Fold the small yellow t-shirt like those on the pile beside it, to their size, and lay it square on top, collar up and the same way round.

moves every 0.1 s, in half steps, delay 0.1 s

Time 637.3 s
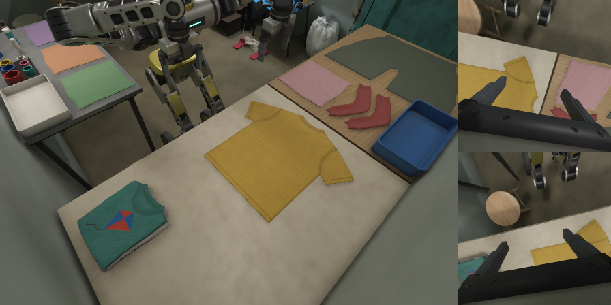C556 R467623411500600500577500564110e397581404 L545622442500600500577500564110e559579512

hold
B504500500
B515500500
B530500500
B543500500
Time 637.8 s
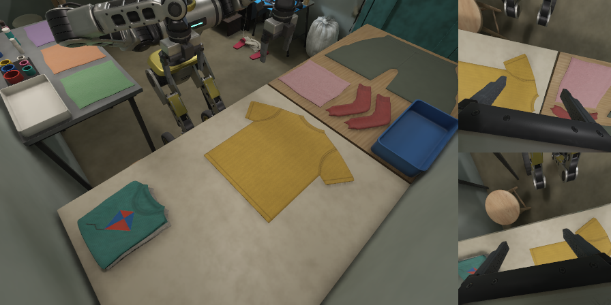C556 R470623408500600500577500564110e398581402 L547622440500600500577500564110e561579510

B552500500
B557500500
B558500500
B554500500
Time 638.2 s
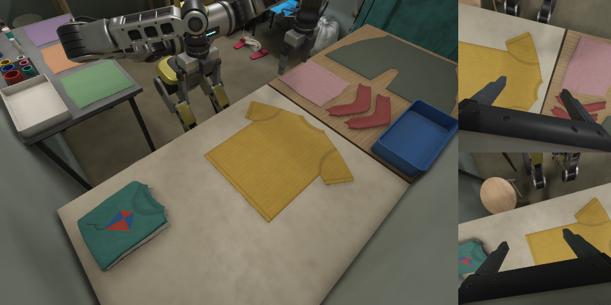C556 R485623390500600500577500564110e412581385 L562622421500600500577500564110e574579494

B547500500
B536500500
B523500500
B509500500
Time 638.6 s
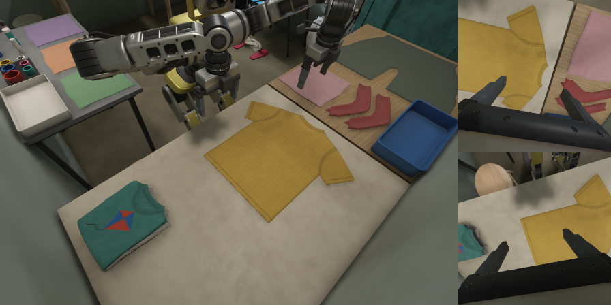C556 R497623375500600500577500564110e426581369 L575622406500600500577500564110e588579477

hold
hold
R498508498500508500497 L493508503500508500497 B501500500
R499516496500514500500 L488516508500514500493
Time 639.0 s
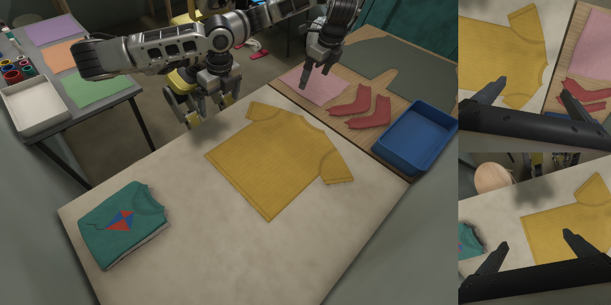C556 R498623374500600500577500564110e427581367 L575622406500600500577500563109e589579476

R497520495500518500494 L484520509500518500500
R496520497500522500491 L480520510500522500496
R497522495500524500500 L477524512500524500500
R497526495500526500494 L477526512500526500494
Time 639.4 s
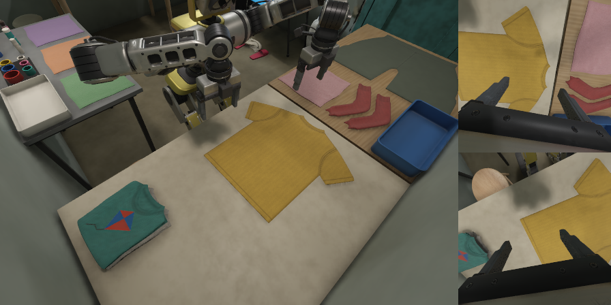C556 R497627373500600500586500551098e426583366 L571627408500600500586500551099e591581476

R495528495500528500500 L475528513500528500500
R493528493500530500494 L473530515500528500495
R495530493500530500500e492504500 L472532517500530500500
R495534493500532500493e492504500 L470532517502534500493
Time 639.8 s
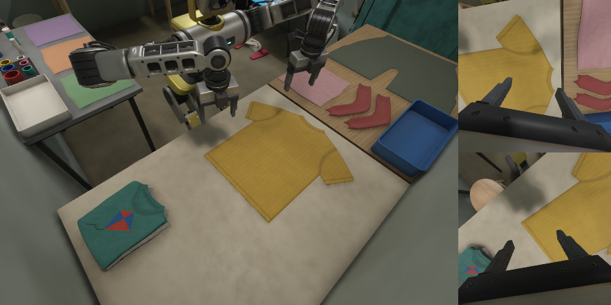C556 R496634372500600500595500531086e425585365 L566633411500600500595500531088e593583477

R495534493500534500500e492508498 L468534516502534502500
R493534493500536500493e492510498 L468536516500534502494e504508501
R495534493500536500500e493510496 L468536518500536500500
R495536493500536500493e493510496 L468536518500536500494
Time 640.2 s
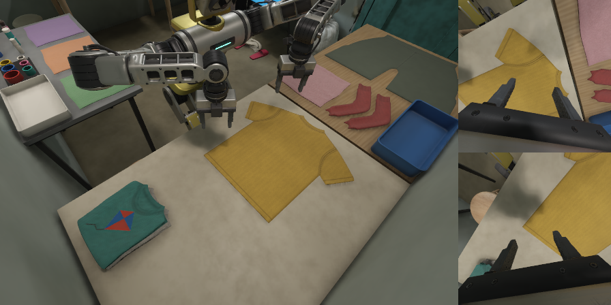C556 R495641370500600500600500505072e423586365 L559641415500600500600500505075e594586477

R493536493500536500500e493510496 L466538518500536500500
R493536493500536500493e493510496 L468536518500536500493
R493536493500536500500 L466534518500536500500
R495534493500534500494 L468536518500536500494
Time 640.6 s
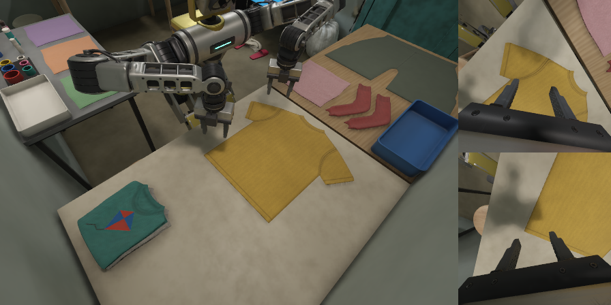C556 R494649369500600500597500477058e422588364 L551649419500600500597500477062e595588476

R495534493500534500500 L468536518500534500500
R495532493498534500494 L468534516500534500495
R495530493498532500500 L471530515500532500500
R495530495500530500495e495524493 L473530515500530502496
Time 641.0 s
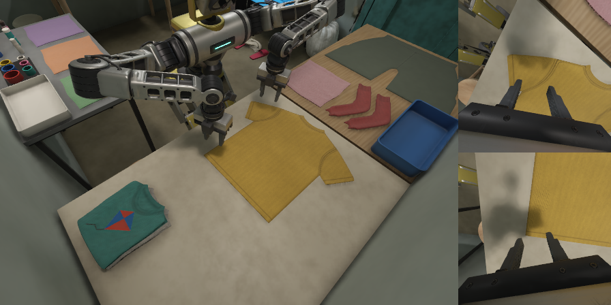C556 R493657367500600500588500452046e421591364 L544657422501600500588499452051e596592473

R495528495500528500500e493526493 L475528513500528502500
R495526495500526500496e495522493 L477526514502526500496
R497524495500524500500 L477524512500524500500
R497522495500522500497 L480524510500522500497
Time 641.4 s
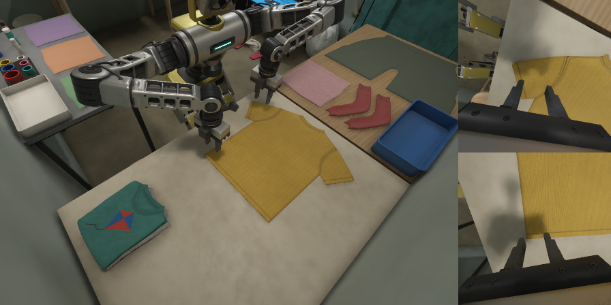C556 R492663366500600500576500435037e421596362 L539663426500600500576500435043e595595469

R497518495500520500500 L484520511500520500500
R497516495500516500500 L486516509500516500500
R498510498e496512497 L491510504500510500500
R500504500500502498500
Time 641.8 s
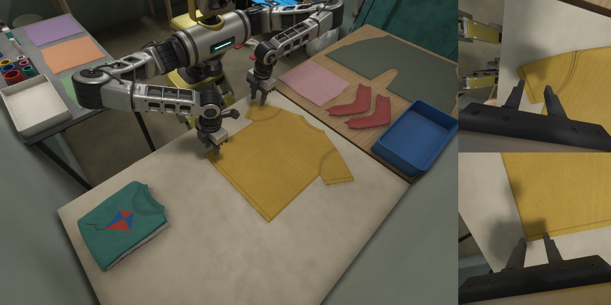C556 R491667365500600500566500425034e420597361 L535667428500600500566500425040e595597466

hold
hold
R498510500 L498510500
R496520499 L494522497
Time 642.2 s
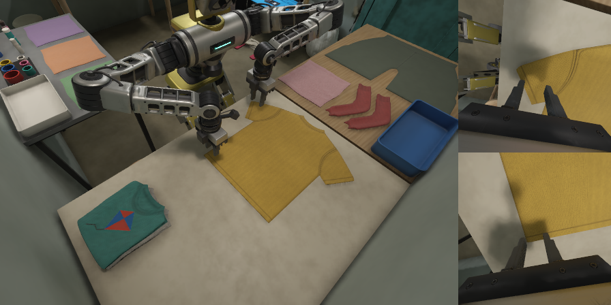C556 R491667365501600500566500425034e420599361 L535667427500600500566500425040e594597466

R496526499 L493526496
R496526499 L493526496
R496526499e499520496 L495526495
R496524499e499522496 L495524495
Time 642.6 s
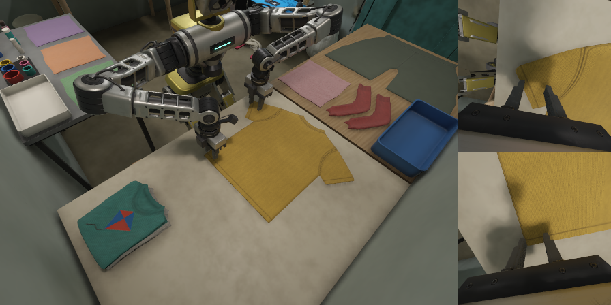C556 R490673365500600500566500425034e420601361 L534673427500600500566500425040e594600463

R498518500e496514497 L496518499
R500510500 L498510500
R500508500 L500508500
R500508500 L500508500
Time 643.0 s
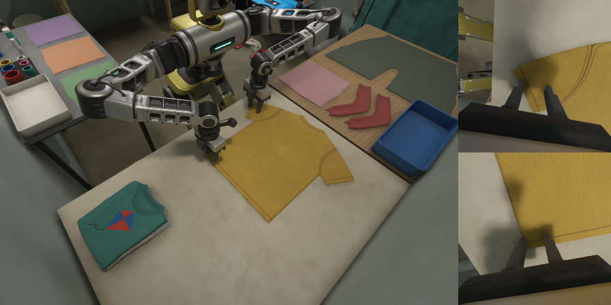C556 R490676365501600500566500425034e419604360 L533676426500600500566500425040e593602461

R500510500 L500510500e498498498
R500512500 L500514500
hold
hold
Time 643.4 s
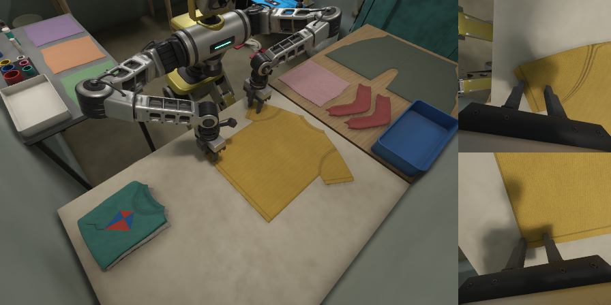C556 R490677365501600500566499425034e419604360 L533676426500600500566500425040e593601461

R500508500 L500510500
R500504500 L500506500
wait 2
R500504498500500502494 L502506498500500500493
R503504496500500502490 L505506495500500500490
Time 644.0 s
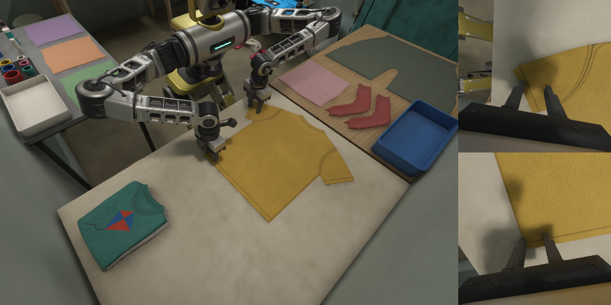C556 R490676365501600500566499425034e419604360 L533676426500600500566500425040e593602461

R505504495502500500490 L507506493500500500490
R505504495502500500492 L507506493500500498490
R505504493 L507506493
R504504493500500500495 L508506491500500500490
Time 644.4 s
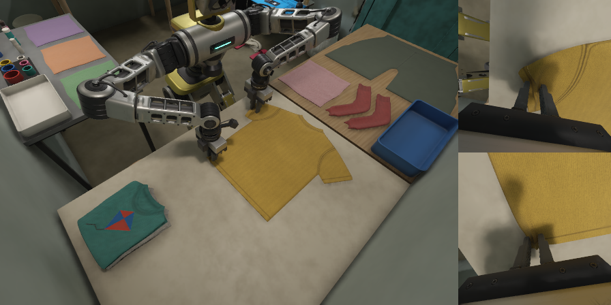C556 R491676364500600500566500425016e421604360 L534676425500600500566500425020e593602461

R505504495 L508506491
R505504495500500500495 L507506493500500500494
R505504493500500500495 L507506493500498500495
R504504493 L507506493
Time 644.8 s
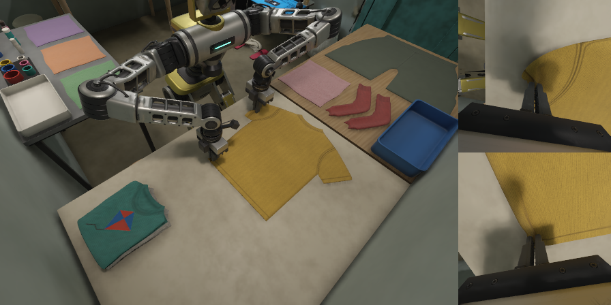C556 R492676363500600500566500425005e421604359 L535676424500600500566501425004e594602461

hold
hold
R500504500500500500490
hold
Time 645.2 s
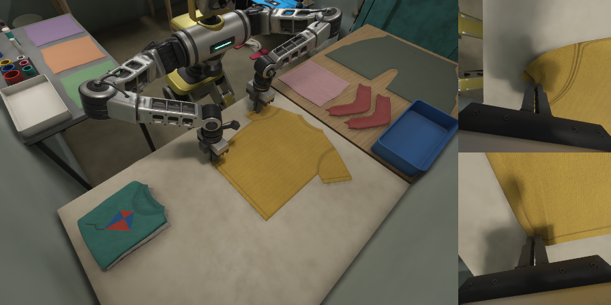C556 R492676362501600500566499425005e422604359 L536676423499600500566501425004e594602462

hold
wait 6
R500492498505502505500 L505480497502500500500
R503482496511502508500 L505456493504500503500
R503476496511500508500 L508446491504500503500
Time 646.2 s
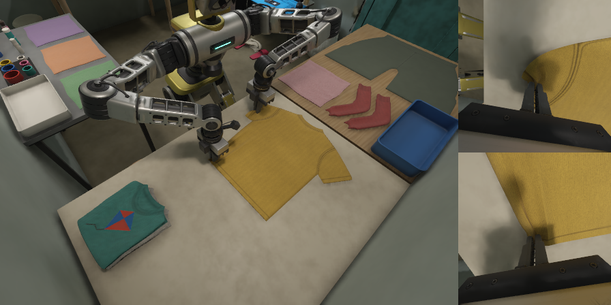C556 R492676362499600501566501425004e422604359 L536675423499600501566501425004e594602462

R503478496508500510500 L511448488506500503500
R505480493510500510500 L516452483505500505500
R508482491511500508500 L518456479505500505500
R508482491509500508500 L521460476505500505500e497486504
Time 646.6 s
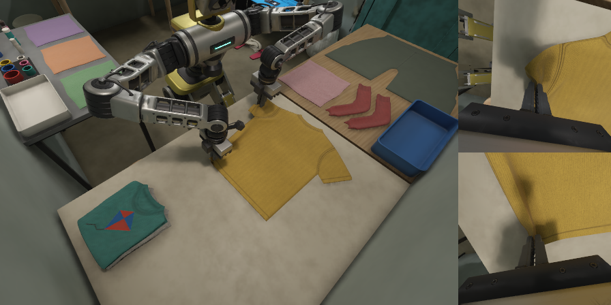C556 R493671361492599509565512425004e427602358 L538663420496600504566506425004e594598465

R508484489508500510500 L524464472506500503500
R511486488510500510500 L529468469504500503500
R511490488511498508500 L529472465503500505500
R511490488511500508500 L531476465505500505500
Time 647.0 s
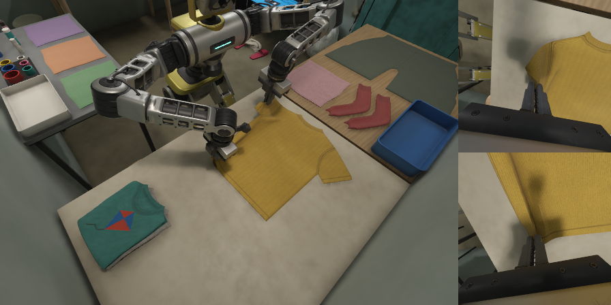C556 R495667358486598516564521426004e432600357 L544655414493599508566511425004e594596465

R511492486511500508500 L534482464506500503500
R513494486509500508500 L534488460506500503500
R513496486509500508500 L534492460504500503500
R513498486510500510500 L534498460503500505500e488504479
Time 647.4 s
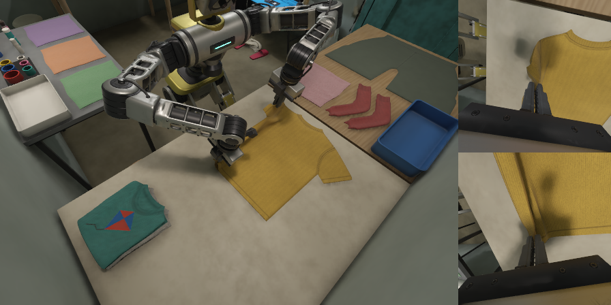C556 R498665356480595523563531429004e439600356 L551651406490599512565516426004e592597462

R513502484510500510500 L536504460505500505500
R513504486509500508500 L536510460506500503500
R513504486509500508500 L534516462504500503500
R511508486510500510500 L532520463504500503500
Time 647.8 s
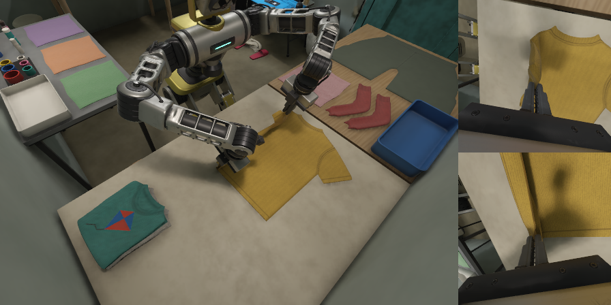C556 R501665352474592531560540431004e447601356 L559651397486598516565521427004e589599456

R511510488509500508500 L529522467504500503500
R505506493505500505500 L516516481
L505504495500500500500
L500500500
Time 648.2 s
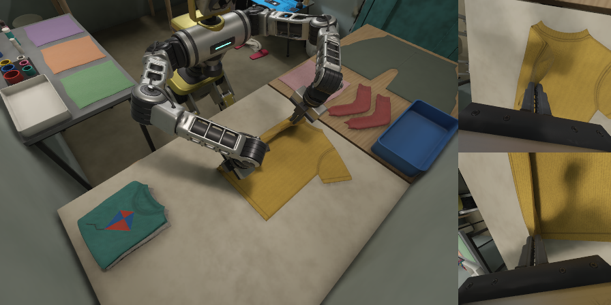C556 R503667350469588536558548434004e454604356 L564655390484597519564525427004e586603451

hold
hold
hold
hold
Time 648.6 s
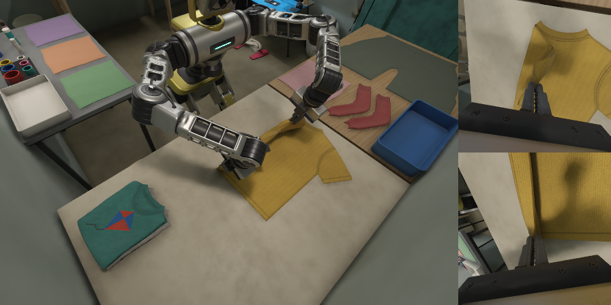C556 R503667350468588536558548434004e454604356 L564655390484597518564524427004e586603451

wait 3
R503506494504500503500 L510514490502500502500
R508512491509500508500 L518530481506500503500
R510516492510500510500 L519540477505500505500
R508516491509500508500 L518540479503500505500
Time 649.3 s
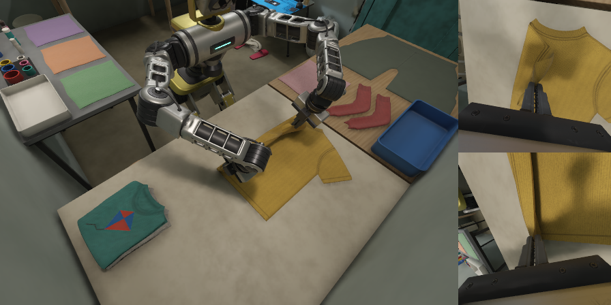C556 R504668349465585540556553436004e457606356 L567659388482596521563528428004e585606449

R505516493509500508500 L518542483506500503500
R503518494511500508500 L513546486506500503500e478524475
R503518496511500508500 L508548489504500503500
R502516498509500508500 L505544493504500503500
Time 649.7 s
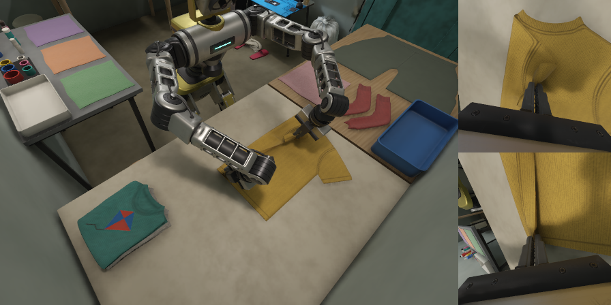C556 R505672347460579546552561440004e465610356 L570669384479595524562532429004e580612443

R500510500505498505500 L503528496
R500504500
L500500500
hold
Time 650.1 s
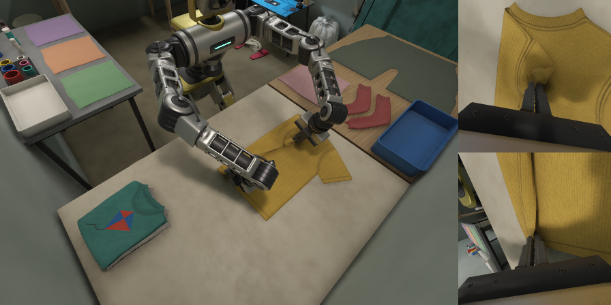C556 R505674347458577548551564443004e469614357 L571674383478594526562534429004e578616441

hold
hold
R503496496500500500510 L503498496500500502510
R505492493500500500526 L505496495500500502526
R507490493 L505494493
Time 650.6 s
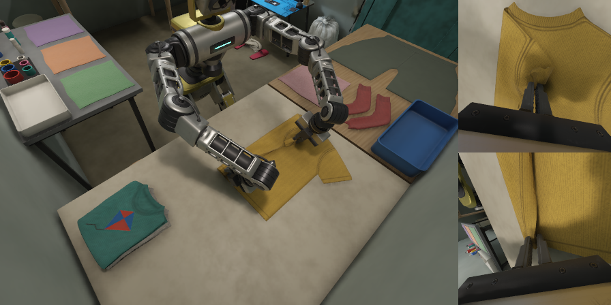C556 R505673347458577548551564443024e469614357 L571674383477594525562534429021e578616441

R508492491 L506492491
R508482489 L505484493
R510472490e522482511 L505474495
R510466490e526472513 L503468496
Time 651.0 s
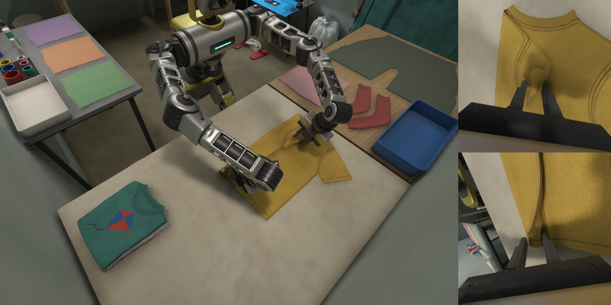C556 R507670345458577548551564443030e472613358 L572671381477594526562534429030e576616439

R508462491e528466516 L502462498
R505460495e525458519 L502458498
R505458495e526460521 L500460498
R503472496e520476514 L500474498
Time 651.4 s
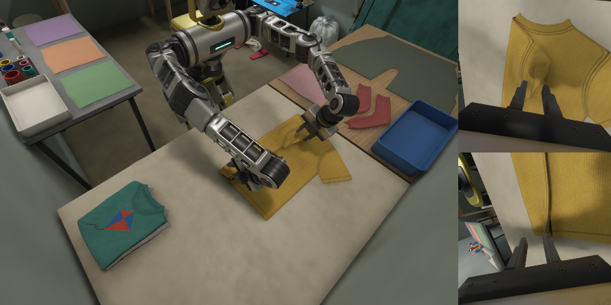C556 R509661343458577548551564443030e478606362 L573662381477594525562534429030e574612438

hold
hold
hold
R493504505494500497490 L495504513495500495490
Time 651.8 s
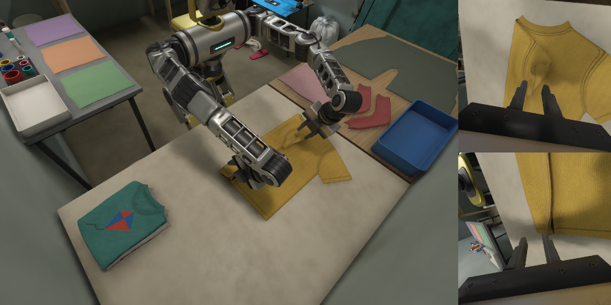C556 R509659343458577548551564443030e480603364 L573660381477594525562534429030e573611438

R486508509489500492500 L488506528490500490500
R485506513488502489500e443460487 L485504534488500489500e560474557
R485508515486502487490e436470483 L483506533488500489490
R483516515483500484500e427472488 L482512539483500484500
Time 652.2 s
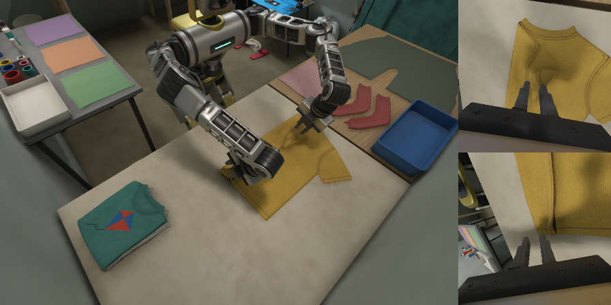C556 R506660345463582543554557438010e472596362 L570661386484597519564525427010e583607447

R484520517479500482490e425476489 L482516541479500482490
R489522514478500479500e427486490 L486518532477500481500
R492526509480500480500e434498491 L488524520479500482500
R497532506483500482500e447514490 L494534511481500482500
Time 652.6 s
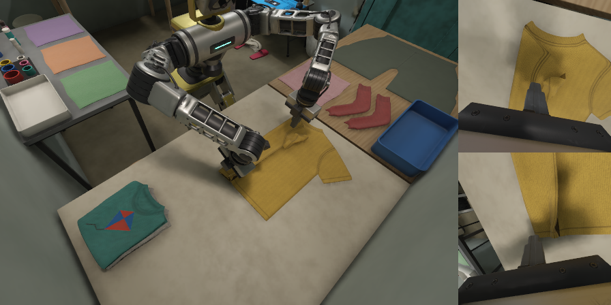C556 R503665348475593528561538430000e456591360 L567665394498600502566503425000e592603459

R500538502484500487500e462524488 L497538504481500484500
R500538500486500487500e465528489 L500538500481500484500
R500530498486500487500e469524492 L503530496483500484500
R503516494491500492500e481518494 L505514493488502489500
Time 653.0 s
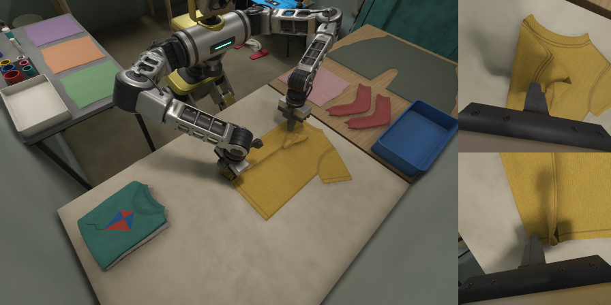C556 R503673349486597517564522427000e446595357 L567673394511599488565483426000e595603463

R507506493494500497500e495516495 L513504486493502495500
R508502489496500497500e501512496 L520502480495500495500
R511502486496500497500e505510497 L526500470
R516500481496500497500 L532498463494500497500
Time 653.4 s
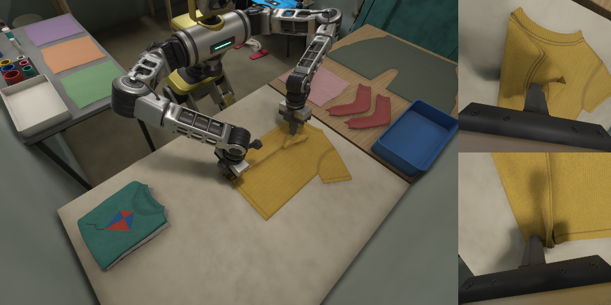C556 R505674347489599513565517426000e444599356 L570674391516597482564476427000e595603462

R518502479496500497500 L536500460495500495500
R521500478 L539500459495500495500
R521500478496500497500 L537500456495500495500
R521500478496500497500 L537500458495500495500
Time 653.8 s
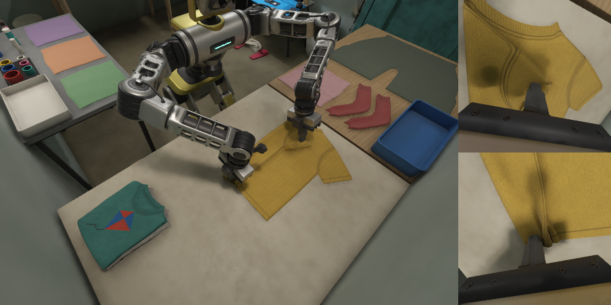C556 R509674342491599511565514426000e447600356 L578674382519596479563471428000e593605460

R521500476496500497500 L534498462495500495500
R521502478496500497500 L529500467494500497500
R518496479495500495515 L523496474494500497515
R518480479493500493500 L516480479
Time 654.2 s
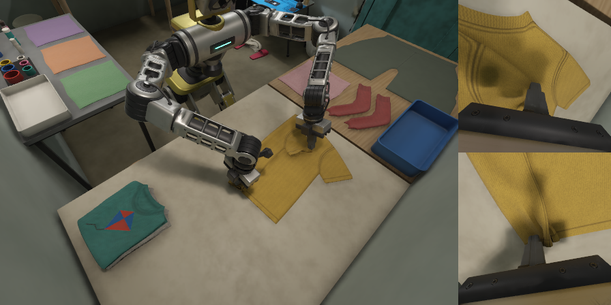C556 R513674337493599508566511425000e451601356 L585674374522594475562467429000e591608456

R520460480491500492530 L513462484498500498528e491480494
R520442480489500492500 L511444488e491472496
R516440483491500492500 L508442491e492474498
R508464491 L503464494
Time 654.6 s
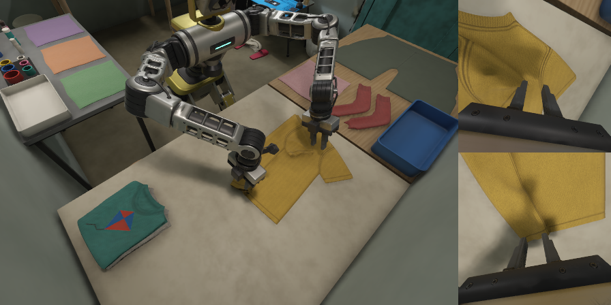C556 R518665332499600501566501425030e452598357 L588665370523594474562465429029e590604455

R503490496
hold
hold
hold
R491514515500500500490
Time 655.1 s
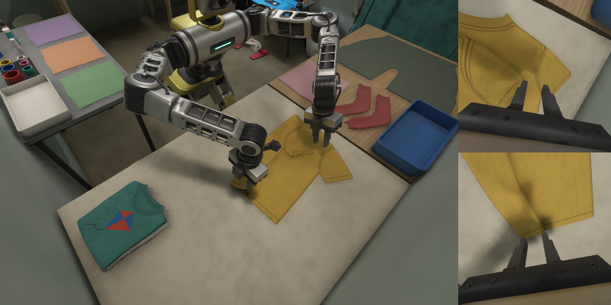C556 R518662332500600500566500425030e452597357 L588662370523594474562466429029e589602455

R482526527500500500480
R480528527
R483526523500500500490e482498500
R488526518
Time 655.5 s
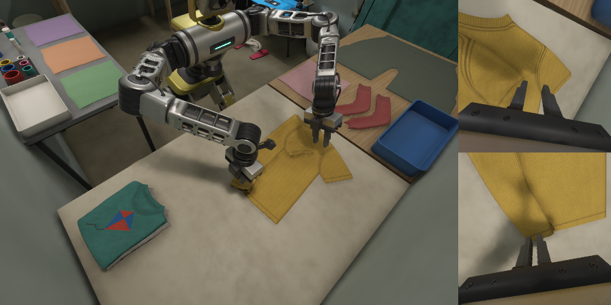C556 R515666336500600500566500425010e448598357 L588662370523594474562466429029e589603455

R493524513
R495526507
R498526502
R500522500
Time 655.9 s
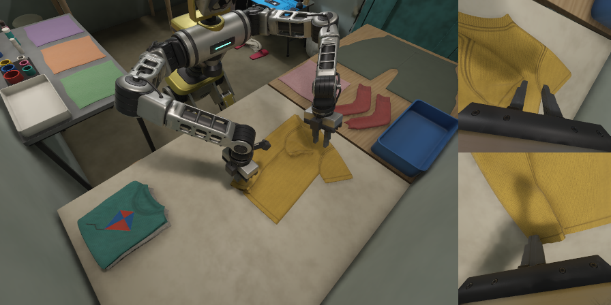C556 R514672339500600500566500425000e446598357 L588662370523594474562466429029e589603455

R500516500
R498510502
R497504506
R495500507
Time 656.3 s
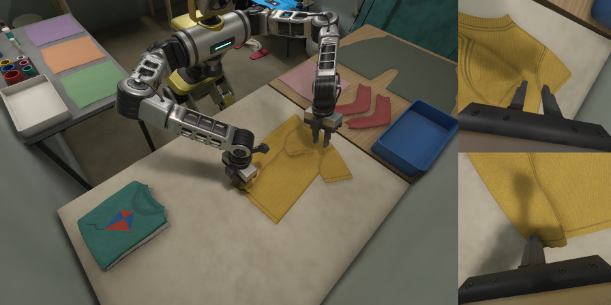C556 R513676339500600500566500425000e446600356 L588662370523594474562466429029e589603455

R490500508
R488500510
R487500514
R484500517
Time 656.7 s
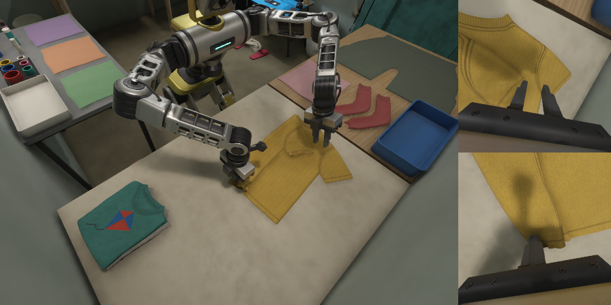C556 R511676341500600500566500425000e444600356 L588662370523594474562466429029e589603455

R482500519
R480502520
R477502522
R475500524
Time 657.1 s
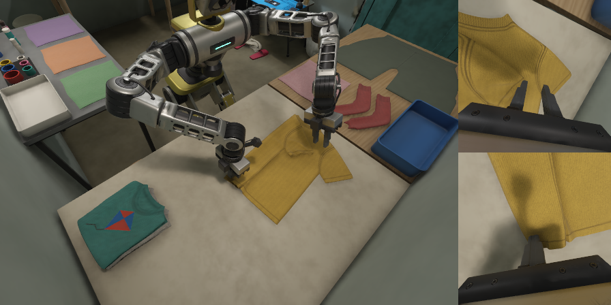C556 R508676345500600500566500425000e439599357 L588662370523594474562466429029e589603455

R474500528e471512501
R474500530e467514502
R474500528
R485500515
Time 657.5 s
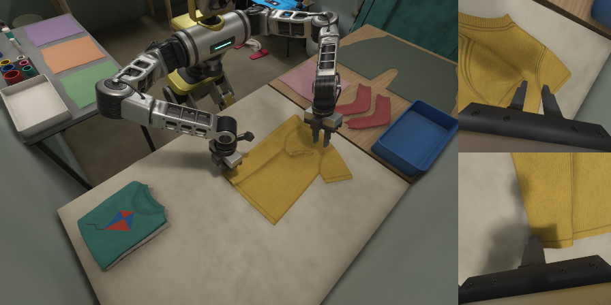C556 R502676351500600500566500425000e433601357 L588662370523594474562466429029e589603455

R495500505
hold
hold
R502472498 L500502498504506503500
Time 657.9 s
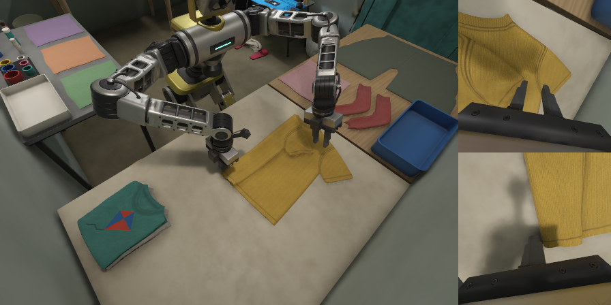C556 R500676353500600500566500425000e430601357 L588662370523594474562466429029e589603455

R505448497500500500510 L498506498509512506500
R510458492500498500508 L498508500511516506500
R517484487500498500512 L498508498513518507500
R524496480500498500500 L498510498515520509500
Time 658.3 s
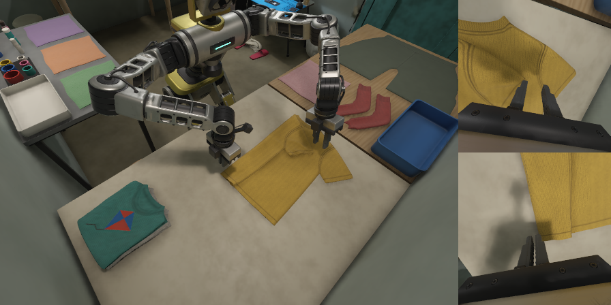C556 R502668352500600500567500425008e430599358 L588663370517596479556473422029e588604453

R530498473500496500506 L496510499517522509503
R537498468 L498508500517522509500
R542498461500496500506 L498510498517522509500
R550498453e556498497 L498508498515522509500
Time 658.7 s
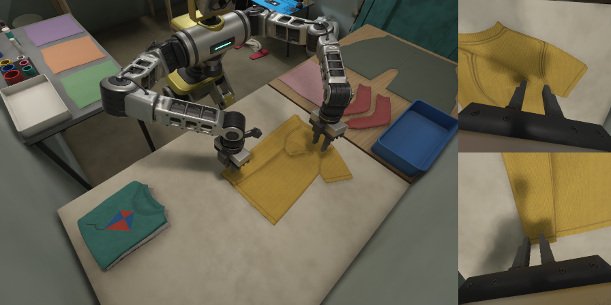C556 R509667345500600500568500427024e437599357 L587665369507599489543487411032e585608448

R555498448498498500506e564500498 L498508498515520507500
R562498443498496500500e573508500 L500506498513516505500
R562500443e577514503 L498506500509512504500
R540500463 L500504500506508503500
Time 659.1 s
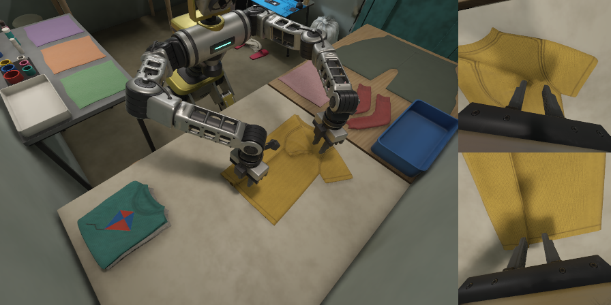C556 R521667334500600500570500429030e452600356 L587667369501600499531498405032e579611442

hold
hold
hold
hold
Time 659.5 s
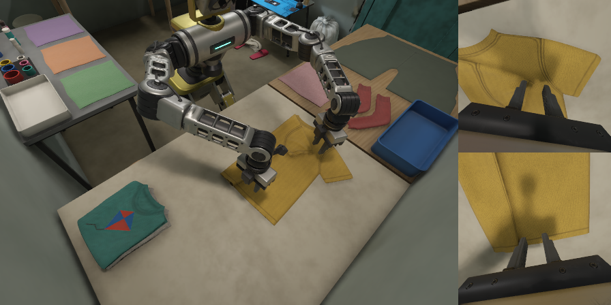C556 R525667331500600500570500429030e458601357 L587667369500600500528500404032e577612440

B502500500
B504500500
B507500500
B508500500
L500500500 B509500500
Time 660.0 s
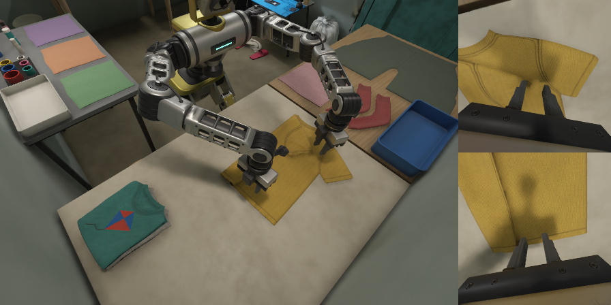C556 R526667329500600500570500429030e459601356 L588667368500600500528500404032e578612439

B508500500
B506500500
hold
R500500500
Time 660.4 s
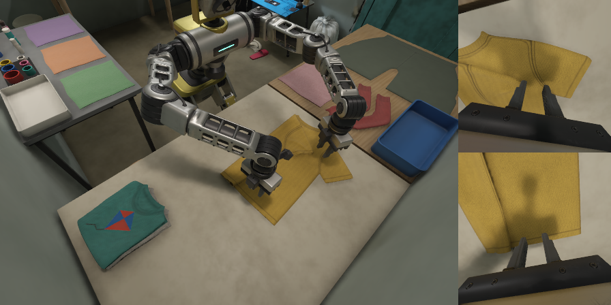C556 R528667327500600500570500429030e461601353 L590667365500600500529500404032e580611436

hold
B501500500
hold
B502500500
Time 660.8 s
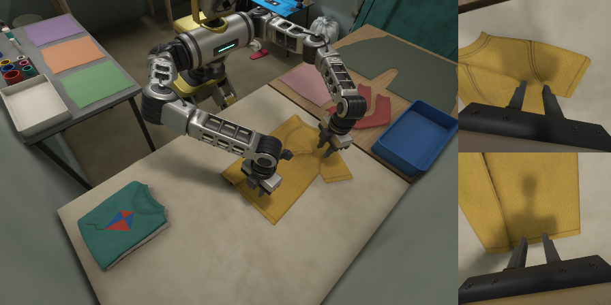C556 R528667326500600500570500429030e462601353 L590667365500600500529500404032e580611436

hold
B502500500
B503500500
B503500500
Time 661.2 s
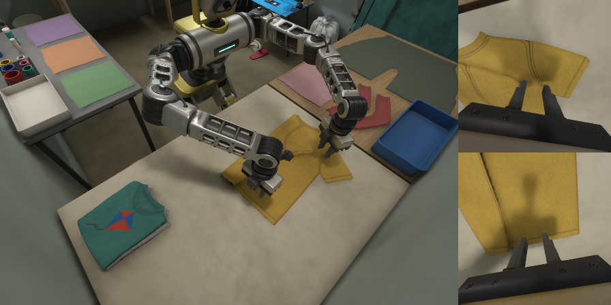C556 R528667326500600500570500429030e462601352 L591667364500600500529500404032e581611436

B503500500
B503500500
B504500500
B504500500
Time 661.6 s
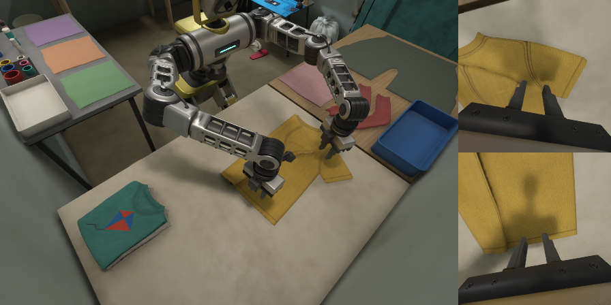C556 R529667325500600500570500429030e463601351 L592667363500600500529500404032e582611435

B504500500
B504500500
B505500500
B505500500
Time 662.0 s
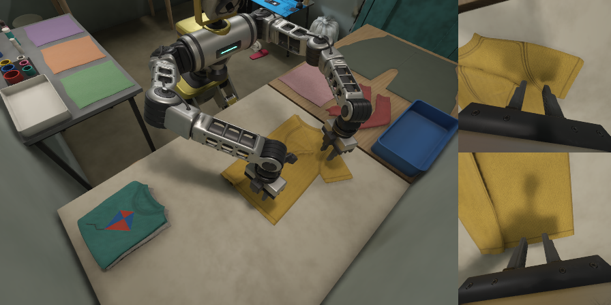C556 R531667323500600500570500429030e464601350 L593667362500600500529500404032e583611433

B505500500
B505500500
B505500500
B505500500
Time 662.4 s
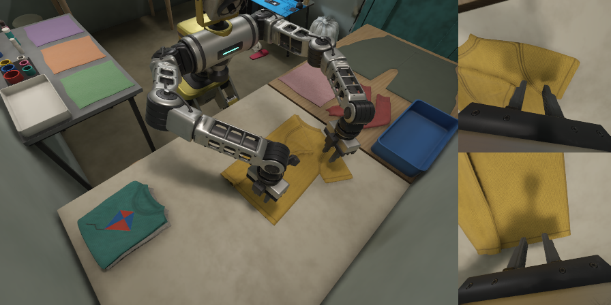C556 R532667322500600500570500429030e465601348 L594667360500600500529500404032e584611432

B505500500
B499500500
hold
hold
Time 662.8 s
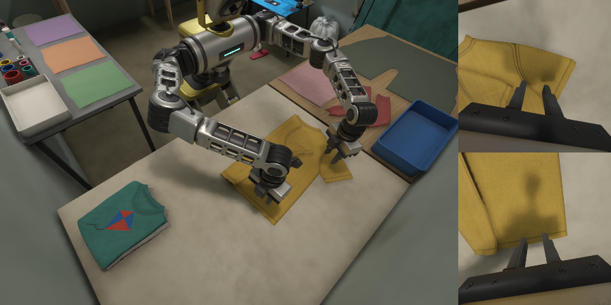C556 R533667320500600500570500429030e466601347 L595667359500600500529500404032e585611430

hold
hold
hold
hold
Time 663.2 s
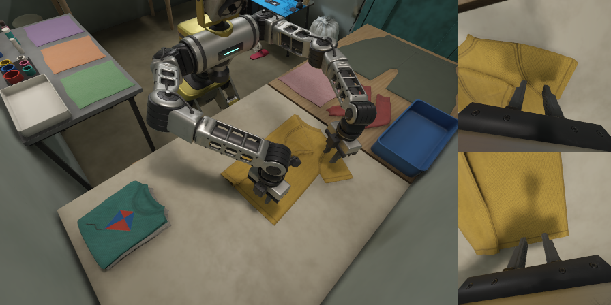C556 R533667321500600500570500429030e466601347 L595667360500600500529500404032e585611431

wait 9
B499500500
B496500500
B494500500
B495500500
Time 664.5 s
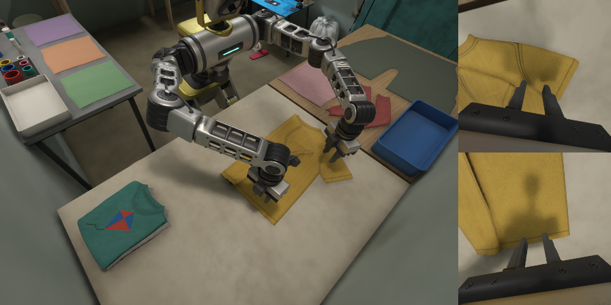C556 R532667322500600500570500429030e466601348 L594667360500600500529500404032e584611431

B501500500
hold
hold
hold
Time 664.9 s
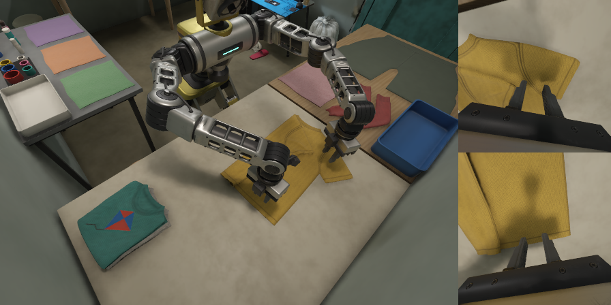C556 R532667322500600500570500429030e465601348 L594667360500600500529500404032e584611432

hold
R490500518 L485500524500498500500
R481500537 L470500549500494500500
R477498546 L465498562500492500500
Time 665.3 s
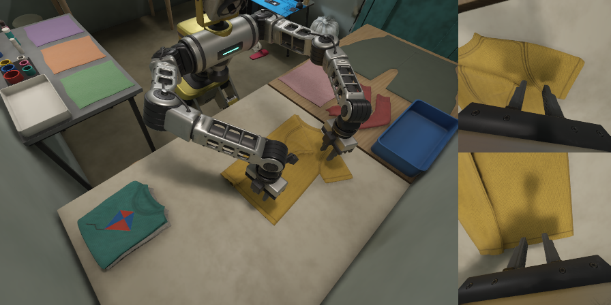C556 R530667325500600500570500429030e464601348 L592667364500600500530500404032e587611434

R474500550 L460502568500492500500
R471502553 L457502573500492502500e543478559
R473502554 L457500573500492502500e534478554
R476502548 L460500568502492502500
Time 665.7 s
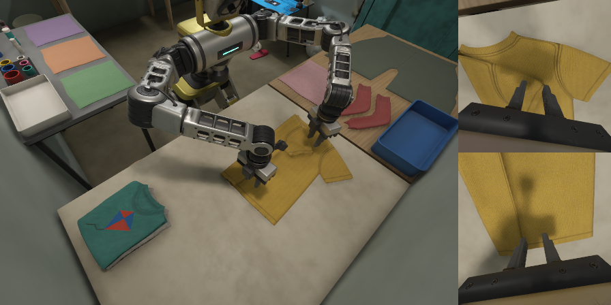C556 R524667336500600500570500429030e455598348 L583667379500600500535499406032e598607448

R477502542 L464502560502490502500
R480502541 L469502555502490500500
R483502535 L472502548500492500500
R488504530 L478504540500492500500
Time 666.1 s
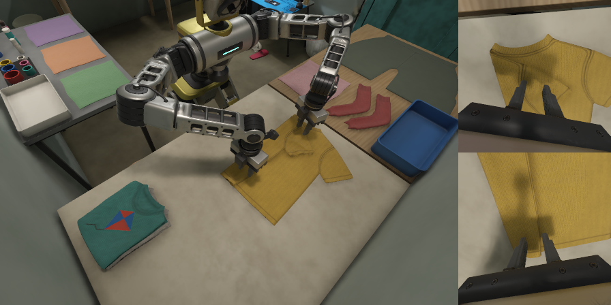C556 R520667346500600500570500429030e449597348 L576668392500600500542500409032e604605457

R491504525e493492503 L482504531502490502500
R492504519 L487504526502492502500
R495508513 L490508520500496500500
R498514512 L493514517
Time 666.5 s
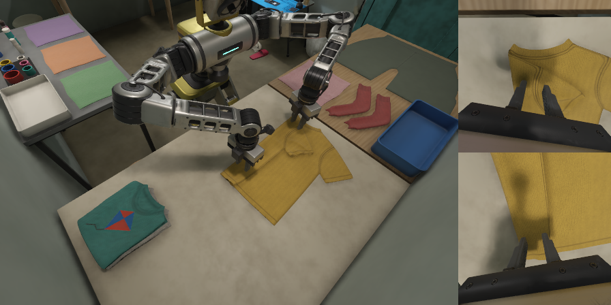C556 R518668350500600500570500429030e448596349 L572668399500600500547500412032e606605462

R498520510 L495520513
R498524510 L498524512
R499528506 L498528508
R499528504 L499528506
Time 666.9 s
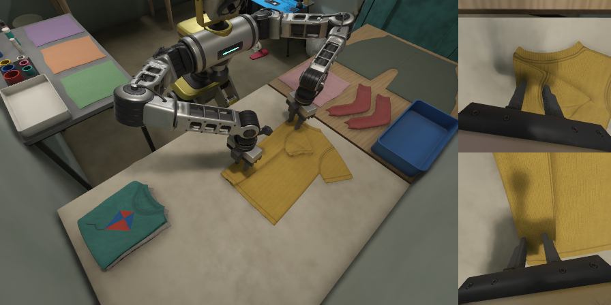C556 R517673353500600500570500429030e448598348 L571673402500600500547500412032e607606463

R500516502 L500518502e500498500
L500506500500500500497e498496498
L500504500502500500509
R500504500 L500502500
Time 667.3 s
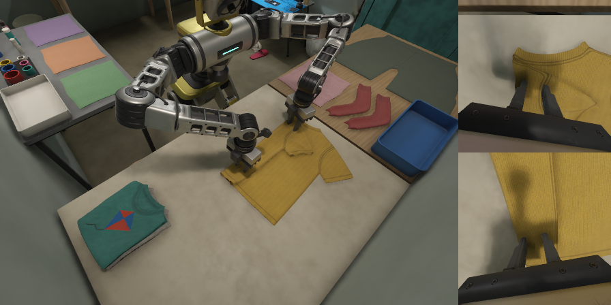C556 R517676353500600500570500429030e448599348 L571676402500600500547500412030e607607463

L500502500500500500500
R500502500
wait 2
R495502507 L495502507
R489502512 L489502512
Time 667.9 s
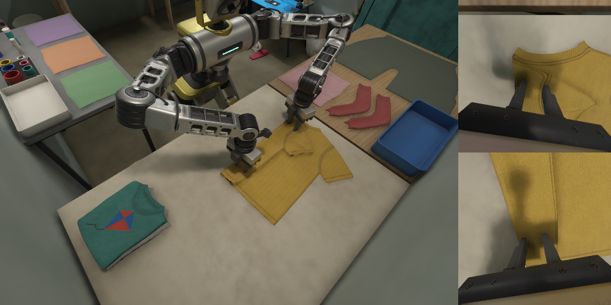C556 R517676353500600500570500429030e448599348 L571676402500600500547500412031e607607463

R484502517 L486502518
R482502521 L484504521
R479502524 L481502525
R479502526 L479502526
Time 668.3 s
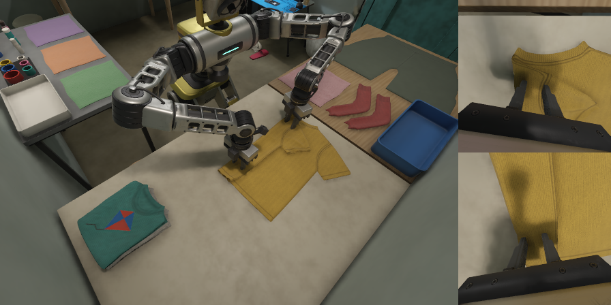C556 R515676356500600500570500429030e446599348 L568676405500600500547500412031e607607464

R476502528 L477504526
R474502530 L476502528
R474502530e483494505 L476502530
R476502530 L478502528
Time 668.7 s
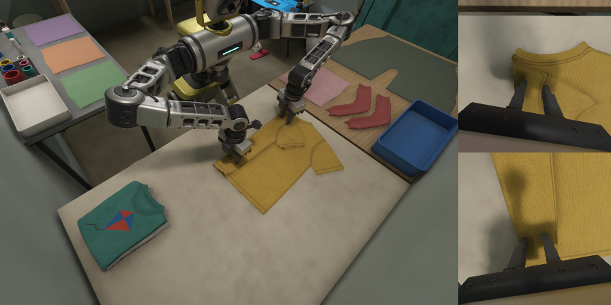C556 R510676362500600500570499429030e442599349 L563676411500600500547500412031e608607466

R476502530 L478502528e499492504
R476502528 L479502526
R479502526 L479502524
R481502523 L481502523
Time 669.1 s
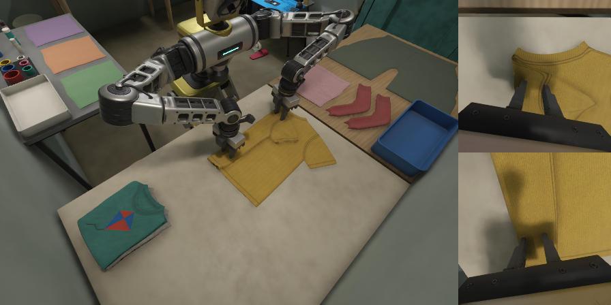C556 R505676368500600500570499429030e438598349 L559676417500600500547500412031e608606467

R482502519 L484502519
R485502515 L487502514
R492502509 L492502509
hold
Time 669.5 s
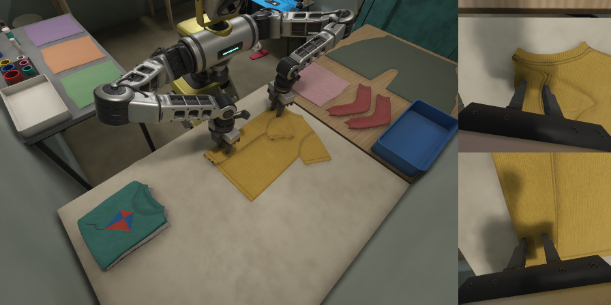C556 R501676373500600500570499429030e436599350 L555676421500600500547500412031e608606467

hold
R500476500502502500500 L500478500
R503454496502506500500 L503456496
R509460487 L511458484500506500500
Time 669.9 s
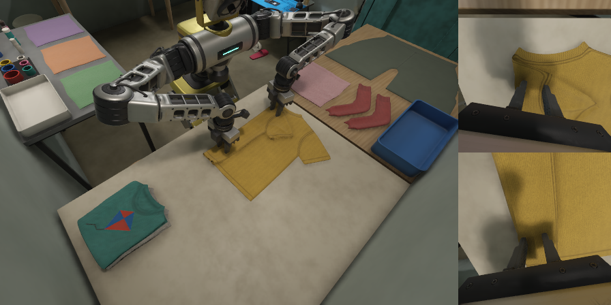C556 R501674373500600500570500428030e435598350 L555674421500600500547500412031e608605468

R515478474 L520474469500512500500
R523486458e512488500 L532484451500514500500
R529488447 L543488437500514500500
R533492437 L551490424500514500500e491500474
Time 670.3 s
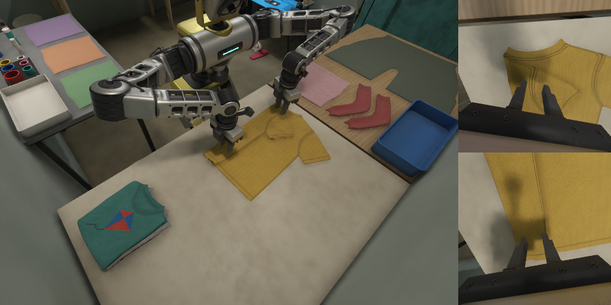C556 R504667367500600501568500427030e435596351 L559667415500600500541500409031e608603467

R536496432 L553492419500514500500e487502465
R535496434 L552494421500514500500e485504462
R532498439 L549498426498514498500
R529500445498500500500 L544502431498510498500
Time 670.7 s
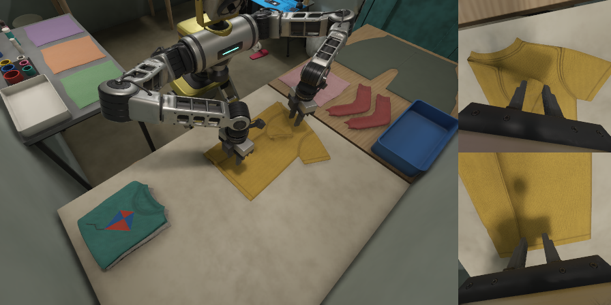C556 R511666353500600501568501427030e441596350 L571665398499600501531501405031e605603460

R526502448 L541504437
R526506450 L539508438
R526508452 L536510440
R526512452 L536512442
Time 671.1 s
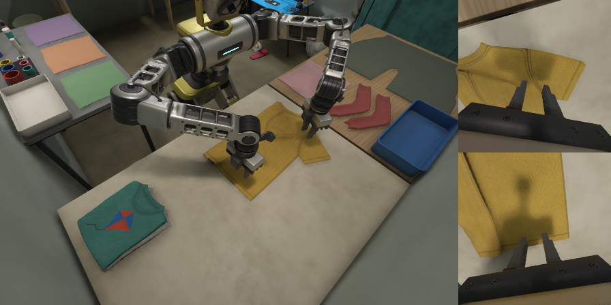C556 R518667341500600501568500427030e447597348 L580666383500600501526501404031e601606452

R525514454 L534516441e470510457
R525516454 L534520441
R523516458 L531520447
R513512476 L519512467
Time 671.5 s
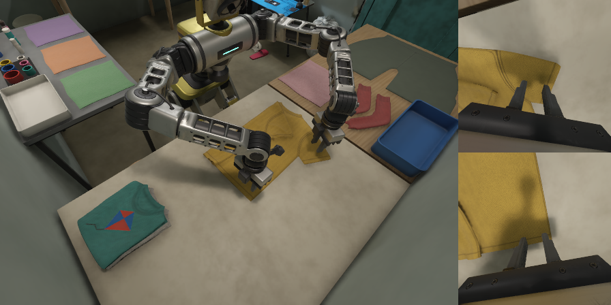C556 R523669331500600501568500427030e455600347 L587669370500600501526501404031e594610442

R504504493 L506504489
hold
hold
R496516497 L498518498
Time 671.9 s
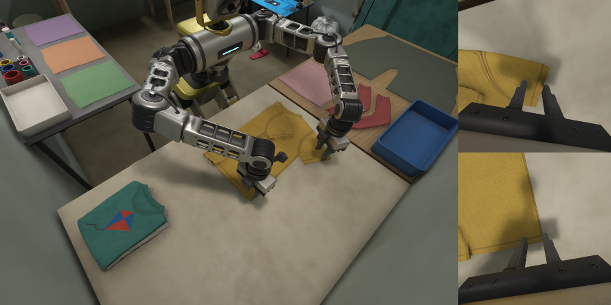C556 R525671328500600500568500427030e457601347 L590671366500600500527500404031e591612438

R494530497e502506498 L496530497
R496528497 L496530497
R500516500 L500518500
R500510500 L500510500
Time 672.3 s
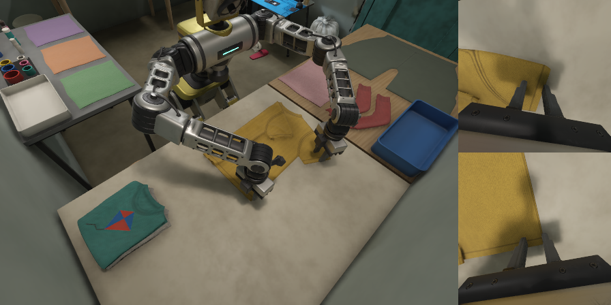C556 R524675327500600500568500427030e457602347 L589676366500600500527500404031e591614437

R500508500 L500506500
L500506500
R500506502500500500494 L500506500500500500494
R497506504 L499506504
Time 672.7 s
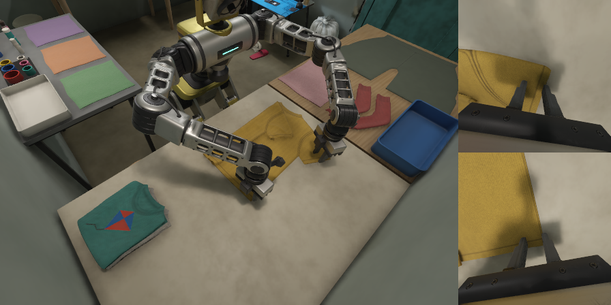C556 R524676327500600500568500427030e457603347 L589676366500600500527500404031e591615437

R495506505500500500490 L498506508502500500493
R495506505 L498506508
R495506505502500500494 L498506508502500500493
R493506507 L498506510
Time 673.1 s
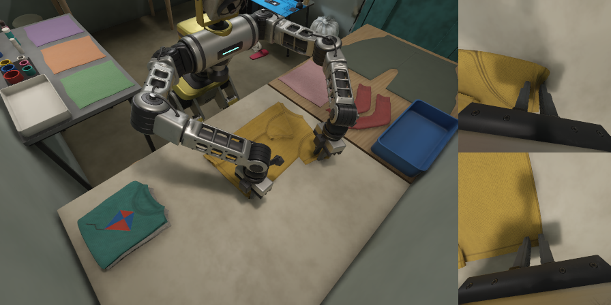C556 R524676328500600500568500427011e456603347 L589676367500600500527500404012e592614438

R493506507500500502494 L498506510500500500494
R493506507500500502495 L498506510500498502494
R493506507 L498506510
L496506507502500500500
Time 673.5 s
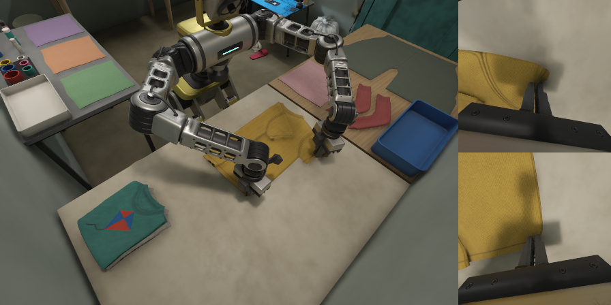C556 R523676329500600500568500427004e455602347 L589676368500600499527499404005e593614440

L499506504
L500506502502500500490
hold
hold
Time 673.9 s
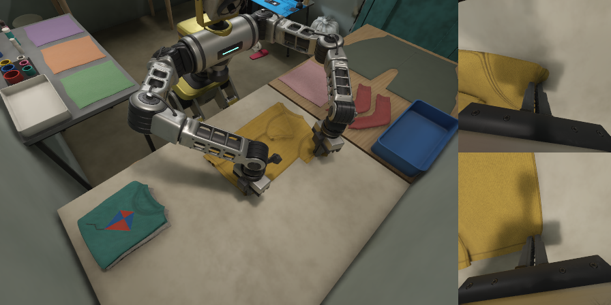C556 R522676330500600500568500427004e455602347 L589676369500600500527500404004e594614441

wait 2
R498494502496500497500 L497484504494494499500
R495484503493500493500 L497462506489486496500
R495476503490502490500 L495450507487484495500e518460532
R495478503490502490500 L489454512487484495500
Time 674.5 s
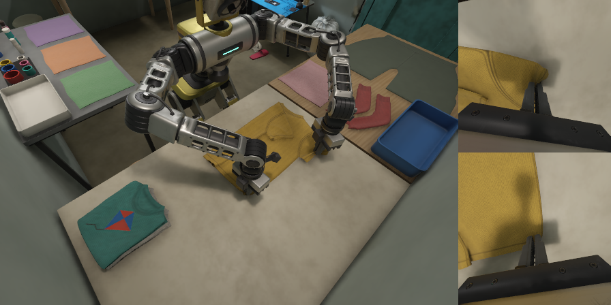C556 R522675330503600497568496427004e452602347 L588673370502600495532495405004e596612444

R495480507491500492500 L487458516487484495500
R494482509491500492500 L482458519487484495500
R492484509489500492500 L477462522487484493500
R490486510490500490500 L477466526487484493500
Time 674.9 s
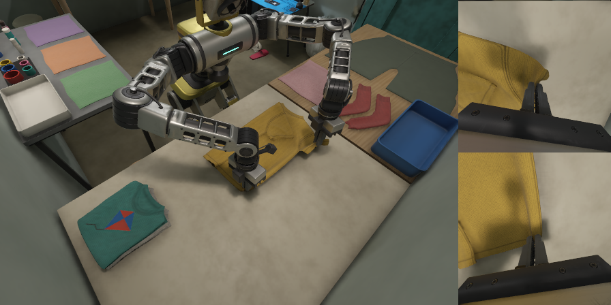C556 R521670331510599490567486427004e446599348 L585663373507599485542484411004e600604451

R489486512490500490500 L474470530489486494500
R487488512491500492500 L471474531489486494500
R487490514491500492500 L469478535487484491500
R487492514490500490500 L468482537487484491500
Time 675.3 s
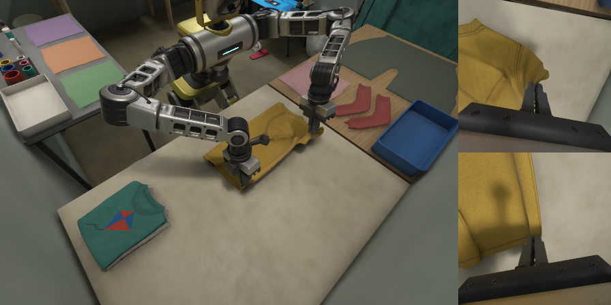C556 R518667334517597482566475429004e439599349 L579656379514596477551473418004e602599457

R487494514490500490500 L468488537489484492500e499474516
R487496516491502492500 L466494536489484492500e496474511
R487498516491502492500 L466498538489484492500
R487500516489500492500 L466502538490484490500
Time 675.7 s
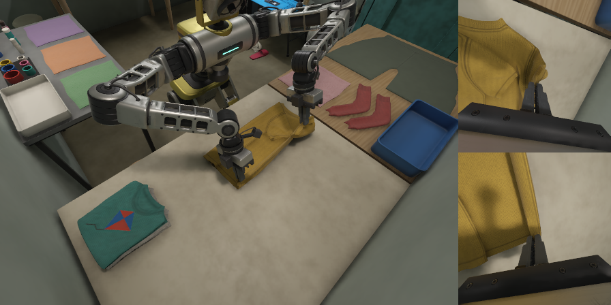C556 R515666337523594475563466431004e432599351 L572653387524592470558462428004e602593461

R487504516489500492500 L466506536490484490500
R487506514492500490500 L466510536490484490500
R487508514492500490500 L469516535490484490500
R487508514489500492500 L471522531492484490500
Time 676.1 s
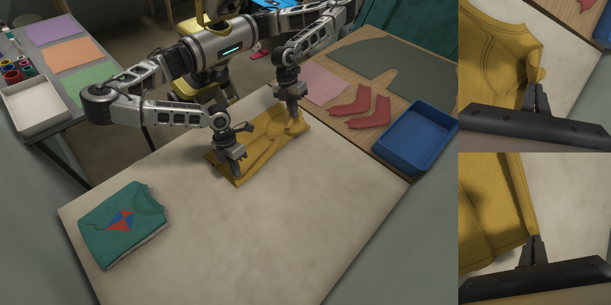C556 R513666340530590468561456434004e426602352 L565654396535587466563451439004e600590459

R489510512489500492500 L474526530492484490500
R490512510491500492500 L477526526492486490500e469494459
R495508507495500495500 L485516515495490493500e477494471
L495504505498496498500
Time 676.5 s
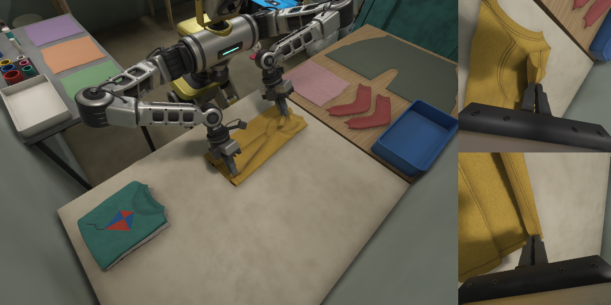C556 R510668343535585461557447437004e421605354 L559659402546582465565442450004e595589451

hold
hold
hold
hold
hold
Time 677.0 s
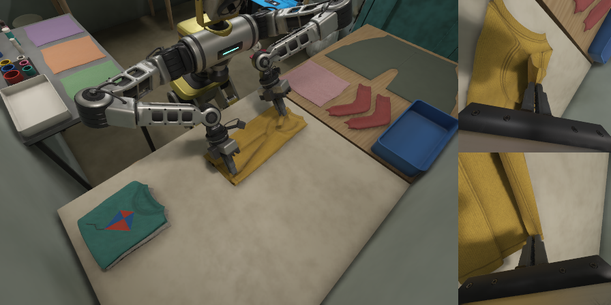C556 R510669343536584460557446438004e421606354 L558660403547581465565441452004e593589450

hold
R496506501497502495500 L495516507495494495500
R493512505491502492500 L487532512492486488500
R493516507489500492500e485526503 L485538513492484486500
R495516507489500492500e483530503 L489538512492484486500
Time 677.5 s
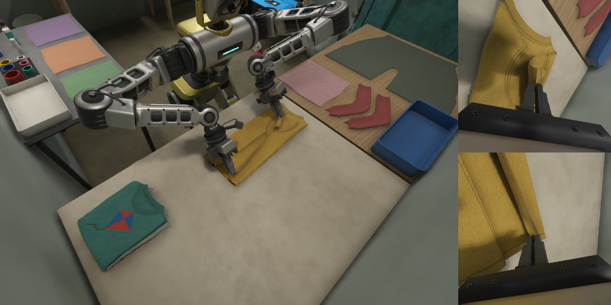C556 R509670344539581457555442440004e419607354 L556664405554577465565436458004e590590445

R497518504490500490500 L492540509492484488500
R498516502492500490500 L493538505494486489500
R500510502495500495500 L497524504495492493500
L500508502498498498500
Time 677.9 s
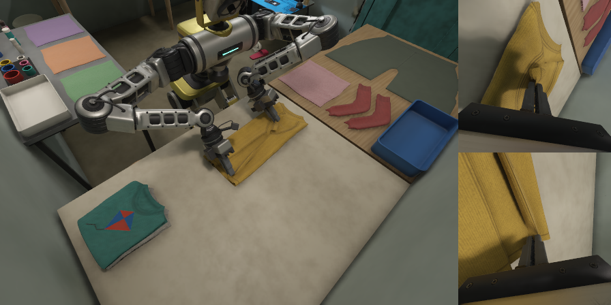C556 R508674345544575451550434444004e416613355 L555673406564570468563429468004e582597434

hold
hold
hold
R498496502500500500510 L498494502500500500510e492486498
R495490503500500500526 L496490501500500500526e488478500
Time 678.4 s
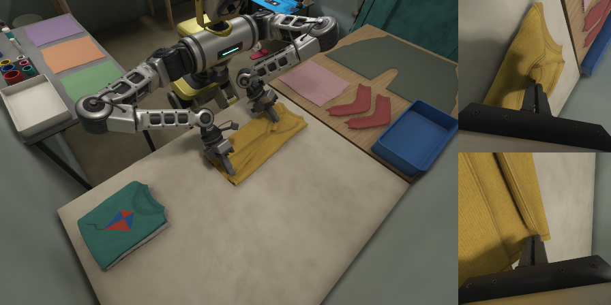C556 R508674345544575451550434444004e417613355 L555673406564570468562428469004e581598433

R495488505 L493488503e490482500
R493492507 L491490504
R490482508507500505500 L489480506503498507500
R487474514512500511500 L484474509506498513500
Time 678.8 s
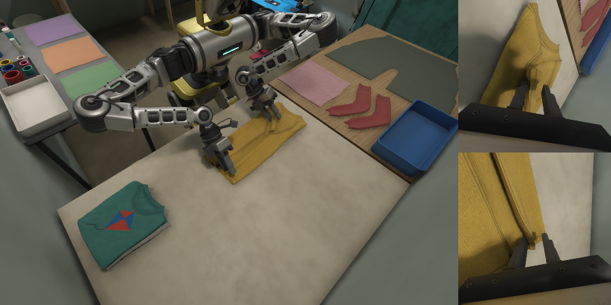C556 R507671346544575451550434444030e415613356 L554670407564570468562428469030e579594433

R489468514517500516500 L484468507509500518500
R490462510521500518500 L487462506511500518500
R492458509520500520500 L489458504510500520500
R495460507521500518500 L491460504510500522500
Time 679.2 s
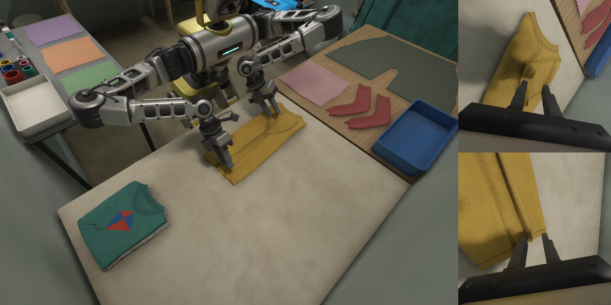C556 R505665349535585461557447437030e415609356 L550663409555579473571438465030e584590439

R499474506514500513500 L497474504508500514500
hold
L498500498500500500500
hold
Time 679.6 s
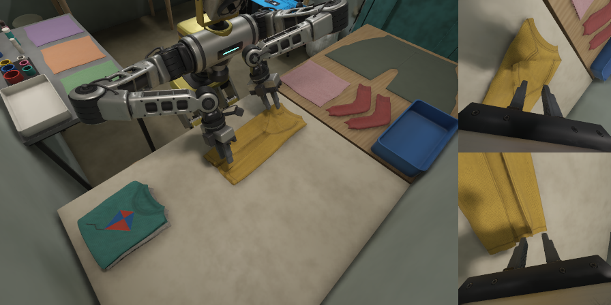C556 R504659350527591470561459432030e418604356 L549657409547585477577448462030e589589444

hold
hold
R506506513507500505514 L522508504506508509514
R511512527514500511528 L543516510515516519528
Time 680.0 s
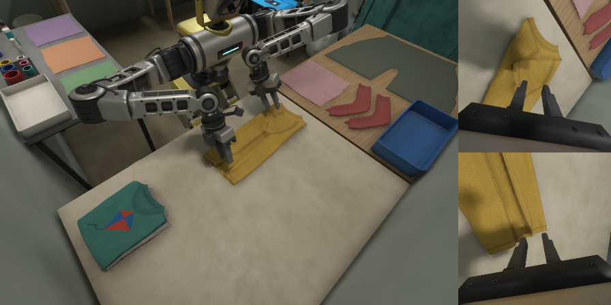C556 R504659350527592470561460432030e418604356 L549658409546586477577449461030e588589444

R516514532517500516500 L549520512518518524500
R513516529517500516514 L543520508518520524514
R511518527515500515500 L537520507516520523500
R510518524515500515514 L533518510516518523514
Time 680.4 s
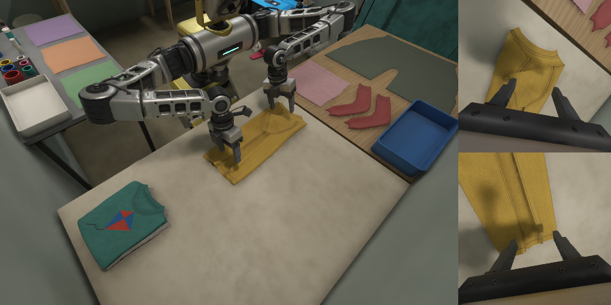C556 R507662357516597482565476428072e427601352 L560662411527595484577469445072e602596459

R506516520516500513500 L527518509518518522500
R505518517516500513514 L521520506518520522514
R502520513518498514500 L511520504516520522500
R500518510516498513500 L505520505514518521500
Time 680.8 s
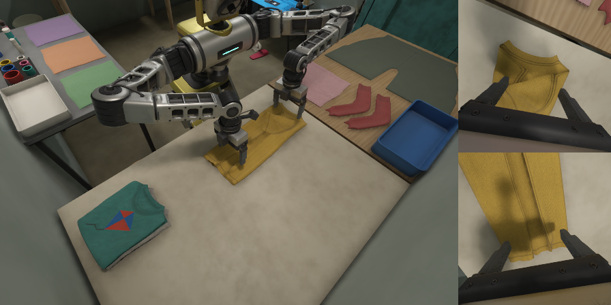C556 R508666361505600494567492426100e435600350 L565666413508600494572490431100e608603469

R499518506509500508500 L501520504510510512500e504514503
R500522502 L502522502e500504498
R500524500 L500522500
R500524500500500500500 L500522500500500500500
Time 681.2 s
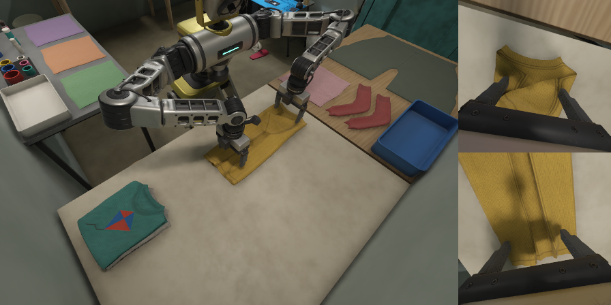C556 R508671362500600500567500426100e439601349 L565671414500600500567500426100e609606470

R500524500 L500524500
R500522498 L500524500
R500514500 L500514500
hold
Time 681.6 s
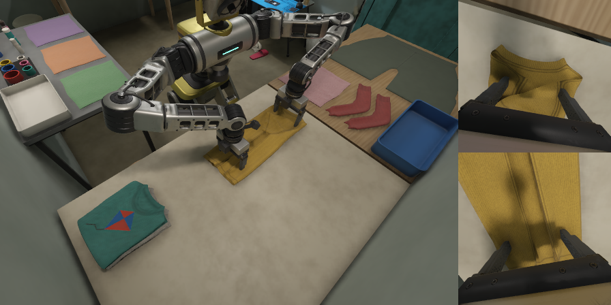C556 R508676362500600500567500426100e440603348 L565676414500600500567500426100e609609470

hold
hold
R497502504500506500500 L510502492500506500500
R494502509500514500500 L518502483500514500500
R493502513500518500500 L523502478500518500500
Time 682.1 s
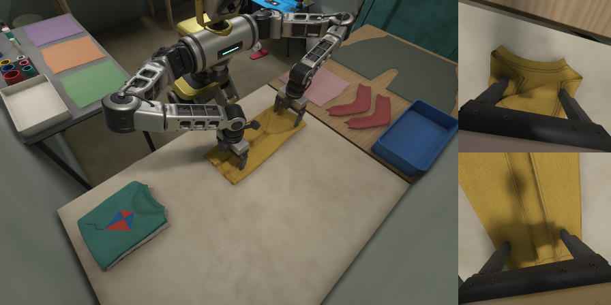C556 R508676362500600500566500425100e439603348 L566676413500600500566500425100e610609469

R493502515500518500500 L525502474500518500500
R495502517500520500500 L528502471500520500500
R494502521500524500500e502492502 L529502469500522500500
R493502525500526500500 L527502467500524500500
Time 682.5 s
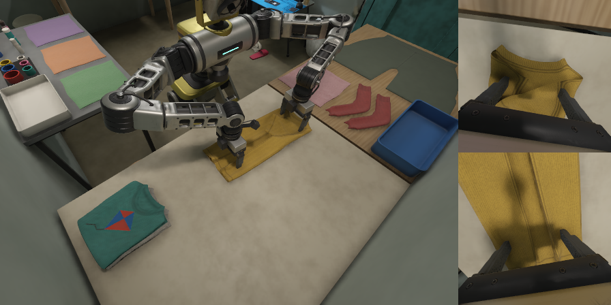C556 R507676365500600500555500416100e439603348 L571676408500600500555500416100e609610468

R492502529500526500500 L525502464500526500500
R493502533500528500500 L526504462500528498500
R495502536500530500500 L524504462500530498500e490496476
R497502538500530500500 L522502461500532500500
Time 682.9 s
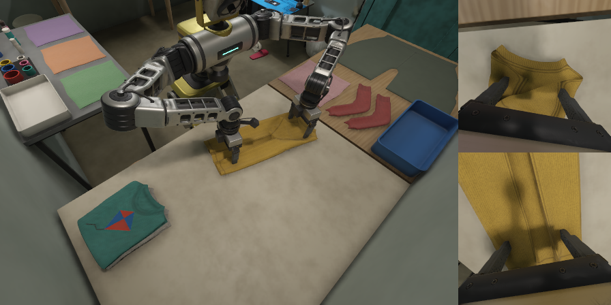C556 R505676371500600500537500407100e440602348 L577676400500600500538500407100e608611464

R498502542500530500500 L520502459500532500500
R499502545500532500500 L517504456500532500500
R501502545502534500500 L515504456500534500500
R505502546502534500500 L513502456498534500500
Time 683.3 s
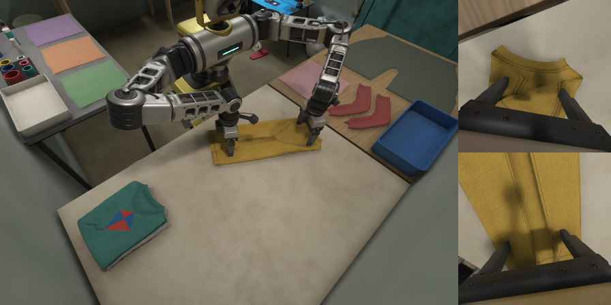C556 R505676380500600500515500401100e444600348 L581676391500600501515501401100e605612458

R507502546500534500500 L509502455498534500500
R511502547500534500500e547484501 L507504454500534500500
R513502547500534500500e554484504 L503504454500534500500
R515502546500534500500e556488507 L501502455500534500500
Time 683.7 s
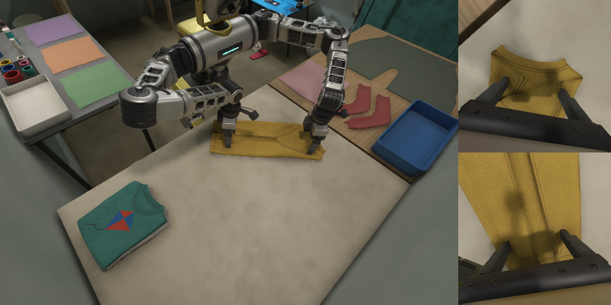C556 R507676390500600500489500401100e452598348 L583676382500600500489500401100e601613451

R517502546500534500500e558490507 L498502459500534500500
R522502545500534500500e561490510 L494504460498534500500
R524502543500532500500 L492504460498532500500
R525502540500530500500 L489502461500532500500
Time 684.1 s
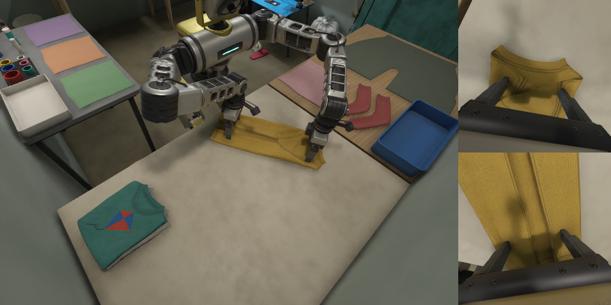C556 R511676400500600500465500406100e465596350 L583676373499600500465500406100e596615443

R526502536500530498500 L487502465500530500500
R526502534500530498500 L486504469498528500500
R526502532500528500500 L485504471498528500500
R527502530500526500500 L485502473500526500500
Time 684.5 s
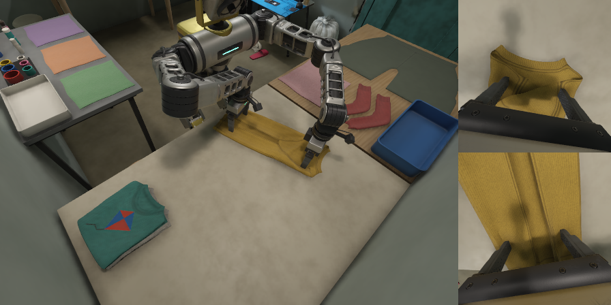C556 R516676408500600500445500417100e476595353 L580676365499600500445500417100e590616436

R526502525500524500500 L484502477500524500500
R524502523500522500500 L484504478500522500500
R522502521500520500500 L485504481500520500500
R521502516500518500500 L485502483500520500500
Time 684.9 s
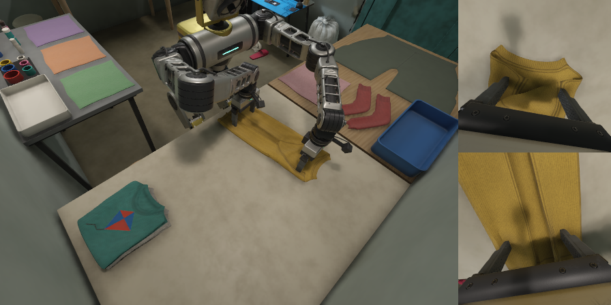C556 R522676413500600500430500428100e485594357 L577676360500600500431500428100e584617431

R520502514500516500500 L486502487500516500500
R513502509 L491504492500510500500
hold
R500502500
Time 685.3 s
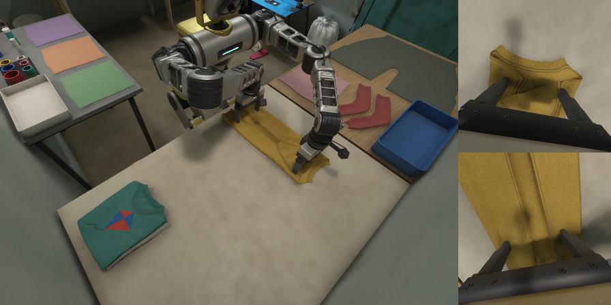C556 R525676416500600500423500436100e490594359 L575676357500600500423500436100e581617429

hold
R500498500e500492502 L498498500
R500478500e491482502 L498478500
R500458500500498500495e484476501 L498458500500498500494e502472502
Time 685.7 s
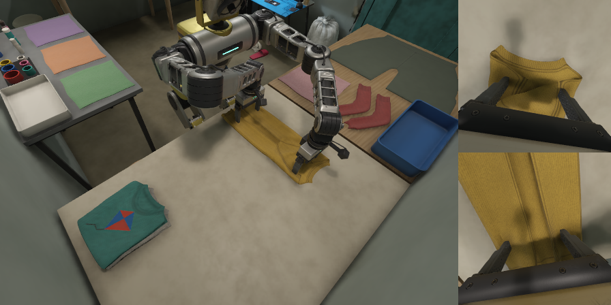C556 R525675417500600500423500436100e490594360 L575675357500600501423500436100e580617429

R499462496499484496500 L499460506500484500500
R497478493497470493492 L501476515500470500495
R494488489497464493500 L501486529500464500500
R491490486496462491494 L502486541500464500494
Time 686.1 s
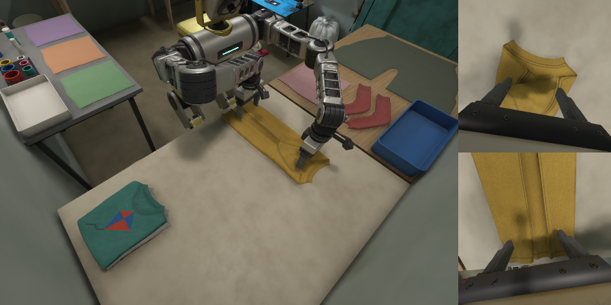C556 R525668416504600499434502425088e486590359 L575668359500600500434500425089e582613430

R487490481496462491500 L500486551500464500500
R486492479498462491495 L499488559500464500494e546478548
R484494477498462491500 L497490567500464500500
R482494476496464491494 L496492571502464502495
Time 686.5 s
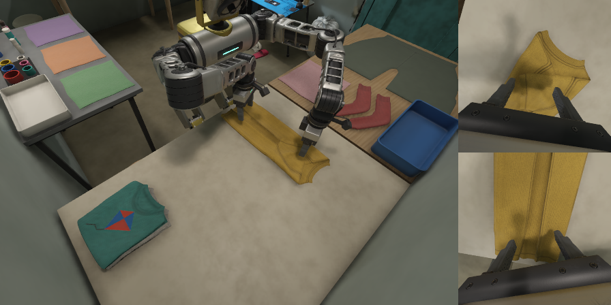C556 R522666411511599499459504409077e478591355 L575665371501600500457500410077e592609440

R482494476496464491500 L494494572502464502500
R484496477495462493494 L490496573502464500494
R486496479497462493500 L484496570502464500500
R487498481498462491494e449508490 L483496568500464500494
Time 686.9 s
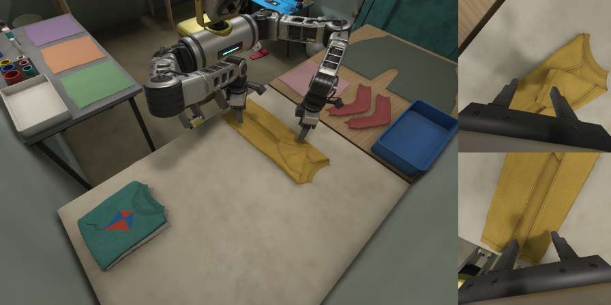C556 R518665406518598500487502401065e467593351 L573664387500600500483500401066e601607452

R491498484496462491500e455508491 L478498561500464500500
R496498487497464493496e465512493 L471498553502464502495
R498500491499468496500 L466500546502466502500
R495502495498470498496 L463502544499468504496e506488522
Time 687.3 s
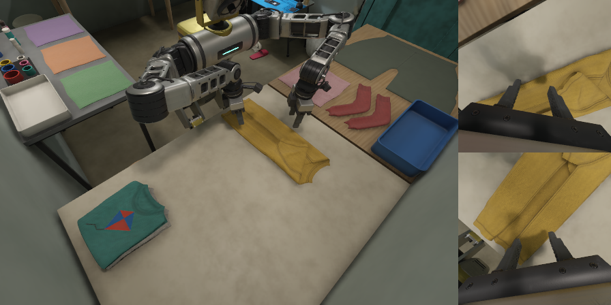C556 R517664403523597504515501401055e457595349 L567663400500600499510500401055e606605461

R495502495500472500500 L461502541499470504500
R497502495500472500495 L459504541499470504495
R499504496500472500500 L455506540499468506500
R499504496500472500496 L453506540499468506495
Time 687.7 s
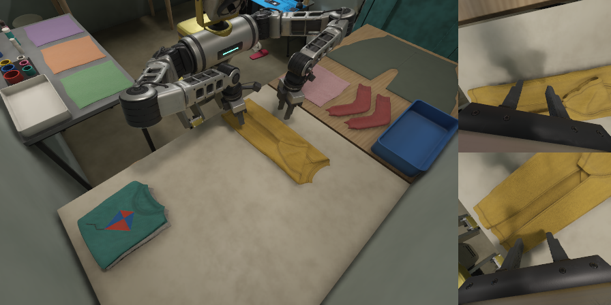C556 R516665402522597509536500407047e452598348 L558664410498600498533499406046e607603465

R499506496500472500500 L452508539499470504500
R499506496500472500495 L448510539499470504495
R498508498500472500500 L444510536499468504500
R500508498500474500500 L445510532499470504500e490488480
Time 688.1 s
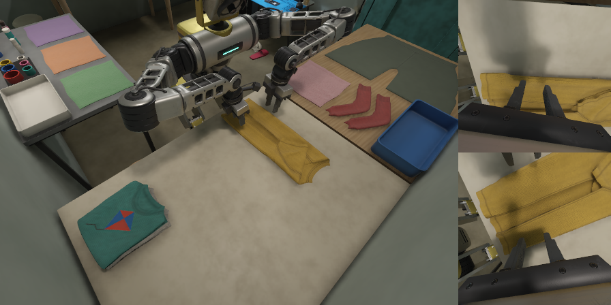C556 R516666401520597513556500417038e450601347 L547666418495600496555499416036e607603465

R500504498500484500500 L466506520501482504500
R500500500500494500500 L488502508
hold
L500500500500500500500
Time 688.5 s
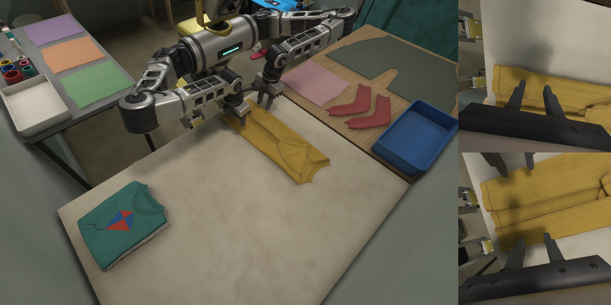C556 R516667401518597516564500423038e450603347 L541667422494600495564500423036e605601462

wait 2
B499500500
B490500500
B476500500
B464500500
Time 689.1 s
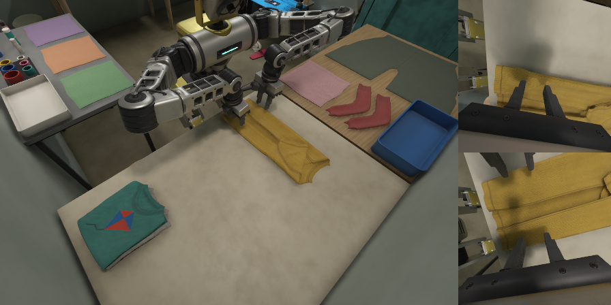C556 R514667403518597516564500423038e449603348 L540667424494600495564501423036e604601463

B460500500
B468500500
B484500500
hold
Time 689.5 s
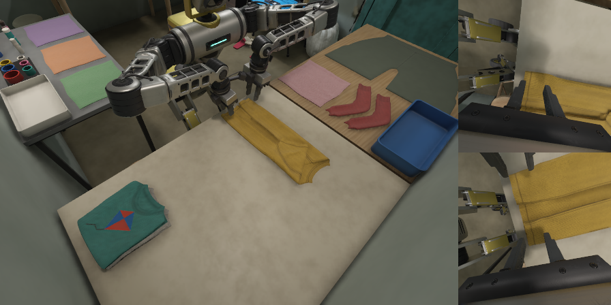C556 R504667415519597515564500423038e439603360 L529667436494600495564500423036e594601475

hold
hold
L500500500
hold
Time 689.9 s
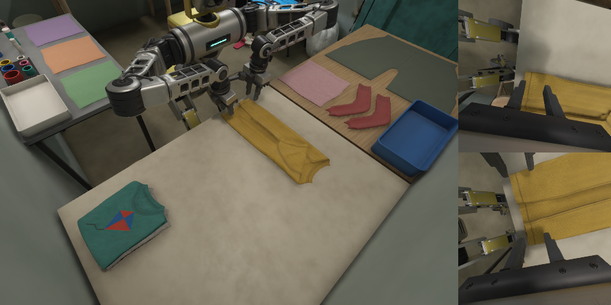C556 R504667414518597515564500423038e439603360 L530667435494600495564500423036e594601476

hold
hold
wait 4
R503516496 L498516498
R506530491 L498530498
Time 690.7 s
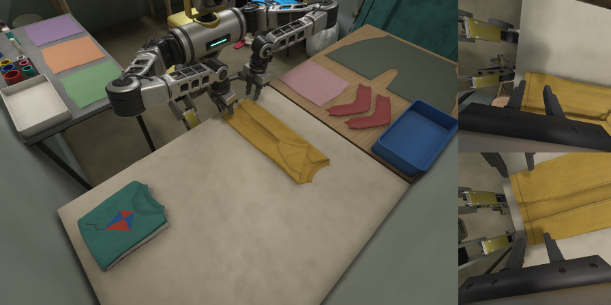C556 R505667414519597515564500423038e439603360 L530667435494600495564500423036e594601476

R504530491 L498532498
R503524494 L498526498
R500520498 L500520498
R500518500 L500516500
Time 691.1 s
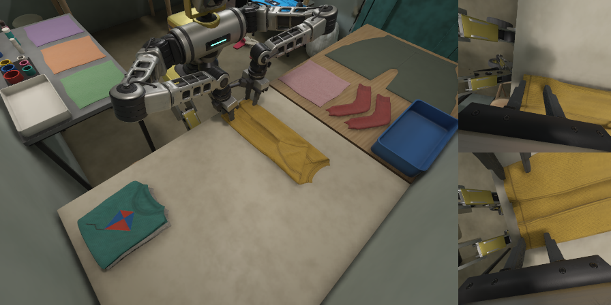C556 R505673413518597516564500423038e440606360 L530674435494600495564500423036e594605474

R500512500 L500512500
R500508500 L500508500
hold
R500504498500500502493 L500504500500500500493
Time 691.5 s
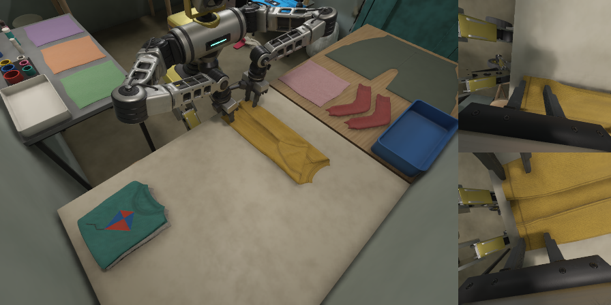C556 R505675413519597515564500423038e440608359 L530676435494600495564500423036e594606473

R503504496 L502504498
R503504494500500500490 L505502495500500500490
R505504493 L505502493
R506504491 L505504493500500500490
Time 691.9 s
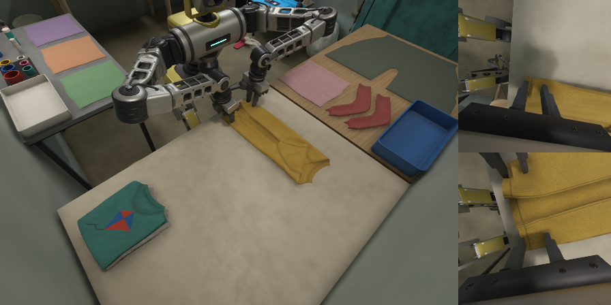C556 R506675412518597516564500423031e440608359 L530676434494600495564500423025e594607473

R506504491500500500490 L507504493
R506504491498500500490 L507504495500500500492
R505504493500500500491 L507504493502500500492
R505504493500500500491 L505504493
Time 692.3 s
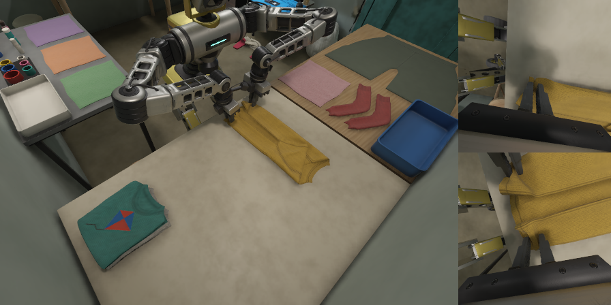C556 R507675411519597515564500423009e440608359 L531676433493600494564500423008e594607474

R503504494500500500495
R503504496500500500495 L502504498
hold
hold
R495488505502500502500 L497486506502498500500
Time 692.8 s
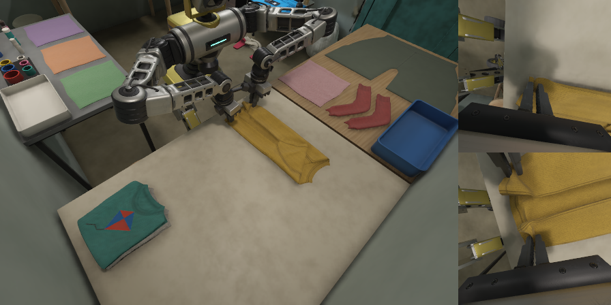C556 R508675410519597516564500423006e440608359 L532676432493600495564501423008e594607474

R489470512505500505500 L491468513506498503500
R487458516505500505500 L486458518505500505500
R487456516505500505500e493474505 L486456518505500505500
R487458516507500505500e495474507 L489456516507500505500
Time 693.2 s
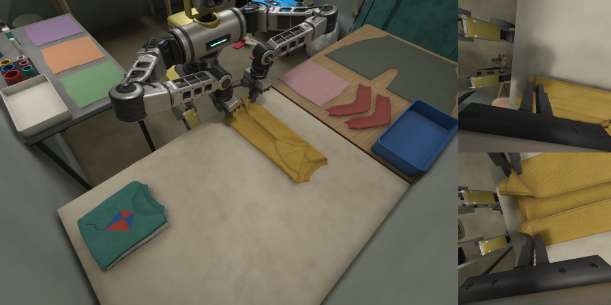C556 R506670412516597518564503423006e439606360 L530670434491600498564504423007e594604475

R487458516507500505500 L489456514507500505500
R489456516507500505500 L489456514505500505500e495476507
R489456514507500505500 L489456514506500503500e496474507
R489456512507500507500 L489456512507500505500e495480505
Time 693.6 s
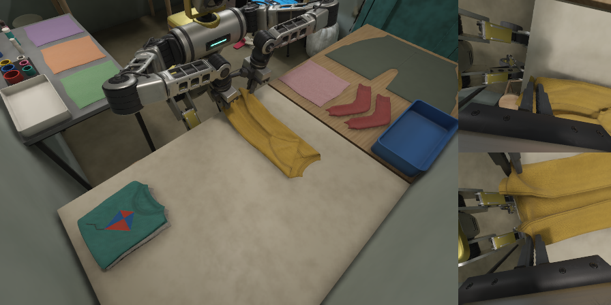C556 R503660415513597523564510424006e438601361 L527660438487599502564510424007e594600477

R489456512507500507500 L489456512509500508500
R489456514507500505500 L491456513507500505500
R491456513507500505500 L489456512507500505500
R491454513507500505500 L489454512507500505500
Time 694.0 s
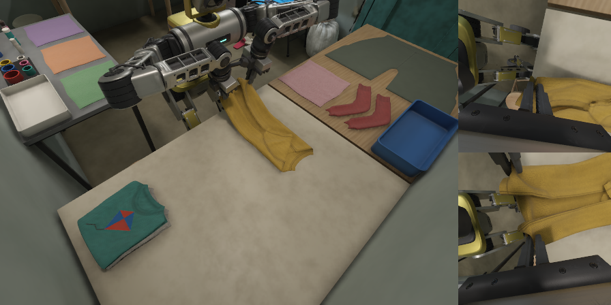C556 R501650418508596527563516424006e437597362 L525650441483598507563516424007e593596478

R491454513507500505500 L492454511507500505500
R489454512507500507500 L492454511507500505500
R492454511509500508500 L492454511509500506500
R492454511509500506500 L492454511509502508500e493482505
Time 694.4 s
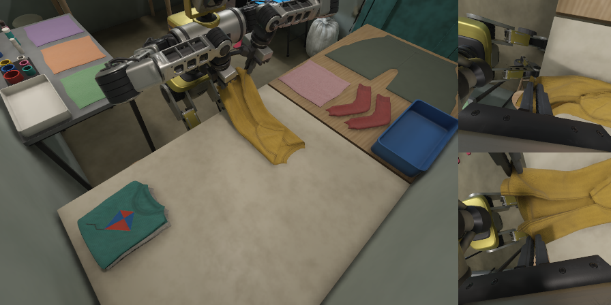C556 R499640421504595532562523425006e436594363 L523640443479597512563523425007e592593479

R492452511507500505500 L492454511507502507500
R492452511507500505500e500480508 L492452509507500505500
R494456511507500505500e500478508 L494456509507500505500
R495472505 L497472506
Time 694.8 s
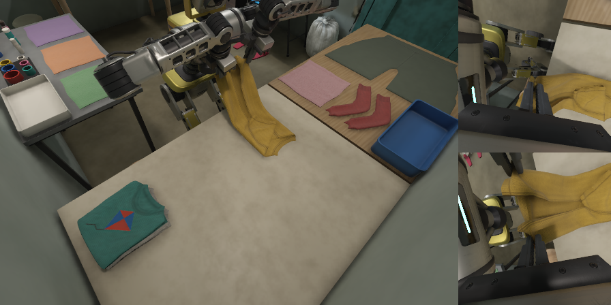C556 R497629423500593538561530427006e436590365 L521629446475595518561530426007e591589480

hold
R500500500
hold
hold
hold
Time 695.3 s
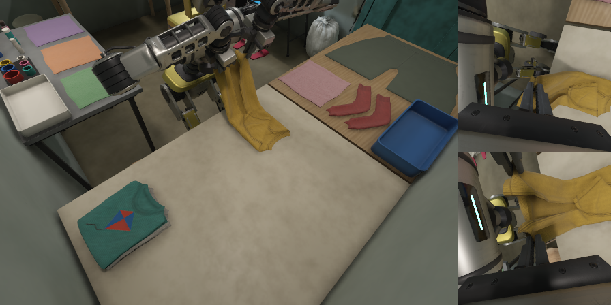C556 R496626424499592539561532427006e436589365 L521626446473594520560532427007e591588480

hold
R502502500 L500502498
hold
R500500498 L500500500
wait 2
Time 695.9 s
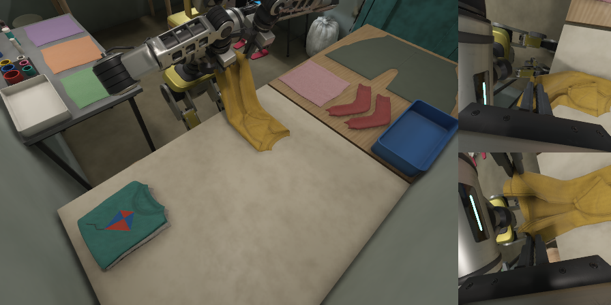C556 R496626424499592539561532427006e437589365 L521626446473594520560532427007e591588480

hold
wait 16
R513506484503500505500 L514506478504500503500
R525512468507500507500 L530512459507500505500
R532518459509500508500 L538518452509498508500
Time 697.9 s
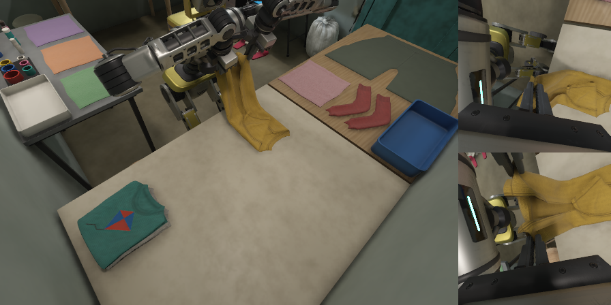C556 R498627422497591541560534428006e438590365 L523627443472594521560534427007e591589479

R530518459509500506500 L536518454509498506500
R530518459507500505500 L536518454509500506500
R533518458507500505500 L536518454507500505500
R537518458507500505500 L537518454507500505500e496514481
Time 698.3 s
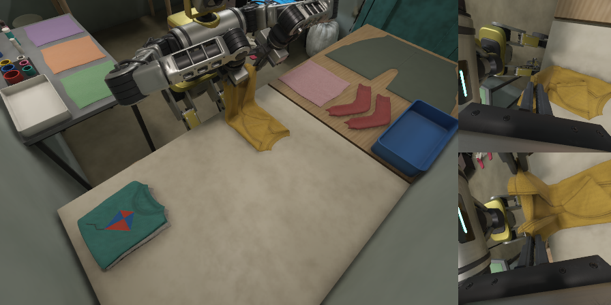C556 R505631412492588547558542430006e442595363 L531631433467590528558542430007e592595475

R535520458507500507500 L537520454507500505500
R535522456507500507500 L537522456505500505500
R537524456507500505500e533512500 L537522456505500505500
R537526458507500505500 L535524458507500505500
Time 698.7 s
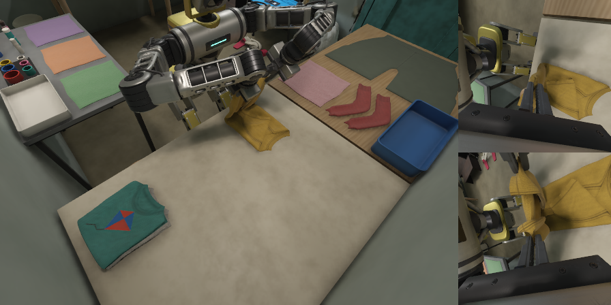C556 R513635403488585552556549433005e449599362 L540635423463587532556549433007e591600470

R535526458507500505500 L534528460507500505500
R532532459505500505500 L532534461507500505500
R532538463505502505500 L530538463507500505500
R529544465505502505500 L529542465505500505500
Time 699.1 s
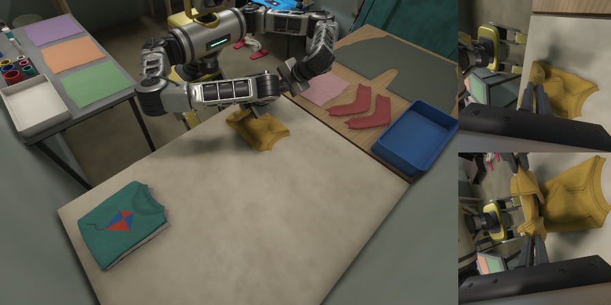C556 R521642394484581556554555436005e457603362 L547642414459583537553555436007e588605463

R527548467507500505500 L529546467505500505500e483524470
R524548472507500505500 L524548470505500505500e481522470
R521548476505500505500 L521548474505500505500
R518546479505500505500 L518546479506500503500
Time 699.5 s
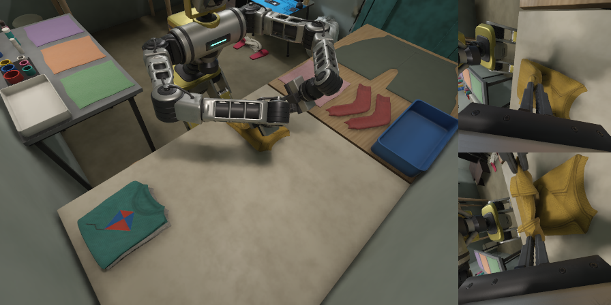C556 R527652387481577561551561439005e464609363 L553652407455579541551560439007e584611457

R516542481505500505500 L516544483506500503500
R513542484505500505500 L513542484505500505500
R513542486505500505500 L511542486505500505500
R509540487505500505500 L509540487506500503500
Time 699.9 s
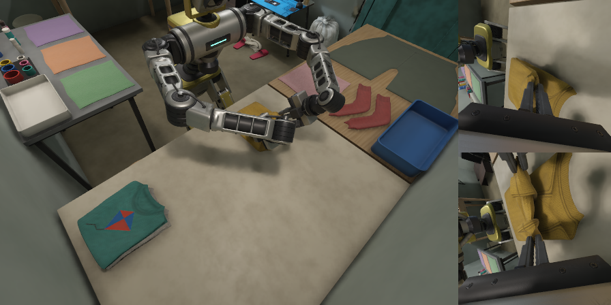C556 R530662383478574564548565442005e471616365 L556662403452576545548565441007e580617451

R506536491506500503500 L508536491506500503500e476514479
R503524496504500503500 L505522495e484502487
hold
hold
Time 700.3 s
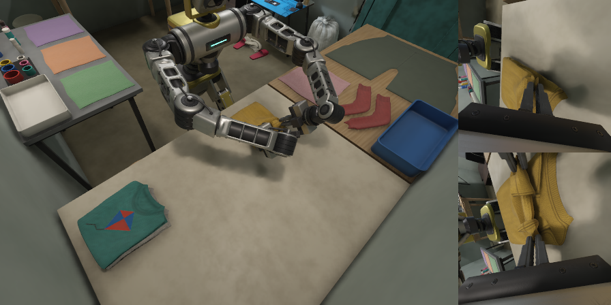C556 R531668381476571566547568444005e476621367 L558668401451573547547568444007e575621447

hold
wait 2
R500498500
hold
hold
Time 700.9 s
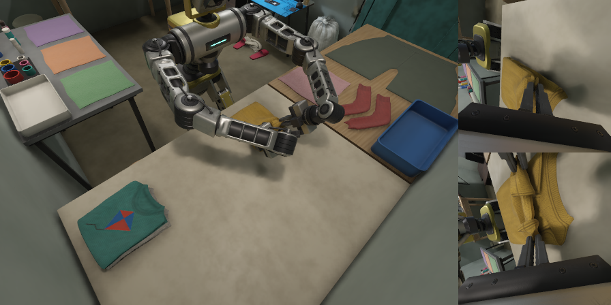C556 R531668381476571566547568444005e476621367 L558668401451573547547568443007e575621447

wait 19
R502510498 L500510500
R503516496500500500513 L500518498500500500511
R503510496 L501512496
R503498496500500500522 L503498496500500500519
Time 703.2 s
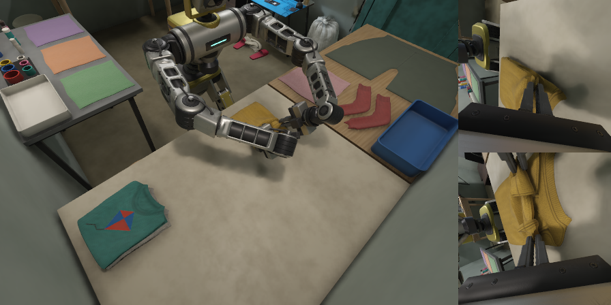C556 R531670381476571566547568444008e477622367 L558670401451573547547568443011e574622446

R503492496 L502490498e495490493
R503490496500500500510 L503490496500500500510e494486497
R502492498 L503492496e495486493
R505492497498500498500 L503492496e493492495
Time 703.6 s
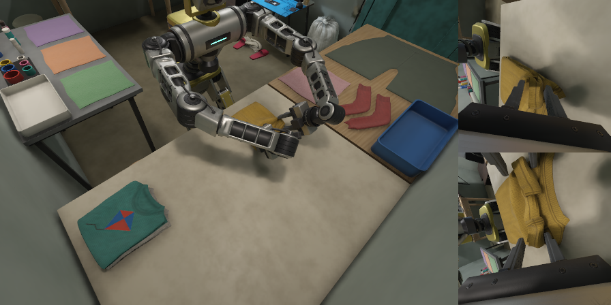C556 R532668380476571566547568444040e478621368 L558668400451573547547568443040e573620445

R511484488491500492500 L510486490493500495500e500484500
R516482481484500487500 L516484481484500487500e507476504
R516478479481500484500 L518478479479500484500e517460516
R514474480477500481500 L514474482477500481500e525456527
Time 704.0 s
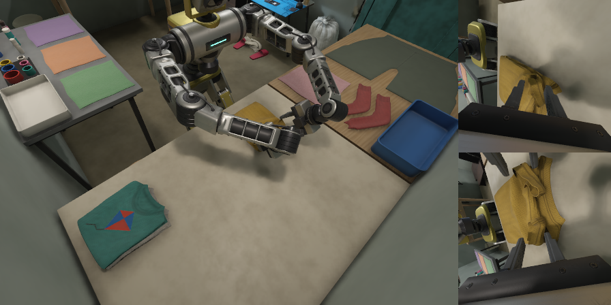C556 R534666378480576562550562440040e477618367 L560666398454578543550562440040e573617445

R511474488476500479500 L513472488478500479500e528456532
R507476493477500481500 L508474491477500481500
R503484496488500489500 L503484494486500489500
hold
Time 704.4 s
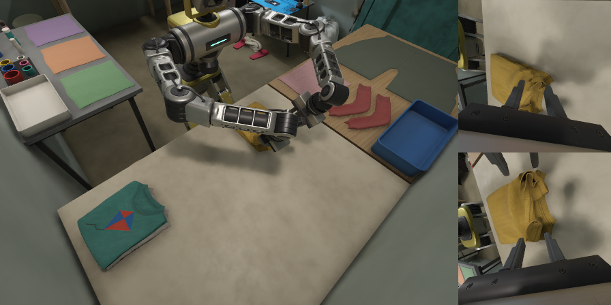C556 R537660375492588547558543431040e471611365 L563660395467590528558543430040e579607451

R500500498500500500500
hold
hold
hold
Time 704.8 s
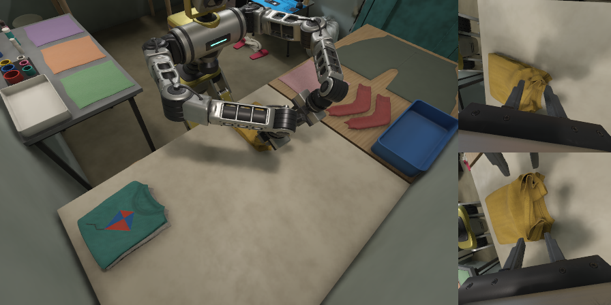C556 R537659375493589546559541430040e470610365 L563659395468591526558541430040e579606452

hold
hold
hold
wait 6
R492498521495502495487 L481496515492498498487
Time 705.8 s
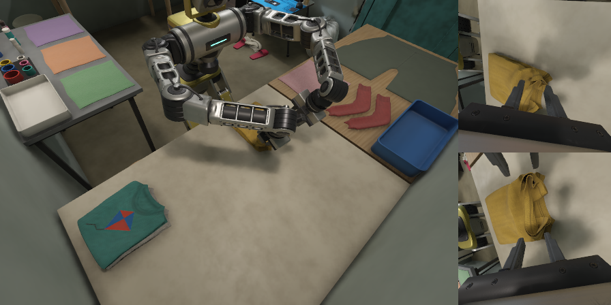C556 R537659375493589546559541430040e470610365 L563659395468591526558541430040e579606452

R482494541492502490474e452478486 L460494529486498497473
R479492545490500488500e454482487 L457492532484498497500
R482496539490500488486e459488490 L462496527484496497487
R486498532492502488500 L469498524484496497500
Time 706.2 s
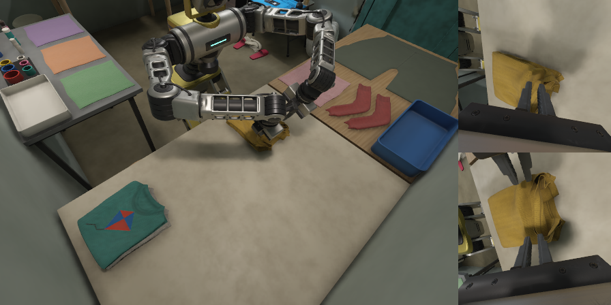C556 R533658383499592540561532427000e462607362 L555658400470594517560532427000e585603460

R485502526492502490500 L473500521484498497500
R488514520490500490500 L480514519485500493500e515488529
R489530516488500489500 L487530516485500491500e512494523
R489538512488500489500 L492538511488500489500e509500516
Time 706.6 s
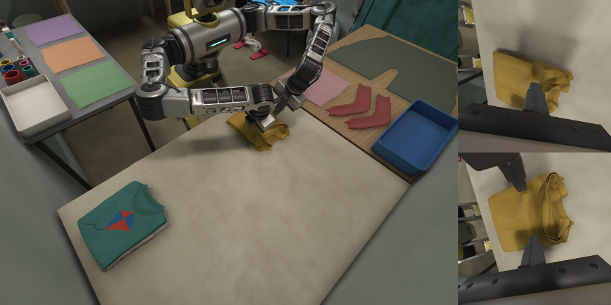C556 R530660388507594533563521425000e455606361 L550661405474597505562521425000e590600468

R495536505488500489500 L495536505488500489500
R503524496491500492500 L502524498
R508510489 L510510490496500497500
R516504481496500497500 L518504481496500497500
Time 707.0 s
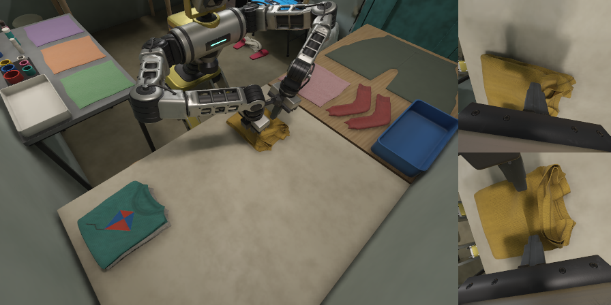C556 R530667389514596525563511424000e452607360 L550667405480598498564511424000e591601471

R521504476 L519504475
R521504474498500498500 L521504474498500498500
R522504472498500498500 L524504472496500497500
R524506472496500497500 L524506472496500497500
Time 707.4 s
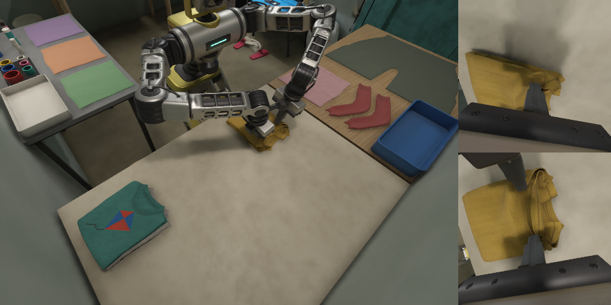C556 R534668383515596524564509423000e454608360 L554668400482598496564509423000e591602468

R524510472494500497500 L524510472496500497500
R521512476494500497500 L521512476494500497500e494502489
R516514479494500497500 L516512479495500495500
R511516486497500495500 L511514486495500495500
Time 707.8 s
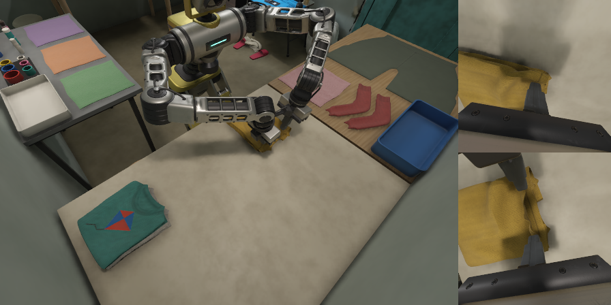C556 R539670377517596521564505423000e457610361 L559670394484598493564505423000e590604466

R508516491497500495500 L506516491
R505512495494500497500 L505514497496500497500
R503510496496500497500 L503510496496500497500
R500500500498500498500 L502500498496500497500
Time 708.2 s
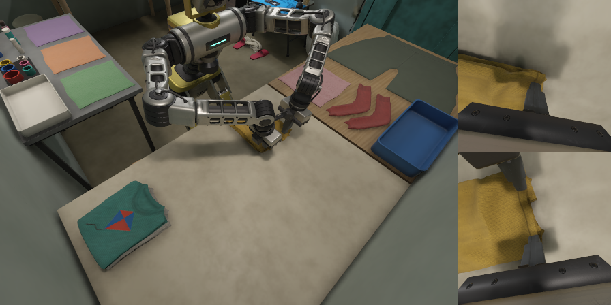C556 R541673376520596518564501423000e458611361 L560673392486599490564501423000e589605465

R500488500498500500520 L500488500498500498520
R500470500 L500472500
R500458500500500500525 L500458500500500500528
R500446500 L500446500
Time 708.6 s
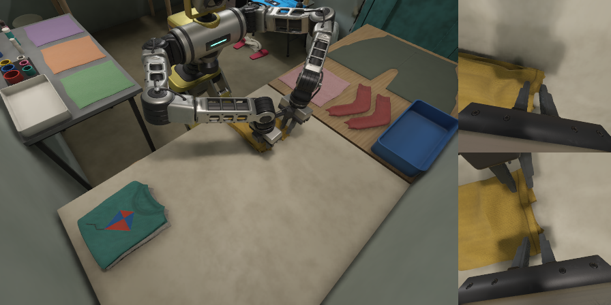C556 R541669375520596517564500423030e458610361 L561669392487599489564500423030e589604466

R500442500e497466506 L500442500
R500462500e499476504 L500462500
L500488500
hold
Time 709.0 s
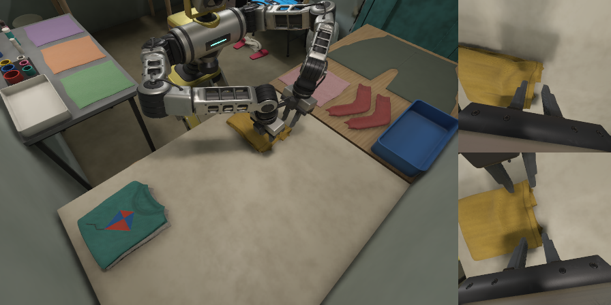C556 R541659376521596517564500423030e457605362 L560659392487599489564499423029e589599467

hold
R484508509498500502510 L493510517502500498510
R469518521497500506530 L486518532505500497530e504490513
R467522522497500506500 L485522534505500495500e504492513
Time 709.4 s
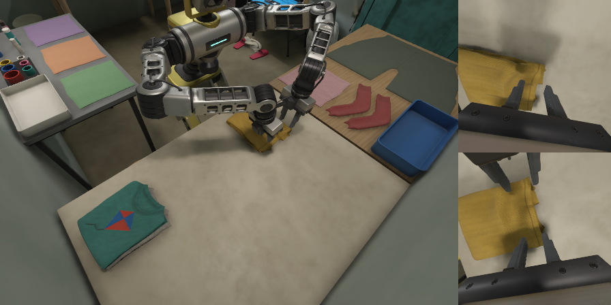C556 R538661377519597516564500423043e456605361 L559661394488599490564500423053e589599467

R472522517495500505500 L488522530505500495500
R480522510495500505500 L491524523505500495500
R486524508497500506500 L493524513503500494500
R493528505 L497528506503500496500
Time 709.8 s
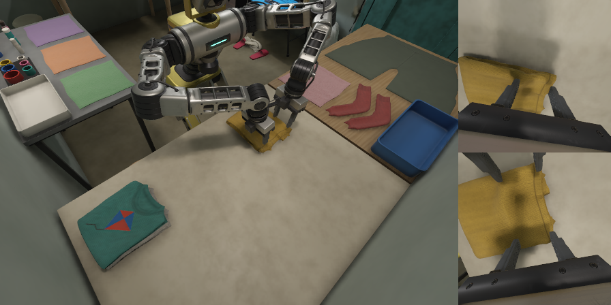C556 R533666380516598513564500423060e453605361 L557666400492599493564500423059e590598469

R500528502 L500530502
R500528500 L500528500
R500526500 L500524500
R500520500 L500518502
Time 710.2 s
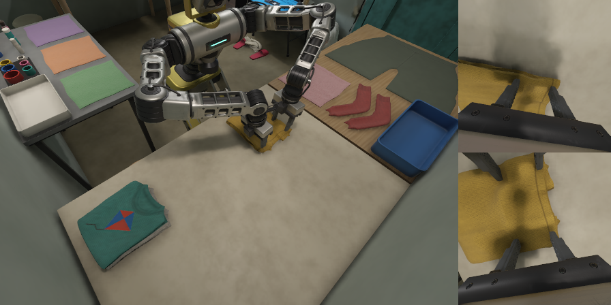C556 R532672381515598513564500423060e454608360 L557672401493600494564500423059e590601468

R500514500 L500514500
R500508500 L500510500
R500506498 L500508500
R500506498
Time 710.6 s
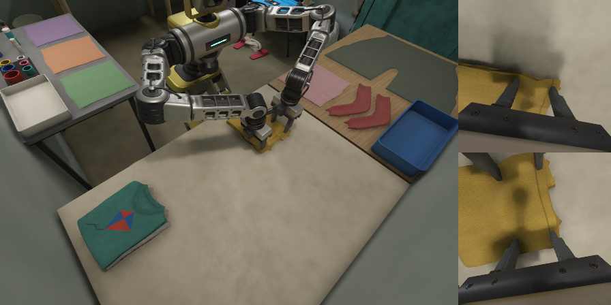C556 R532674381515598513564500423060e454609360 L557674401493600494564500423059e590603467

R500504500498500500500
hold
hold
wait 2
R500506502500500500493 L499506504500500500493
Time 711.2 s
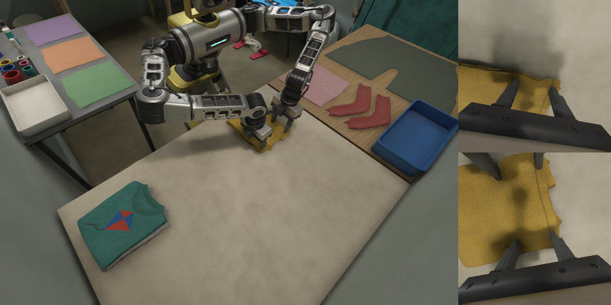C556 R532675381515598512564500423060e454609360 L557675401493600494564500423059e590603467

R497506506500500500490 L497506506500500500490
R495506507500500500490 L495506507500500500492
R495504505500500500490 L495506507500500500490
R495504507 L495506507e500494502
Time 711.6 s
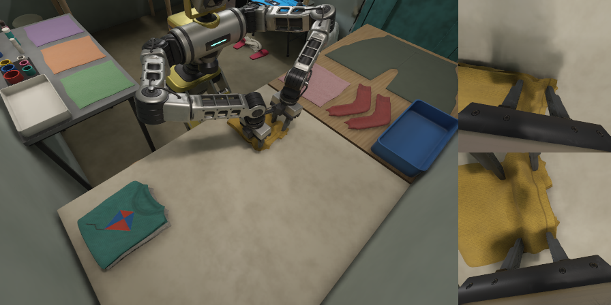C556 R532675382515598512564500423040e454609360 L556675402493600494564500423040e590603468

R493506507500500500490 L495506507502500500490
R493506507 L494506509502500500500
R493506507500500502492 L494506509500500500492
R492506509 L492506509
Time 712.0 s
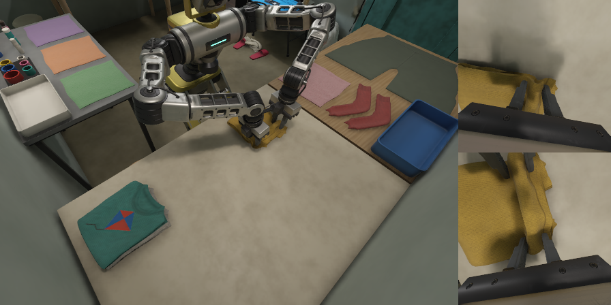C556 R531675383515598512564500423023e453609360 L555675403493600494564499423024e590601468

R493506507500500500490 L492506509502500500490
R493506507500500500490 L494506509502500500490
R493506507500500502492 L494508509502500500492
R495506505500500502492 L496508507502500500492
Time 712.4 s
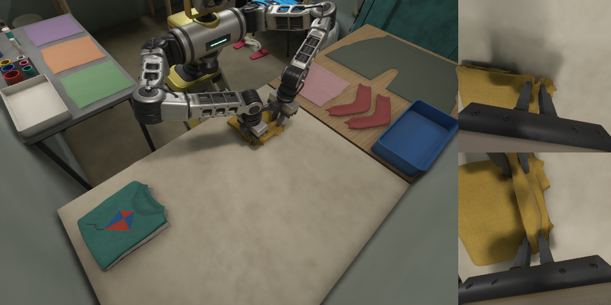C556 R529675385515598512564499423013e452609360 L554674404494600493564499423012e591601469

R496506501500500502494 L497508504502500500494
R498506502502500500494 L500508502502500500494
R498506502502500500494 L500508502502500500494
L499508504502500500494
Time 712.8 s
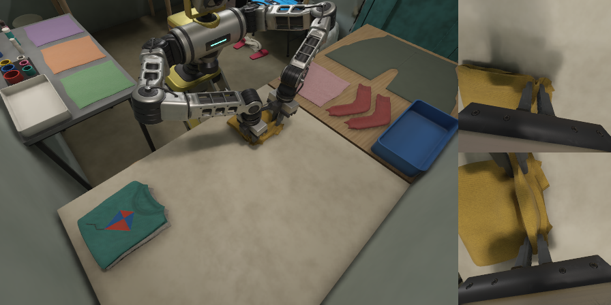C556 R529675385515598512564499423012e452609360 L553674405494600493564499423011e591601469

L499508504502500500495
R498502500 L499506504
R498490502 L499492504
R496474501 L497476504
R496464501e497476504 L497466504
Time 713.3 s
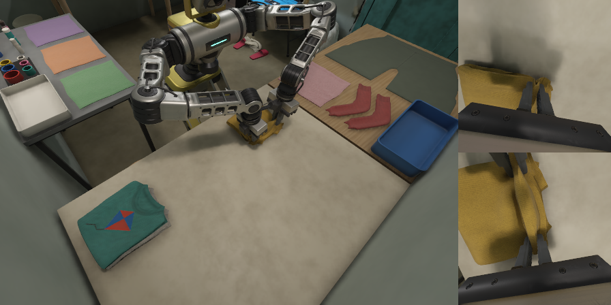C556 R529673385515598512564500423012e452608360 L553673405494600494564500423010e591601469

R497462504 L497462504
R497464506 L497462506
R495464505 L495464507
R492466509 L492466509
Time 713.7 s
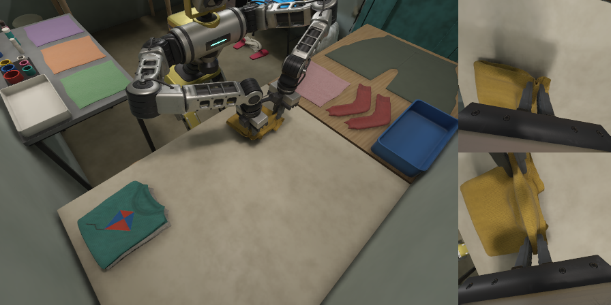C556 R528665386515598512564500423012e450604361 L552665406493600494564500423010e590597471

R492466511 L490466510e496478509
R491468513 L489466512e496476511
R489470512 L491470513e498482512
R493482507 L495482507
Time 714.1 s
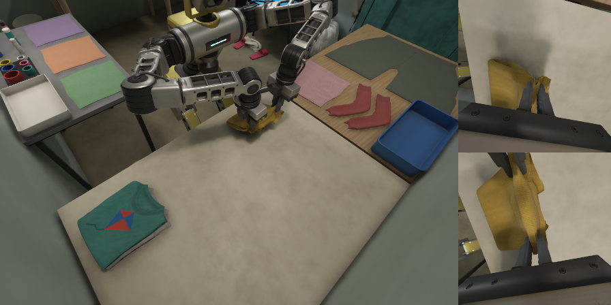C556 R526657388515598512564500423012e449601361 L550657409494600494564500423010e590593473

R498494502
hold
hold
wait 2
R492476511498500500500 L492476511498500500500
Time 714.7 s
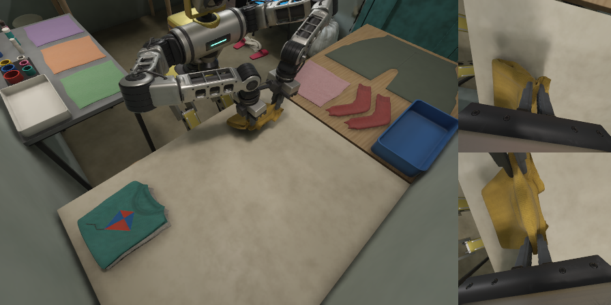C556 R525656389515598512564500423012e448600361 L550656409494600494564500423010e590591474

R484452519496500499500 L484454521496500497500
R482444521496500497500 L483444523
R487448516496500497500 L487448516498500498500
R492450511496500497500 L492450509496500497500e491472515
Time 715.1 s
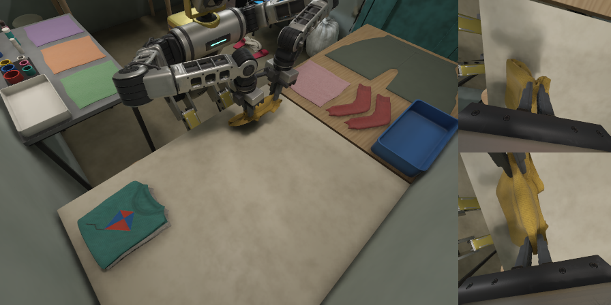C556 R522646393516598510564497423012e446596362 L547646413495600492564497423010e589588477

R495448507496500497500 L495448505496502497500e489470514
R504448501495504495500 L506448501495504495500
R513448496491506494500e503466515 L515448495491506492500
R523448498489508494500 L526446491489508492500
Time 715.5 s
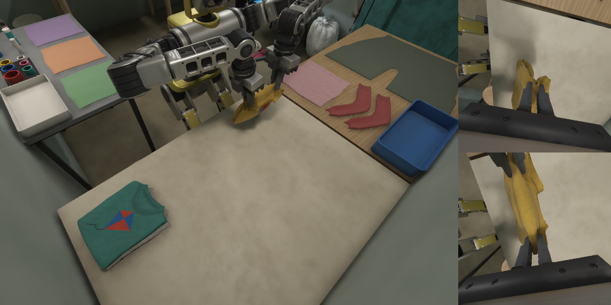C556 R522635393520598506562492422012e444591364 L547635414498599488562492422010e587582480

R529448499489510492500 L534450490489510492500
R531458498489510492500 L539458489489508492500
R531468498489508492500 L539468489489508492500
R531478500489508492500 L537478489489510492500
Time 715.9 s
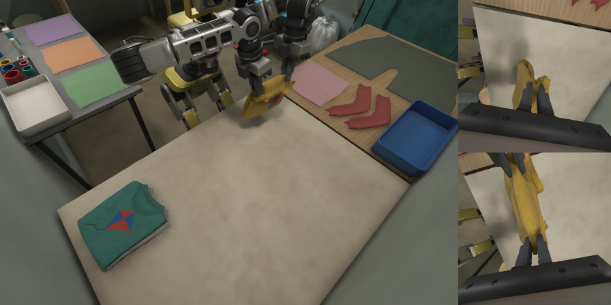C556 R529625393525597497556483419012e448583368 L554625411503598480556482419010e587580484

R530486502489510494500 L536486491491510494500
R530490502491512494500 L536490493491510494500
R530492502491510494500 L536492495491510494500
R530492504491510496500 L536492495489510494500e510508524
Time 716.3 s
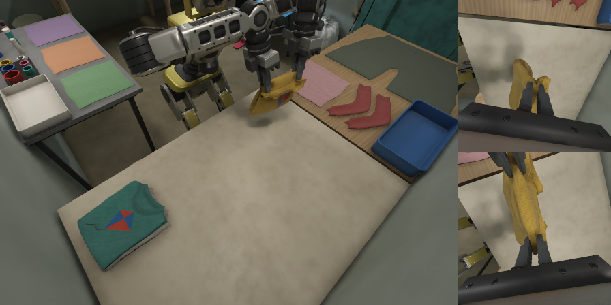C556 R535621394529595488549474417012e453580371 L562621410505596473549474417010e589581488

R531492506491512496500 L538494495489510496500e510508524
R533494507489510494500 L540494496491510496500
R536494505489510494500 L540496496491512494500
R535496507491510494500 L539496497491512494500
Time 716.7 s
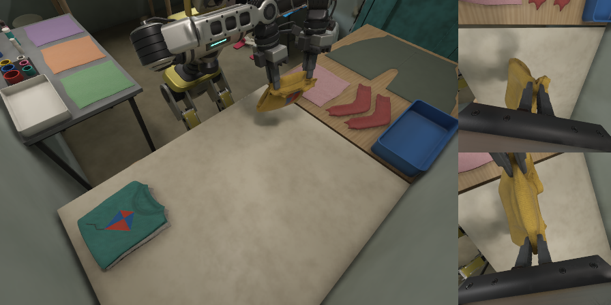C556 R543620395531593478542466416011e460576375 L571620408506594466541466415010e592584493

R533498509491510494500 L539496497491510494500
R520498504 L525498499
R506498501
hold
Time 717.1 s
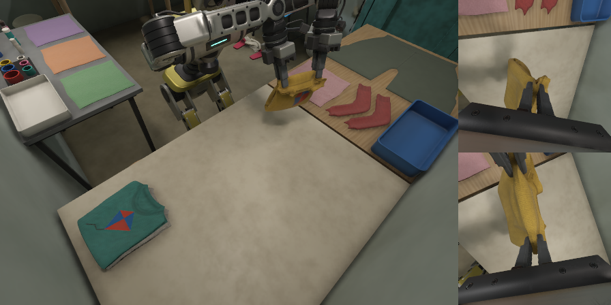C556 R548619396532591472536461415011e466574379 L577620408507592461535461415010e594587496

hold
hold
R500500500500502500500
hold
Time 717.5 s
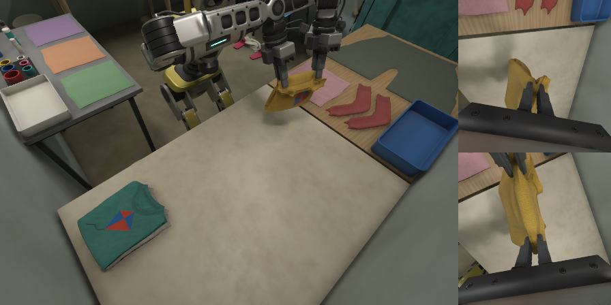C556 R548619396532591472536461415011e466574379 L577620408507592461535461415010e594587497

hold
B500500499
B499500492
B498500480
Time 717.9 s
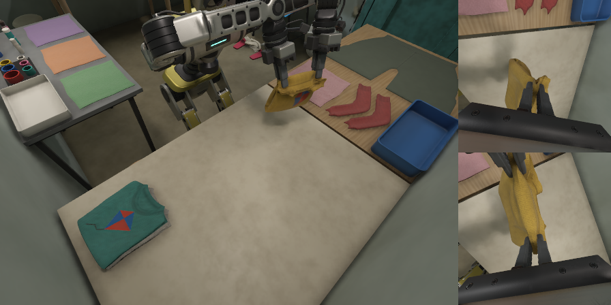C556 R548619396532591472535461415011e466574379 L577620408507592461535461415010e594587496

R498500498 B496500466
L498500498 B494500454
B492500444
R498500500 B491501436
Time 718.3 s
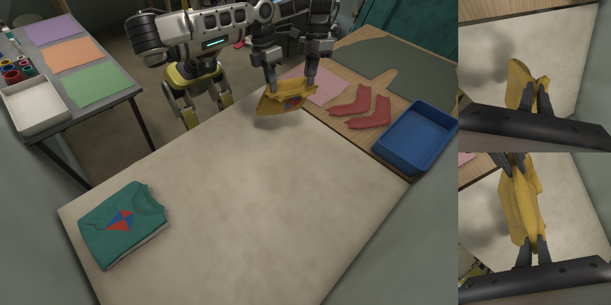C556 R537620390528591468525461411011e455574382 L567620398502592460525461411010e594587486

L498500500500502500500 B491501430
B491501427
B491500427
L500498500 B491500429
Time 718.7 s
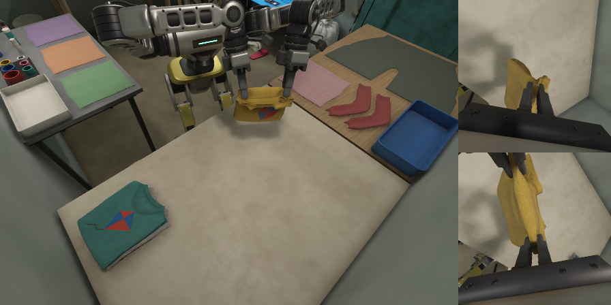C556 R514620382521591463505461408011e433574392 L545620384493592461505461408010e591587465

B491501433
B492501440
L502500500 B493500450
B495500461
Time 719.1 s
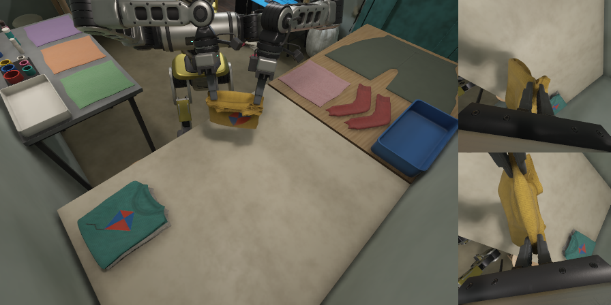C556 R492620380513590460487461409011e414574406 L523620375486592463487461409010e584587445

L502500500 B497500473
R502500500 B499500486
R502500500 L504500501 B501500490
B505500480
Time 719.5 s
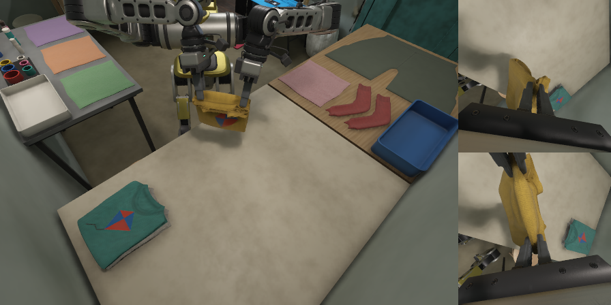C556 R484620380510591459481461410011e407574413 L515620373483592464480461410010e579587437

L498500500 B510500463
B513500453
B513499454
B509499466
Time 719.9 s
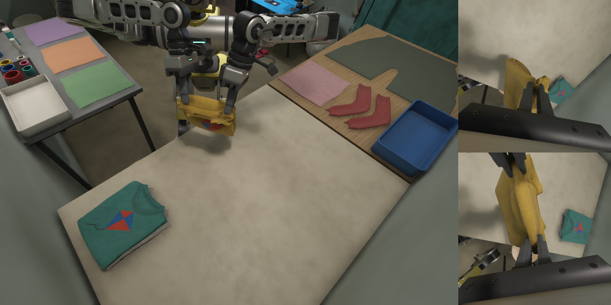C556 R472620375506591458471461413011e401574416 L502620365479592466470461413010e574587423

B504500485
L504500501 B500500497
B500500500
B501500497
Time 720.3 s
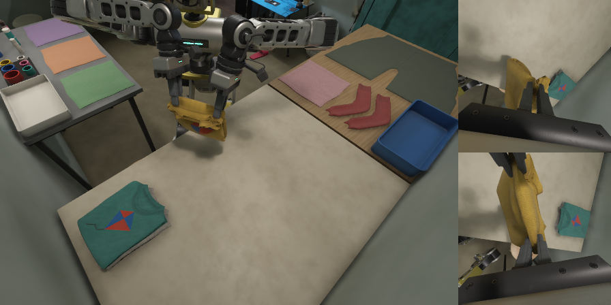C556 R467620373504591458467461414011e396574418 L497620362478592467466461414010e570587414

B501500494
B502500492
L500498502 B503500491
B503500490
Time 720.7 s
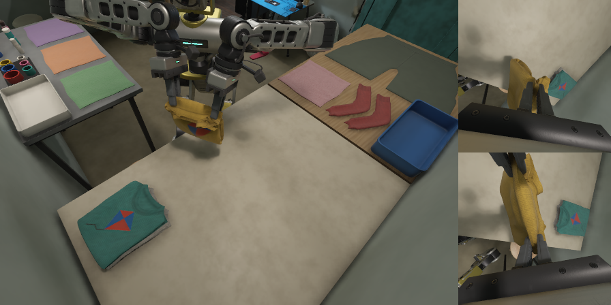C556 R465620373503590458465461415011e395574419 L494620361477592468465461415009e569587412

B503500489
B503500487
B504500486
B504500485
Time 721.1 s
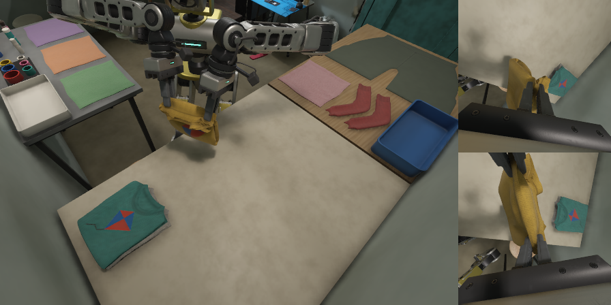C556 R461620372501591458462461416011e393574420 L490620359476592469461461416009e566587407

B504500484
B504500484
B505500484
B505500483
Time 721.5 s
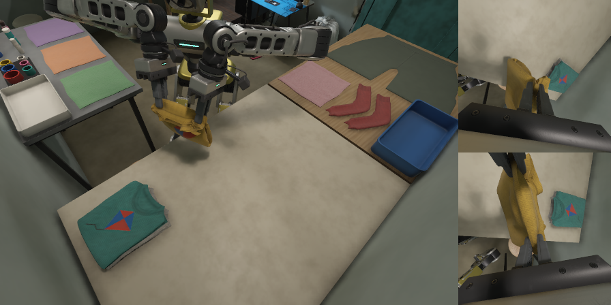C556 R455620370499591457458461418011e390574422 L483620356474592470457461418009e562587401

B505500482
B504500482
B504500483
B504500484
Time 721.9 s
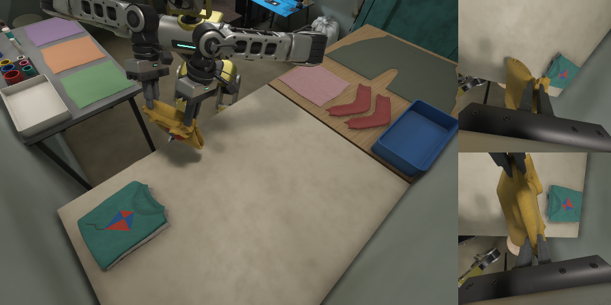C556 R449620369497591458454461420011e386574424 L476620354473592471453461421009e558587394

B505500484
B505500484
B504500485
B503500486
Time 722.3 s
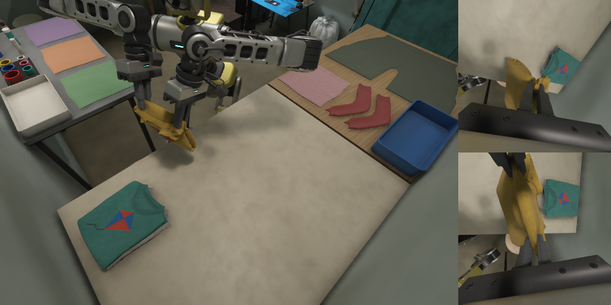C556 R443620369495591458450461423011e384574427 L470620351471592473449461423009e553587388

B503500488
B503500489
B503500490
B502500491
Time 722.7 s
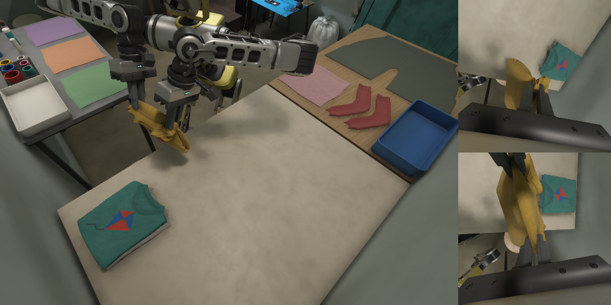C556 R439620369493591458447461425011e381574429 L465620350470592474446461425009e549587384

B502500493
B502500494
B501500496
B500500498
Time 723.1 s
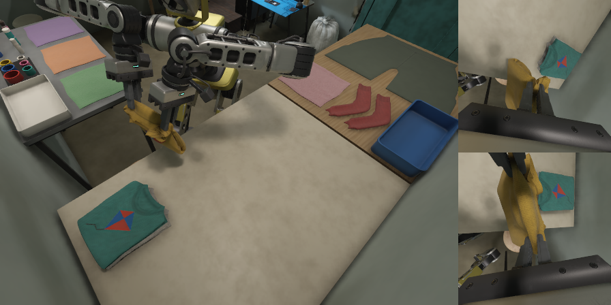C556 R437620368492591458445461426011e380574430 L462620350470592474445461426009e547587381

hold
B501500499
B501500497
B501500496
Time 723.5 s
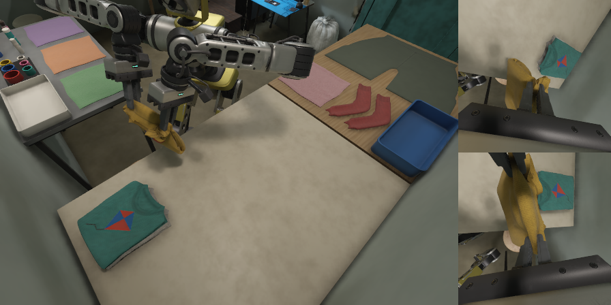C556 R436620368492591458445461426011e380574430 L462620350470592474445461426009e546587380

B501500495
B502500494
B502500493
B502500492
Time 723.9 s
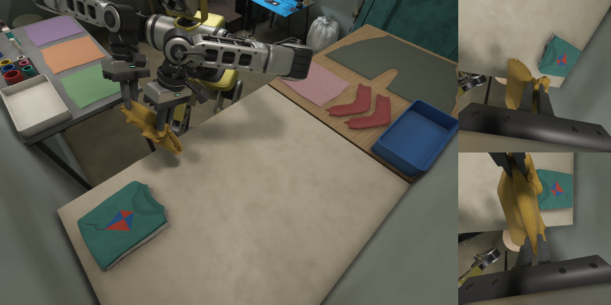C556 R434620368492591458444461427011e379574431 L459620349469592475443461427009e545587379

B502500492
B502500492
B502500492
B502500492
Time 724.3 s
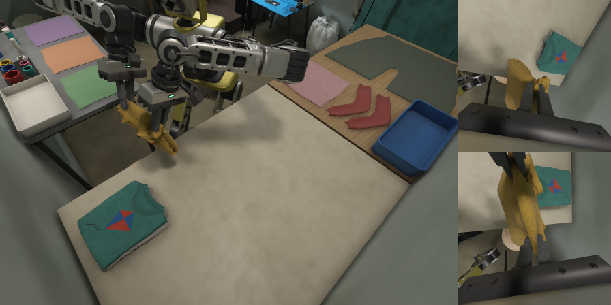C556 R431620369490591459442461428011e378574433 L456620349469592476442461429009e542587376

B502500493
B502500494
B501500496
B501500497
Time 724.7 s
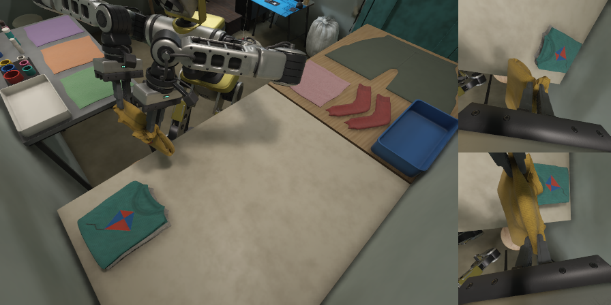C556 R429620369490591459440461430011e377574434 L453620348468592476440461430009e540587374

hold
hold
hold
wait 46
R497500461495502505500 L496500458495502505500
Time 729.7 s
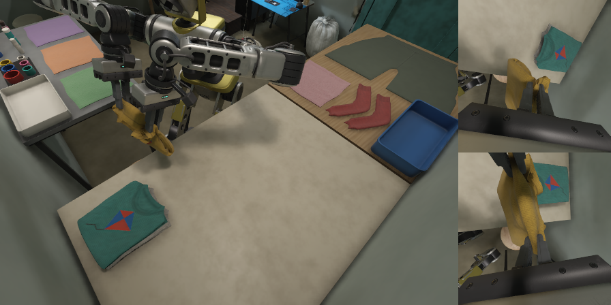C556 R429620369489591459440461430011e376574434 L453620348468592476440461430009e539587373

R495500422488504510500 L490500416488504510500
R494504405487504514500 L491504400487504514500
R491502411485504513500 L490502406485504513500e496518491
R492500415483504513500 L489500410483504513500e492516490
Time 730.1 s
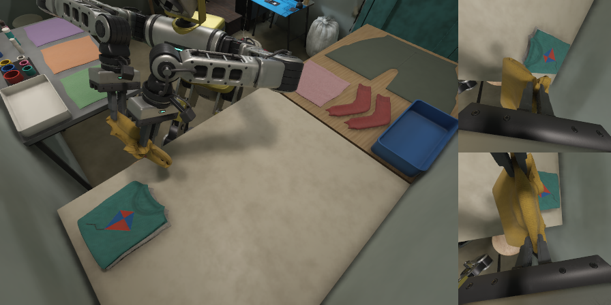C556 R428620355483587454442453433011e383576428 L451620334462588472441454434009e538591371

R490502416483504513500 L487502412483504513500e488520487
R489502420485504513500 L486504416485504513500e488520489
R486504426485504513500 L483504421485504513500
R485504430485504513500 L482502427485504515500
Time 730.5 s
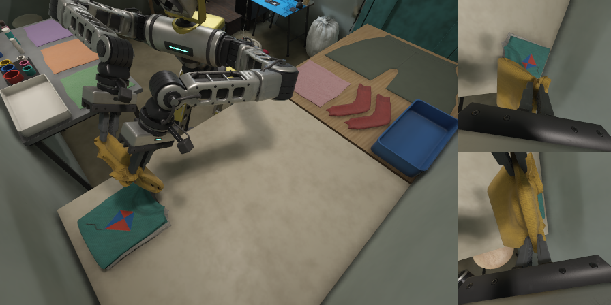C556 R426620337473580446445441441011e393579421 L448621315453581464444441441009e535595369

R482504433485504513500 L481502433485504515500
R479504441485504513500 L477504439485504513500
R476504446483504513500 L474504444485502513500
R473504452483504513500 L471504451485502513500
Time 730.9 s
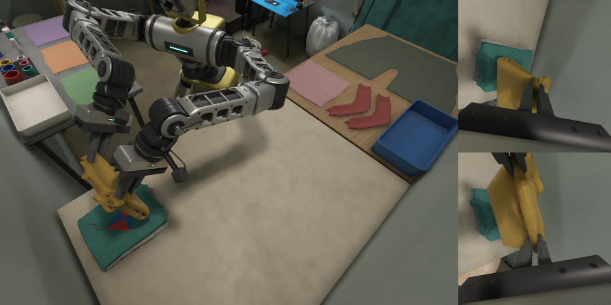C556 R422622323464571439450430449011e401584416 L444622300444571458449430450009e530600366

R472504458485504513500 L472506456485504513500
R469506461487502512500 L469506461487502512500e473514493
R468508465490500510500 L468508465490500510500e469508494
R467508469490500510500 L467508469490500510500
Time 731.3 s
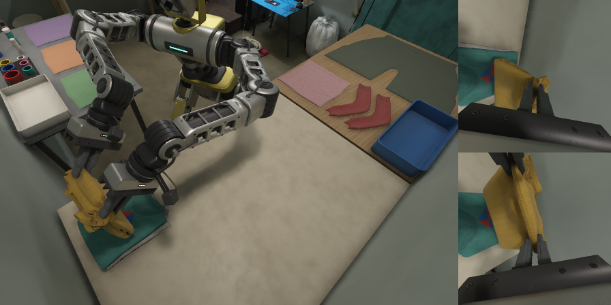C556 R416623313456560433455421458011e404589413 L437623290436561453455421458009e524604364

R469510470490500510500 L467510469490500510500
R471512472490500510500 L469510470490500510500
R470512474490500510500 L471514472490500510500
R472514474490500510500 L472514474490498510500
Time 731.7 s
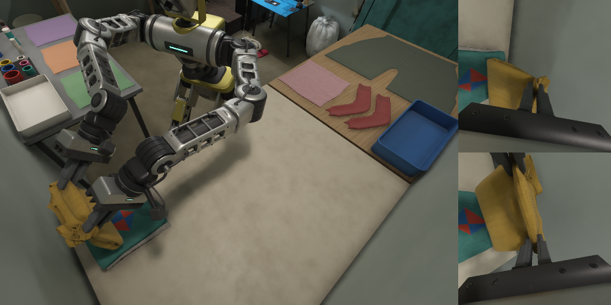C556 R409625306452552429462415464011e405593411 L430625283432553449461415464009e517608362

R472514474492500511500 L472514474490498510500
R472514474492500511500 L472514476490500510500
R476514477490500508500 L476514479492500509500
R484508487e497520495 L486508487495500505500
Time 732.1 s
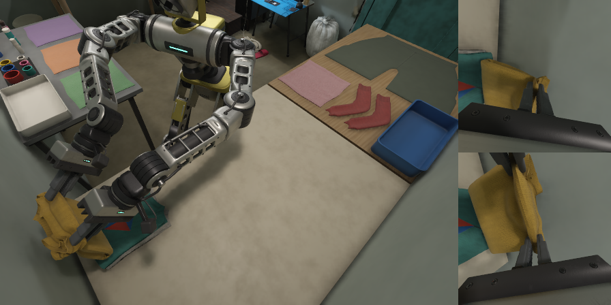C556 R402628300449543426468410469010e406599409 L424629277429544445468410470009e510614362

R494502497498500502500 L495502495
hold
hold
hold
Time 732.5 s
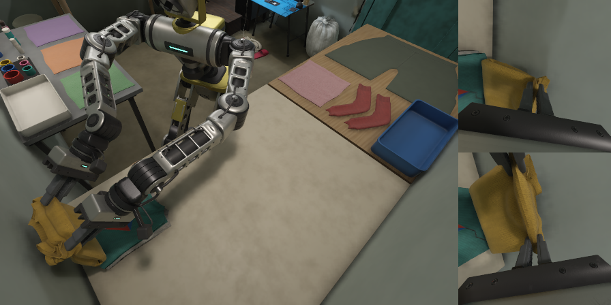C556 R401629299448540425470409472010e406602408 L422630275428541444470409472009e506615362

hold
hold
hold
hold
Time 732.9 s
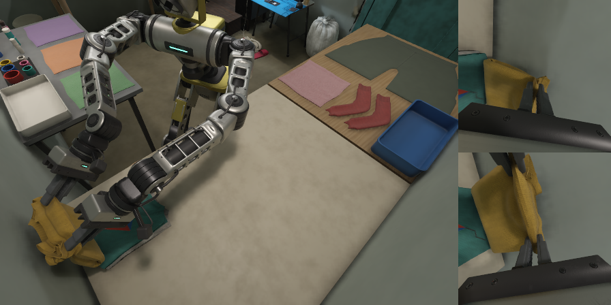C556 R400630299448540425470409472010e406601408 L422630275428541444470409472009e506615362

hold
hold
hold
hold
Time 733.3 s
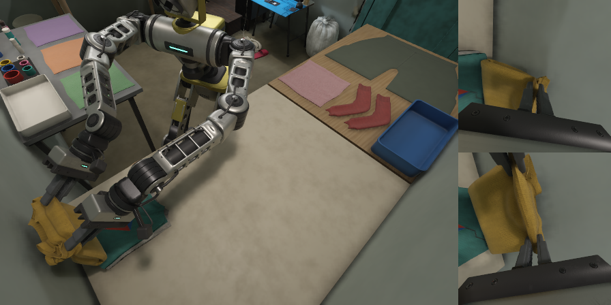C556 R400629299448540425470409472010e406601408 L422630275428541444470409472009e506615362

hold
hold
hold
hold
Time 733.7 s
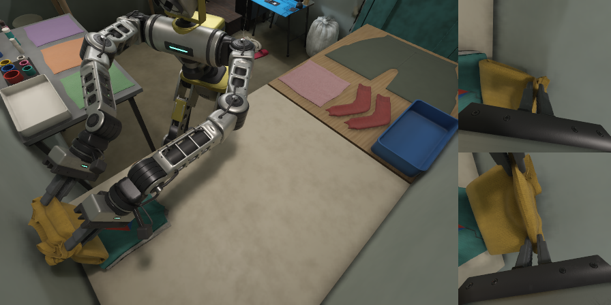C556 R400629299448540425470409472010e406601408 L422630275428541444470409472009e506615362

hold
hold
hold
hold
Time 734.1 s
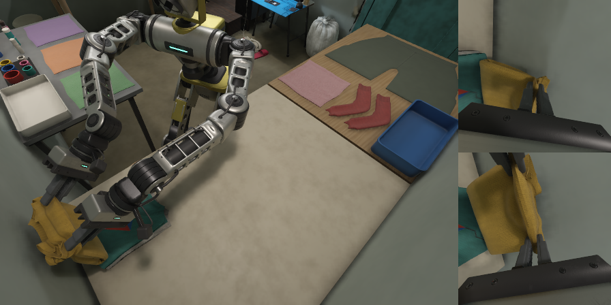C556 R400629299448540425470409472010e406601408 L422630275428541444470409472009e506615362

R488502487492500509500 L488502489492500509500
R476506479485500515500 L478506479487500516500
R478512479484500517500e502536492 L478512479484500517500
R486510487484500517500 L486510487484500517500
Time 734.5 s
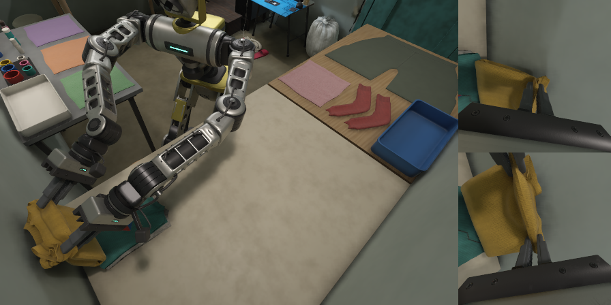C556 R398630296446533423475406477010e407604407 L420630273425534443475406476009e503619363

R495514495 L495514493
R504520501500500502500 L500522500498498502500
R505522505502500498500 L505520505500498498500
R507520507503500496500 L509522506503500496500
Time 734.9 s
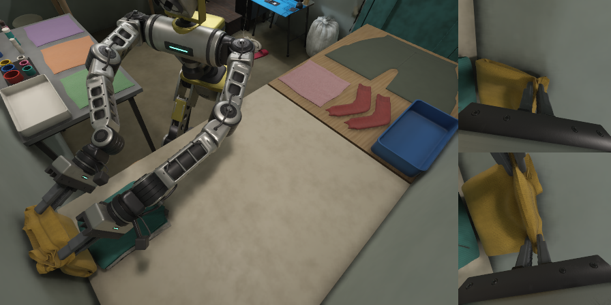C556 R396634295444525421482403483010e407609406 L418634272424525440482403483009e502624363

R512516513503500494500 L512516511505502495500
R519512518505500495500 L519512518505500495500
R526510525507500495500 L528508526505500495500e557476491
R531510529507500493500 L533510531507500493500e564470496
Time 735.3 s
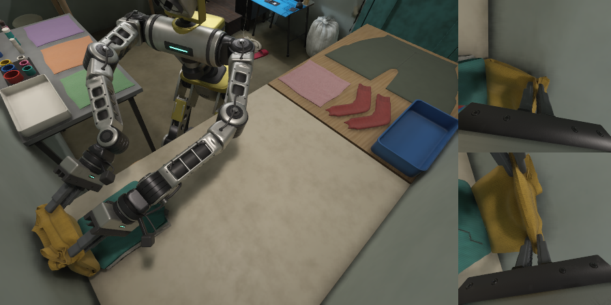C556 R399637297445529422479404480010e405608407 L421637274425529441479404480009e508624362

R533510531505500493500 L534510533507500493500
R533510531505500493500 L532512533505500493500
R529514528507500493500 L531516529507502493500
R527520528507502493500 L529518528507502493500
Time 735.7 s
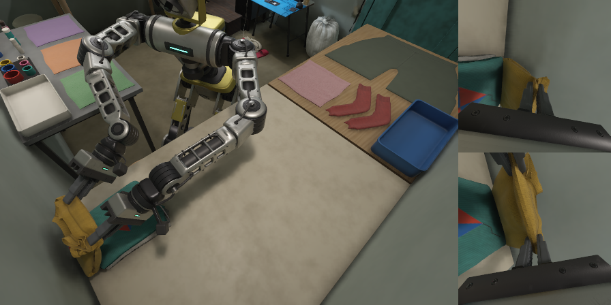C556 R406640304447535423474407476010e402603408 L428640281426535442474406476009e521618362

R528524526507502493500 L527522528507500493500
R528524526507500493500 L526524525508500491500
R526526523508500491500 L524528523508500491500
R522528521508500491500 L522528521507500493500
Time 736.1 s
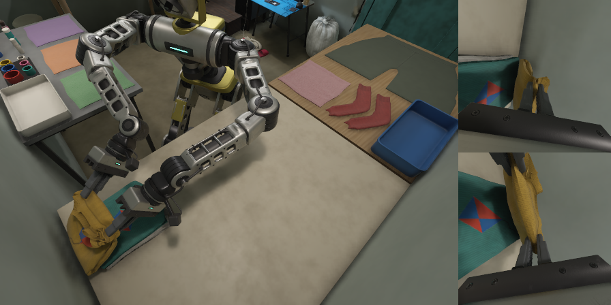C556 R412645310448542425469410470010e402602409 L434645287428543445469410471009e529617363

R519530518507500493500 L520528520507500493500
R517530518505500493500 L517530518508500491500
R515530515506500491500 L515528515506500491500
R514530513508500491500 L515530515505500493500e510498502
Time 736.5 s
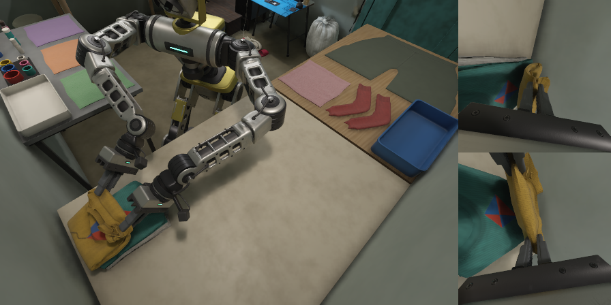C556 R417651314451548428464413466010e401603408 L439651291431549447464413466009e534617364

R514532511507500493500 L514532513507500493500e506498501
R512530511507500493500 L510528510507500493500e502500500
R507518507 L507520505
R502506502 L502506500502500498500
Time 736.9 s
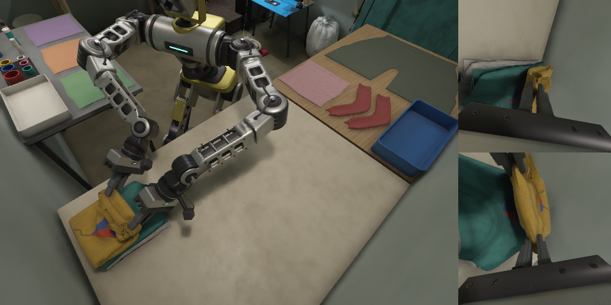C556 R420657317454555430459417462010e401605408 L442658294434556450460417462009e535617364

L500500500
hold
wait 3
L500498500
hold
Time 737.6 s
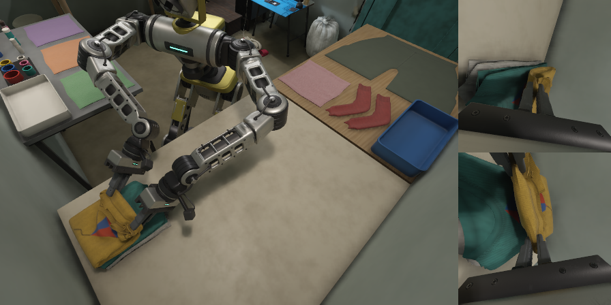C556 R420658317454555431459417461010e401606408 L442658294434556450459418461009e535617364

hold
hold
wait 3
R504506503 L506508503498500502500
R509514506498500502500 L511514506
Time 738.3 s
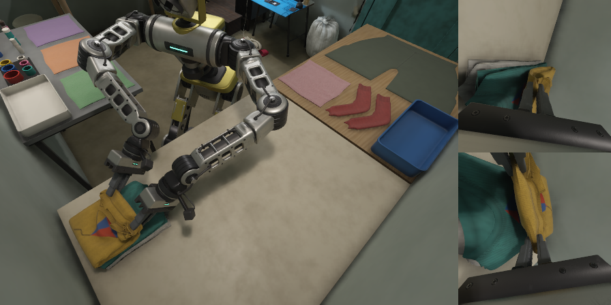C556 R420658317454555431459417461010e401606408 L442658294434556450459417461009e535617364

R513518509497500504500 L513516509498500502500
R511516508497500504500 L511514508498500502500
R507508505 L507510505500500502500
hold
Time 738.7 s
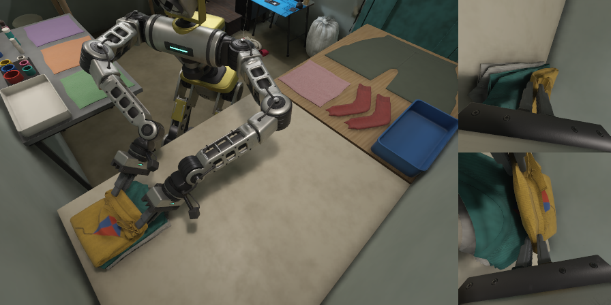C556 R422662319453553429461416463010e402607407 L444661296433554449461416463009e539618365

L500502500
hold
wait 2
R498496498500500500512 L500496500500500500513
R498490498500500500526 L498490498500500500527
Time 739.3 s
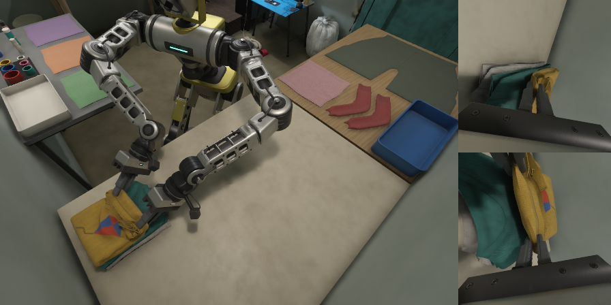C556 R423662319453553429461416463010e403607407 L444662296433554449461416463009e539619365

R496488497 L496486497
R496490497500500498514 L494488497500500500514
R495486495 L495486495
R498490498502500500497 L498488498
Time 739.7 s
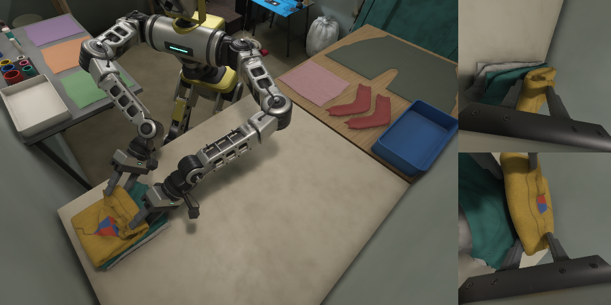C556 R422659318453553429461416463050e402606408 L444659295433554449461416463050e538618365

R509490508500500502490 L510488510
R524492523 L524492523
R533490531500500500510 L533492529
R534488533 L534490533
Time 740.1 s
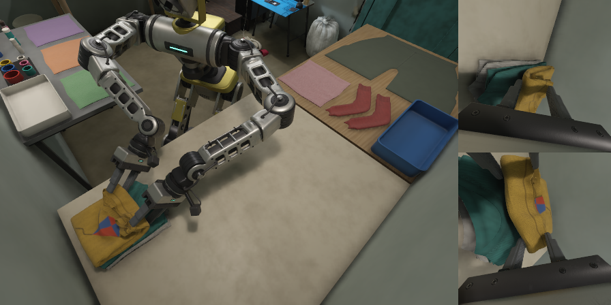C556 R424657320453553429461416463040e402604408 L446657297433554449461416463050e542617366

R536482534 L534482533e543486521
R536472534 L534472533
R529460528 L531460529
R522454521 L522454523
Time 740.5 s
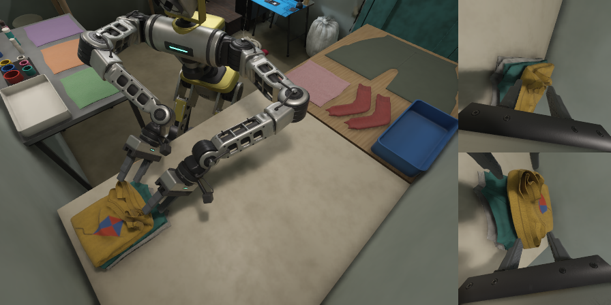C556 R432653328453553429461416463050e404600409 L454653304433553449461416463050e551615371

R512470511 L510468512
R504488503
L500500498
hold
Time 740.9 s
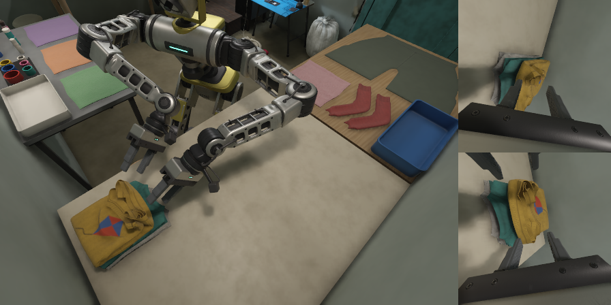C556 R435646331453553429461416463050e405596410 L457646308433554449461416463050e555613373

L500500500
hold
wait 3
R495494513503500496504 L498488498510490502504
R491486527507498495511 L494478497519480506508
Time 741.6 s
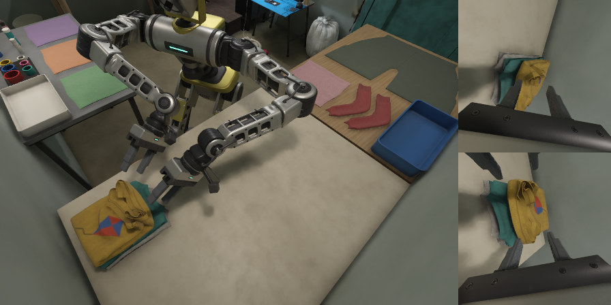C556 R435646331453553430461416463050e405596410 L457646307433554449462416461050e555613373

R487480536509498494500 L491474496521476508500
R486480542512498492509 L491478496521474508505
R484476548514498492500 L491478496521474506500
R481472553514496491510 L489480496523476507504
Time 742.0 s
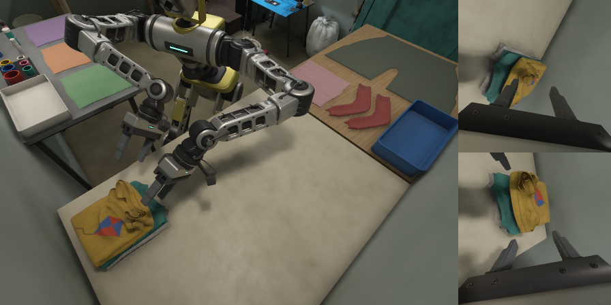C556 R432642339457561433457421456070e398591413 L455641307440559446476422442063e552610372

R481470557514496491500 L487486495523476509500
R480470559516498491509 L485486495521476508504
R480470559516498489500 L485488495521476506500e469478490
R480470559516496489509 L483490495521474506505
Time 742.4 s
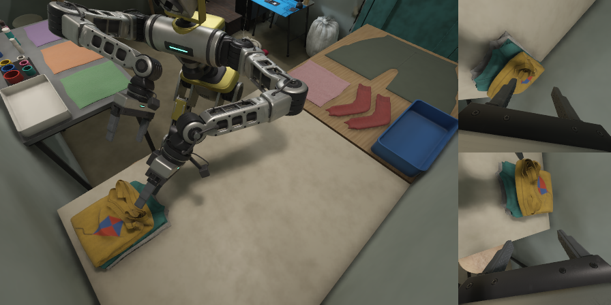C556 R428635352464571439453430446089e387586419 L452637305446565446492432427071e546607369

R481470557516496491500 L483492495521474508500
R483472554516498491507 L483494495521476508504
R484474550514498491500 L481496494521476508500
R485478546512498492505 L478498496521476506503
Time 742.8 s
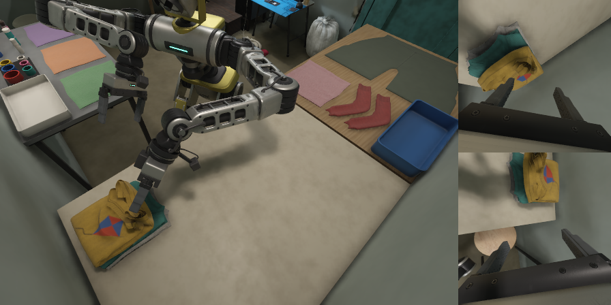C556 R424628365471580447450440437105e377582427 L448636304453571448511446417080e539604367

R486482538509498494500 L476502495521476506500
R490484531509498496500e483490523 L474504495521476506503
R495490517 L471508494521476506500
R499496506502500498500 L467508493521476506503
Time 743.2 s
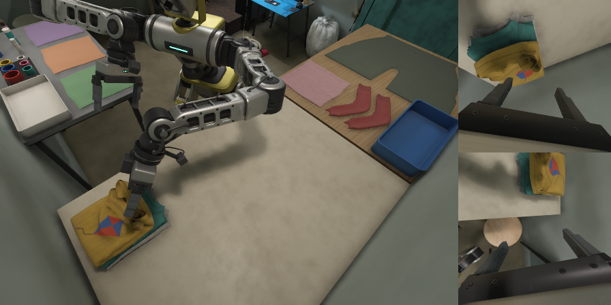C556 R421624372476584452448447433110e371580433 L443636303459577452529461413086e530602365

L463508493521476506500
L460508494521476506503
L461510492521476506500
L463514493521476506503
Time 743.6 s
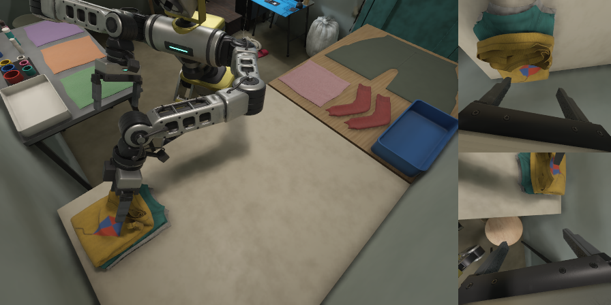C556 R421624373476585453448448432110e371580433 L434638302463583458547477414092e517602364

L465516493519478506500
L467514491519478506503
L473516491521476506500
L477518491519476506500
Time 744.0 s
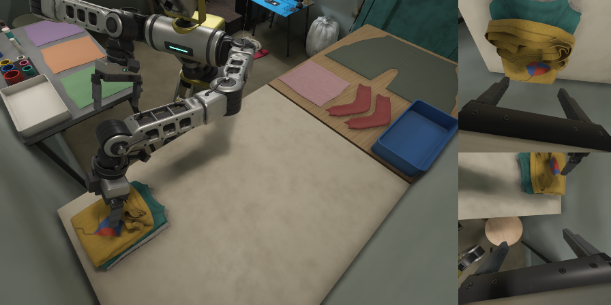C556 R421624373476585453448448432110e371580433 L427641300466588466562493422098e502604364

L481522492511486504500
L487528491504496501500
L492536490
L492538490
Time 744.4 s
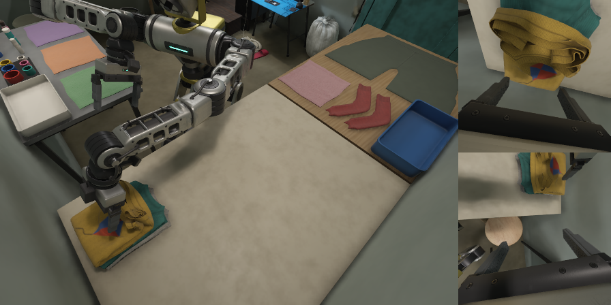C556 R421624373476585453448448432110e371580433 L423647298467589470569501427098e491607367

L495526495
L498508498
L500500498500500498500
hold
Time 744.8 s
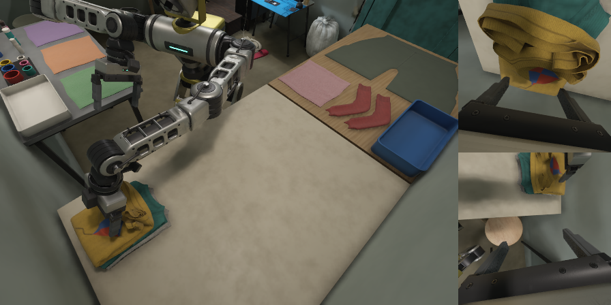C556 R421624373476585453448448432110e371580433 L423651297467589470569500427098e489610367

hold
L502514500
L504528503502500498500
L504530503503500496500
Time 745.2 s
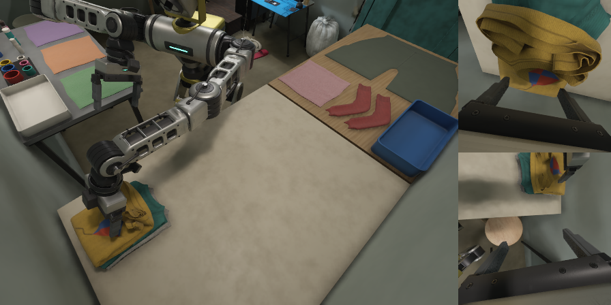C556 R421624373476585453448448432110e371580433 L423654297468590470569500427098e488611367

L503520505503500496500
L509512508505500495500
L514504513508500491500
L517500518510500490500
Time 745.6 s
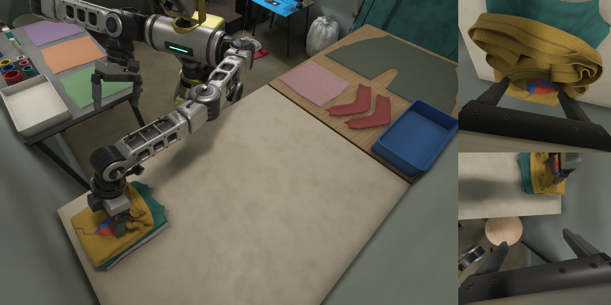C556 R421624373476585453448448432110e371580433 L424658299471592473569500427098e488613367

L520498520510500490500
L524500521510500490500e511486496
L524500521510500490500
L520498520510500490500
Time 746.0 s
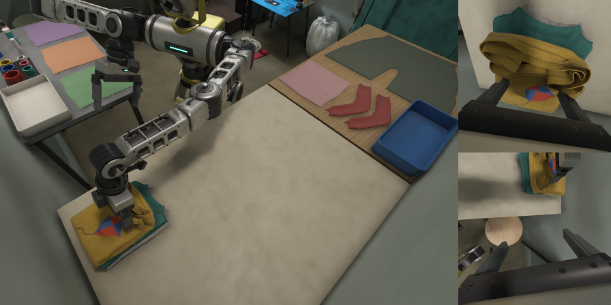C556 R421625373476585453448448432110e371580433 L429657303479596480569500427098e489611367

L519498520510500490500
L519498518508500491500
L519498518508500491500
L521498518510500490500
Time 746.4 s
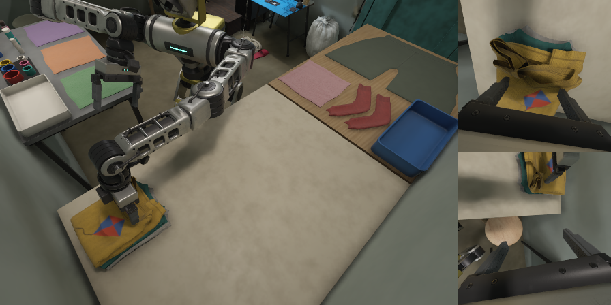C556 R421624373476585453448448432110e371580433 L433657307486598487569500427098e490609367

L517498518510500490500
L510498510
hold
hold
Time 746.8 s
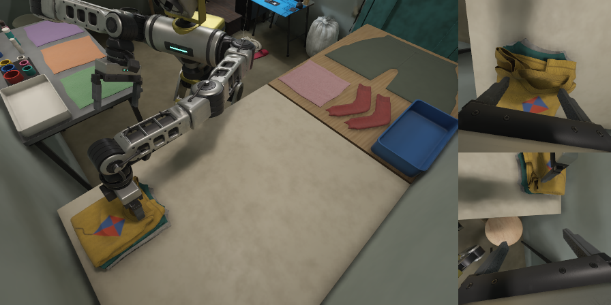C556 R421624373476585453448448432110e371580433 L436657310491599492569500427098e490609367

hold
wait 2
L512504513503500496500
L522508523505500493500
L526508523507500493500
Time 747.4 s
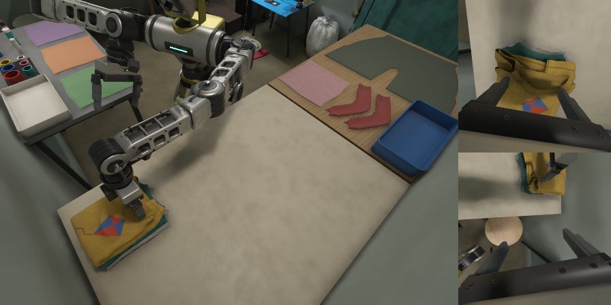C556 R421624373476585453448448432110e371580433 L437657311492599493569500427098e492609366

L522510521507500493500
L521510518507500493500
L519512518505500495500
L515512515505500497500
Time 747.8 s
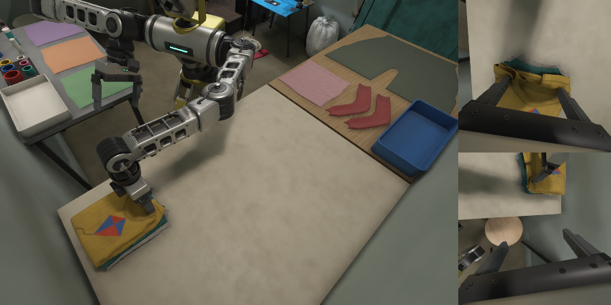C556 R421624373476585453448448432110e371580433 L442659316497600498569500427098e498609365

L512514511505500497500
L507514507
L504514503
L502512500
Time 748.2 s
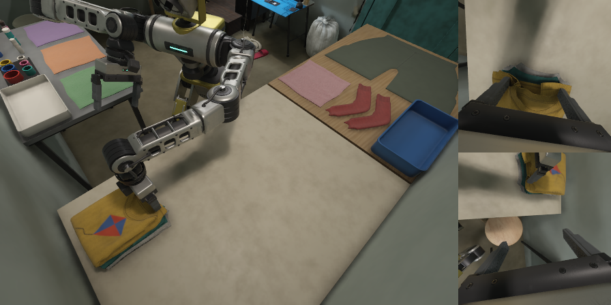C556 R421624373476585453448448432110e371580433 L445662318500600500569501427098e501610364

L500508500
L500494500498500500500
L500476500498500502500
L502458500497500504500e512474502
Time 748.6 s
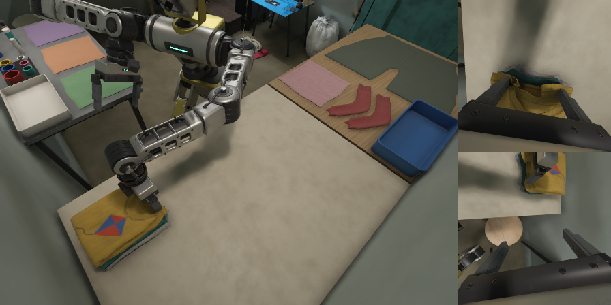C556 R421624373476585453448448432110e371580433 L445663318500600500568500427098e502610363

L500448502497500504500e507468504
L502444502497500504500
L505446505497500506500
L511444508495500505500
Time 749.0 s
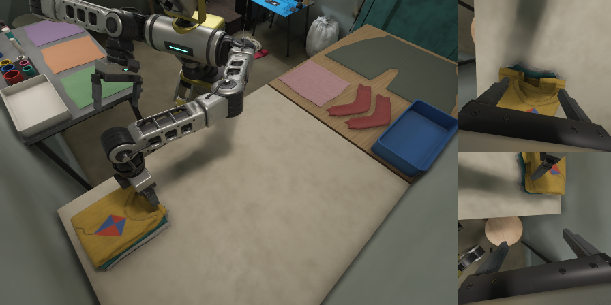C556 R421624373476585453448448433110e371580433 L445652319497600498568500427098e504604364

L510446510495500503500
R500500500 L507466505
L502490502
hold
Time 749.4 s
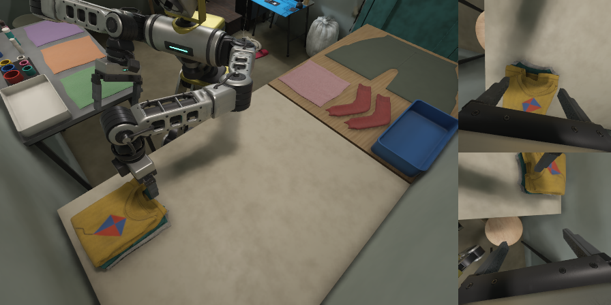C556 R421624373476585453448448432110e371580433 L447642320494600494569500427098e508600364

hold
L485518485500500500503
L469536470500500500504
L466542467500500500500
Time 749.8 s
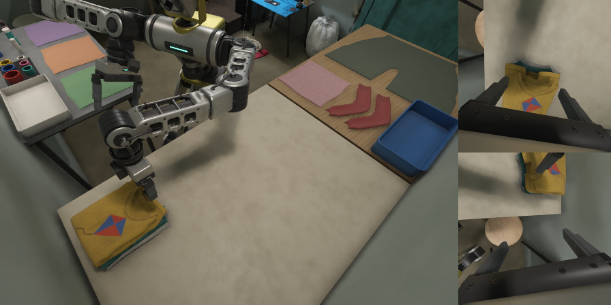C556 R422624373476585453448448432110e371580433 L445644318494600495569500427102e506601365

L471538470
L478536477
L485534485
L492532490
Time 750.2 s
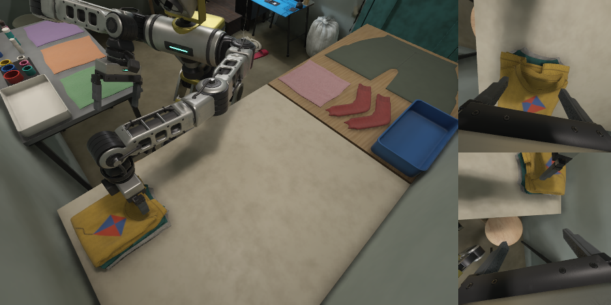C556 R421624373476585453448448432110e371580433 L439653313494600495569500427102e493606366

L497532495498500500503
L498532498
L498528498
L498522500
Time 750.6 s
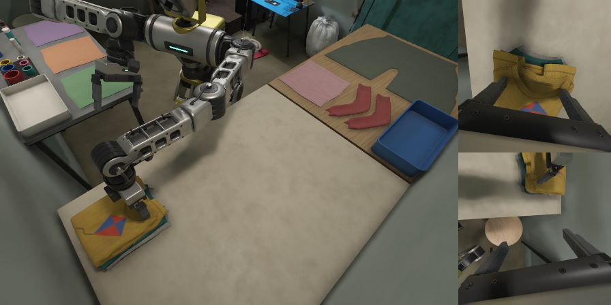C556 R421624373476585453448448432110e371580433 L438660311495600494569500427105e491610366

L498516500500500500497
L502508502502500500509
L505502505502500498500
L508500510502500498500
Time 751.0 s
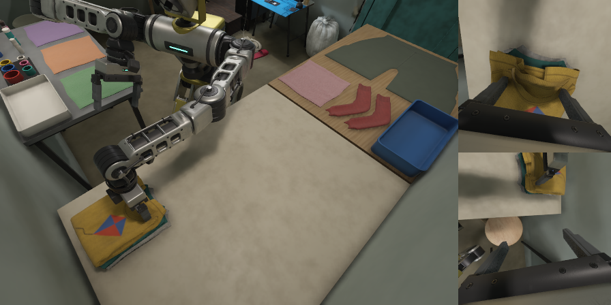C556 R421624373476585453448448432110e371580433 L438663312495600495568500427104e492612366

L510500512502500498500e516490493
L511500514503500496500
L513500515
L508500510502500498500
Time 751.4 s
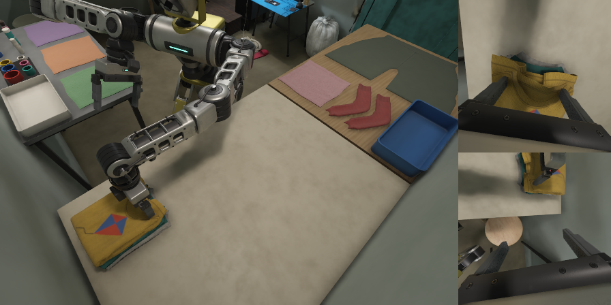C556 R421624373476585453448448432110e371580433 L440663315497600497569500427104e495610365

hold
hold
hold
hold
L500480502500500502503
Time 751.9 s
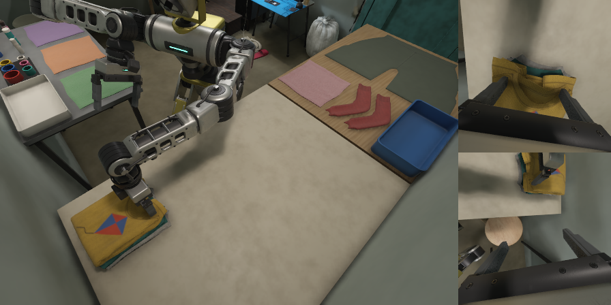C556 R421624373476585453448448432110e371580433 L441663315497600497569500427104e497610365

L500458502498500502506
L502448500498500502500
L502450502498500502500
L507450507497500506500
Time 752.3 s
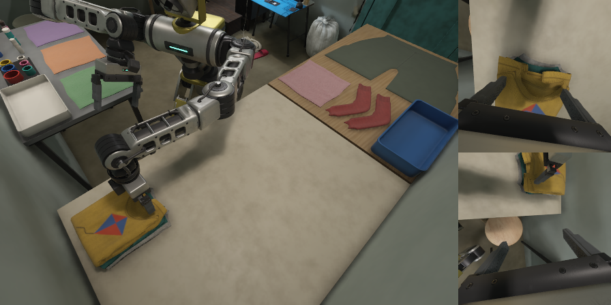C556 R421624373476585453448448432110e371580433 L441655316496600496569500427110e498607365

L511446514492500509500
L519444528492500509500e567466499
L525444540492500509500e575464502
L532446547492500509500
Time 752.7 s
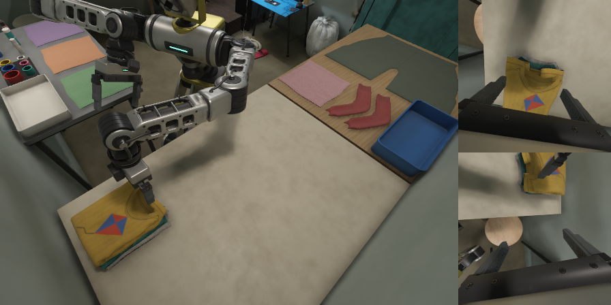C556 R421624373476585453448448432110e371580433 L444644319491599491568500427110e507601364

L534450554492500509500
L534454556492500509500
L534458554494500509500
L532464553497500506500
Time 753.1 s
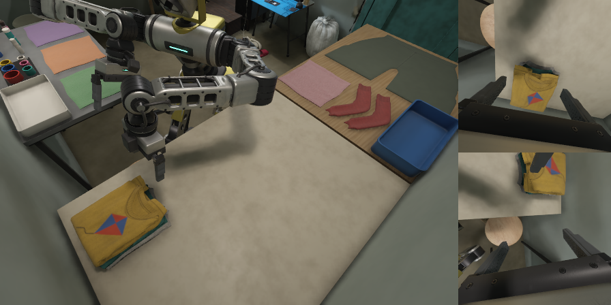C556 R421624373476585453448448432110e371580433 L451632330484597484569499427110e524595366

L532470553497500504500e546484517
L532472553
L532472555500500502500
L532474555500500502500
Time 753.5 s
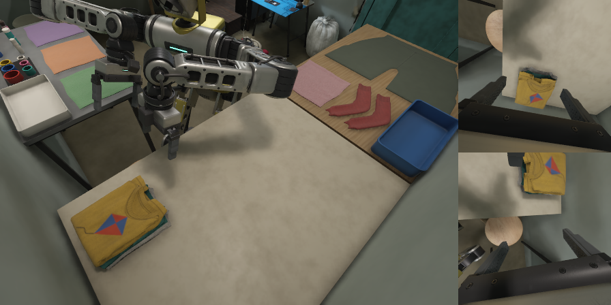C556 R421625373476585453448448432110e371580433 L458625342481596481569500427110e536593370

L534480558500500502500
L535484560500500502500
L532488557500500502500
L520492534
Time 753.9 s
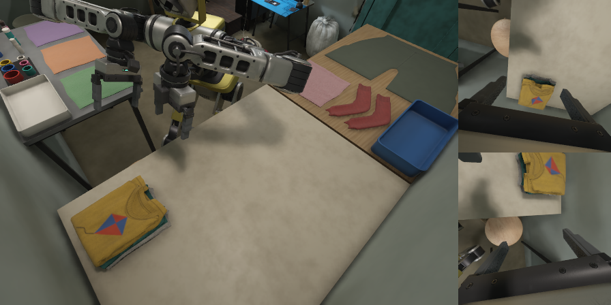C556 R421624373476585453448448432110e371580433 L466620355479596480569500428110e545592373

L506498511
hold
hold
L500500500
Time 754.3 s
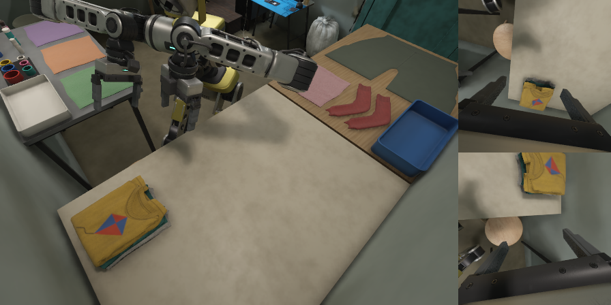C556 R421624373476585453448448432110e371580433 L468619360478596480569501428110e548592375

hold
hold
hold
hold
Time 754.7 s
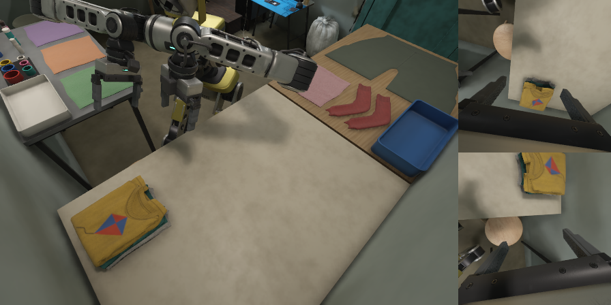C556 R421624373476585453448448432110e371580433 L468619360478596480569501427110e548592375

hold
hold
hold
hold
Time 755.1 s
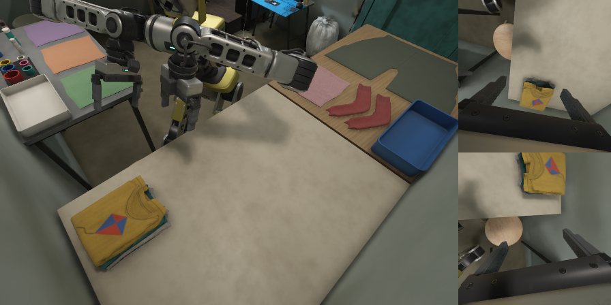C556 R421624373476585453448448432110e371580433 L468619360478596480569501427110e548592375

done
